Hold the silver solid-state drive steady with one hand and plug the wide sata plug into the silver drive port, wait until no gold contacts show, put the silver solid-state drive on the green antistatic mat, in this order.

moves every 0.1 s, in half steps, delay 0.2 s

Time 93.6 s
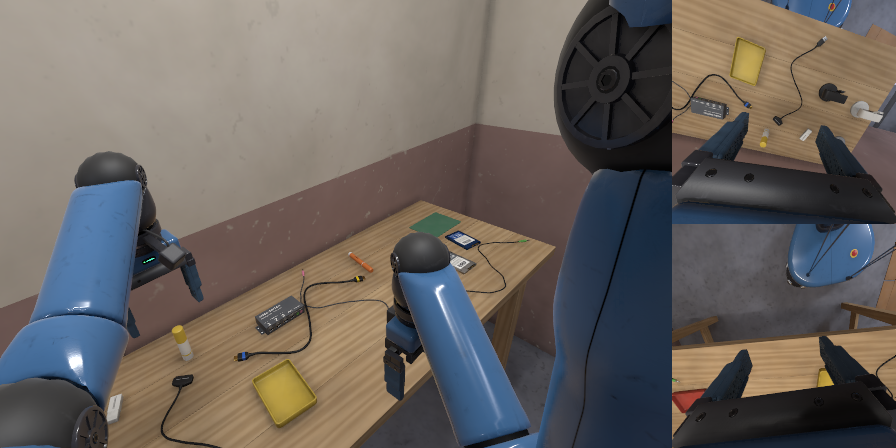C529 R524630347500600500430500428094e540597273 L424598354500600500430500428094e444559279

hold
R500504500 L500504500
R500518500e500518500 L500518500e500518500
R500536500e500536500 L500536498e500536500
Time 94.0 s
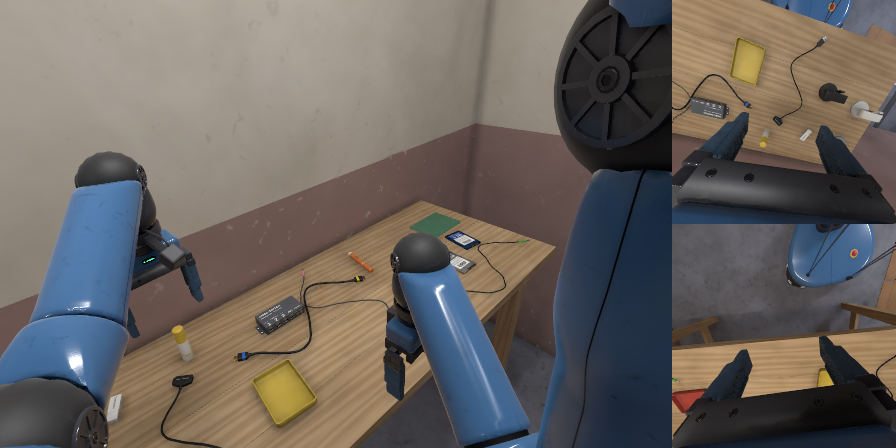C529 R524630347500600500430500428094e540597273 L424598354500600500430500428094e444559279

R500546500e500544498 L500548498e500546498
R500548500e500540496 L500548502e500544498
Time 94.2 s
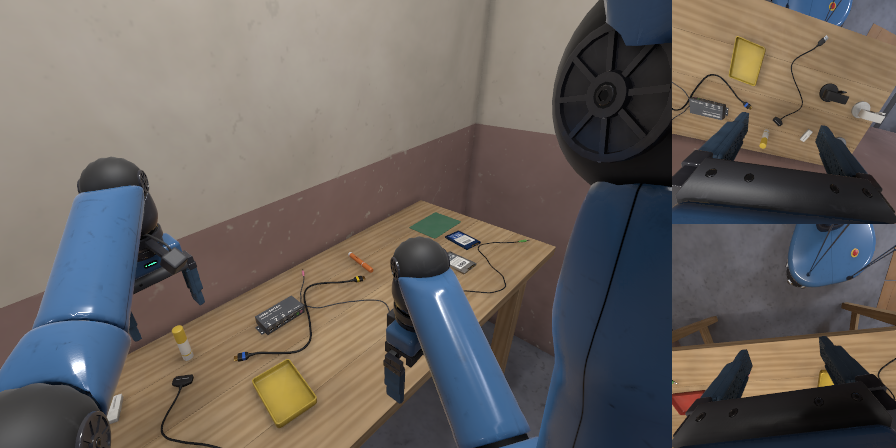C529 R524633347500600500430500428094e540598272 L424601354500600500430500428094e444560279

R500544500e500540498 L500544500e500540500
R500534500e500540502 L500534500e500538500
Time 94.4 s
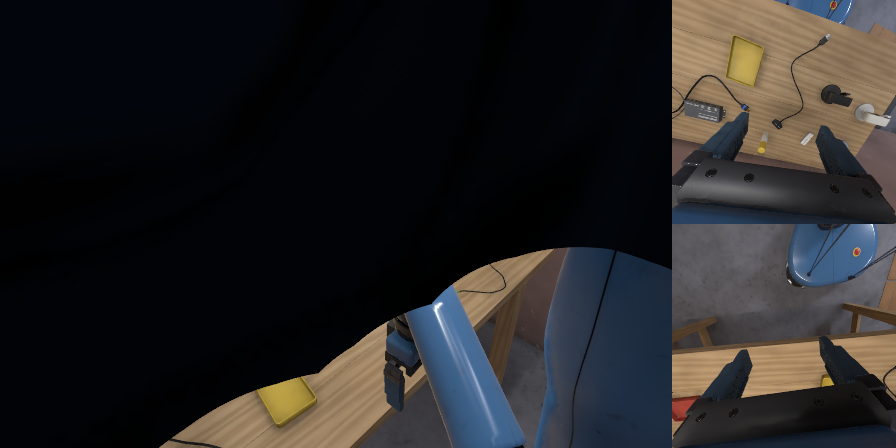C529 R524637347500600500430500428094e540603272 L424605354500600500430500428094e444565279

R500520500e500536504 L500520500e500532502
hold
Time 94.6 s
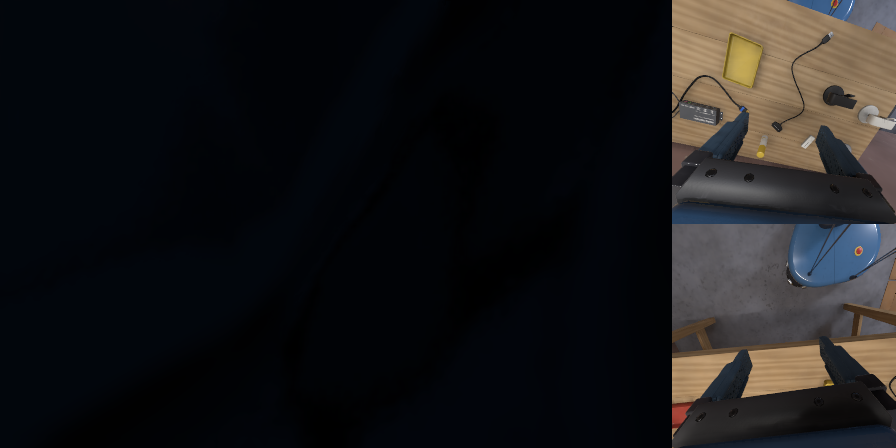C529 R524643347500600500430500428094e540607272 L424610354500600500430500428094e444570279

hold
hold
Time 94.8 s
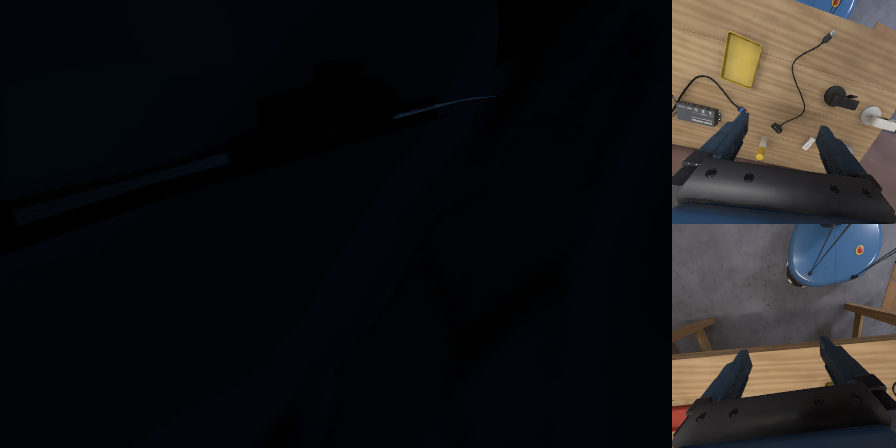C529 R524645347500600500430500428094e540612272 L424613354500600500430500428094e444574279

hold
hold
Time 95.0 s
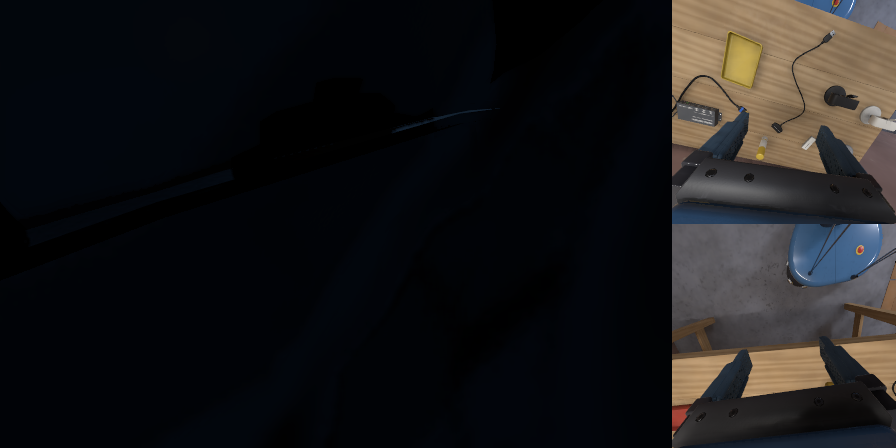C529 R524645347500600500430500428094e540612273 L424613354500600500430500428094e444574279

B501498500
B502492498
B504484496
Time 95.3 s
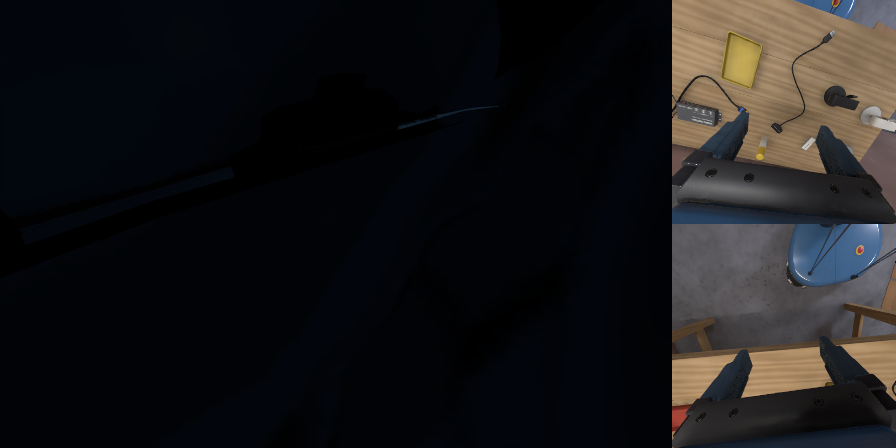C529 R524645347500600500430500428094e540612273 L424613354500600500430500428094e444574279

L504500504 B507475494
B509467493
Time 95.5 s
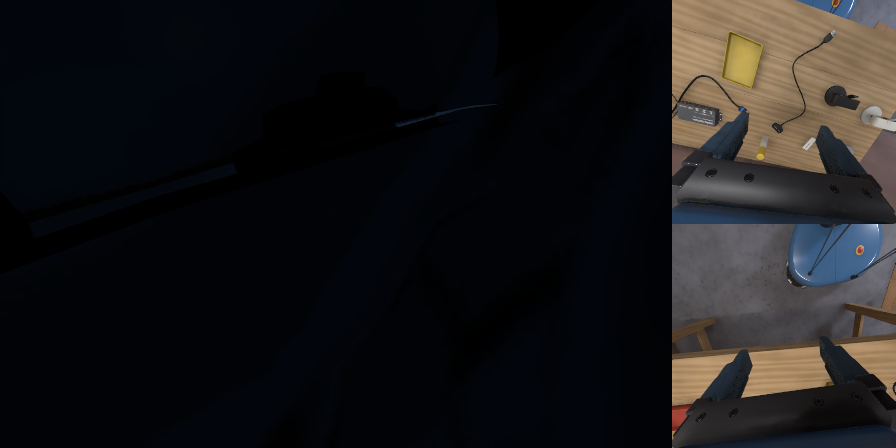C529 R524645347500600501430500428094e541612274 L424613355500600500430500428094e445574281

B511460491
B512454490
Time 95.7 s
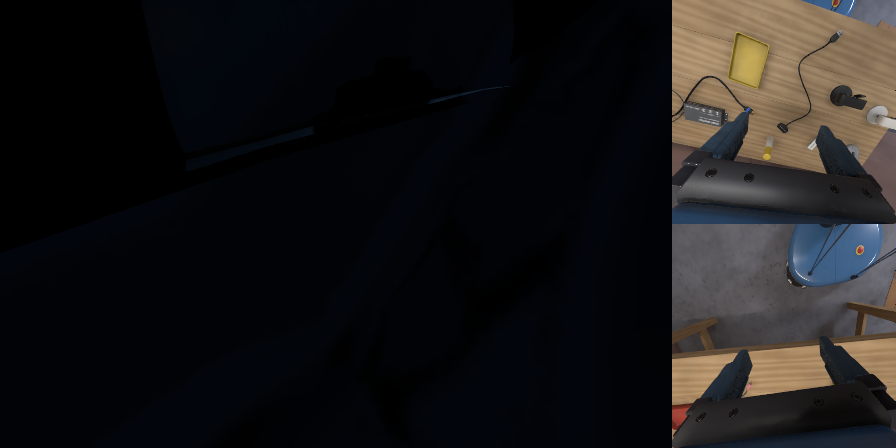C529 R527645350500600501430501429094e544612278 L427612358500600500430500429094e447574286

B514448488
B515443487
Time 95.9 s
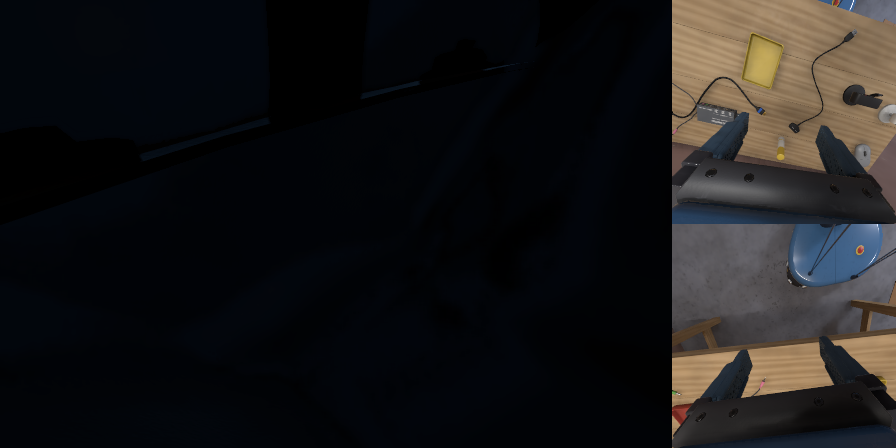C529 R534645360500600500429500430094e549612286 L435613370500600500429500430094e453574295

R502500500 B516439486
B517437486
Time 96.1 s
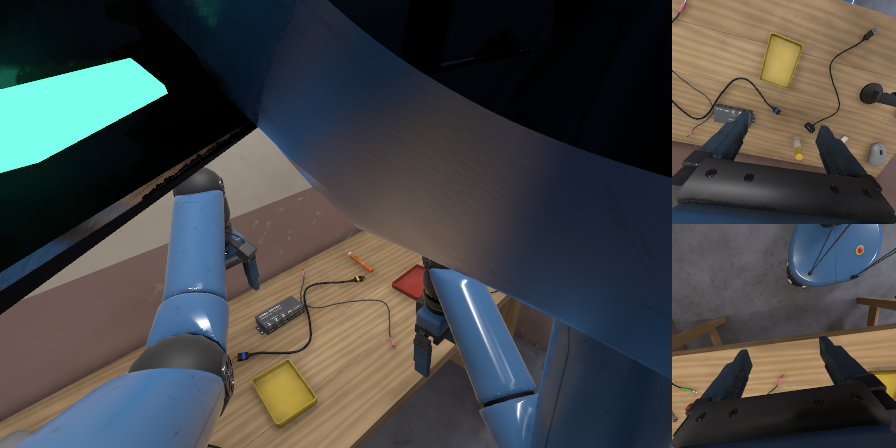C529 R540645367500600500428500431094e556612295 L441613379500600500428500431094e460574306

B517435485
B517434485
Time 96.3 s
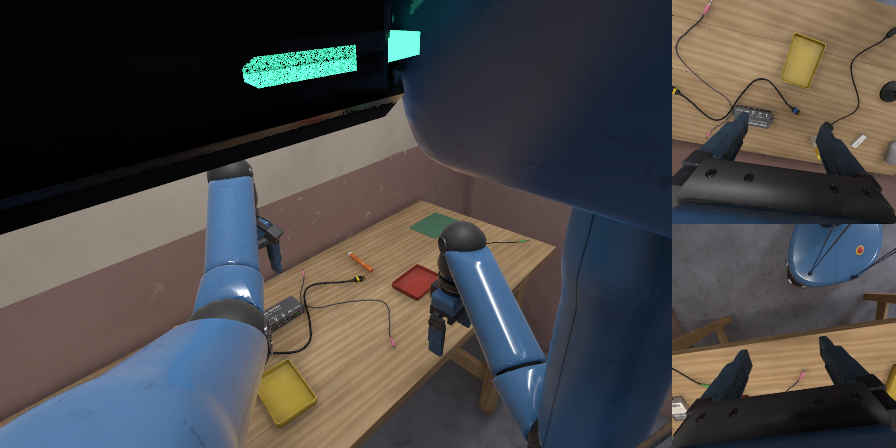C529 R552645381500600500426500433094e564612307 L453613395500600500426500433094e468574319

B517435485
B517437486
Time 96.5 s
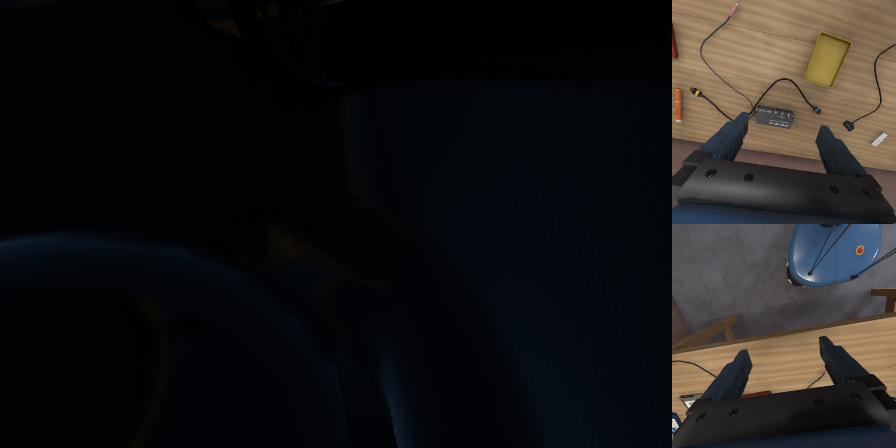C529 R560645390500600500425500434094e573612318 L461613406500600500425500434094e477574333

B516440487
B515443487
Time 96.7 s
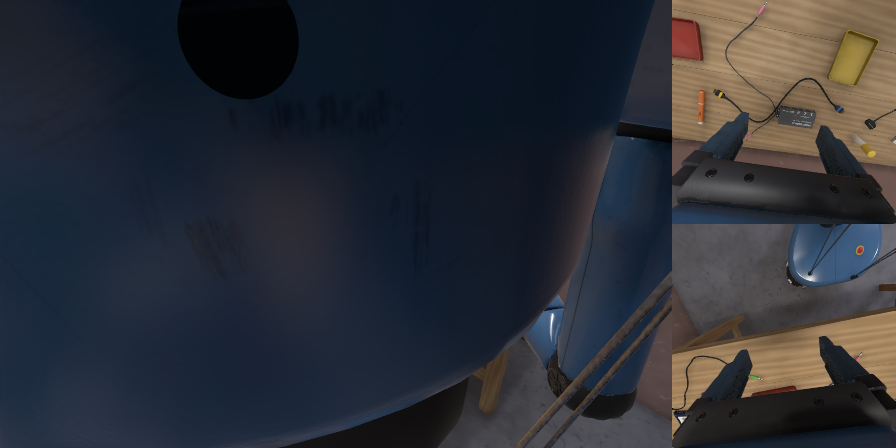C529 R571645403500600500423500436094e582612330 L473613421500600500423500436094e487574347

B514448488
B512454490
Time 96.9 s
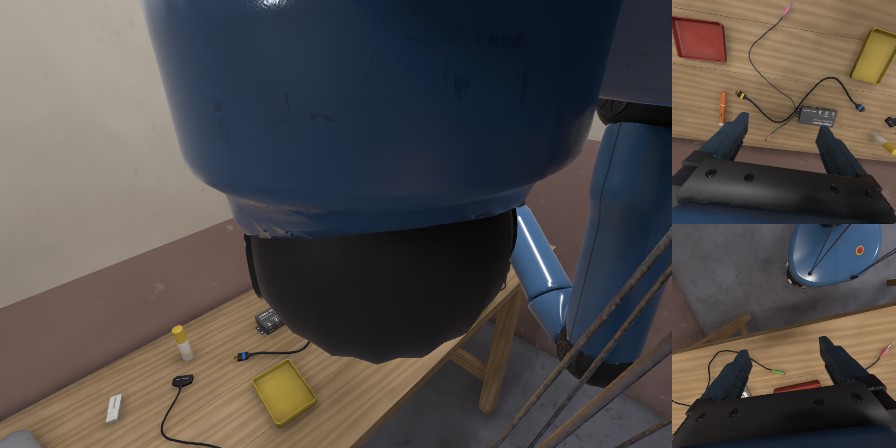C529 R584645417500600500422500438094e591612341 L487613437500600500422500438094e496574360

B510462491
B508469493
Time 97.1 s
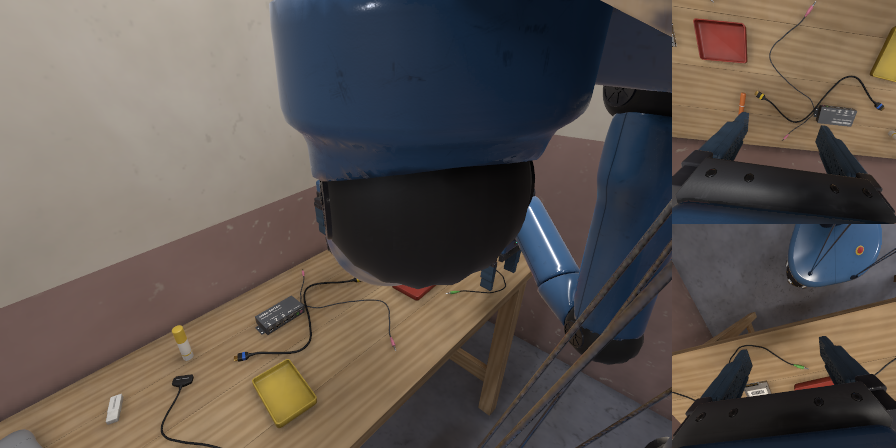C529 R594645426500600500420500439094e599612350 L497613448500600500420500439094e505574371

B507476495
B505485496
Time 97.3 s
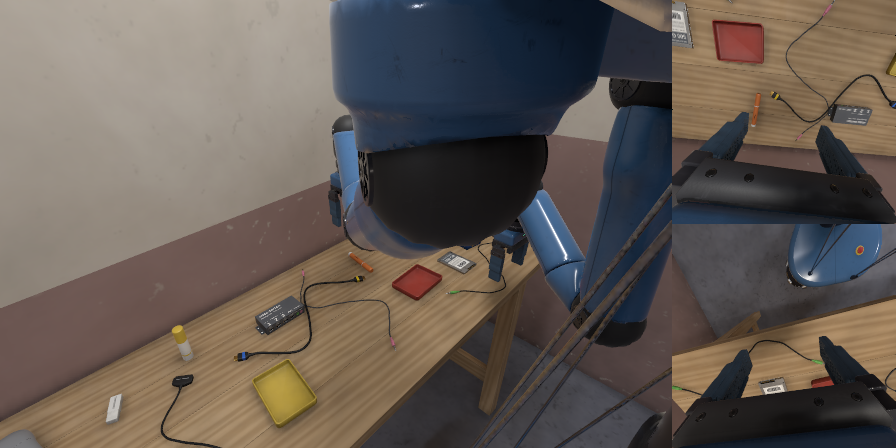C529 R600646432500600500420500440094e605612357 L503613455500600500420500440094e511574379

B502493498
hold
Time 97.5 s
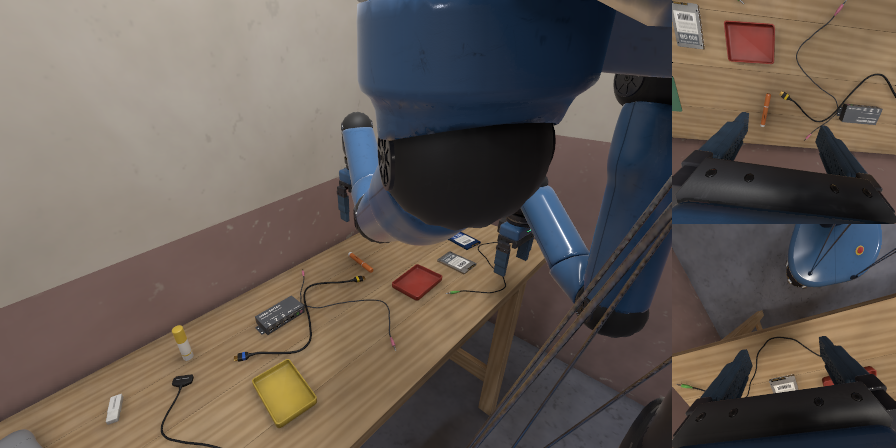C529 R606645437500600500419500441094e609612361 L509613462500600500419500441094e515574384

hold
hold
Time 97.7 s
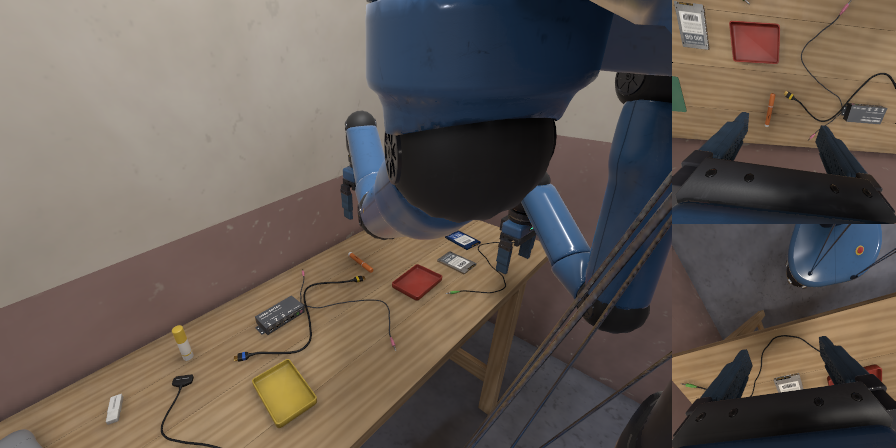C529 R607646439500600500419500442094e610612362 L511613464500600500419500442094e516574386

hold
hold
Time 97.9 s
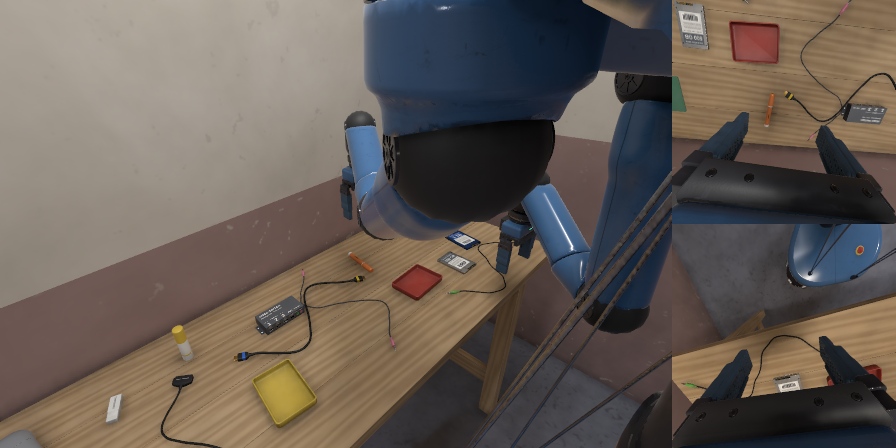C529 R607645438500600500419500441094e610612362 L510613463500600500419500441094e516574386

R496504511 L479514483500504500500
R488504518 L453528458502506502496
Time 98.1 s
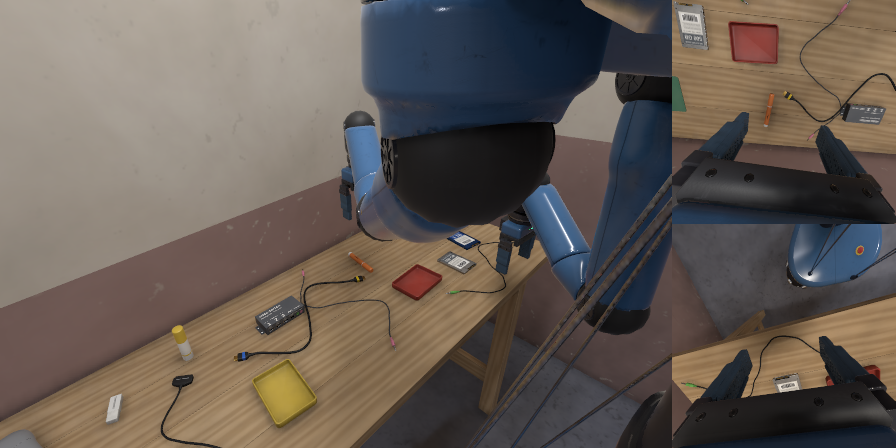C529 R607645438500600500419500441094e610612362 L510612463500600500419500441094e516574386

R483504523498498498500 L437538443502508502500
R481506525 L432540437502510500493
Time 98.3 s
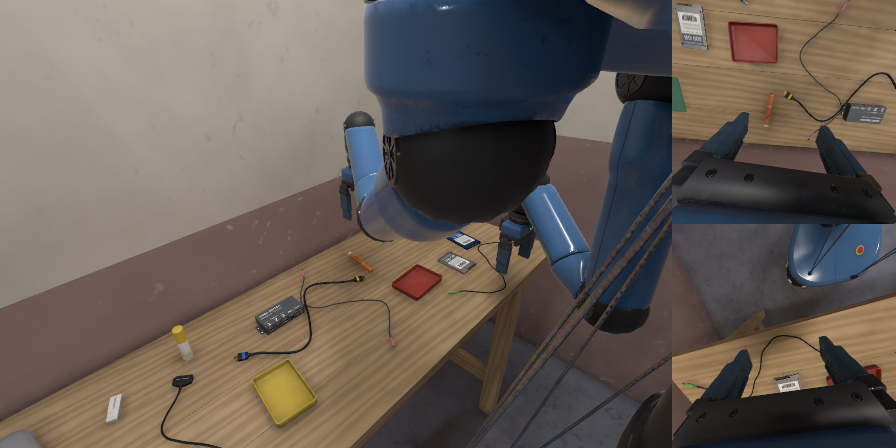C529 R607645438500600500419500442094e610612363 L510613463500600500419500442094e516576384

R480508531498498498500 L432544437500510500500
R479510535 L432544439500510502491
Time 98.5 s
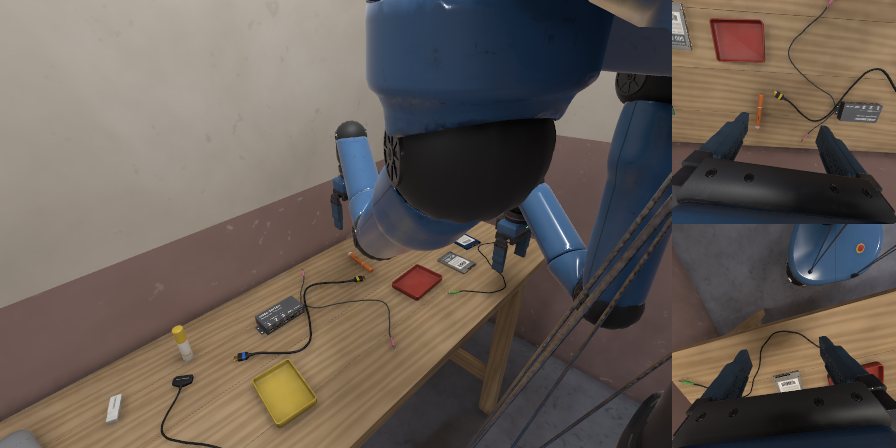C529 R605646442500600499419500441094e610612366 L502618456499600501417500445094e513582379

R481510537498500498500 L432542439502510502500
R481510537 L432540437502510502500
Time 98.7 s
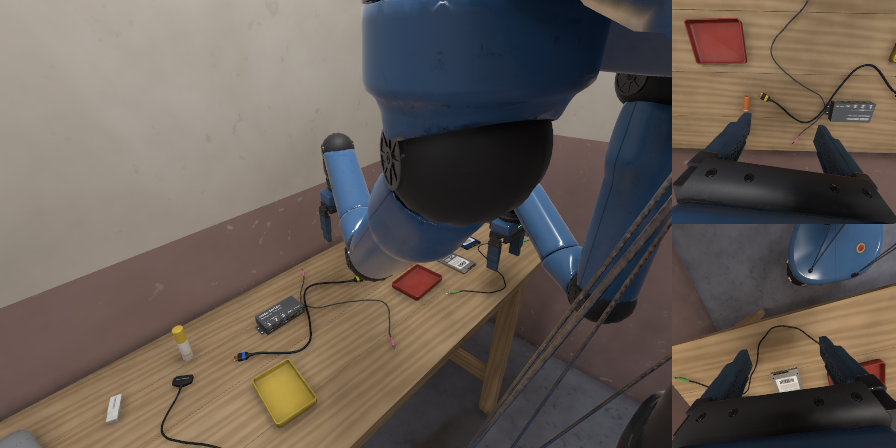C529 R603647445501600499420500440094e610613370 L494623448500600502414501448087e510588373

R479510535498498498500 L432536435500510502500
R479510533 L430534436500510502495
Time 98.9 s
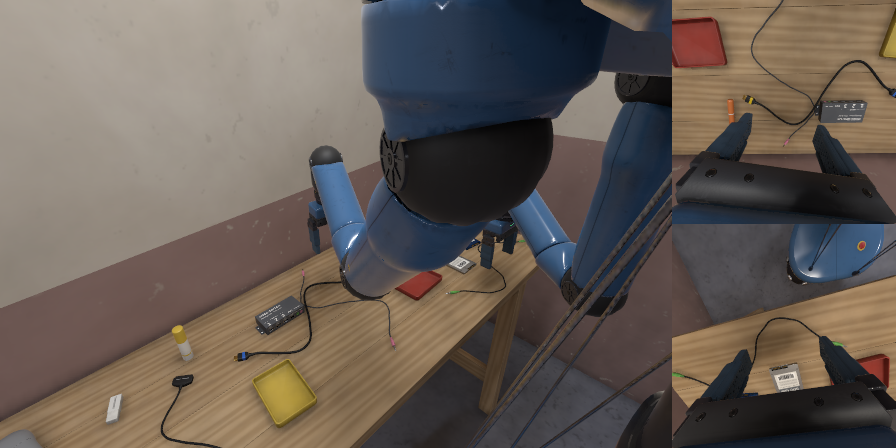C529 R600648449502600498420500440094e610613375 L487627442499600503412501452085e507593366

R479508533498498498500 L428530434500510500500
R479508533498498498500 L428526434500512500497
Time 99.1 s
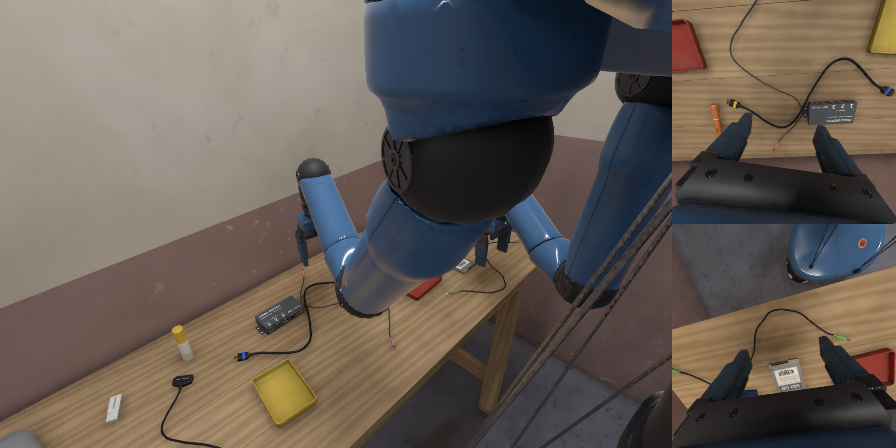C529 R598650453503600497420500440094e609613379 L479631434499600503411500455085e505597360

R479510535495498497500 L428522434500512502500
R481510535495498497500 L428520434498510502500
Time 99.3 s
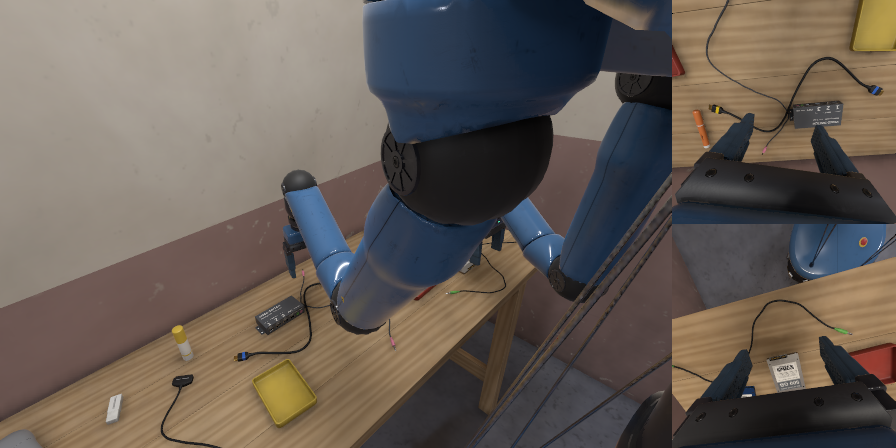C529 R596651456503600496420500439094e608612383 L473634429499600504409500458080e503599355

R481510535495500497500 L427518432498510500500
R481510533495500497500 L427516432500510500495
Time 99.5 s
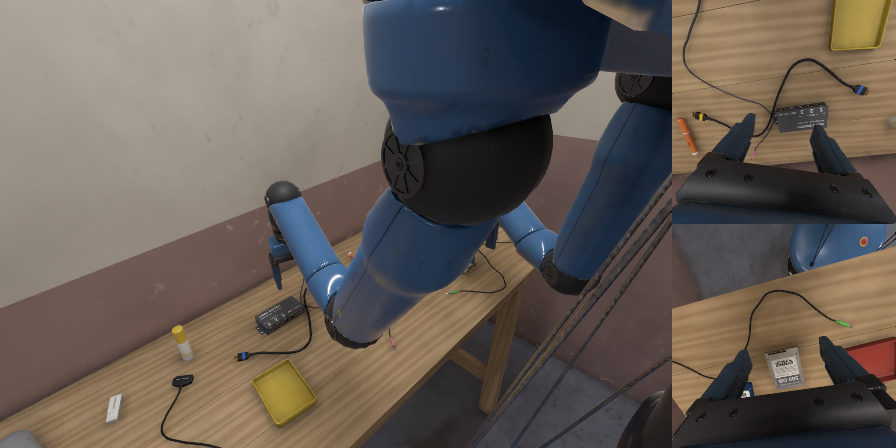C529 R594652460504600495421500439094e607612388 L465637422499600504407501462077e501601350

R481510533495498495500 L427518432500510500500
R481510533493498495500 L427518432498512500500
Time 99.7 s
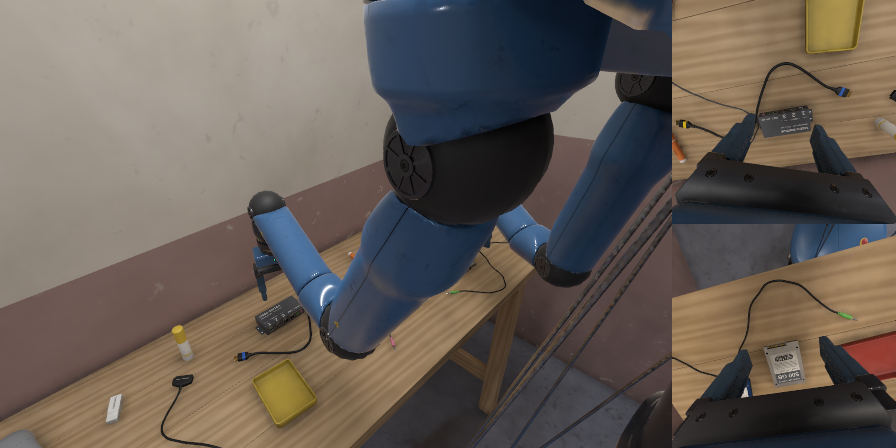C529 R591653465506599492421500439094e605611393 L455640412499600504406500467077e499602346

R481508533491498495500 L425516432498512500500
R481510533491498493500 L426516434498510502495
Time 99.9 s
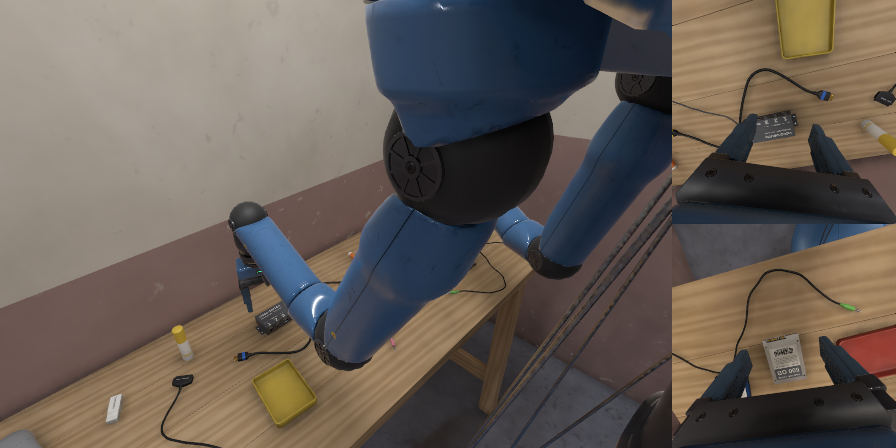C529 R589655468508599490421500438094e604610398 L447642405499600504404501471072e496603343

R481510533493498493500 L426520436498510502500
R481510533493498493500 L424524438500510500500
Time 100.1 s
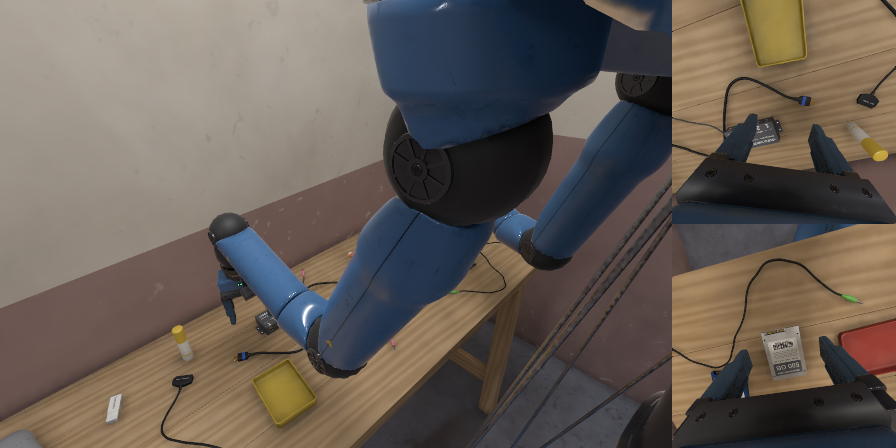C529 R587656472510599487422499438094e602608404 L439643397500600503403501475072e494603340

R482508531491500493500 L421528445500510500500
R482508529491500493500 L418534453498508502500
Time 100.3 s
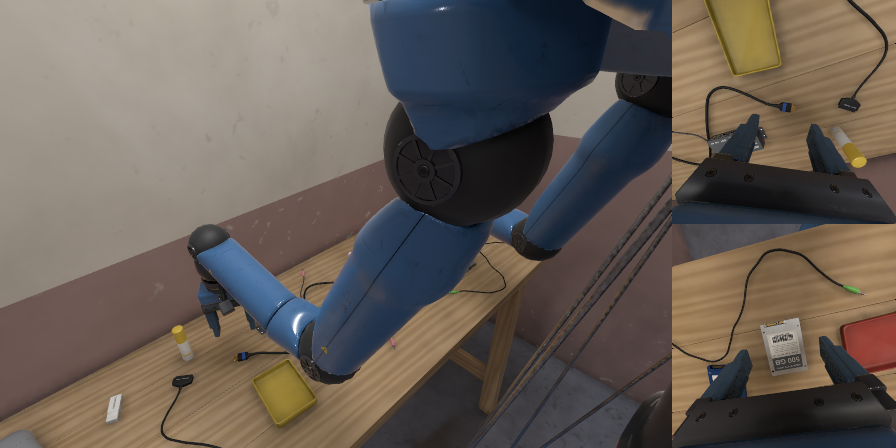C529 R585657476513598483422500437094e600605409 L430646390499600503402500479067e491603338

R484508527493498493500 L418542464498506502500
R485508524493498493500 L421546473500506500500
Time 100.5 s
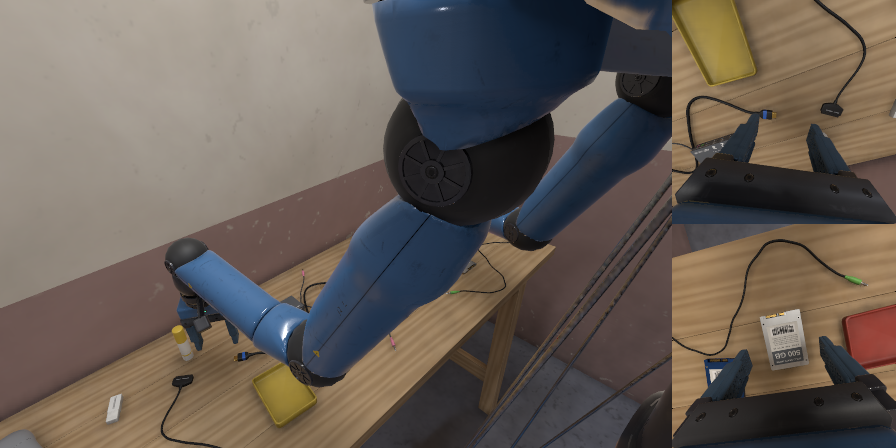C529 R583658479516597480422500437094e597602415 L422649383500600503401501483067e487602336

R489506522493500495500 L430542480500506500500
R491504520495500497500 L443534486500504502500
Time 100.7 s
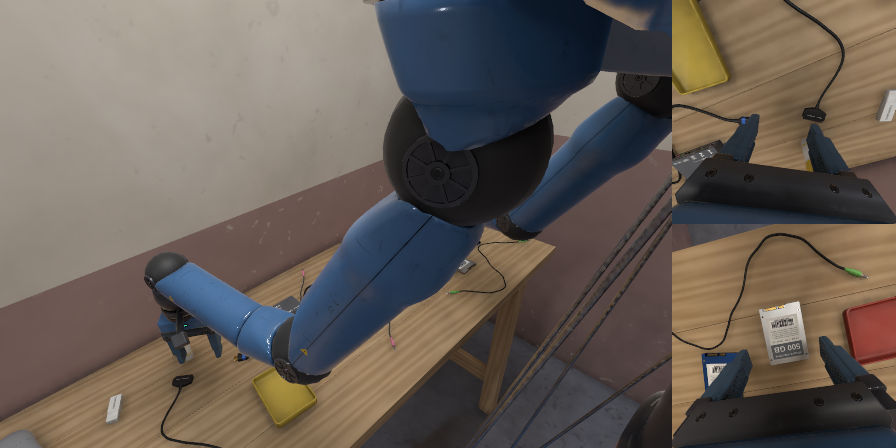C529 R581659482519595477423500436094e595599420 L413654379500600503401500486067e481599336

R494502511 L467518493
hold
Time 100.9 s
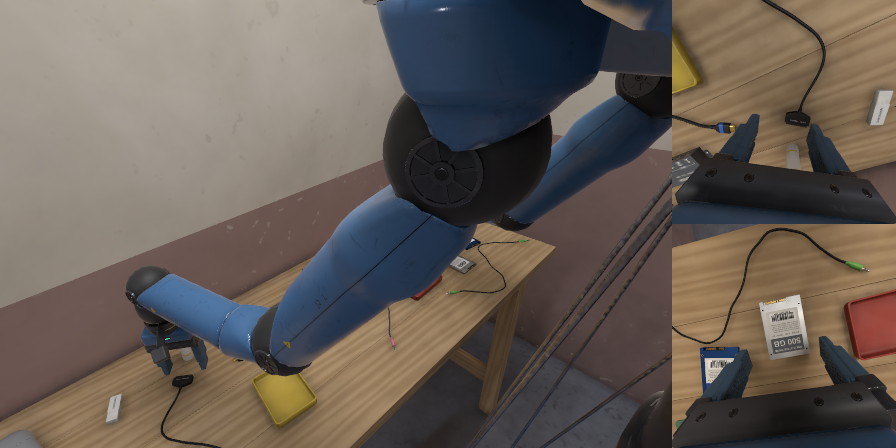C529 R579660485521594474423500436094e593596425 L405659377501600503401501488067e475595337

hold
hold
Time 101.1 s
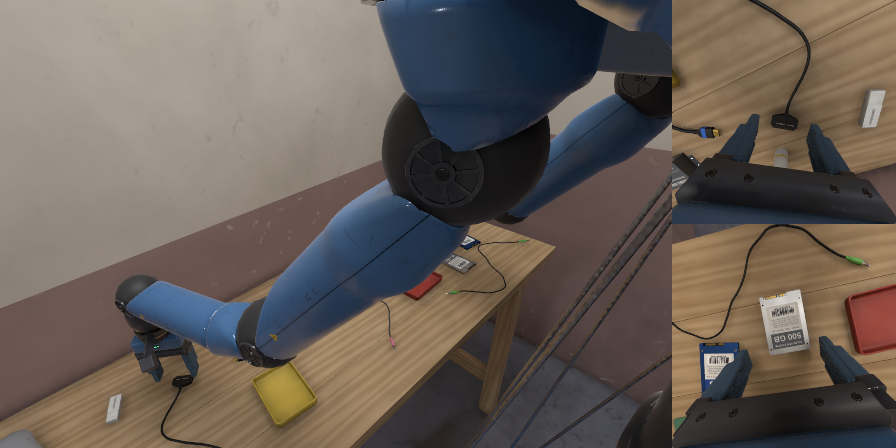C529 R578660486522594473423500436094e592594427 L400661376500600503401501489067e471592338

hold
hold
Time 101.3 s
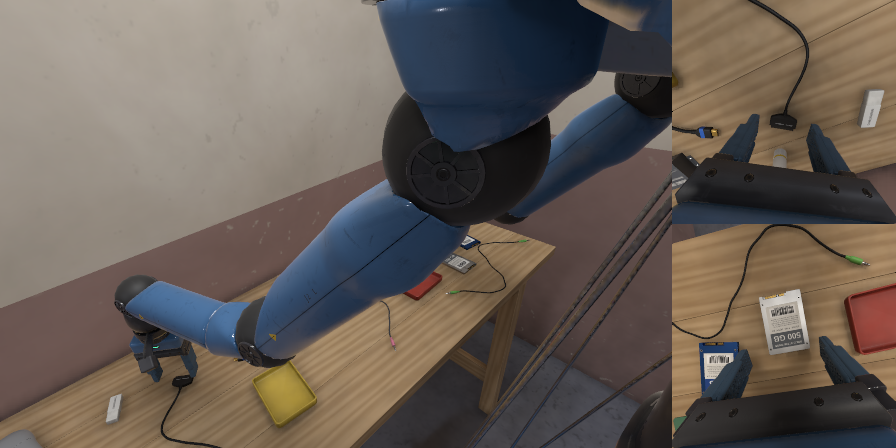C529 R578660486522594474423500436094e592594427 L400661376500600503401500489067e471592338

R502520490500498500492 L500524500
R505540479 L500546498
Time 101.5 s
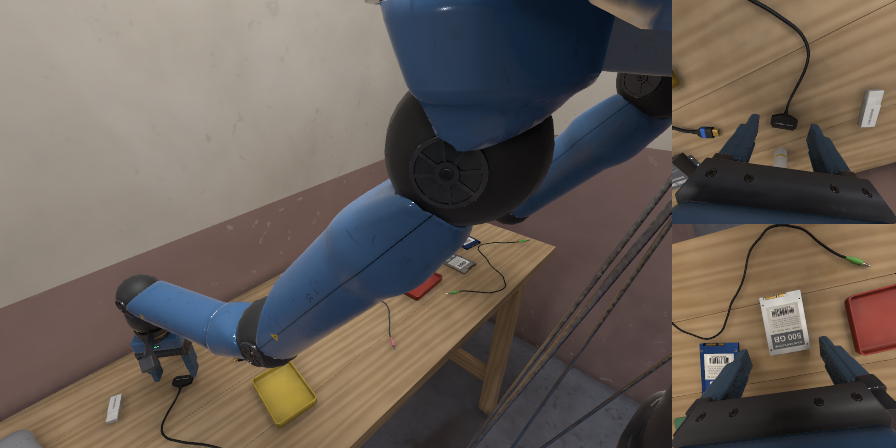C529 R579660486522594474423500436094e592594427 L401661376500600503401500489067e471592338

R504542483 L500544498
R501532494 L500530498
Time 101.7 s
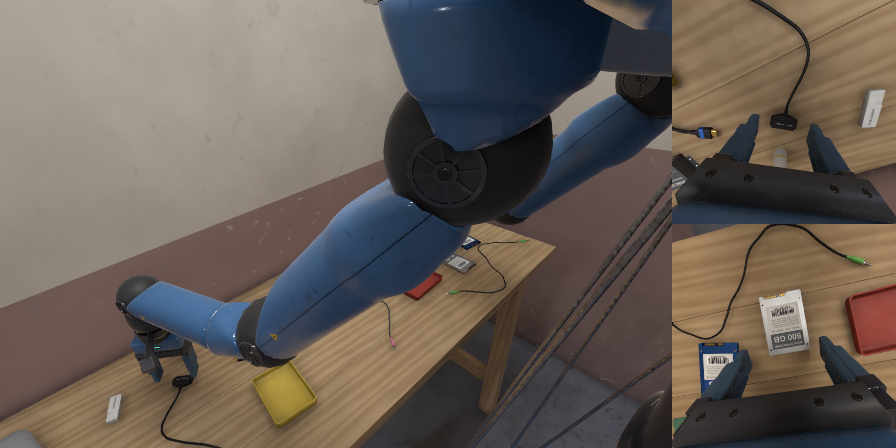C529 R579662485522594474423500436094e592594426 L400663376500600503401500489067e471592338

R500522500 L500522500
R500516500 L500516500
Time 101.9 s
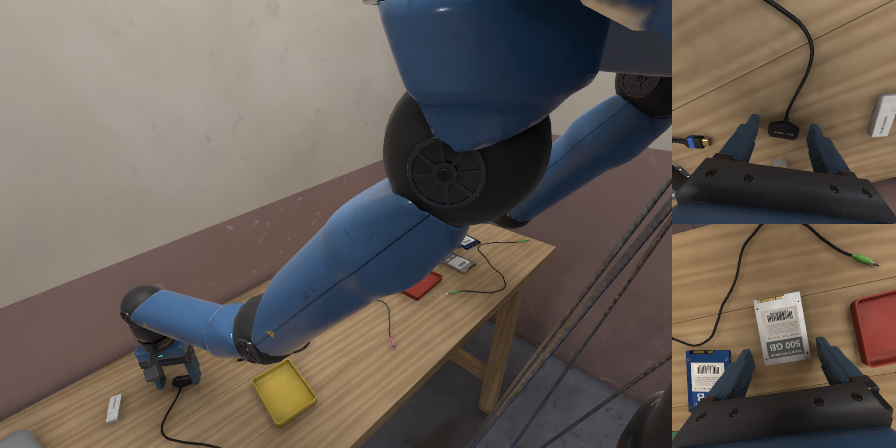C529 R579667483522594474424500435086e592595425 L400668375500600503401500489067e470591338

hold
hold
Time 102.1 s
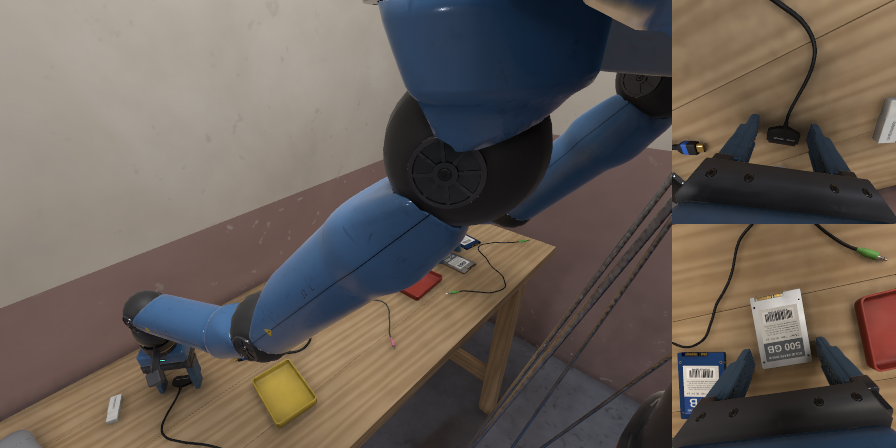C529 R579670483522594474424500435086e592595426 L400671375500600503401500489067e469590339

R498500500 L502502500
R498500502498500500460 L502500500500500500460
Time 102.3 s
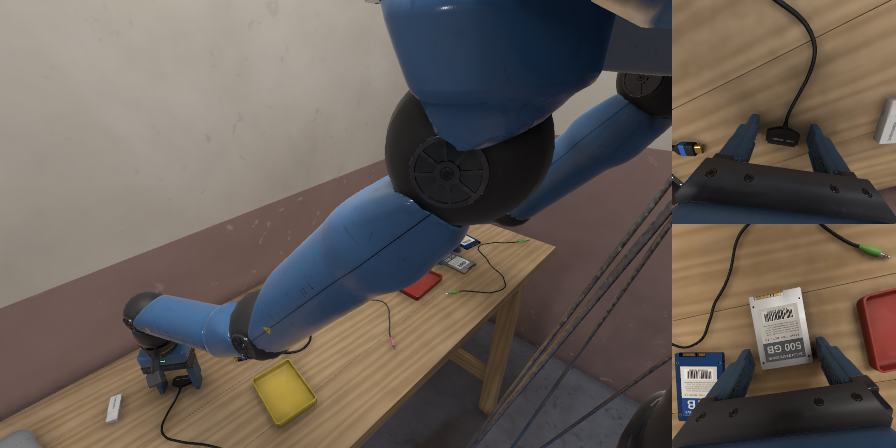C529 R579670483522594474424500435086e592595426 L400671375499600503401500489067e469590339

R498498502500500500460 L500500500500502500460
R498498502500500500460 L500500500500500500460
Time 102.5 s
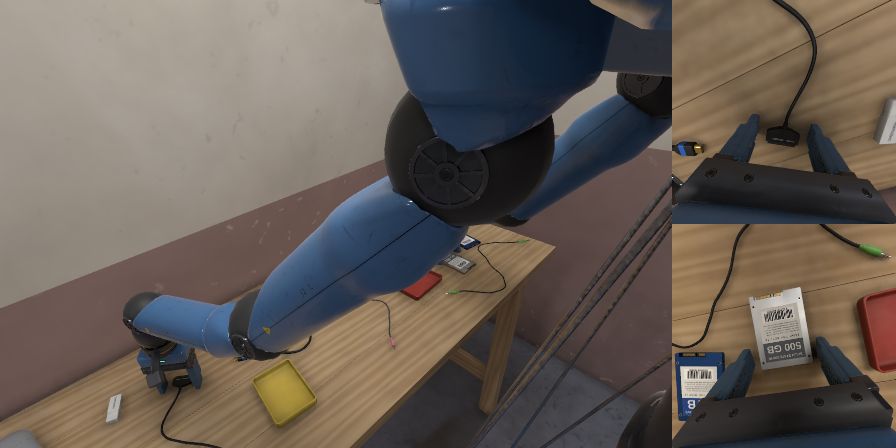C529 R579670483522594474424500435086e592595426 L400671375500600503401500489067e469590339

L500500500500500500500
R500500500500500500460 L500500500500500500460
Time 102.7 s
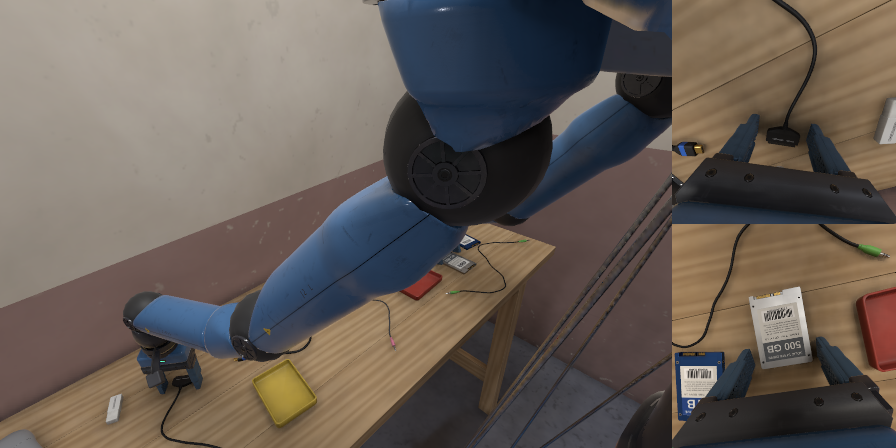C529 R579670484522594474424500436085e592595426 L400671375500600503401500489067e469590339

R500500500500500500490 L500500500500500500460
R500500500500500500490 L500500500500500500490
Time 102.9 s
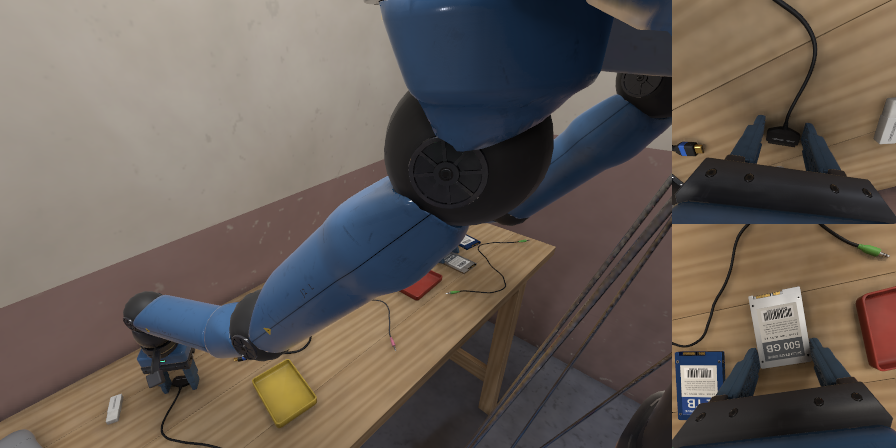C529 R579670484522594473424500436069e591594426 L400671375500600503401500489045e469590339

R500500500500500500490 L500500500500500500490
L500500500500500500490
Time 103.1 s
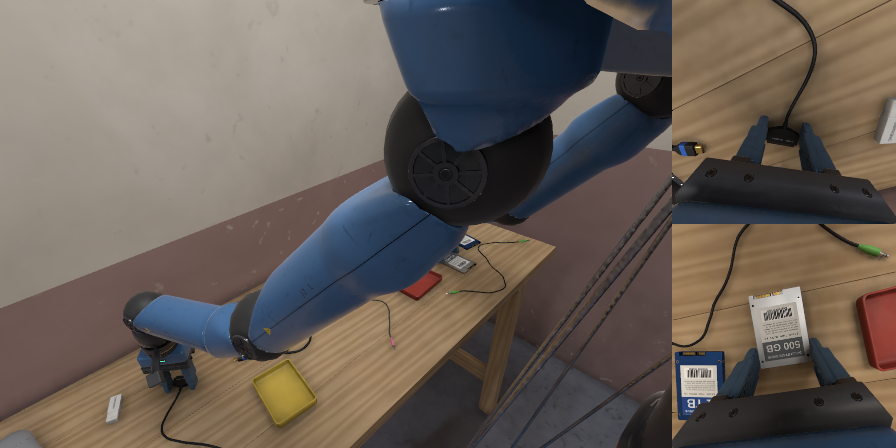C529 R579670484522594473424500436069e591594426 L400671375500600503401500489044e469590339

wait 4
R487476482505516503500 L505470493500502500500
R472452462507536505500 L512440486500506500500
R463448439507550503500 L525426478500510500500
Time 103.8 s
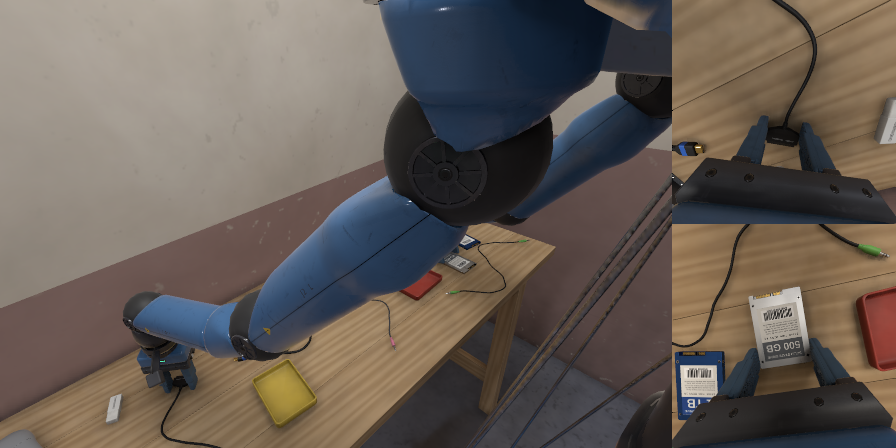C529 R579670484522594473424500436069e591594426 L400671375500600503401500489044e469590339

R457458426507558503500 L539426474500514500500
R452476418502562502500 L558442471500520500500
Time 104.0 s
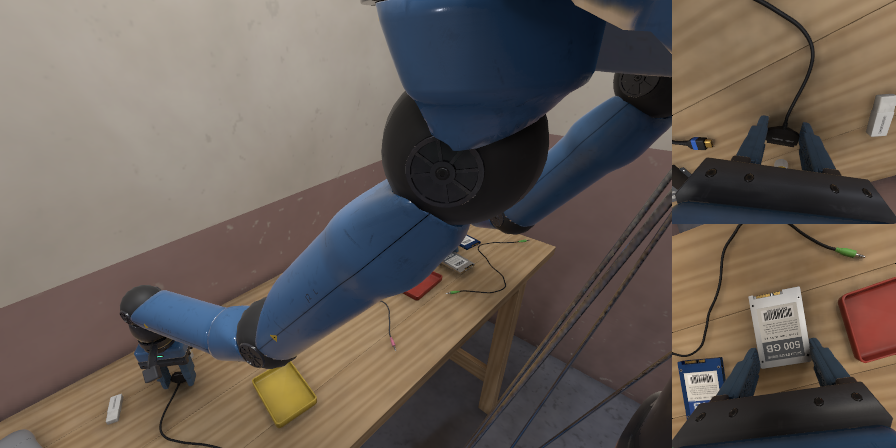C529 R576665480517595474416500446069e593599420 L401665374500600503400500491044e472594337

R447490417500564500500 L575462471500524498500
R447498415498564500500 L585476471498526498500
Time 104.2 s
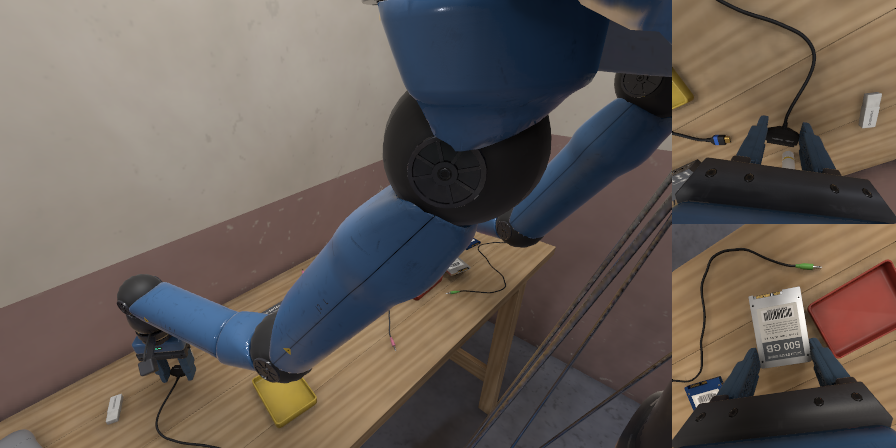C529 R572661474512596474408501460069e595603413 L404659372499600503400500495044e477598334

R447500415498562500500 L587484473498528498500
R447500415498558500500 L589486471500528498500
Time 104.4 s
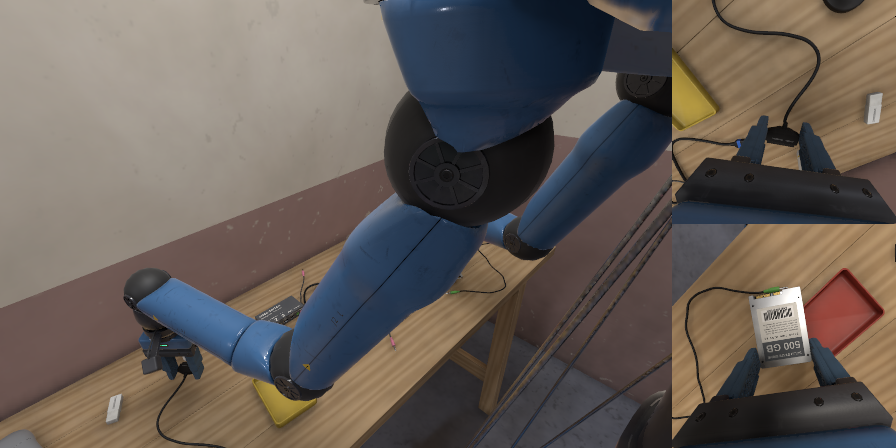C529 R565659463504596473401501489069e596606406 L413652368499600504400499505044e484602330

R447498415498552500500 L588484469500528498500
R449498415498544502500 L588486469500528498500
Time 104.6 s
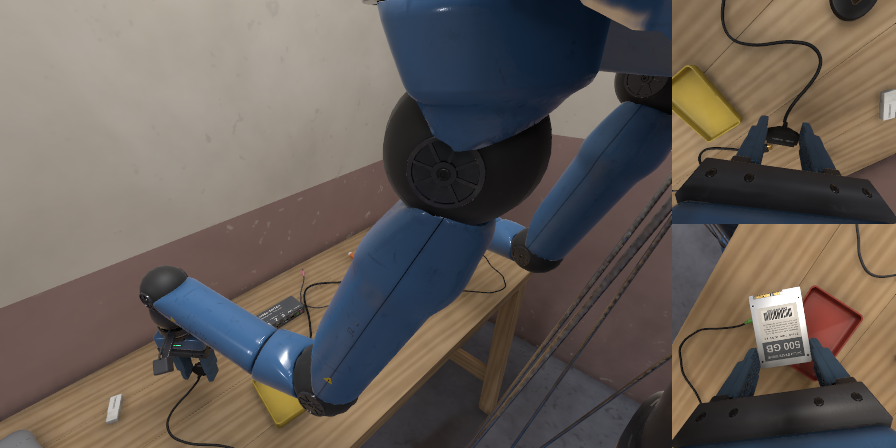C529 R559659454497596473401501512069e597609399 L423650365500600503401499516044e492606327

R451500414496534503500 L589490473500528498500
R451500414496524503500 L592496476500528498500
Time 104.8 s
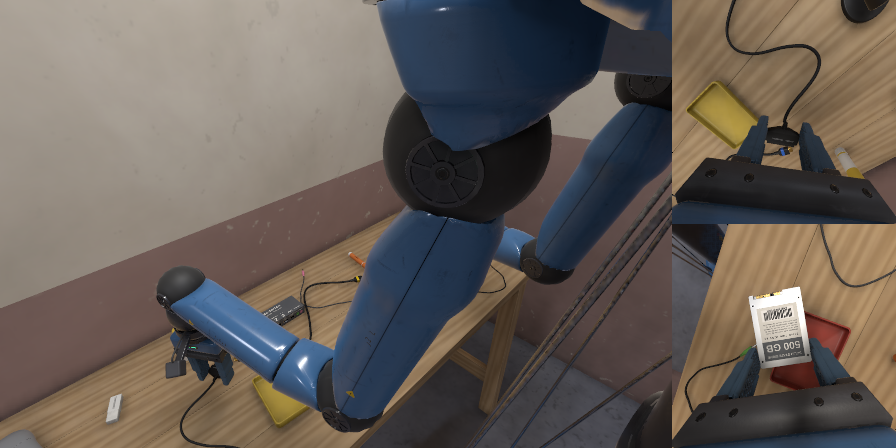C529 R554659445492596474405501532069e599611392 L432648362500600503403499526044e500609323

R451500414496520503500 L592504482500528500500
R451500414496518503500 L590514491500526500500
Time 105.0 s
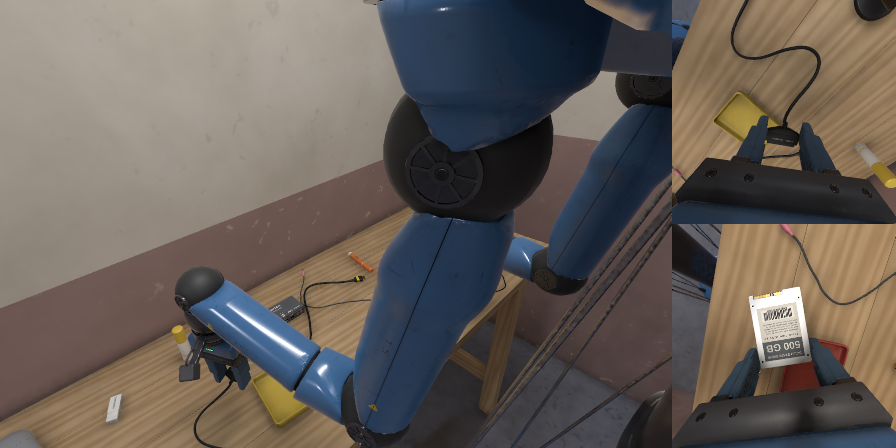C529 R548659435488596474410500544069e602612386 L442647359501600503407499536044e508611320

R451500414496518503500 L588522495500524498500
R451498414496518503500 L589528497500522498500
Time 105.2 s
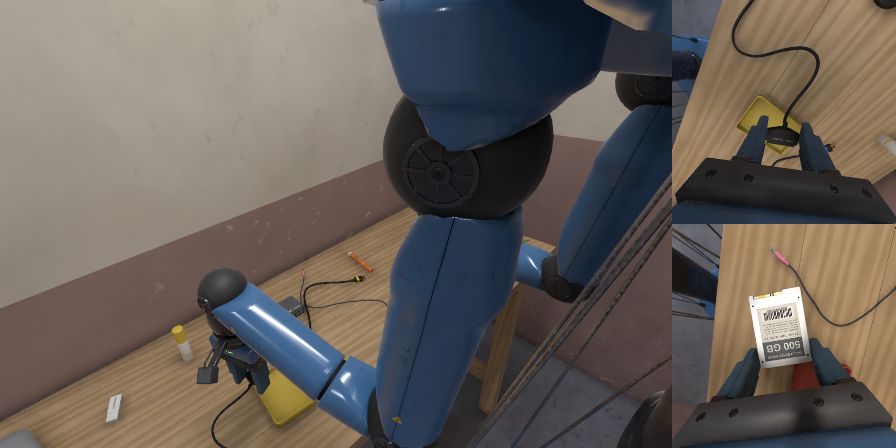C529 R544659428486596475413500549069e604612381 L450647357501600503410500543044e516613315

R451498414498518502500 L587530499500522500500
R451500414498518502500 L585532502500522500500
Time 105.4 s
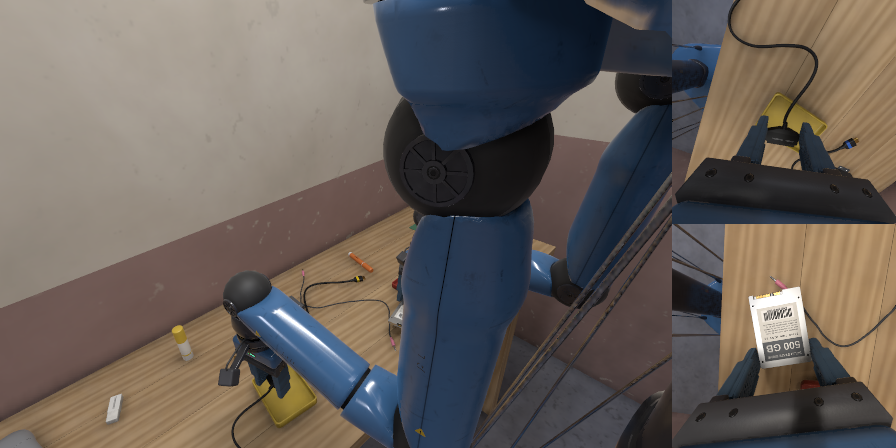C529 R539659419484595475417500555069e606613378 L459649357501600503414499552044e524613310

R451502416496518503500 L585534502502522498500
R452510418496516503500 L581538504502520498500
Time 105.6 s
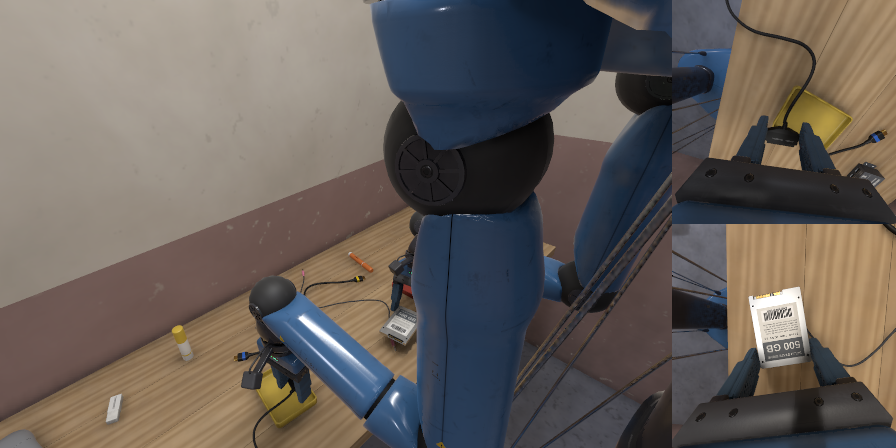C529 R532659407481595476422500562069e608613376 L472653357501600502421500561044e530612305

R452522424498516502500 L572544510500518500500
R459536439498514502500 L553550514500512500500
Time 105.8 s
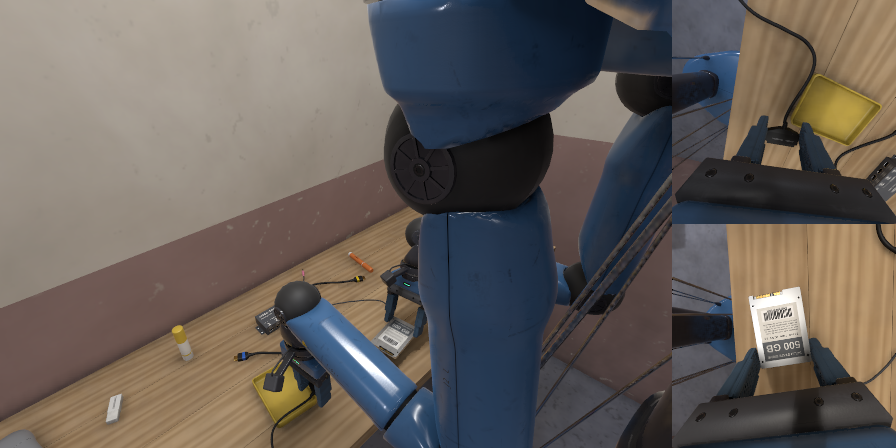C529 R527659398479595476426500567069e610613375 L481657357502600502426500567044e534611299

R468544458498510502500 L535550517502508498500
R476538475 L520540515
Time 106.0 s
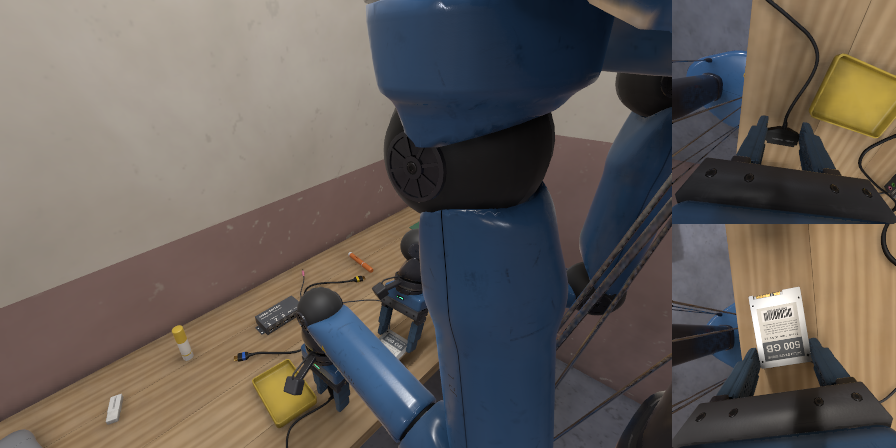C529 R522661389477595477430500571069e610613374 L489662358501600501431500572044e536610293

R484528486 L512528510
R493514493500502500500 L505514505500500500500
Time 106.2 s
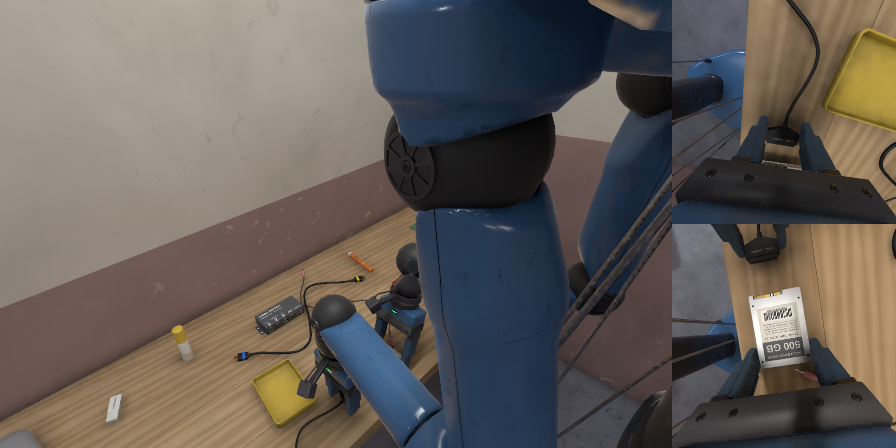C529 R518666384476594478433500574069e609613375 L493667360502600502433500575044e535610291

R499504496 L502504502
hold
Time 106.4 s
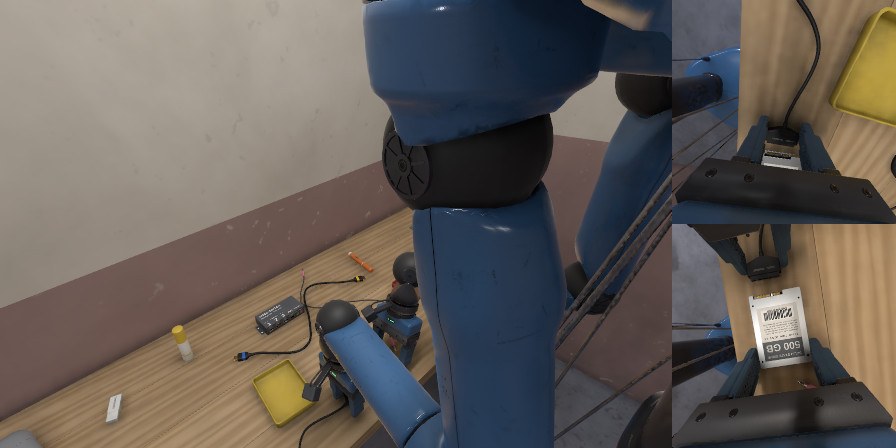C529 R516669383475594478433500574069e608613375 L495671361502600502434500575044e535610291

hold
L507500505
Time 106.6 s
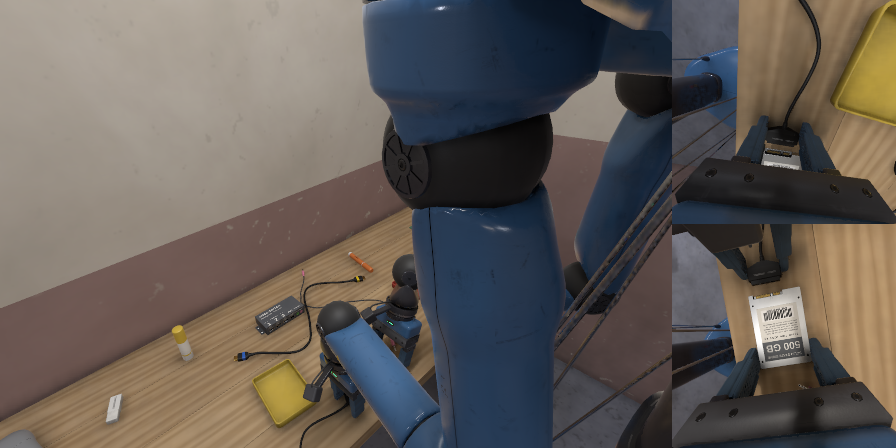C529 R516670382475594478434500575069e608613375 L495671361502600502434500575044e534610291

L514500510
L514502510500502500500
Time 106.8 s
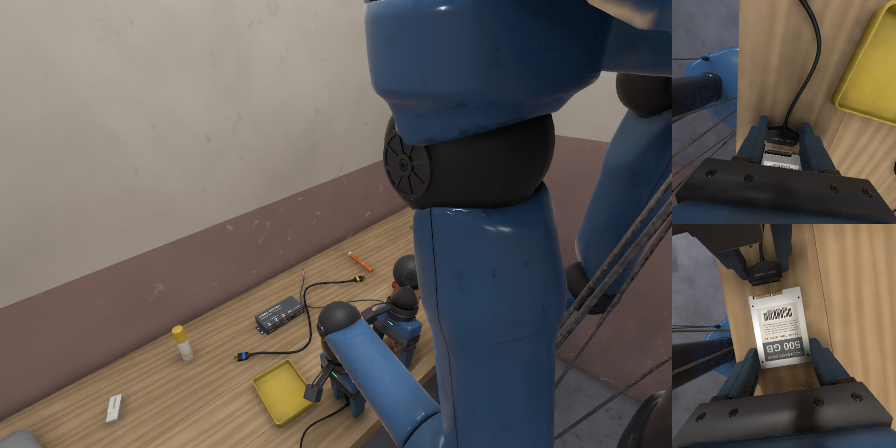C529 R516670382475594478434500575069e608613375 L495671361502600502434500575044e534610291

L512502510
R500500500498500500500 L507502509502500500500
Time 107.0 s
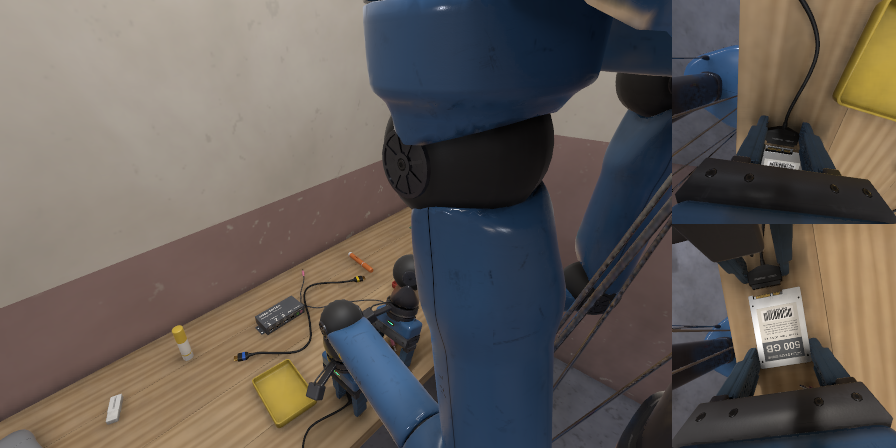C529 R516670382475594478434500575069e608613375 L496671362502600502434500575044e533610291

L505502509
R498500500498500502500 L507502509502500498500
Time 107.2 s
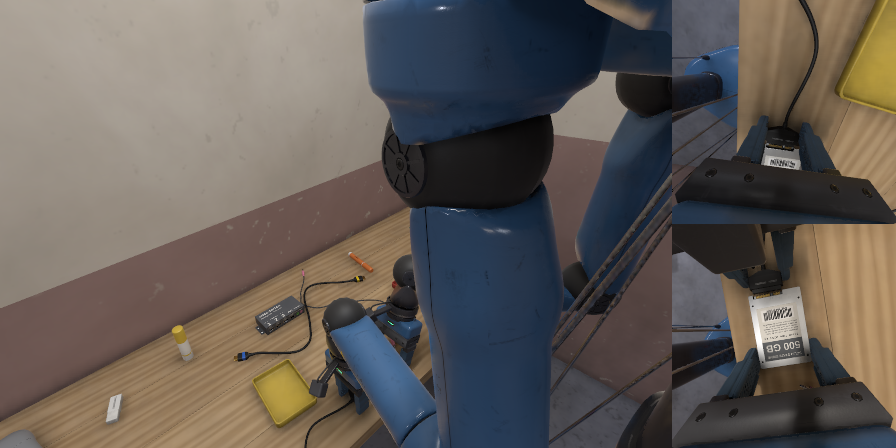C529 R516670382475594478434500575069e608613375 L497671363502600501435500576044e533610291

L510502511504500497500
R496500499496500503500 L514500512
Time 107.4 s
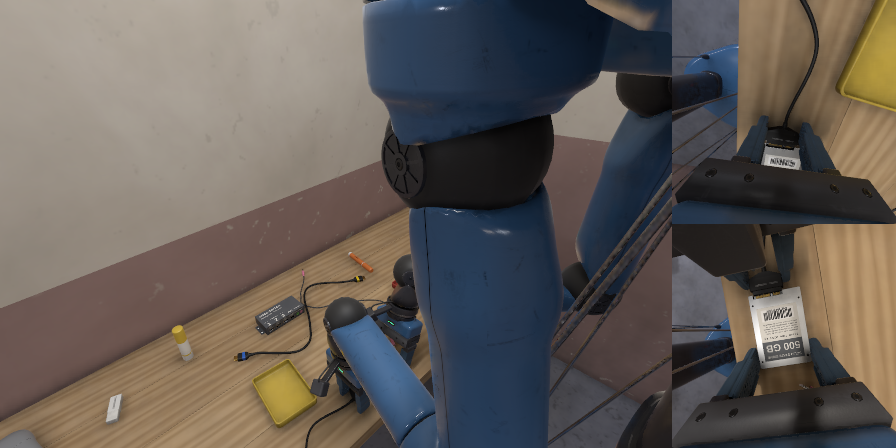C529 R516670382475594477434500575069e609613375 L498671363502600502435500576044e532610291

R495500497 L516500514505500495500
L516502516
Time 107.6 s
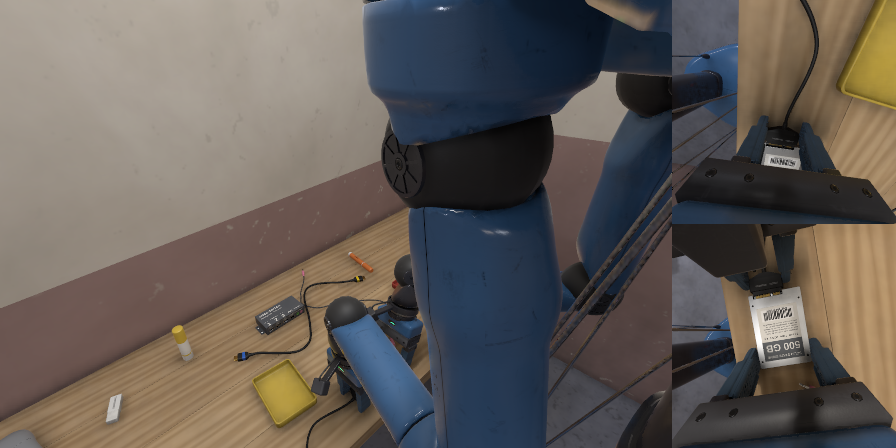C529 R517670383474594477434500575069e609613375 L498671364502600502434500576044e532610291

L516500516505500495500
R491498493497500505500 L517502518
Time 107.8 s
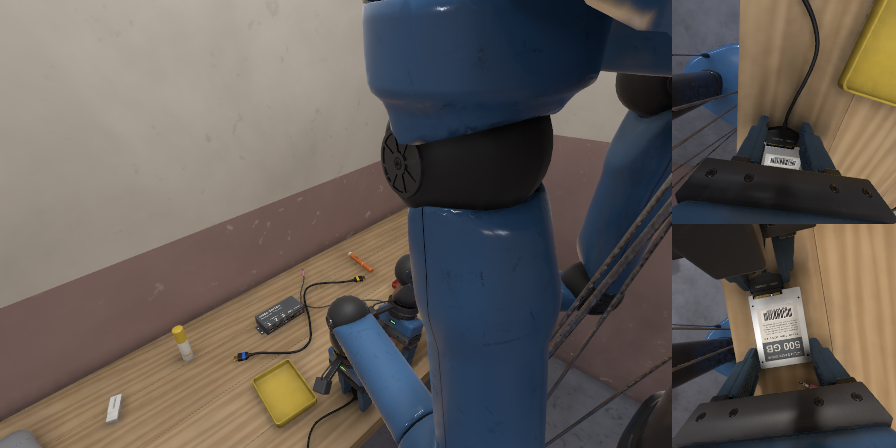C529 R517670383474594477434500575069e609613375 L499671364503600502434500575044e532610291

L519502519
L517502518507500493500
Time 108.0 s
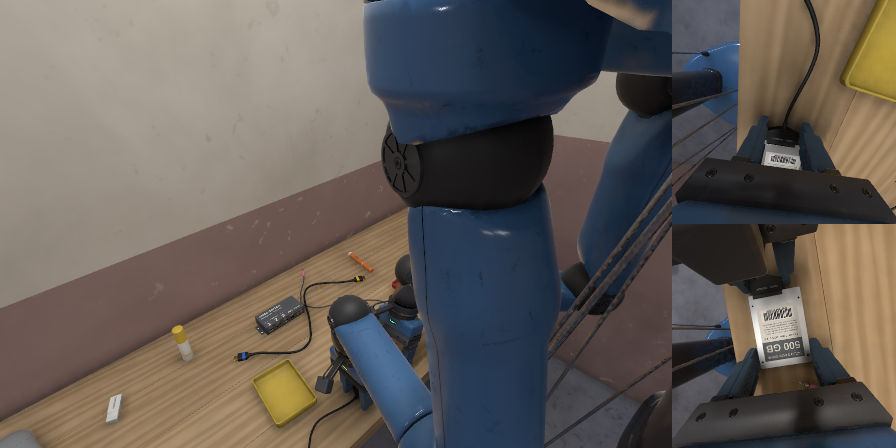C529 R517670383475594477434500575069e609613375 L500671365503600502434500575044e532610291

L512502514
L503500506503500495500
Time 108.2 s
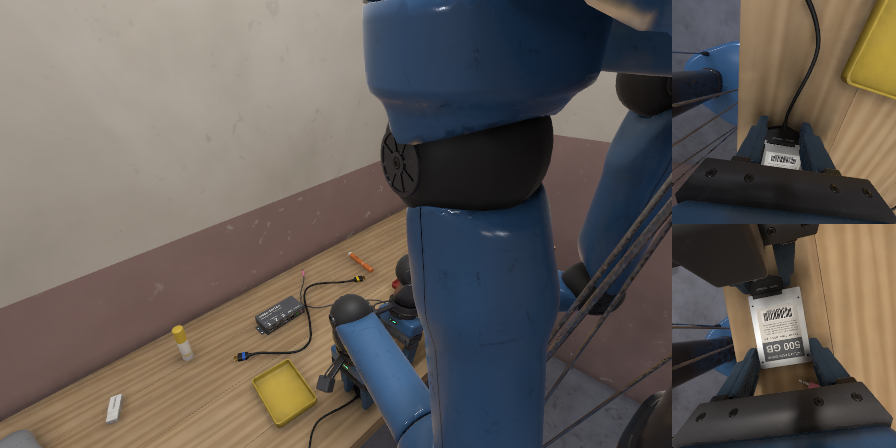C529 R518670383475594478434500575069e610613374 L500671365502600502434500575044e531610291

R486500490496500503500 L494500499502500498500
R489500492498498502500 L489500494500500500500
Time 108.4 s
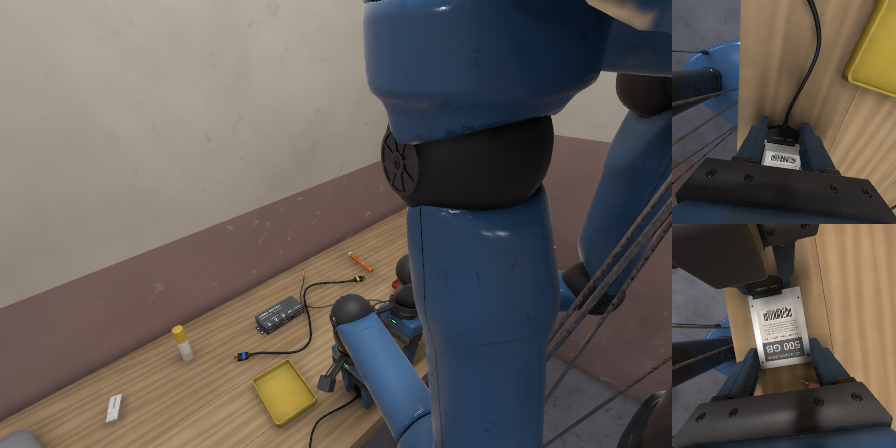C529 R518670383475594478434500575069e610613375 L501671365503600502434500575044e531610291

L489498492
R497500496500498500500 L493498493
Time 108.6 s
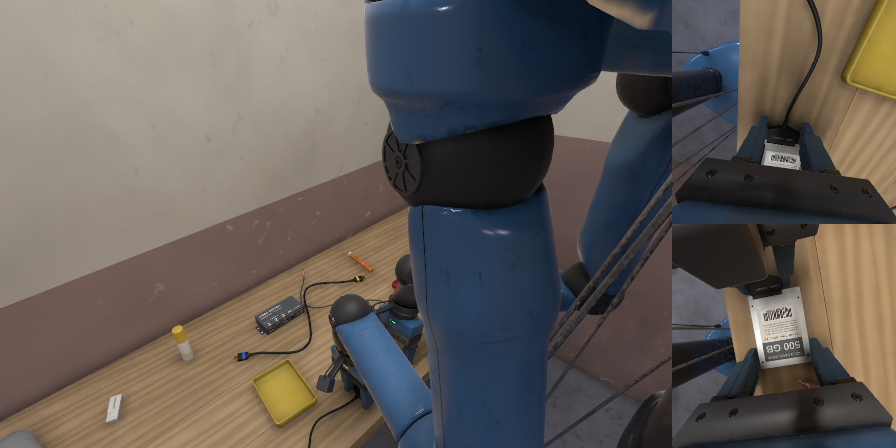C529 R517670383475594477434500575069e609613375 L500671365503600502434500575044e532610291

L495500497
hold
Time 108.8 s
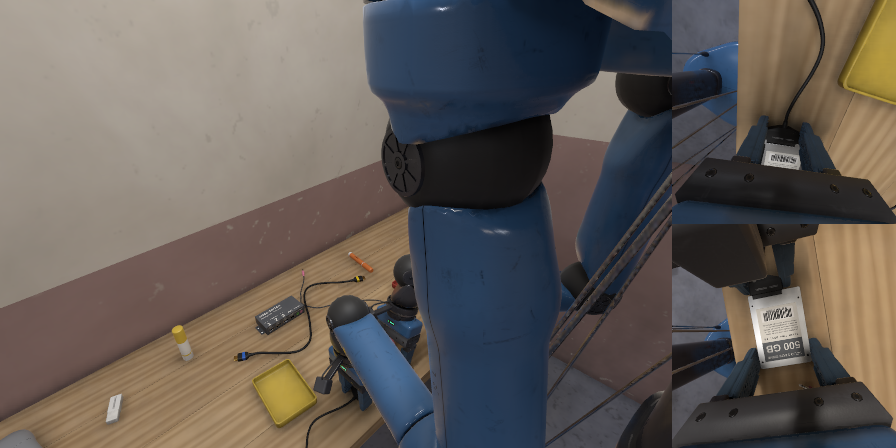C529 R516670382474594477434500575069e609613375 L499671364503600502434500575044e532610291

L498500498
L500500500500500500500
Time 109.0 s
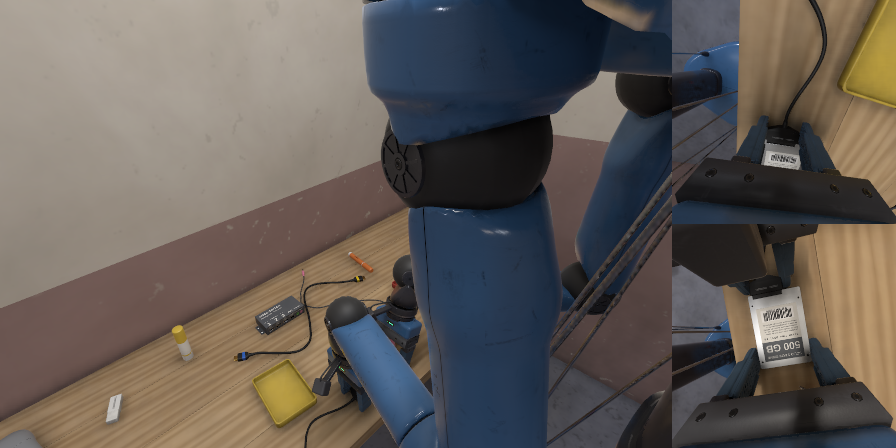C529 R516670382474594477434500575069e608613375 L499671364503600502434500575044e532610291

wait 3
L500500500500500500500
hold
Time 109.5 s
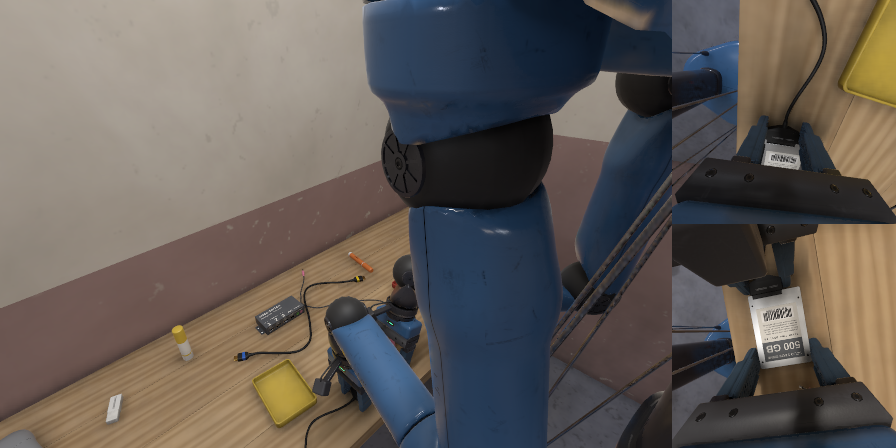C529 R516670382474594477434500575069e608613375 L499671364503600503434500575044e532610291

hold
hold
R502500500500500500500 L500498500500500500522
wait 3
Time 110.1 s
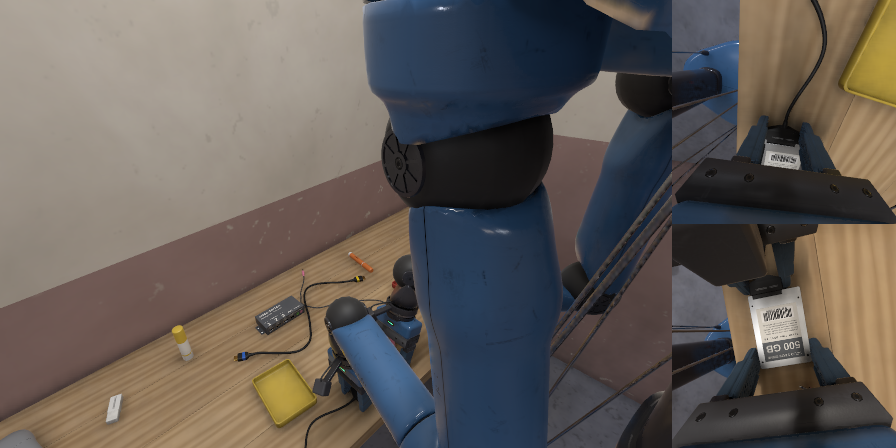C529 R516670382474594477434500575069e608613375 L499671364503600503434500575044e532610291

L500500500
hold
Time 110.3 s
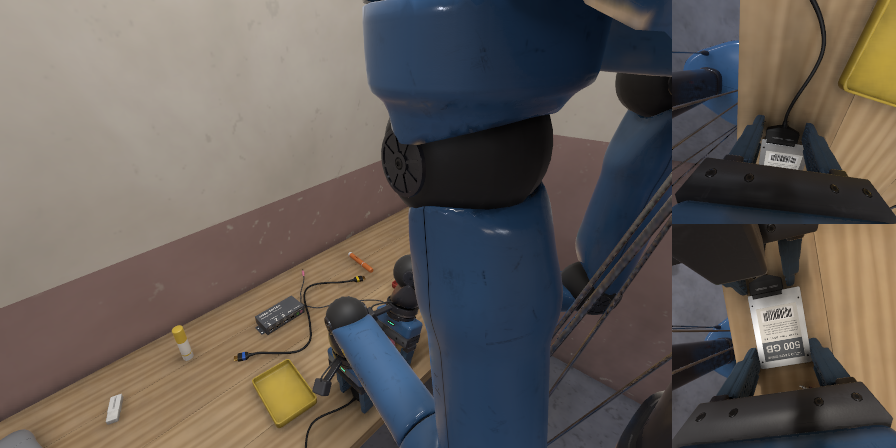C529 R516670382474594477434500575069e609613375 L499671364503600503434500575053e532610291

hold
L489482492498500502500
L472454478
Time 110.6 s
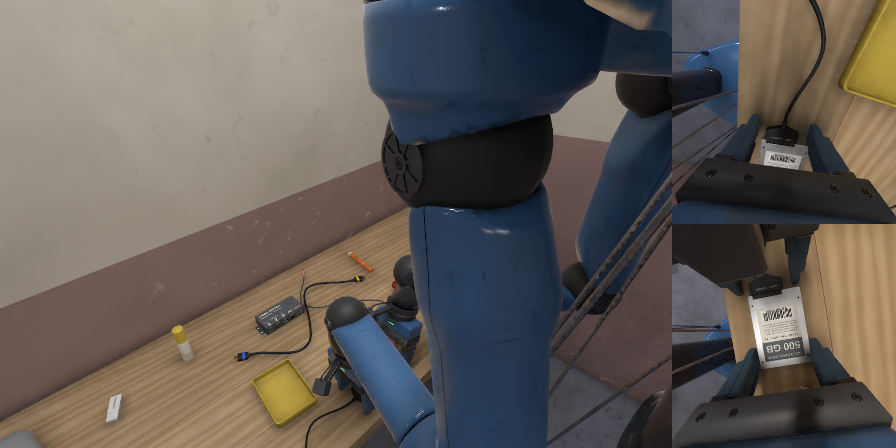C529 R516670382474594477434500575069e609613375 L499671364503600503434500575066e532610291

L452438475500488502500
L431438482505468503500
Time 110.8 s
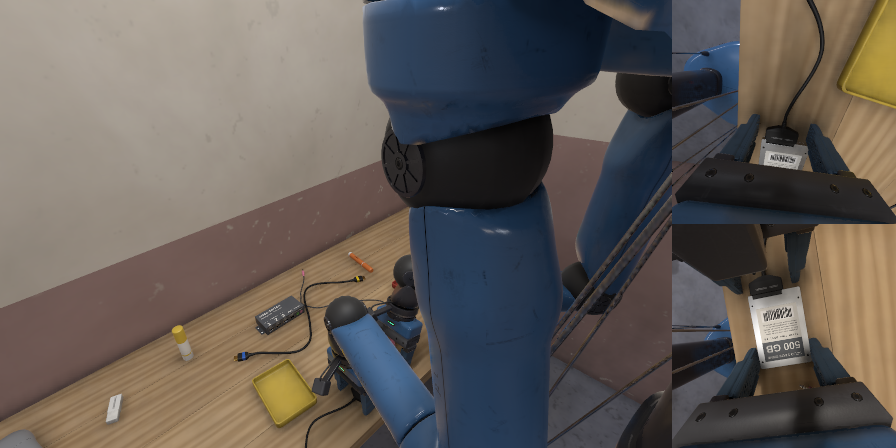C529 R516670382474594477434500575069e609613375 L498670363503600502434500575066e533610291

R498476500 L415444488507454505500
R498442502 L408450493507444505500
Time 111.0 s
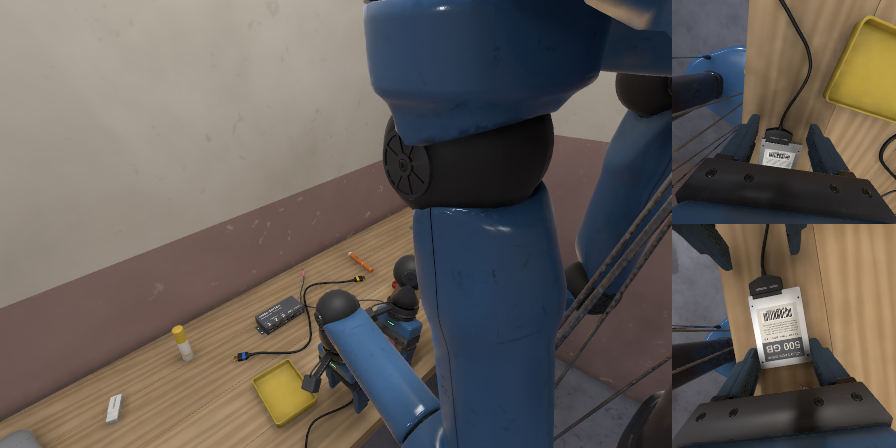C529 R516670382474594477434500575069e609613375 L493663360502600503431499572066e535610292

R499410506501500506500 L404454496507440507500
R502388512504500512500 L404456494507440507500
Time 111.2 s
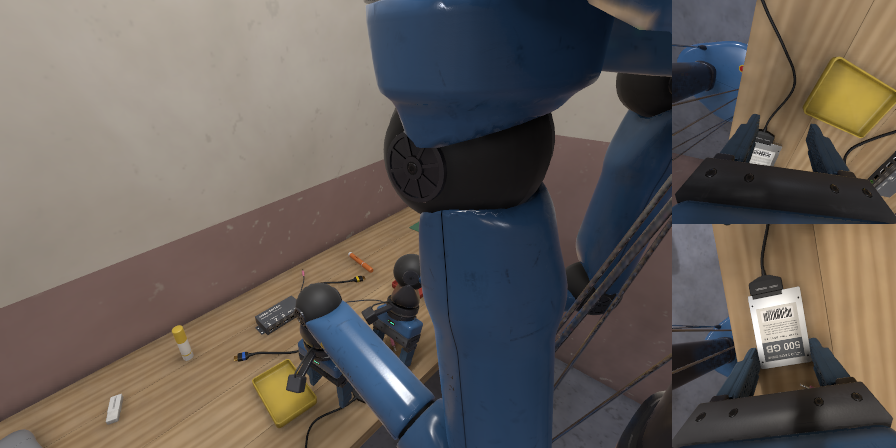C529 R516668382474594477434500575069e609613375 L484656359500600506420496560066e536611296

R503378520506500515500 L412458493505446507500
R504378526507500517500 L424462495503452508500
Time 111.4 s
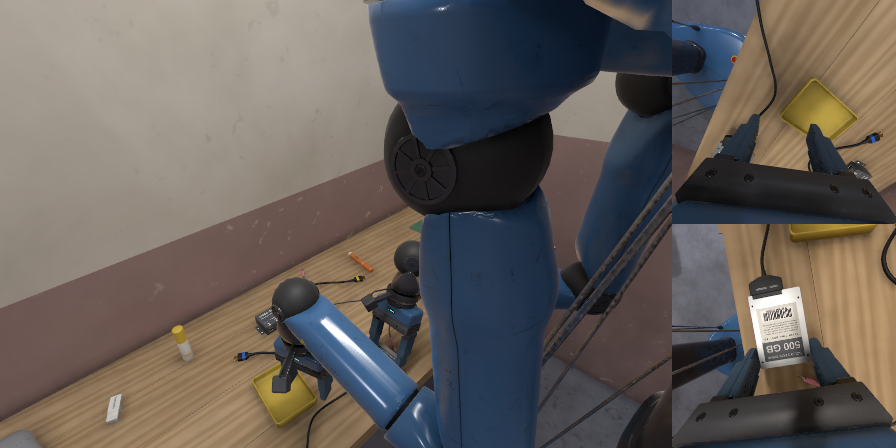C529 R516658383473594478434498575069e609613375 L473651359496600508409493540066e533612301

R502380538511500521500 L449476495501468506500
R498386555515500522500 L477490497501486504500
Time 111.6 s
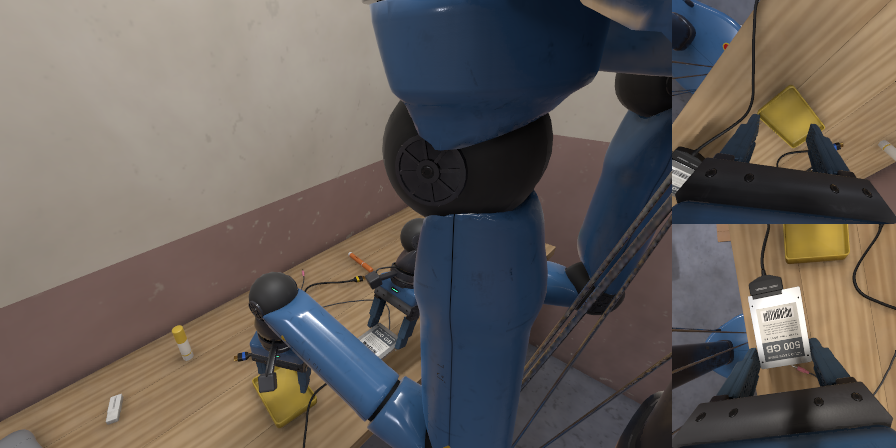C529 R517645385467592480434493575069e609613375 L463647358492599509402490520066e529612306

R494392570519500521500
R492396580521502521500
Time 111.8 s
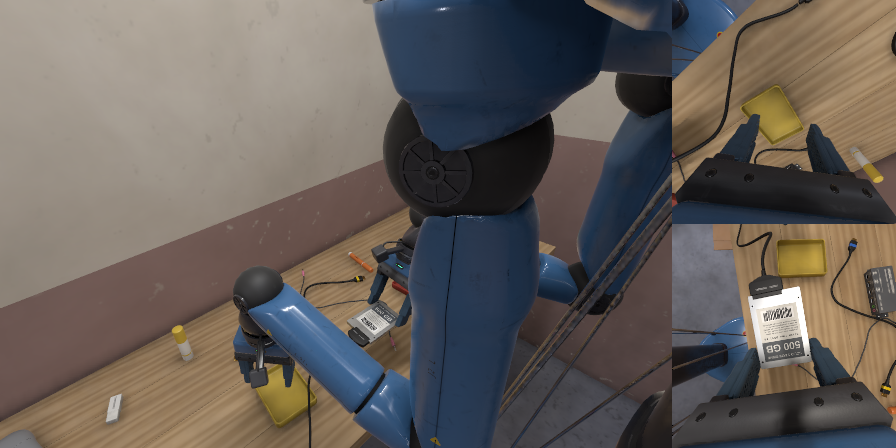C529 R517632389460590484435485575069e609613375 L457644357488599509401488506066e526613309

R491402588523502521500
R490406595525502521500
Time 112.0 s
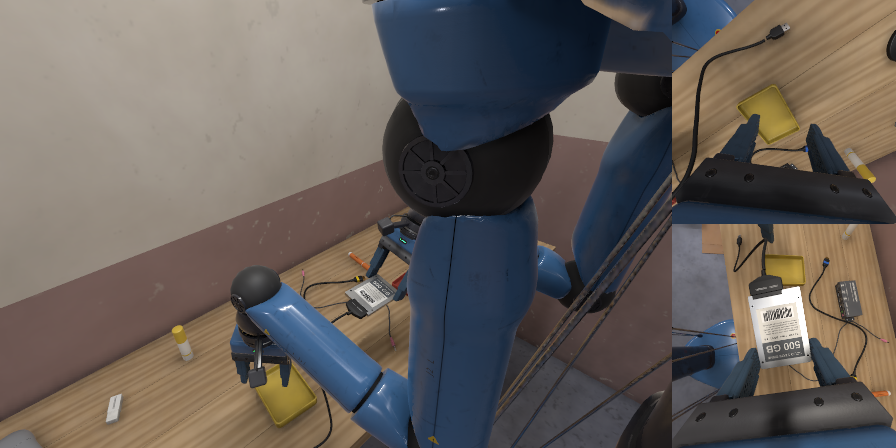C529 R517623394454588488436477574069e605613376 L457643357488599509401487505066e526613309

R488408597525502521500
R488408595525502521500
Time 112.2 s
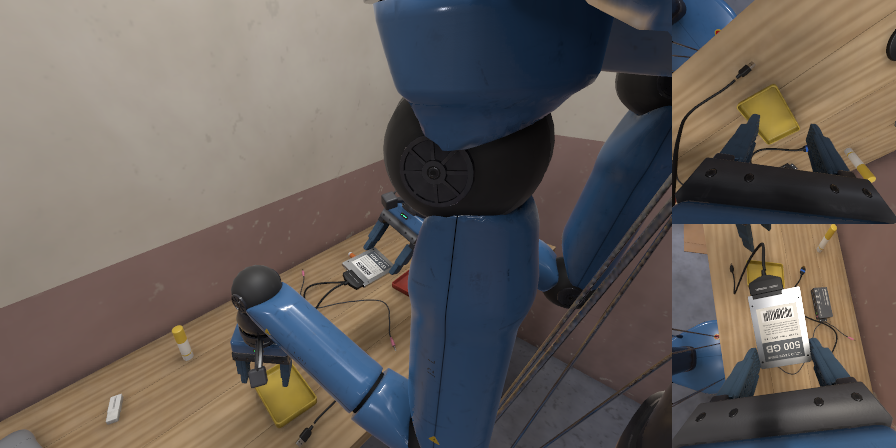C529 R516611403447585495439466572069e600612379 L457643357487599509401487505066e526613309

R489410593525502521500
R491414588525502521500
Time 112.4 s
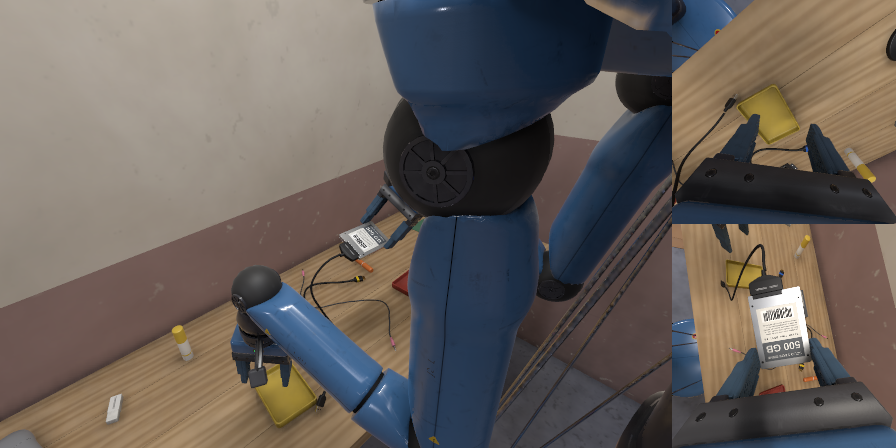C529 R514599416439579505443452567069e595611384 L457643357487599509401487505066e526613309

R493424576521502517500
R493436564518502513500
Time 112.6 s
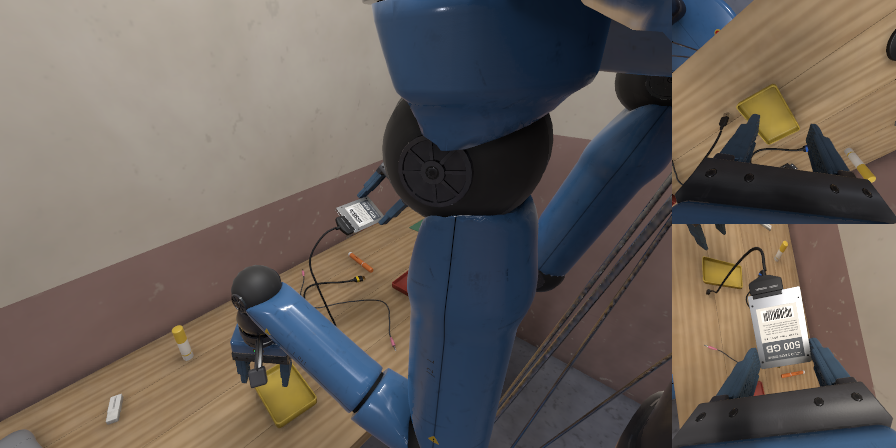C529 R513589426434574513448442562069e590609390 L457643357487599509401487505066e526613309

R494458541512502510500
R498482516
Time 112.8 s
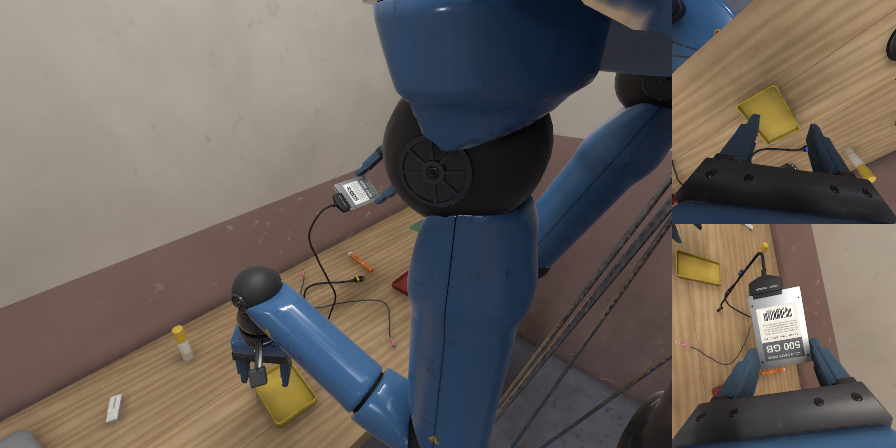C529 R512582433430569518451435559069e586607395 L457643357487599509401487505066e526613309

hold
hold
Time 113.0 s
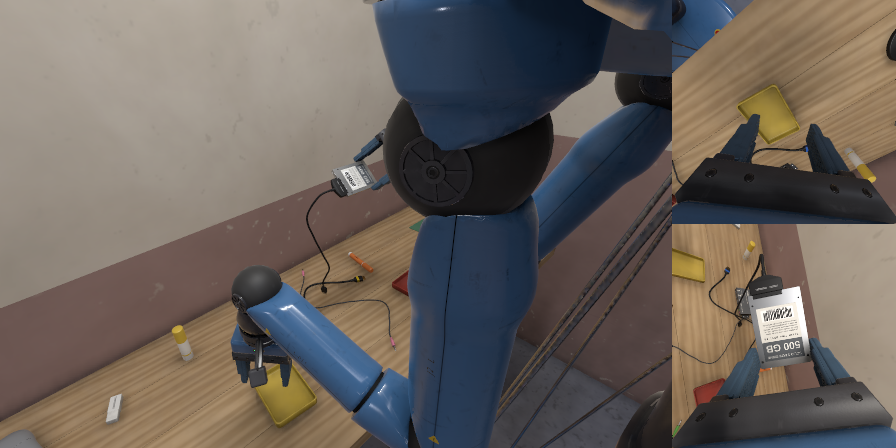C529 R511575440427564522455429555069e585606398 L457643357487599509401487505066e526613309

hold
hold
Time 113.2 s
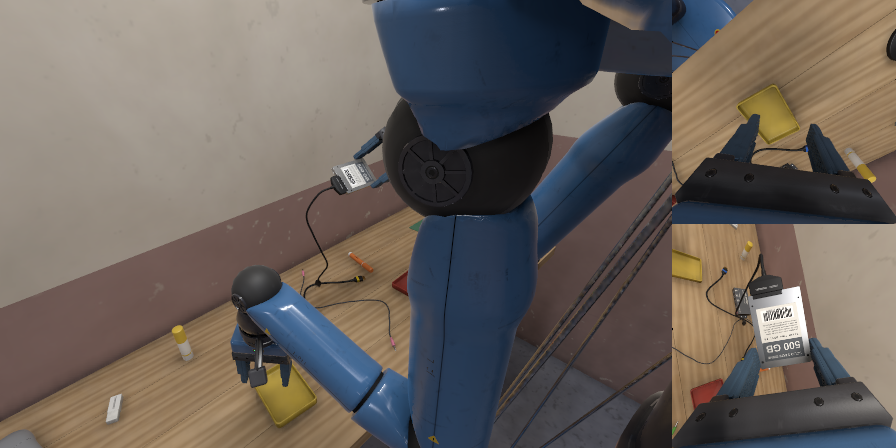C529 R511575441426564523455429555069e585606399 L457643357487599509401487505066e526613309

hold
hold
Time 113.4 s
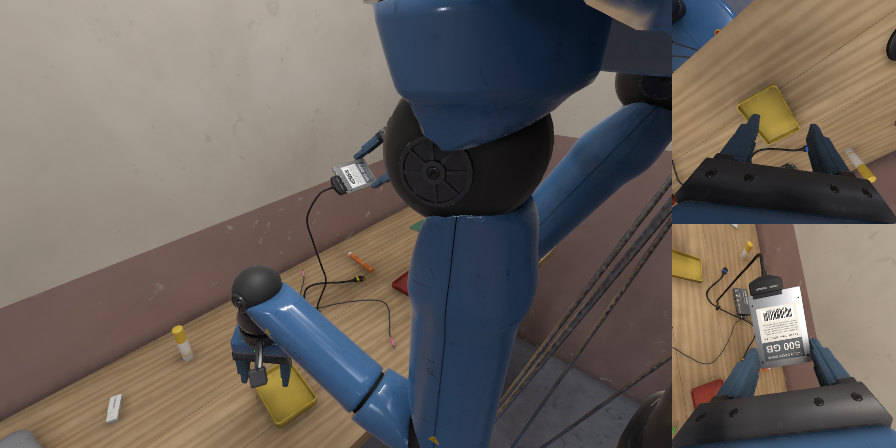C529 R511575440426564523456429554069e585606399 L457643357487599509401487505066e526613309

hold
hold
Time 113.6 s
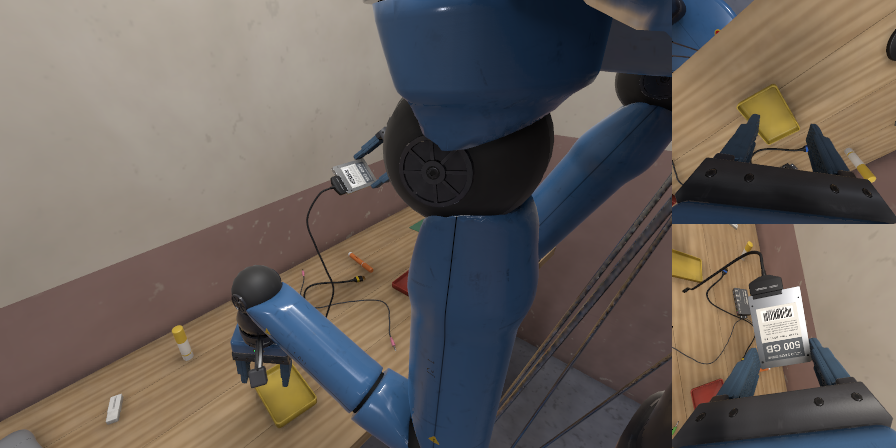C529 R511575441426564523456429555069e585606399 L457643357487599509401487505066e526613309

hold
R500498500
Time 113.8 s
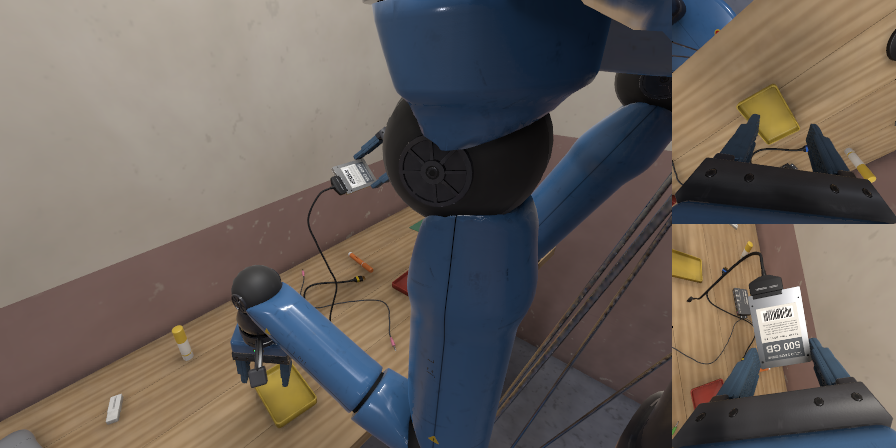C529 R511575441426564523455429555069e585606399 L457643357487599509401487505066e526613309

hold
hold
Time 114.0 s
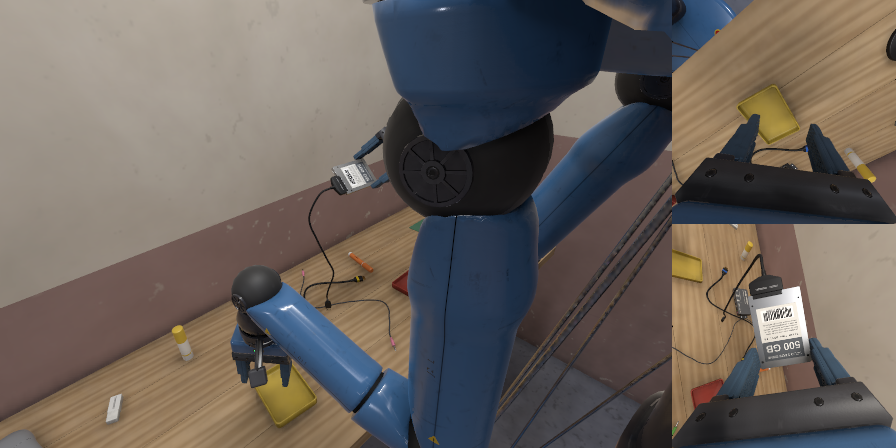C529 R511575440426564523455429555069e585606399 L457643357487599509401487505066e526613309

hold
hold
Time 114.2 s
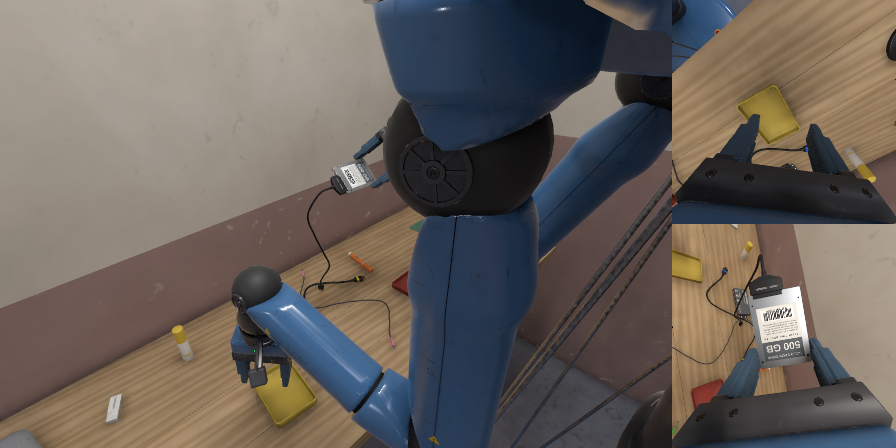C529 R511575441426564523455429555069e584606399 L457643357487599509401487505066e526613309

hold
hold
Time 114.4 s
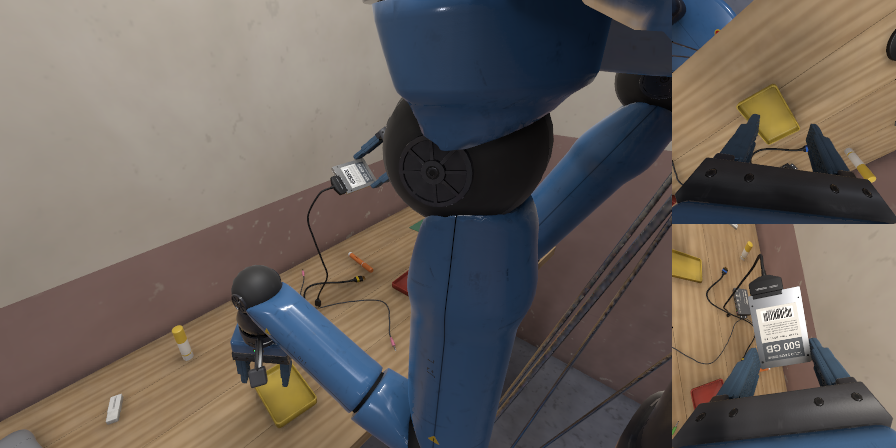C529 R511575441426564523455429555069e584606399 L457643357487599509401487505066e526613309

hold
hold
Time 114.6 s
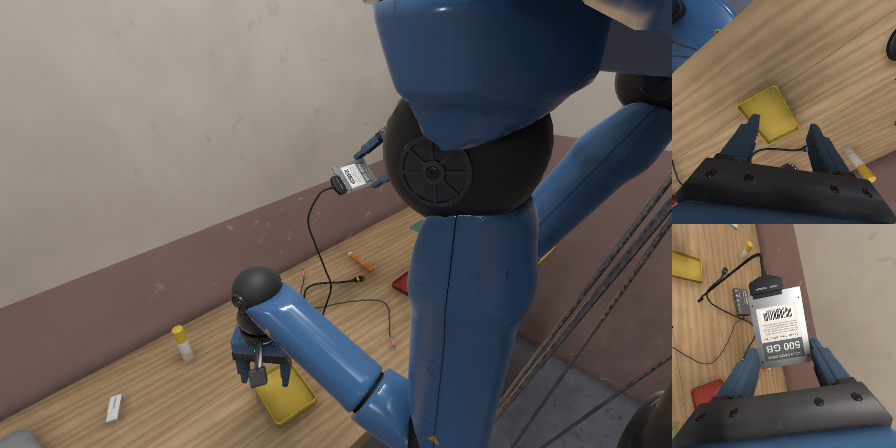C529 R511575441426564523455429555069e584606399 L457643357487599509401487505066e526613309

hold
hold
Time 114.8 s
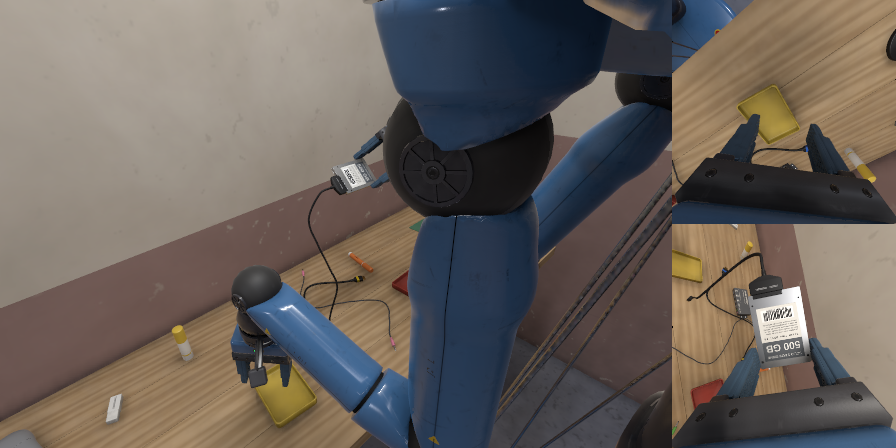C529 R511575441426564523455429555069e584606399 L457643357487599509401487505066e526613309

hold
hold
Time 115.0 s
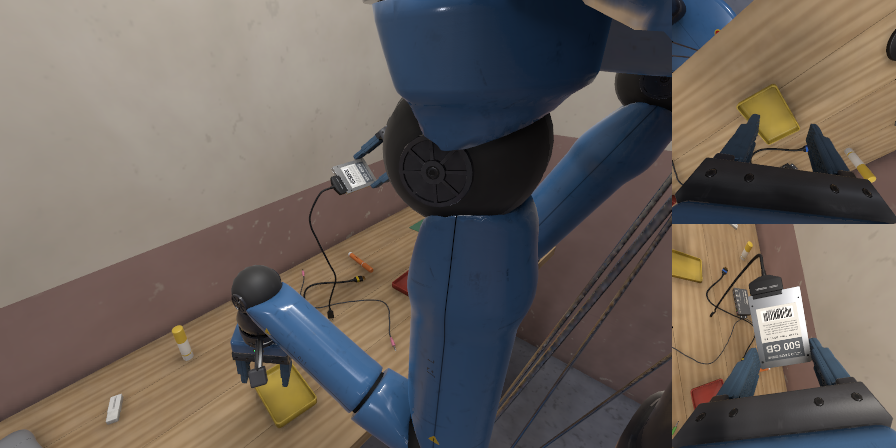C529 R511575441426564523455429555069e584606399 L457643357487599509401487505066e526613309

hold
hold
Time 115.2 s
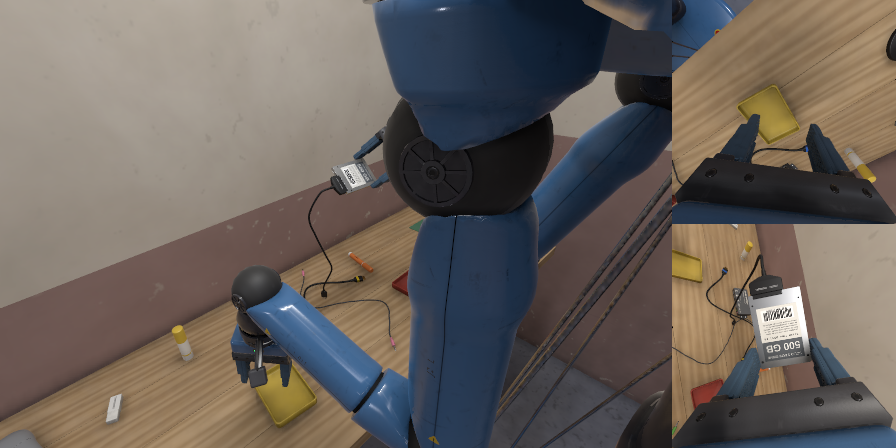C529 R511575441426564523455429555069e584606399 L457643357487599509401487505066e526613309

hold
hold
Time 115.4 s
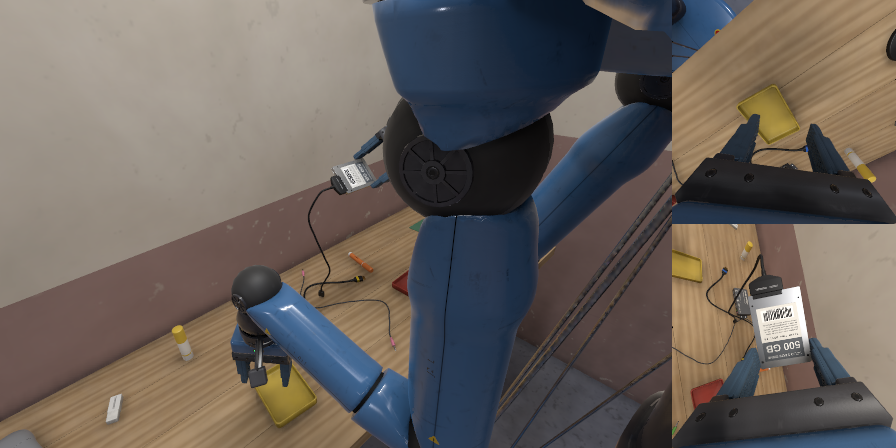C529 R511575441426564523456429555069e584606399 L457643357487599509401487505066e526613309

hold
hold
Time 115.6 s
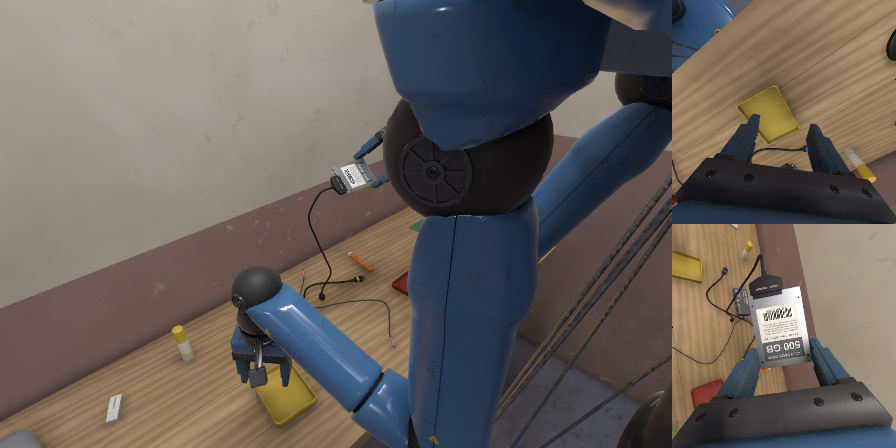C529 R511575441426564523455429555069e584606399 L457643357487599509401487505066e526613309

hold
hold
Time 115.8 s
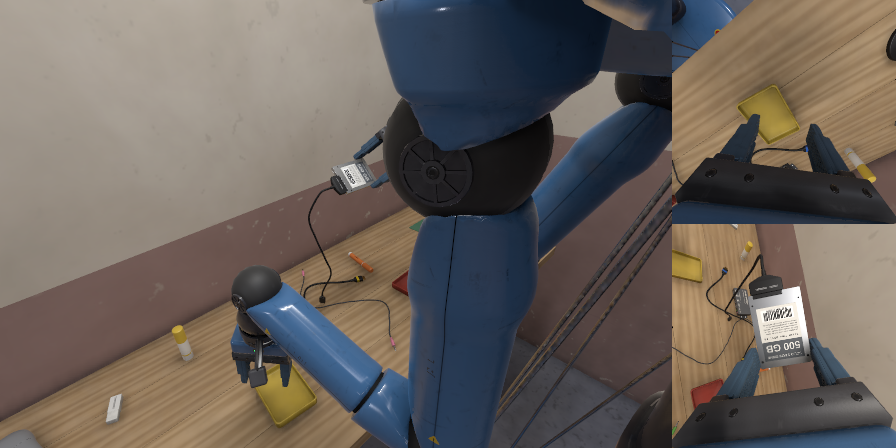C529 R511575441426564523455429555069e584606399 L457643357487599509401487505066e526613309

hold
hold
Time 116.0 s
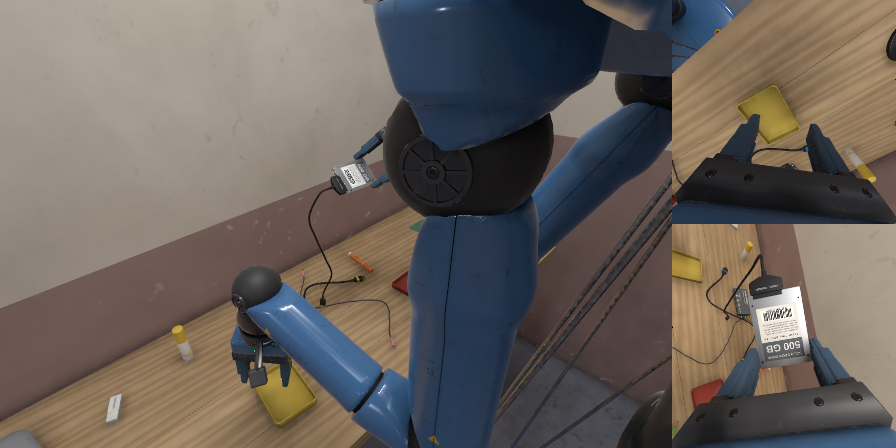C529 R511575441426564523455429555069e584606399 L457643357487599509401487505066e526613309

hold
hold
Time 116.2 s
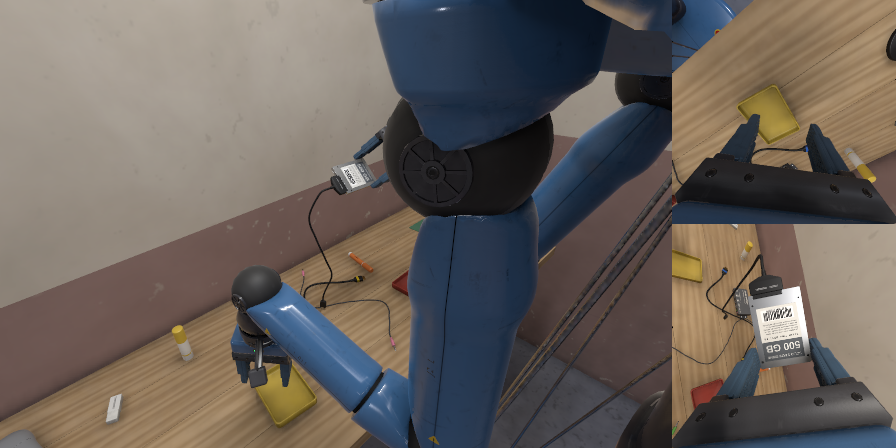C529 R511575441426564523455429555069e584606399 L457643357487599509401487505066e526613309

hold
hold
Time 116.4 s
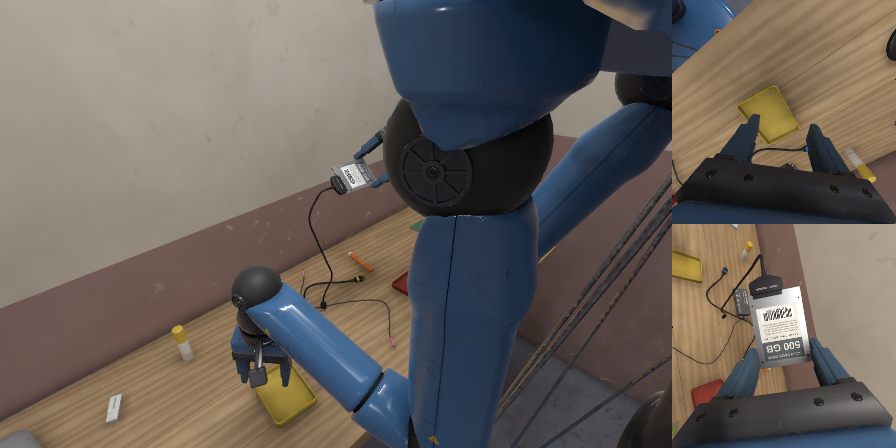C529 R511575441426564523455429555069e584606399 L457643357487599509401487505066e526613309

hold
hold
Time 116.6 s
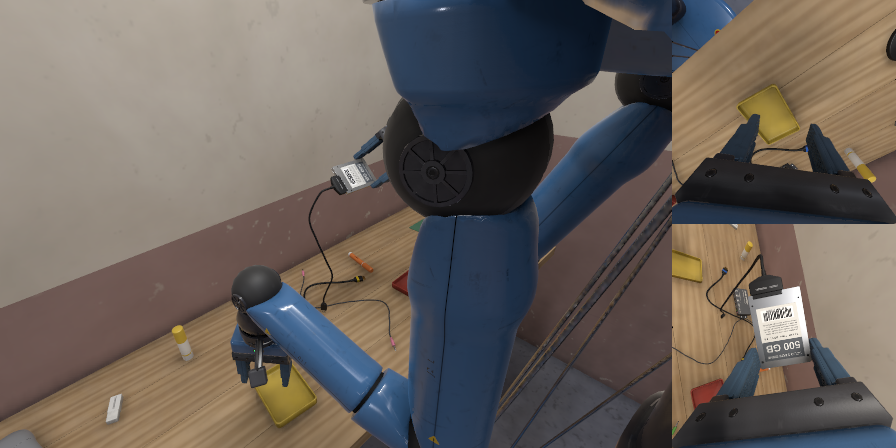C529 R511575441426564523455429555069e584606399 L457643357487599509401487505066e526613309

hold
hold
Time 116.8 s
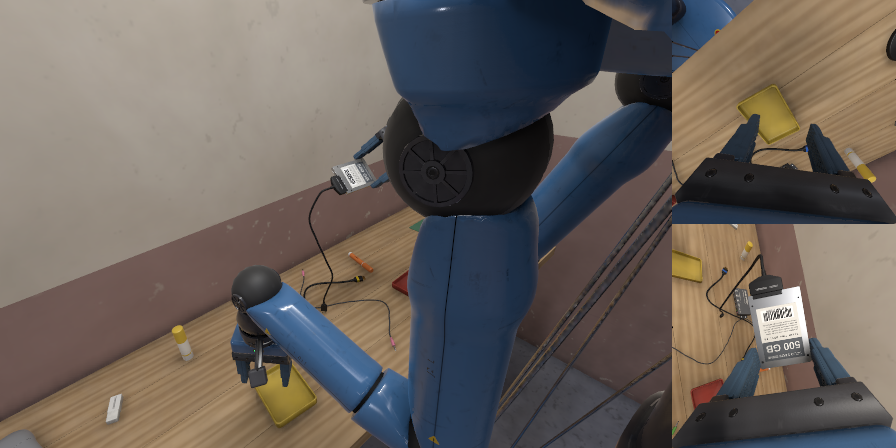C529 R511575441426564523455429555069e584606399 L457643357487599509401487505066e526613309

hold
hold
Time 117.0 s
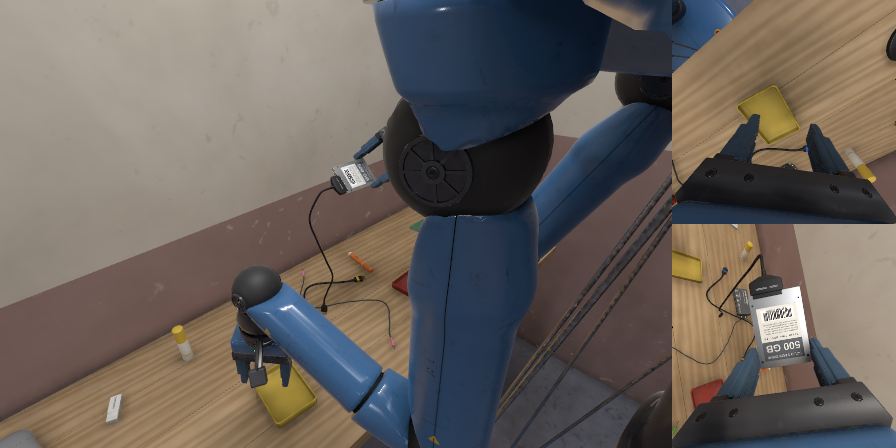C529 R511575441426564523455429555069e584606399 L457643357487599509401487505066e526613309

B500499500
B500494502
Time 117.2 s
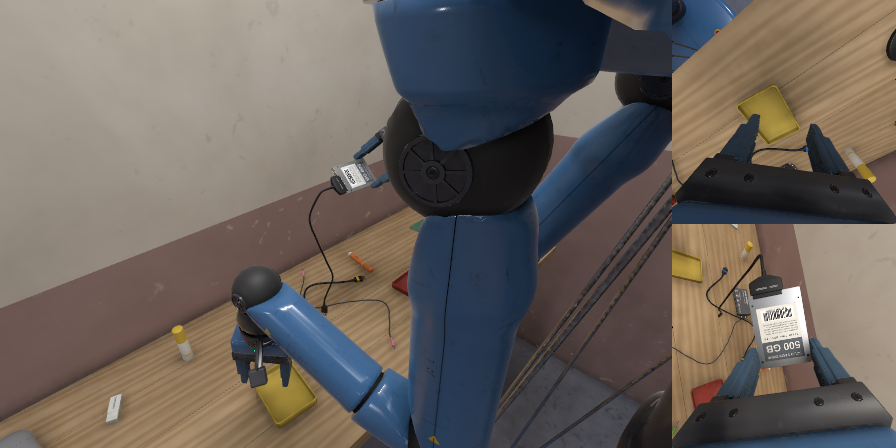C529 R511575441426564523455429555069e584606399 L457643357487599509401487505066e526613309

B499487506
B499478509
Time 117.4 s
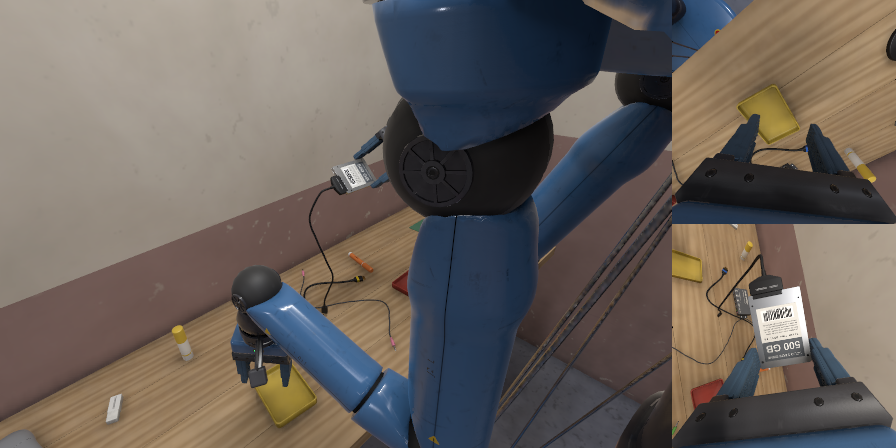C529 R511575441426564523455429555069e585606399 L457643357487599509401487505066e526613309

B499470512
B499463515
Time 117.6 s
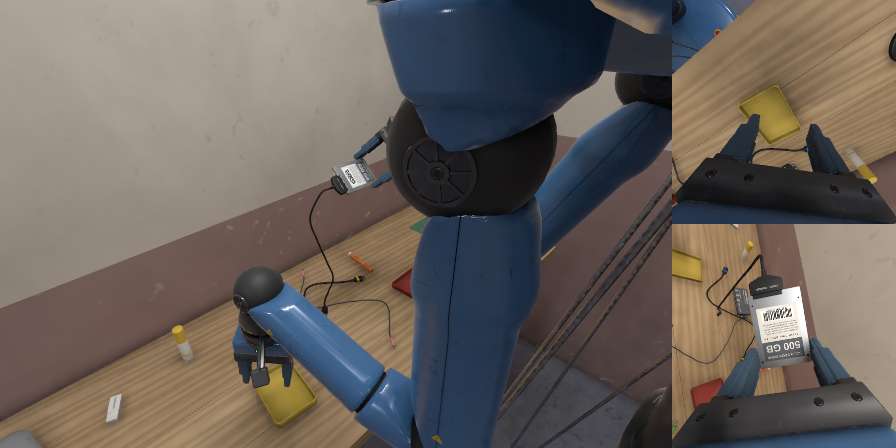C529 R512575441426564522455429554069e586606400 L458644357488599509401487504066e528613310

B499457518
B499451520
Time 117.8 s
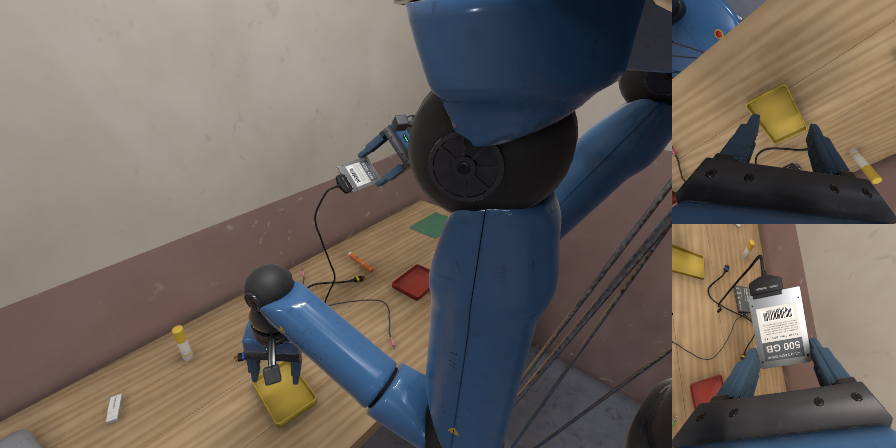C529 R515575443426564521454429553069e590606404 L463644358488599509401487502066e534613313

B499448522
B499446523
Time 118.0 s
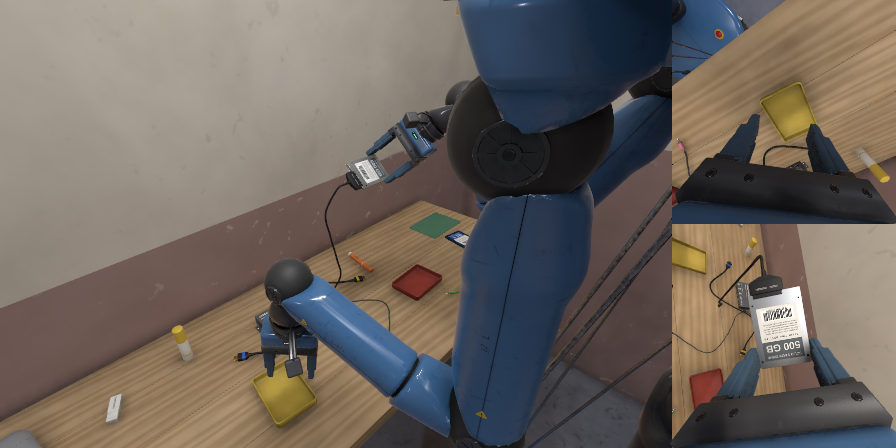C529 R519575446425564519453429552069e596606409 L468643360487599508401487500066e542613317

B499444524
B499442524
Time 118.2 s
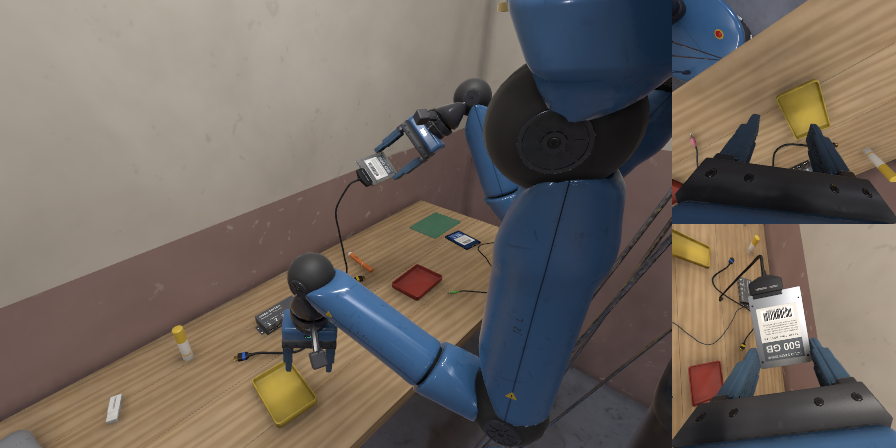C529 R526575452425564516451429550069e603606417 L479643364487599508401487496066e552613322

B499443523
B499446522
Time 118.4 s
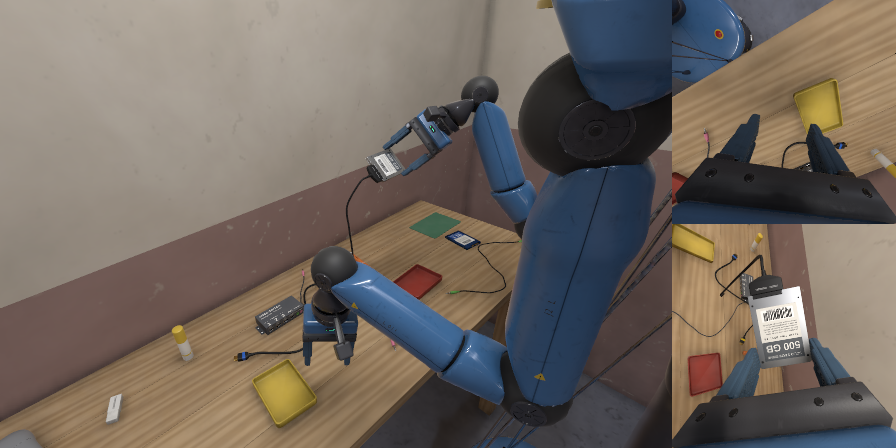C529 R530575456424564514450429549069e609606424 L485643366487599507401487493066e562613328

B499450521
B499454520
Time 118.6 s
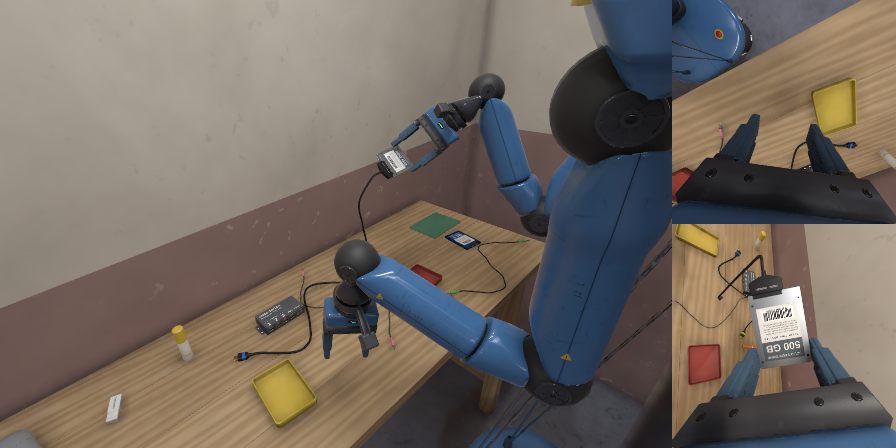C529 R538575462424564511447429547069e616606433 L497643371486599507401487489066e573613335

B499459517
B499466514
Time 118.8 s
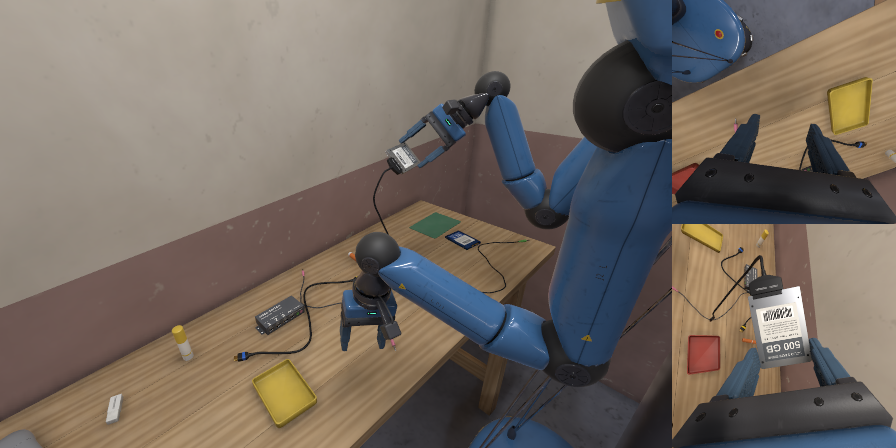C529 R543575468423563508446429545069e622606440 L505643375486599506402487486066e582613341

B499474511
B499482508
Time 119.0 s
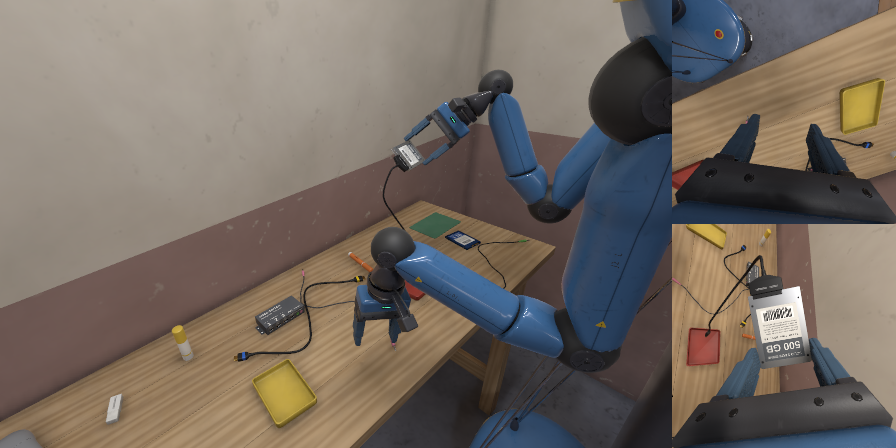C529 R547575472423564506445429544069e627606447 L511643379486599506402487483066e589613346

B499490504
hold
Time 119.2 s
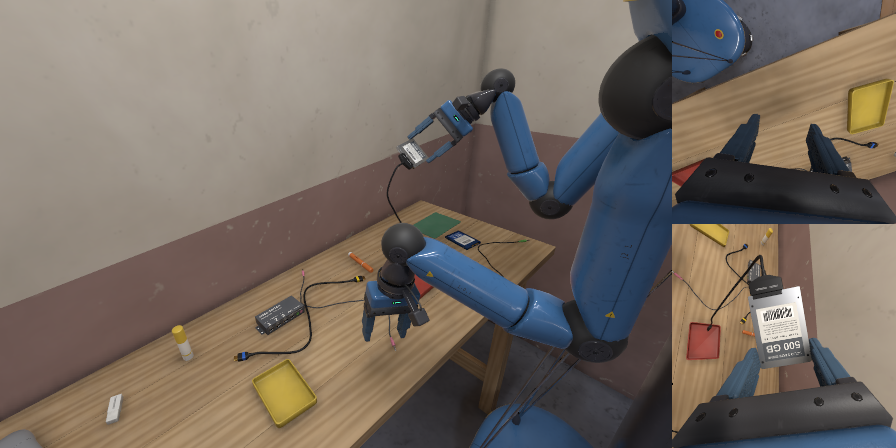C529 R549575475423564505444429543069e630606451 L516643381486599505403487481066e594613350

hold
hold
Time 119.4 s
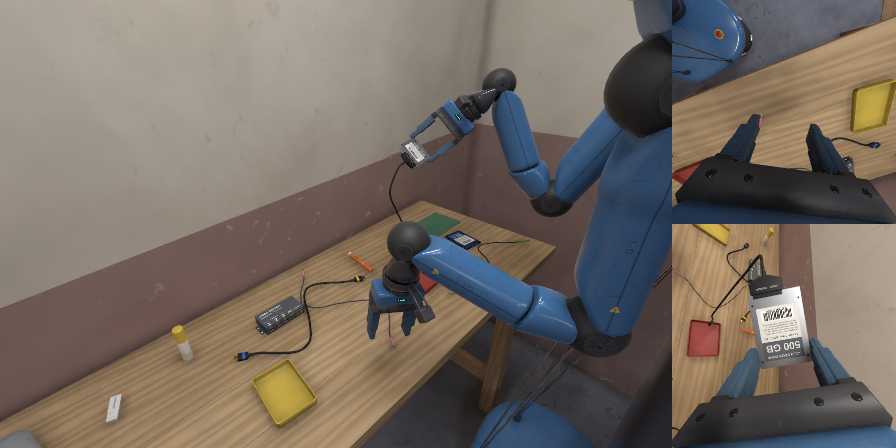C529 R551575476423563504444429542069e631606453 L518643382485599505403487481066e596613352

hold
hold
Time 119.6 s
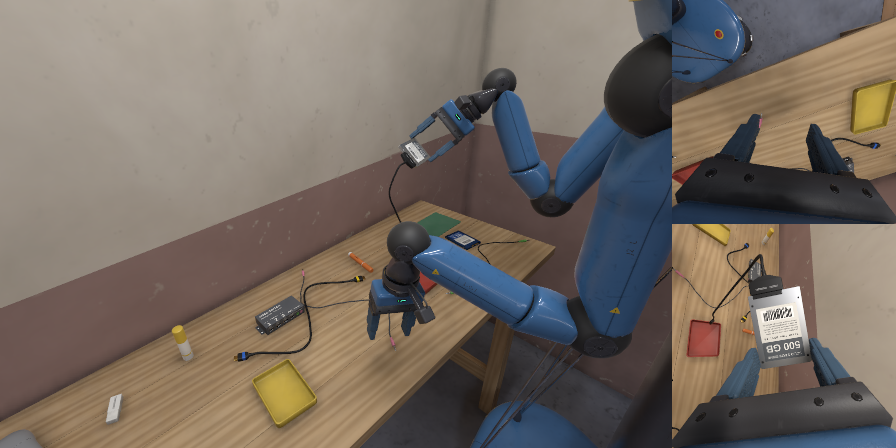C529 R550575476423564504444429542069e631606453 L517643381486599505403487481066e596613351

hold
hold
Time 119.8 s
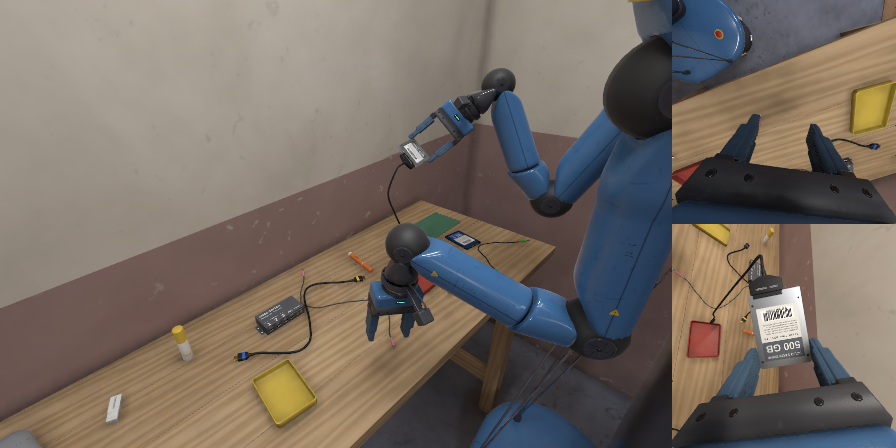C529 R549575475423564504443429542069e631606453 L517644381486599505403487481066e596613351

L500500500
hold
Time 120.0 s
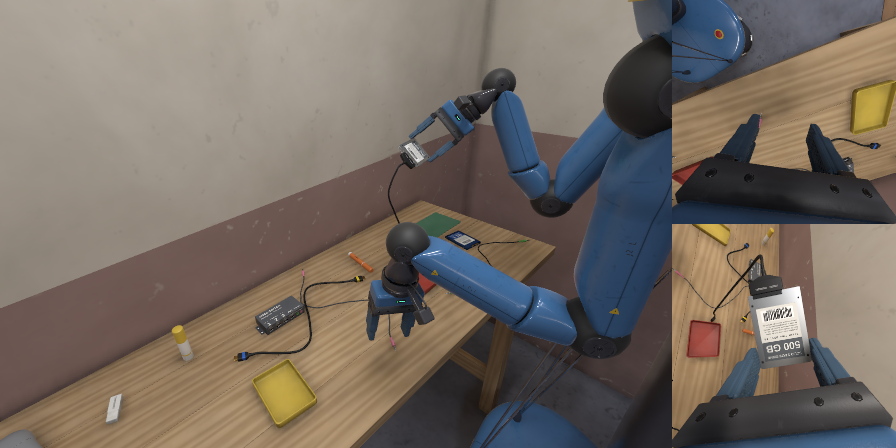C529 R550575476423564504444429542069e631606453 L517643381486599505403487481066e596613351

hold
R509498535498508498500
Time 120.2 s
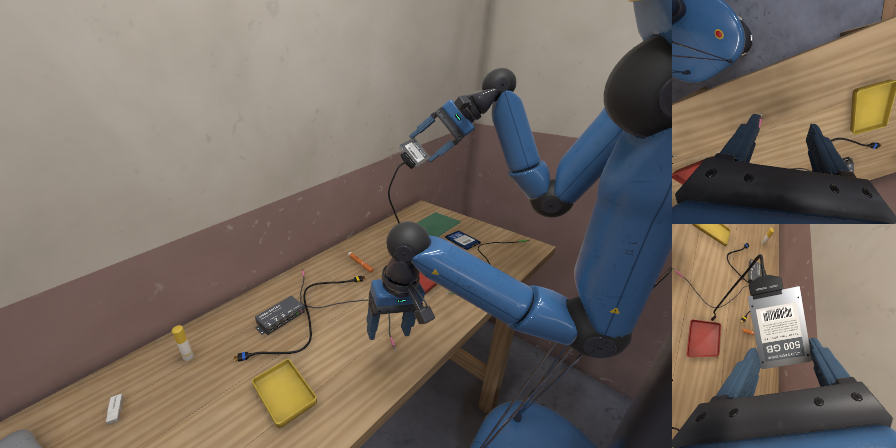C529 R550575476423564504444429542069e631606453 L517643382486599505403487481066e596613351

R519498572498514496500
R525498597498518496500
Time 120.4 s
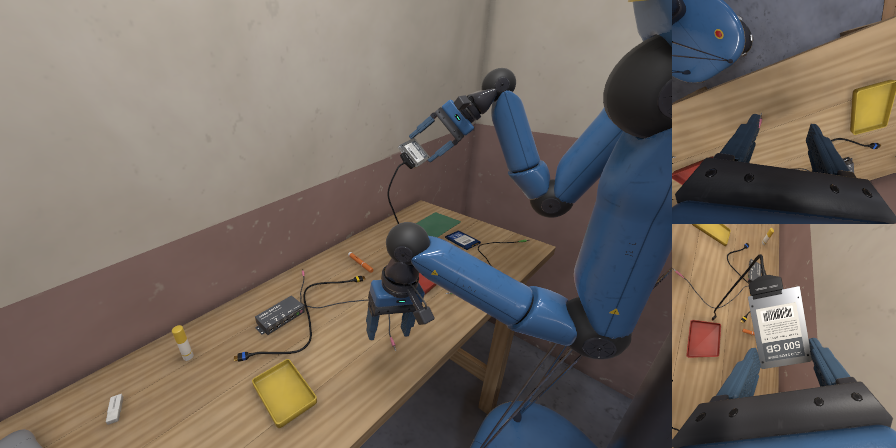C529 R550575475423564504444429542069e631606453 L517644381486599505403487481066e596613351

R526498607496522496500
R527498611497524494500
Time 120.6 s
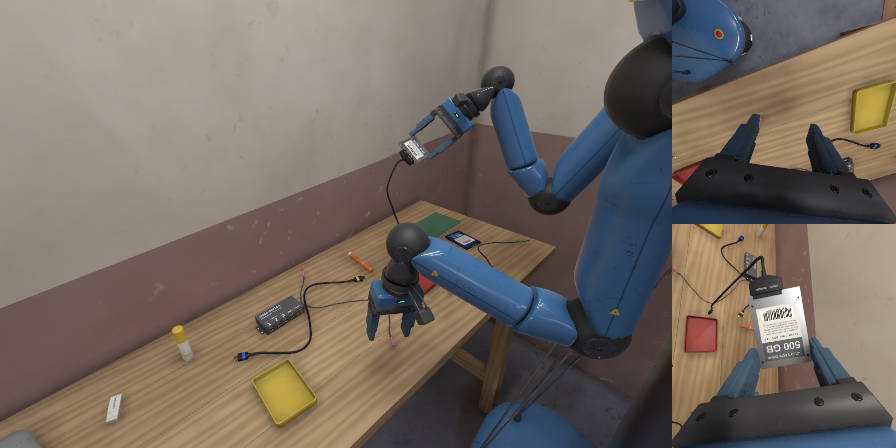C529 R551575481424565507444430545069e631605456 L517644381486599505403487481066e596613351

R527500609497524494500
R530514607495522491500
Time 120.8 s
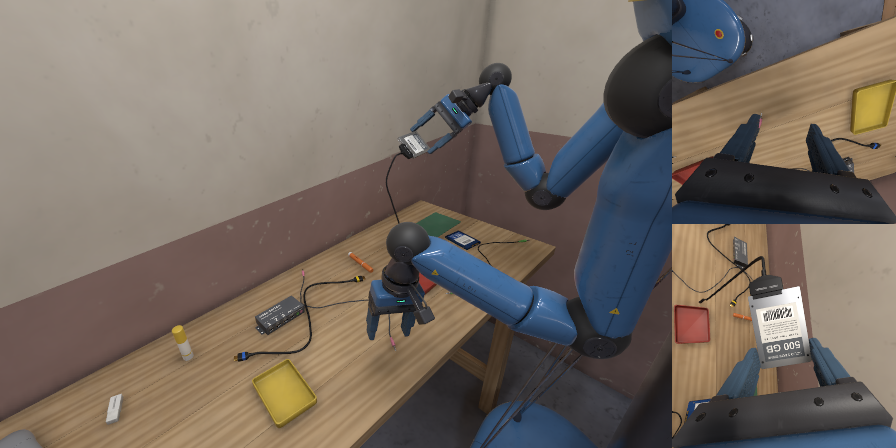C529 R554574495426566513447432551069e630603461 L517643382486599505403487481066e596613351

R530532599491520489500
R531562577485516484500
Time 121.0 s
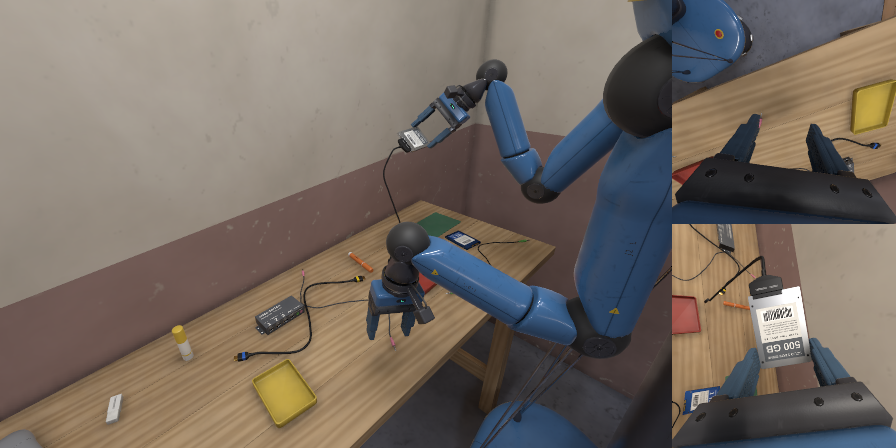C529 R557575507429569518450434556069e630601466 L517643382486599505403487481066e596613351

R529588553482510480500
R527604533480506478500
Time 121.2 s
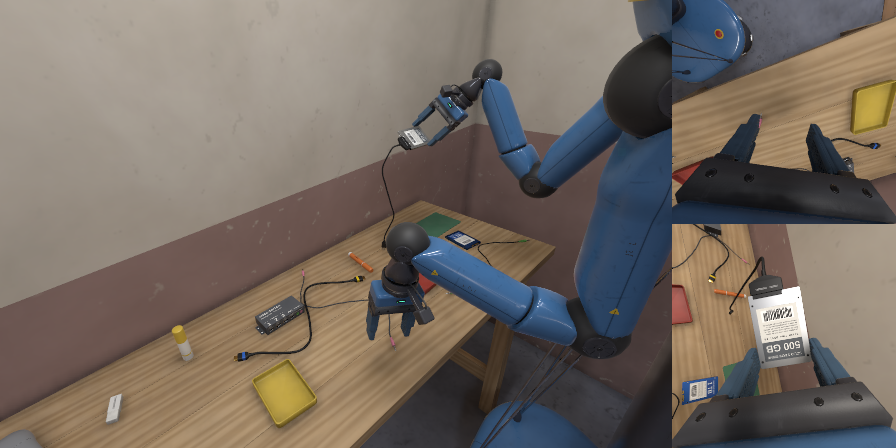C529 R561578518434572521452438562069e631600471 L517643381486599505403487481066e596613351

R524606520478502478500
R526606519478500480500
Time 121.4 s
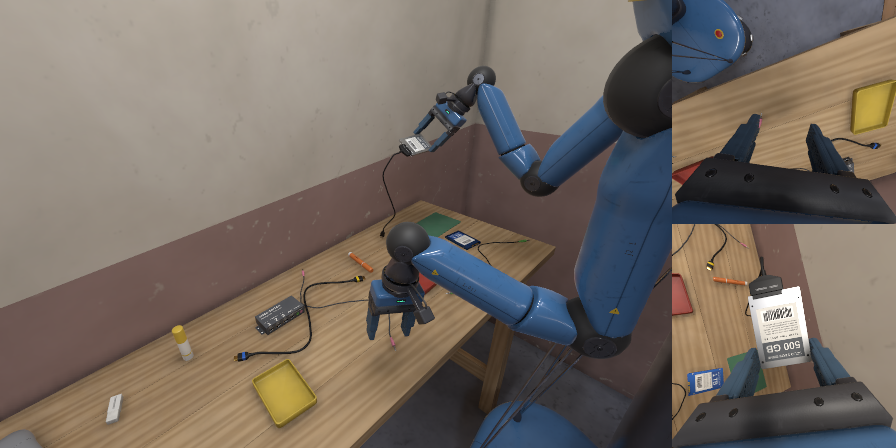C529 R564588525440578518450447568069e633600472 L517643382486599505403487481066e596613351

R530604521480500482500
R536602526479500484500
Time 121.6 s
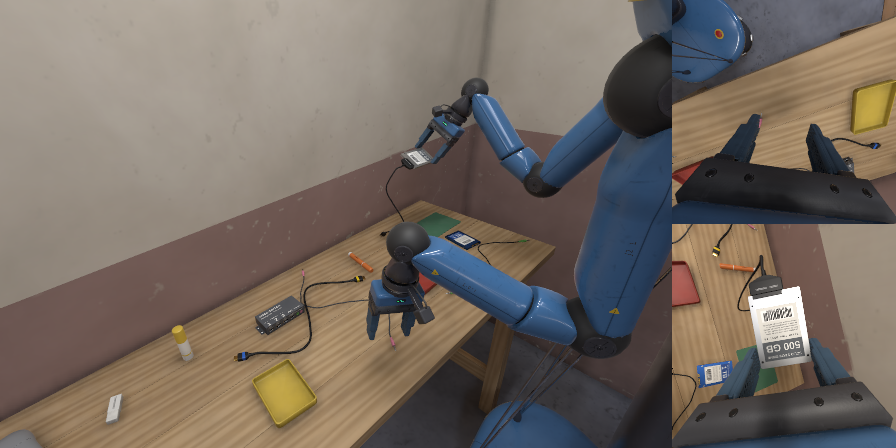C529 R566597527446583513448454572069e634601471 L517643382486599505403487481066e596613351

R539600528481500486500
R541598530481502486500
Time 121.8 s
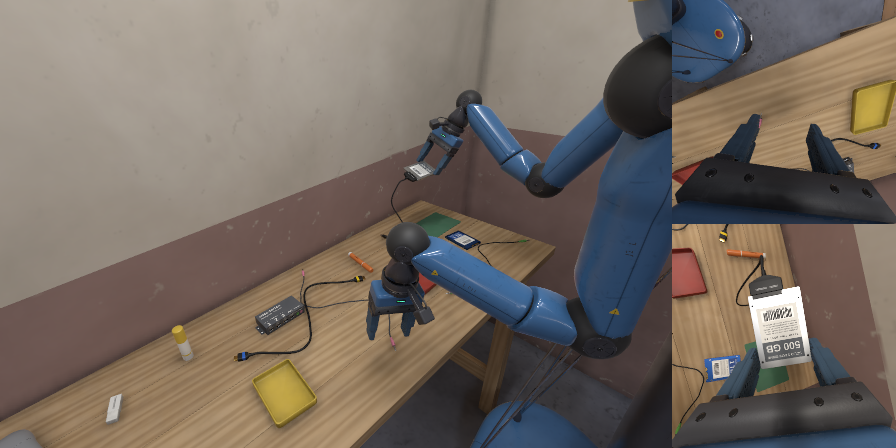C529 R570612530454589504444467576069e636601472 L517643381486599505403487481066e596613351

R543598532481502486500
R541594532483500486500
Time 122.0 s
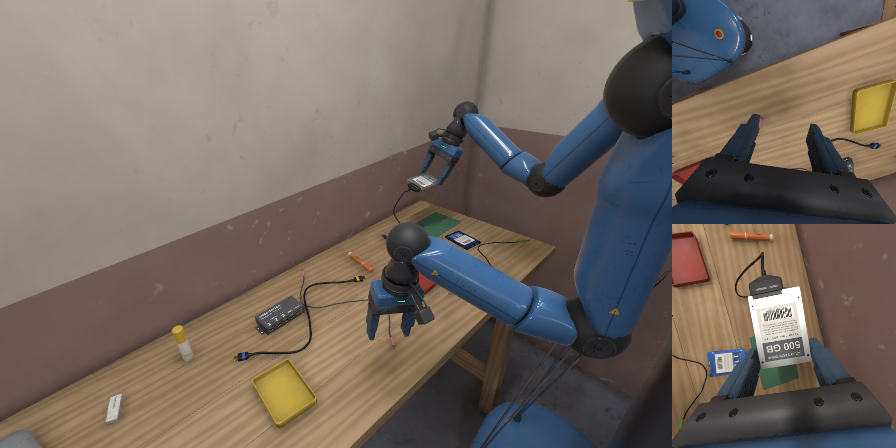C529 R574623533459591497442476578069e638601473 L517643382486599505403487481066e596613351

R541594530485500486500
R539594528487500489500
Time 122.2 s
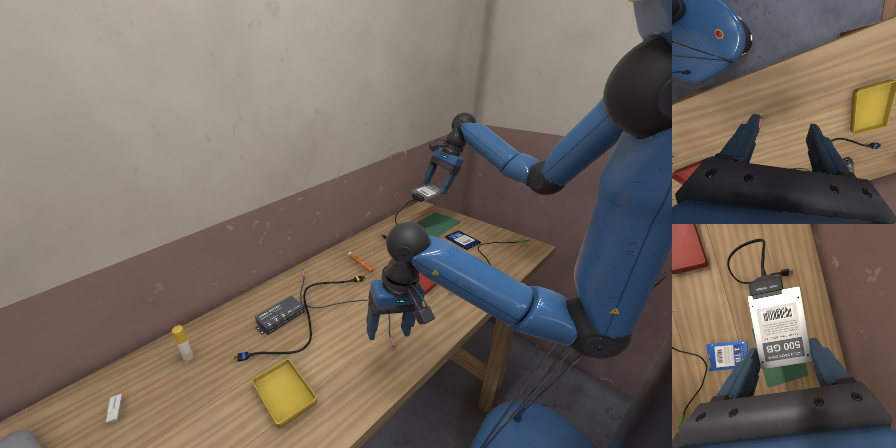C529 R578634537464593490442485580069e638600475 L517643382486599505403487481066e596613351

R534592525491500491500
R526582521497500494500
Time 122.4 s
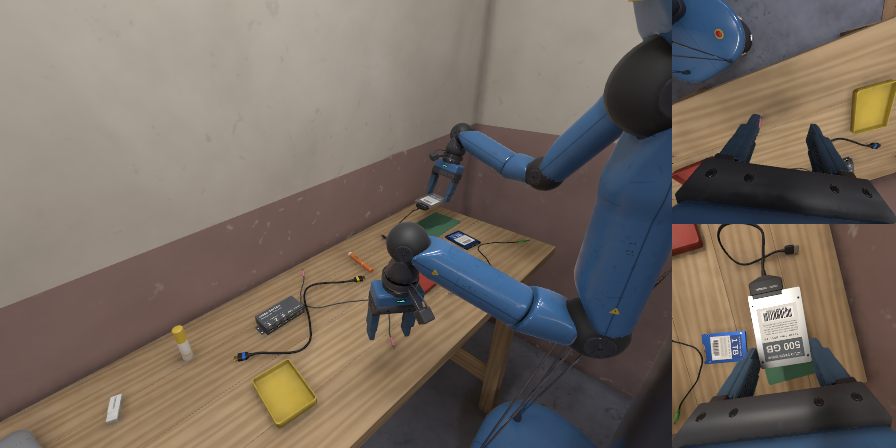C529 R583645540469594484441494580069e638598479 L517643382486599505403487481066e596613351

R519568512500500496500
R509552507
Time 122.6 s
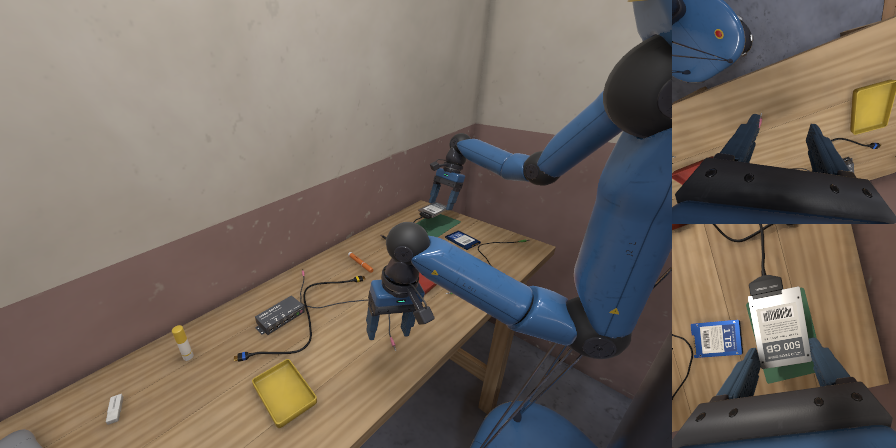C529 R587655543472594480441499580069e638596483 L517643382486599505403487481066e596613351

R504536502
R502520500
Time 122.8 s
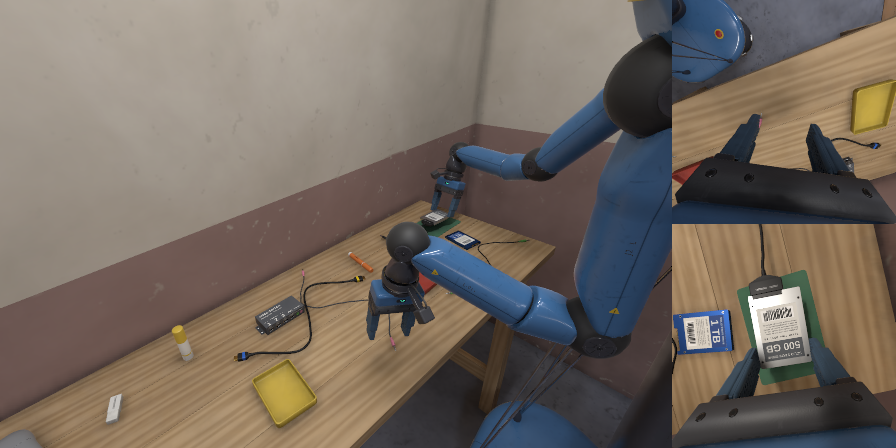C529 R589664545474594480440501580069e638594485 L517643382486599505403487481066e596613351

R500512500
hold
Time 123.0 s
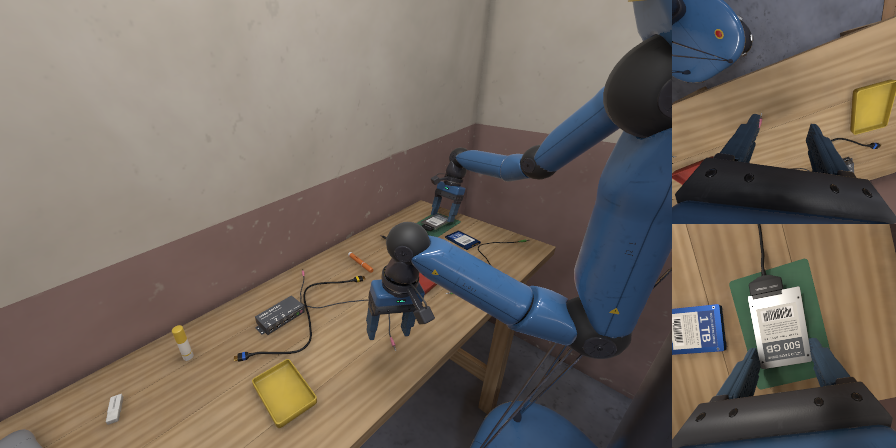C529 R589667545474594480441500580069e638593486 L517643382486599505403487481066e596613351

hold
hold
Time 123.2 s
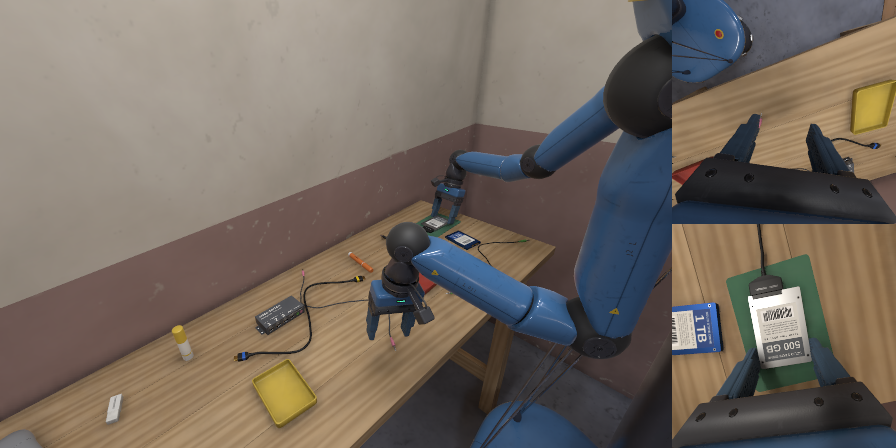C529 R589669545474594481441500580069e638593487 L517643381486599505403487481066e596613351

R500500500502500498517
hold
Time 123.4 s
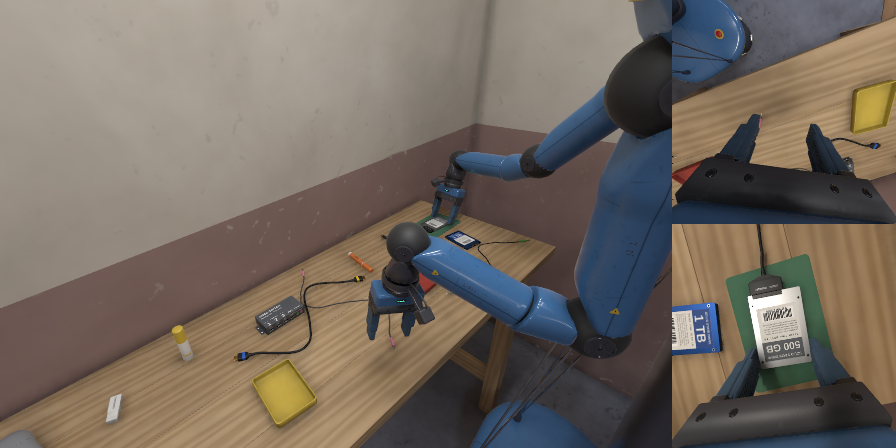C529 R589670545473594480441500580069e637593487 L517643381486599505403487481066e596613351

hold
hold
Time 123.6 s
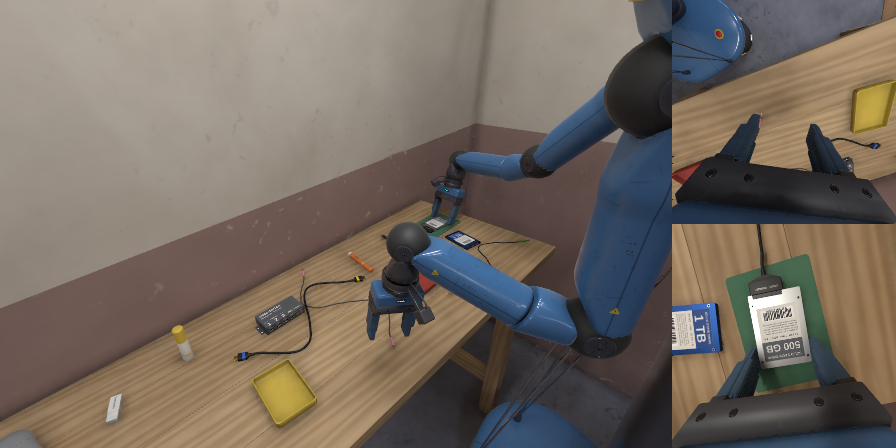C529 R589669545474594480441500580069e637593487 L517643381486599505403487481066e596613351

hold
hold
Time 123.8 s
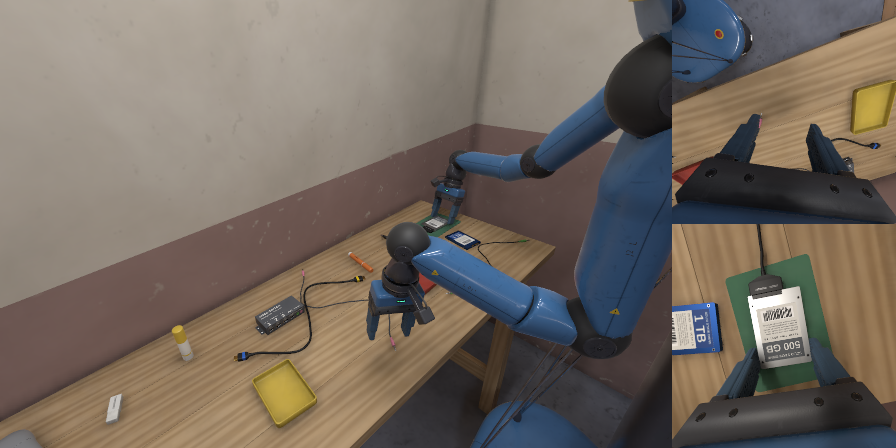C529 R589669545474595481440500580069e637593486 L517643381486599505403487481066e596613351

hold
R500500500500500500500
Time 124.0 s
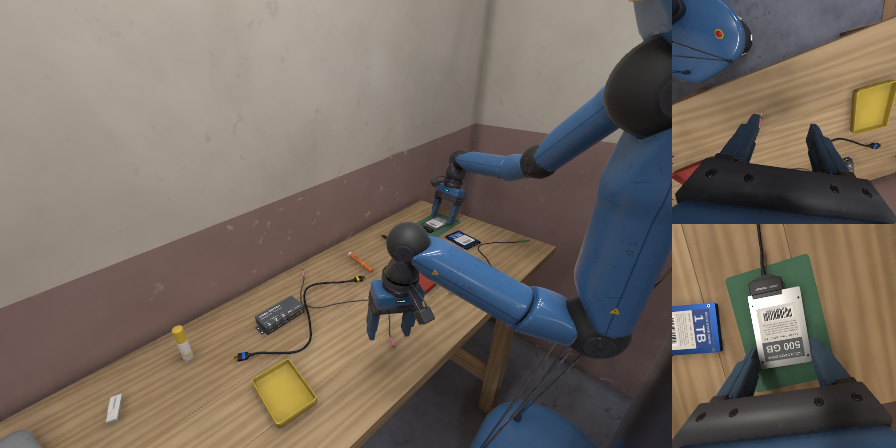C529 R589669545474595481441500580074e637593487 L517643381486599505403487481066e596613351

R500494498
R500472500
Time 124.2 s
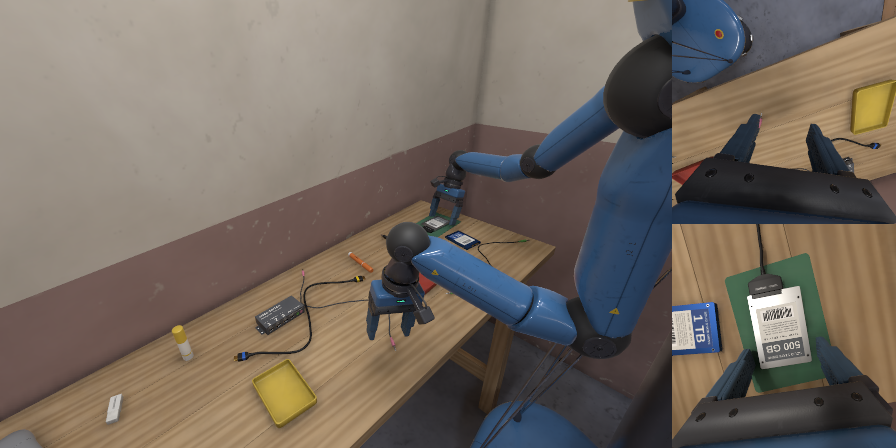C529 R589670545474595481441500580086e637593486 L517643382486599505403487481066e596613351

R502446498
R509428495502500500500
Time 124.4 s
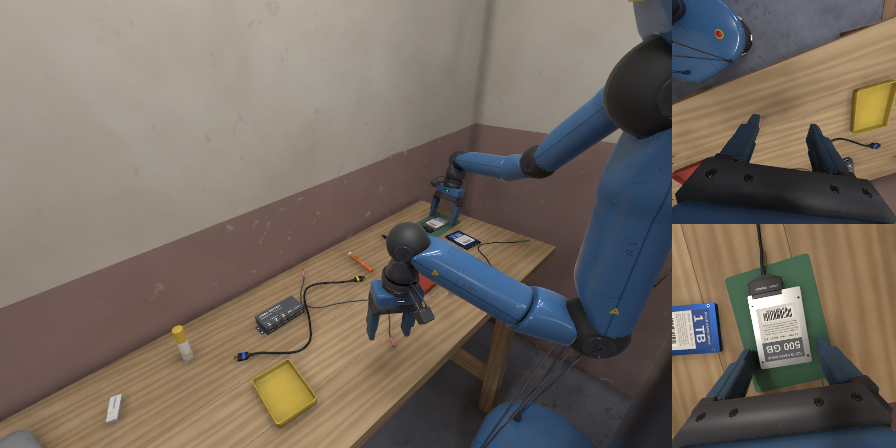C529 R589669545474595481441500580086e638593486 L517643382486599505403487481066e596613351

R515420489506500503500
R522422482508500505500
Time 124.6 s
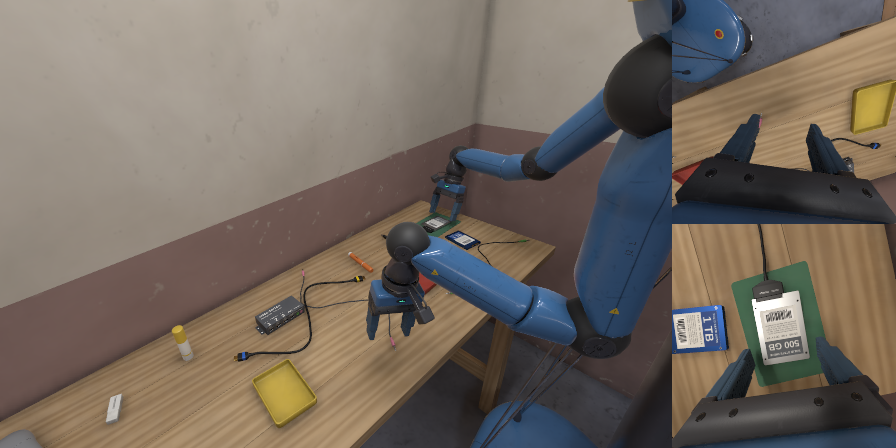C529 R589664545474595481441500580086e638595485 L517643382486599505403487481066e596613351

R526426476508500505500
R524436478508500503500
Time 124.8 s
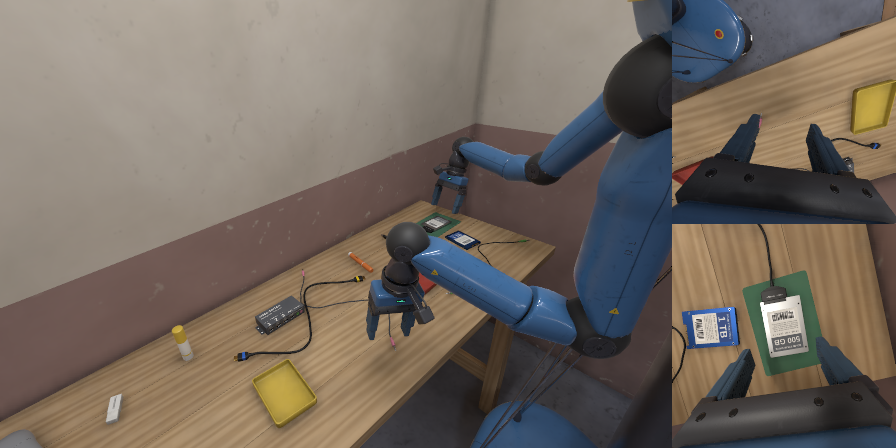C529 R591655544473595483441497580086e640597481 L517643382486599505403487481066e596613351

R520450482506500503500
R513472489
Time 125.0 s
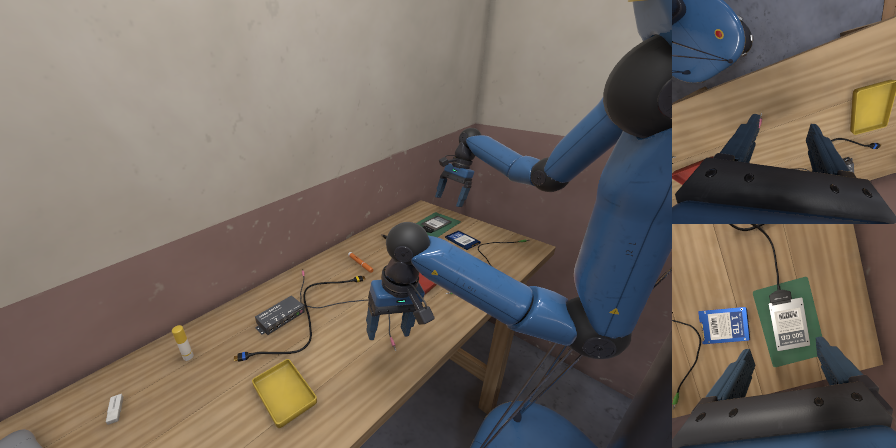C529 R593649542472595486441495581086e643601477 L517643382486599505403487481066e596613351

hold
R500500500500500500500
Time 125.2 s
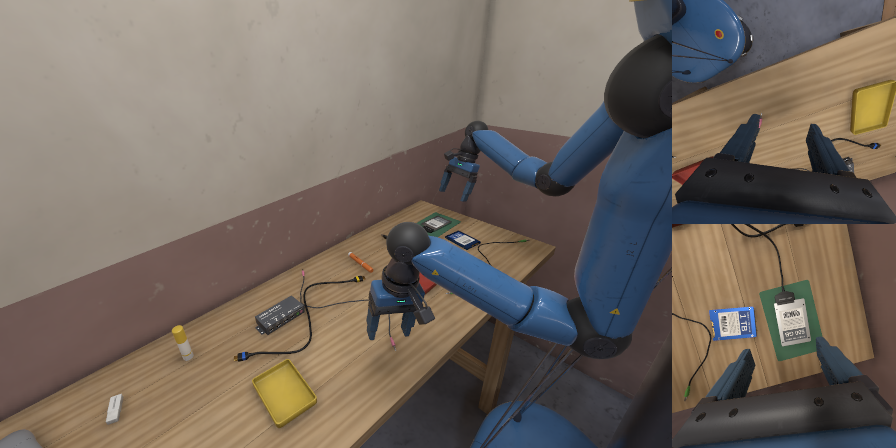C529 R596641539470595489441491580086e645602474 L517643381486599505403487481066e596613351

hold
hold
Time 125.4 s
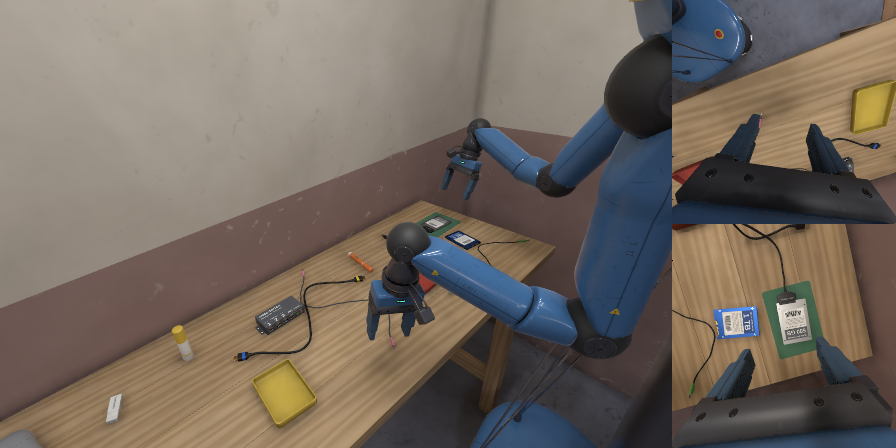C529 R597639539470595489441491580086e645602474 L517643381486599505403487481066e596613351

hold
hold
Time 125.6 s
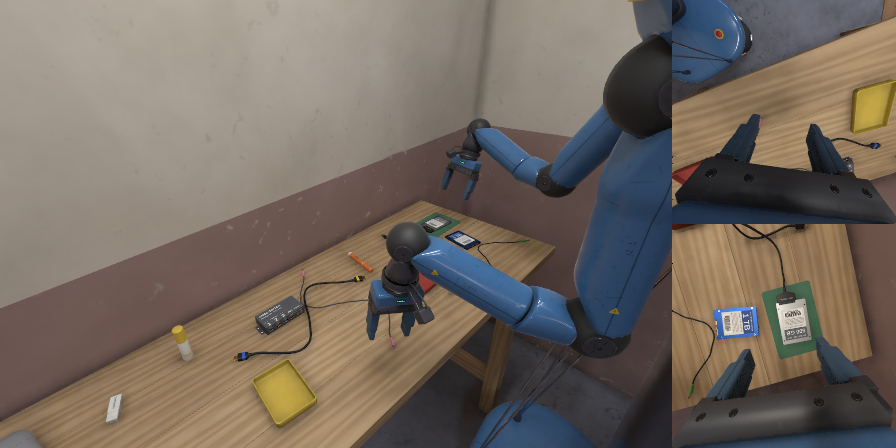C529 R597640539470595490441490580086e645603474 L517643382486599505403487481066e596613351

hold
hold
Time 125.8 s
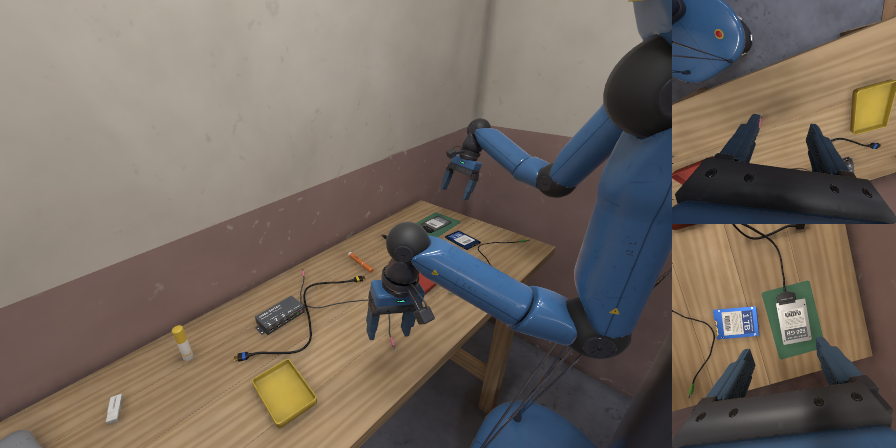C529 R597640539470595490441490580086e645603474 L517643381486599505403487481066e596613351

hold
hold
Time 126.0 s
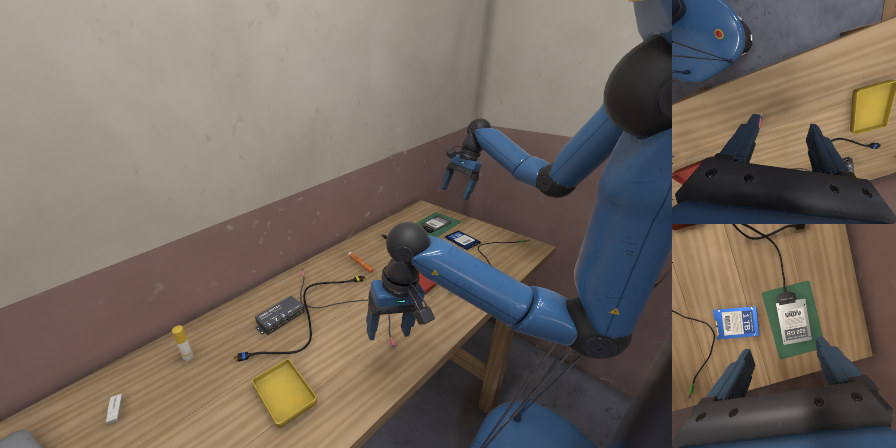C529 R597640539470595490441490580086e645603474 L517643381486599505403487481066e596613351

hold
hold
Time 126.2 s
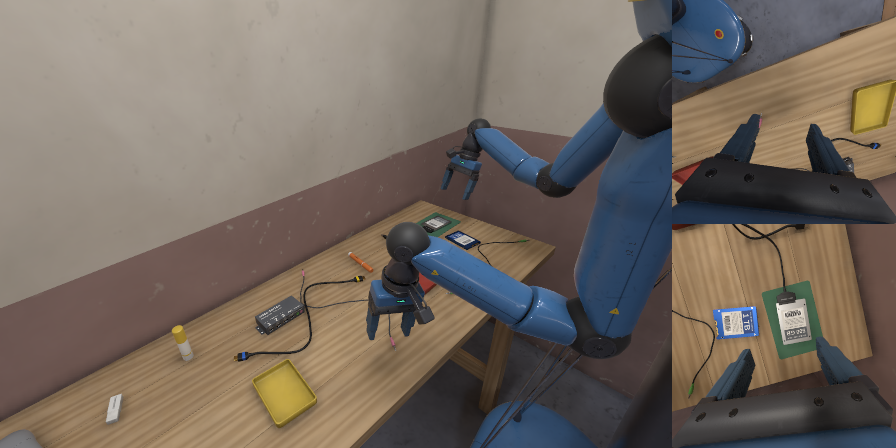C529 R597640539470595489441490580086e645603474 L517643382486599505403487481066e596613351

hold
hold
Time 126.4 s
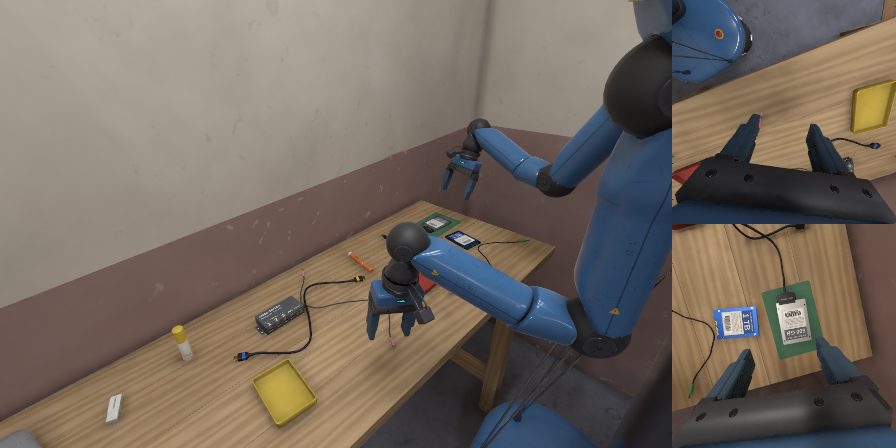C529 R597640539470595489441490580086e645603474 L517643382486599505403487481066e596613351

done
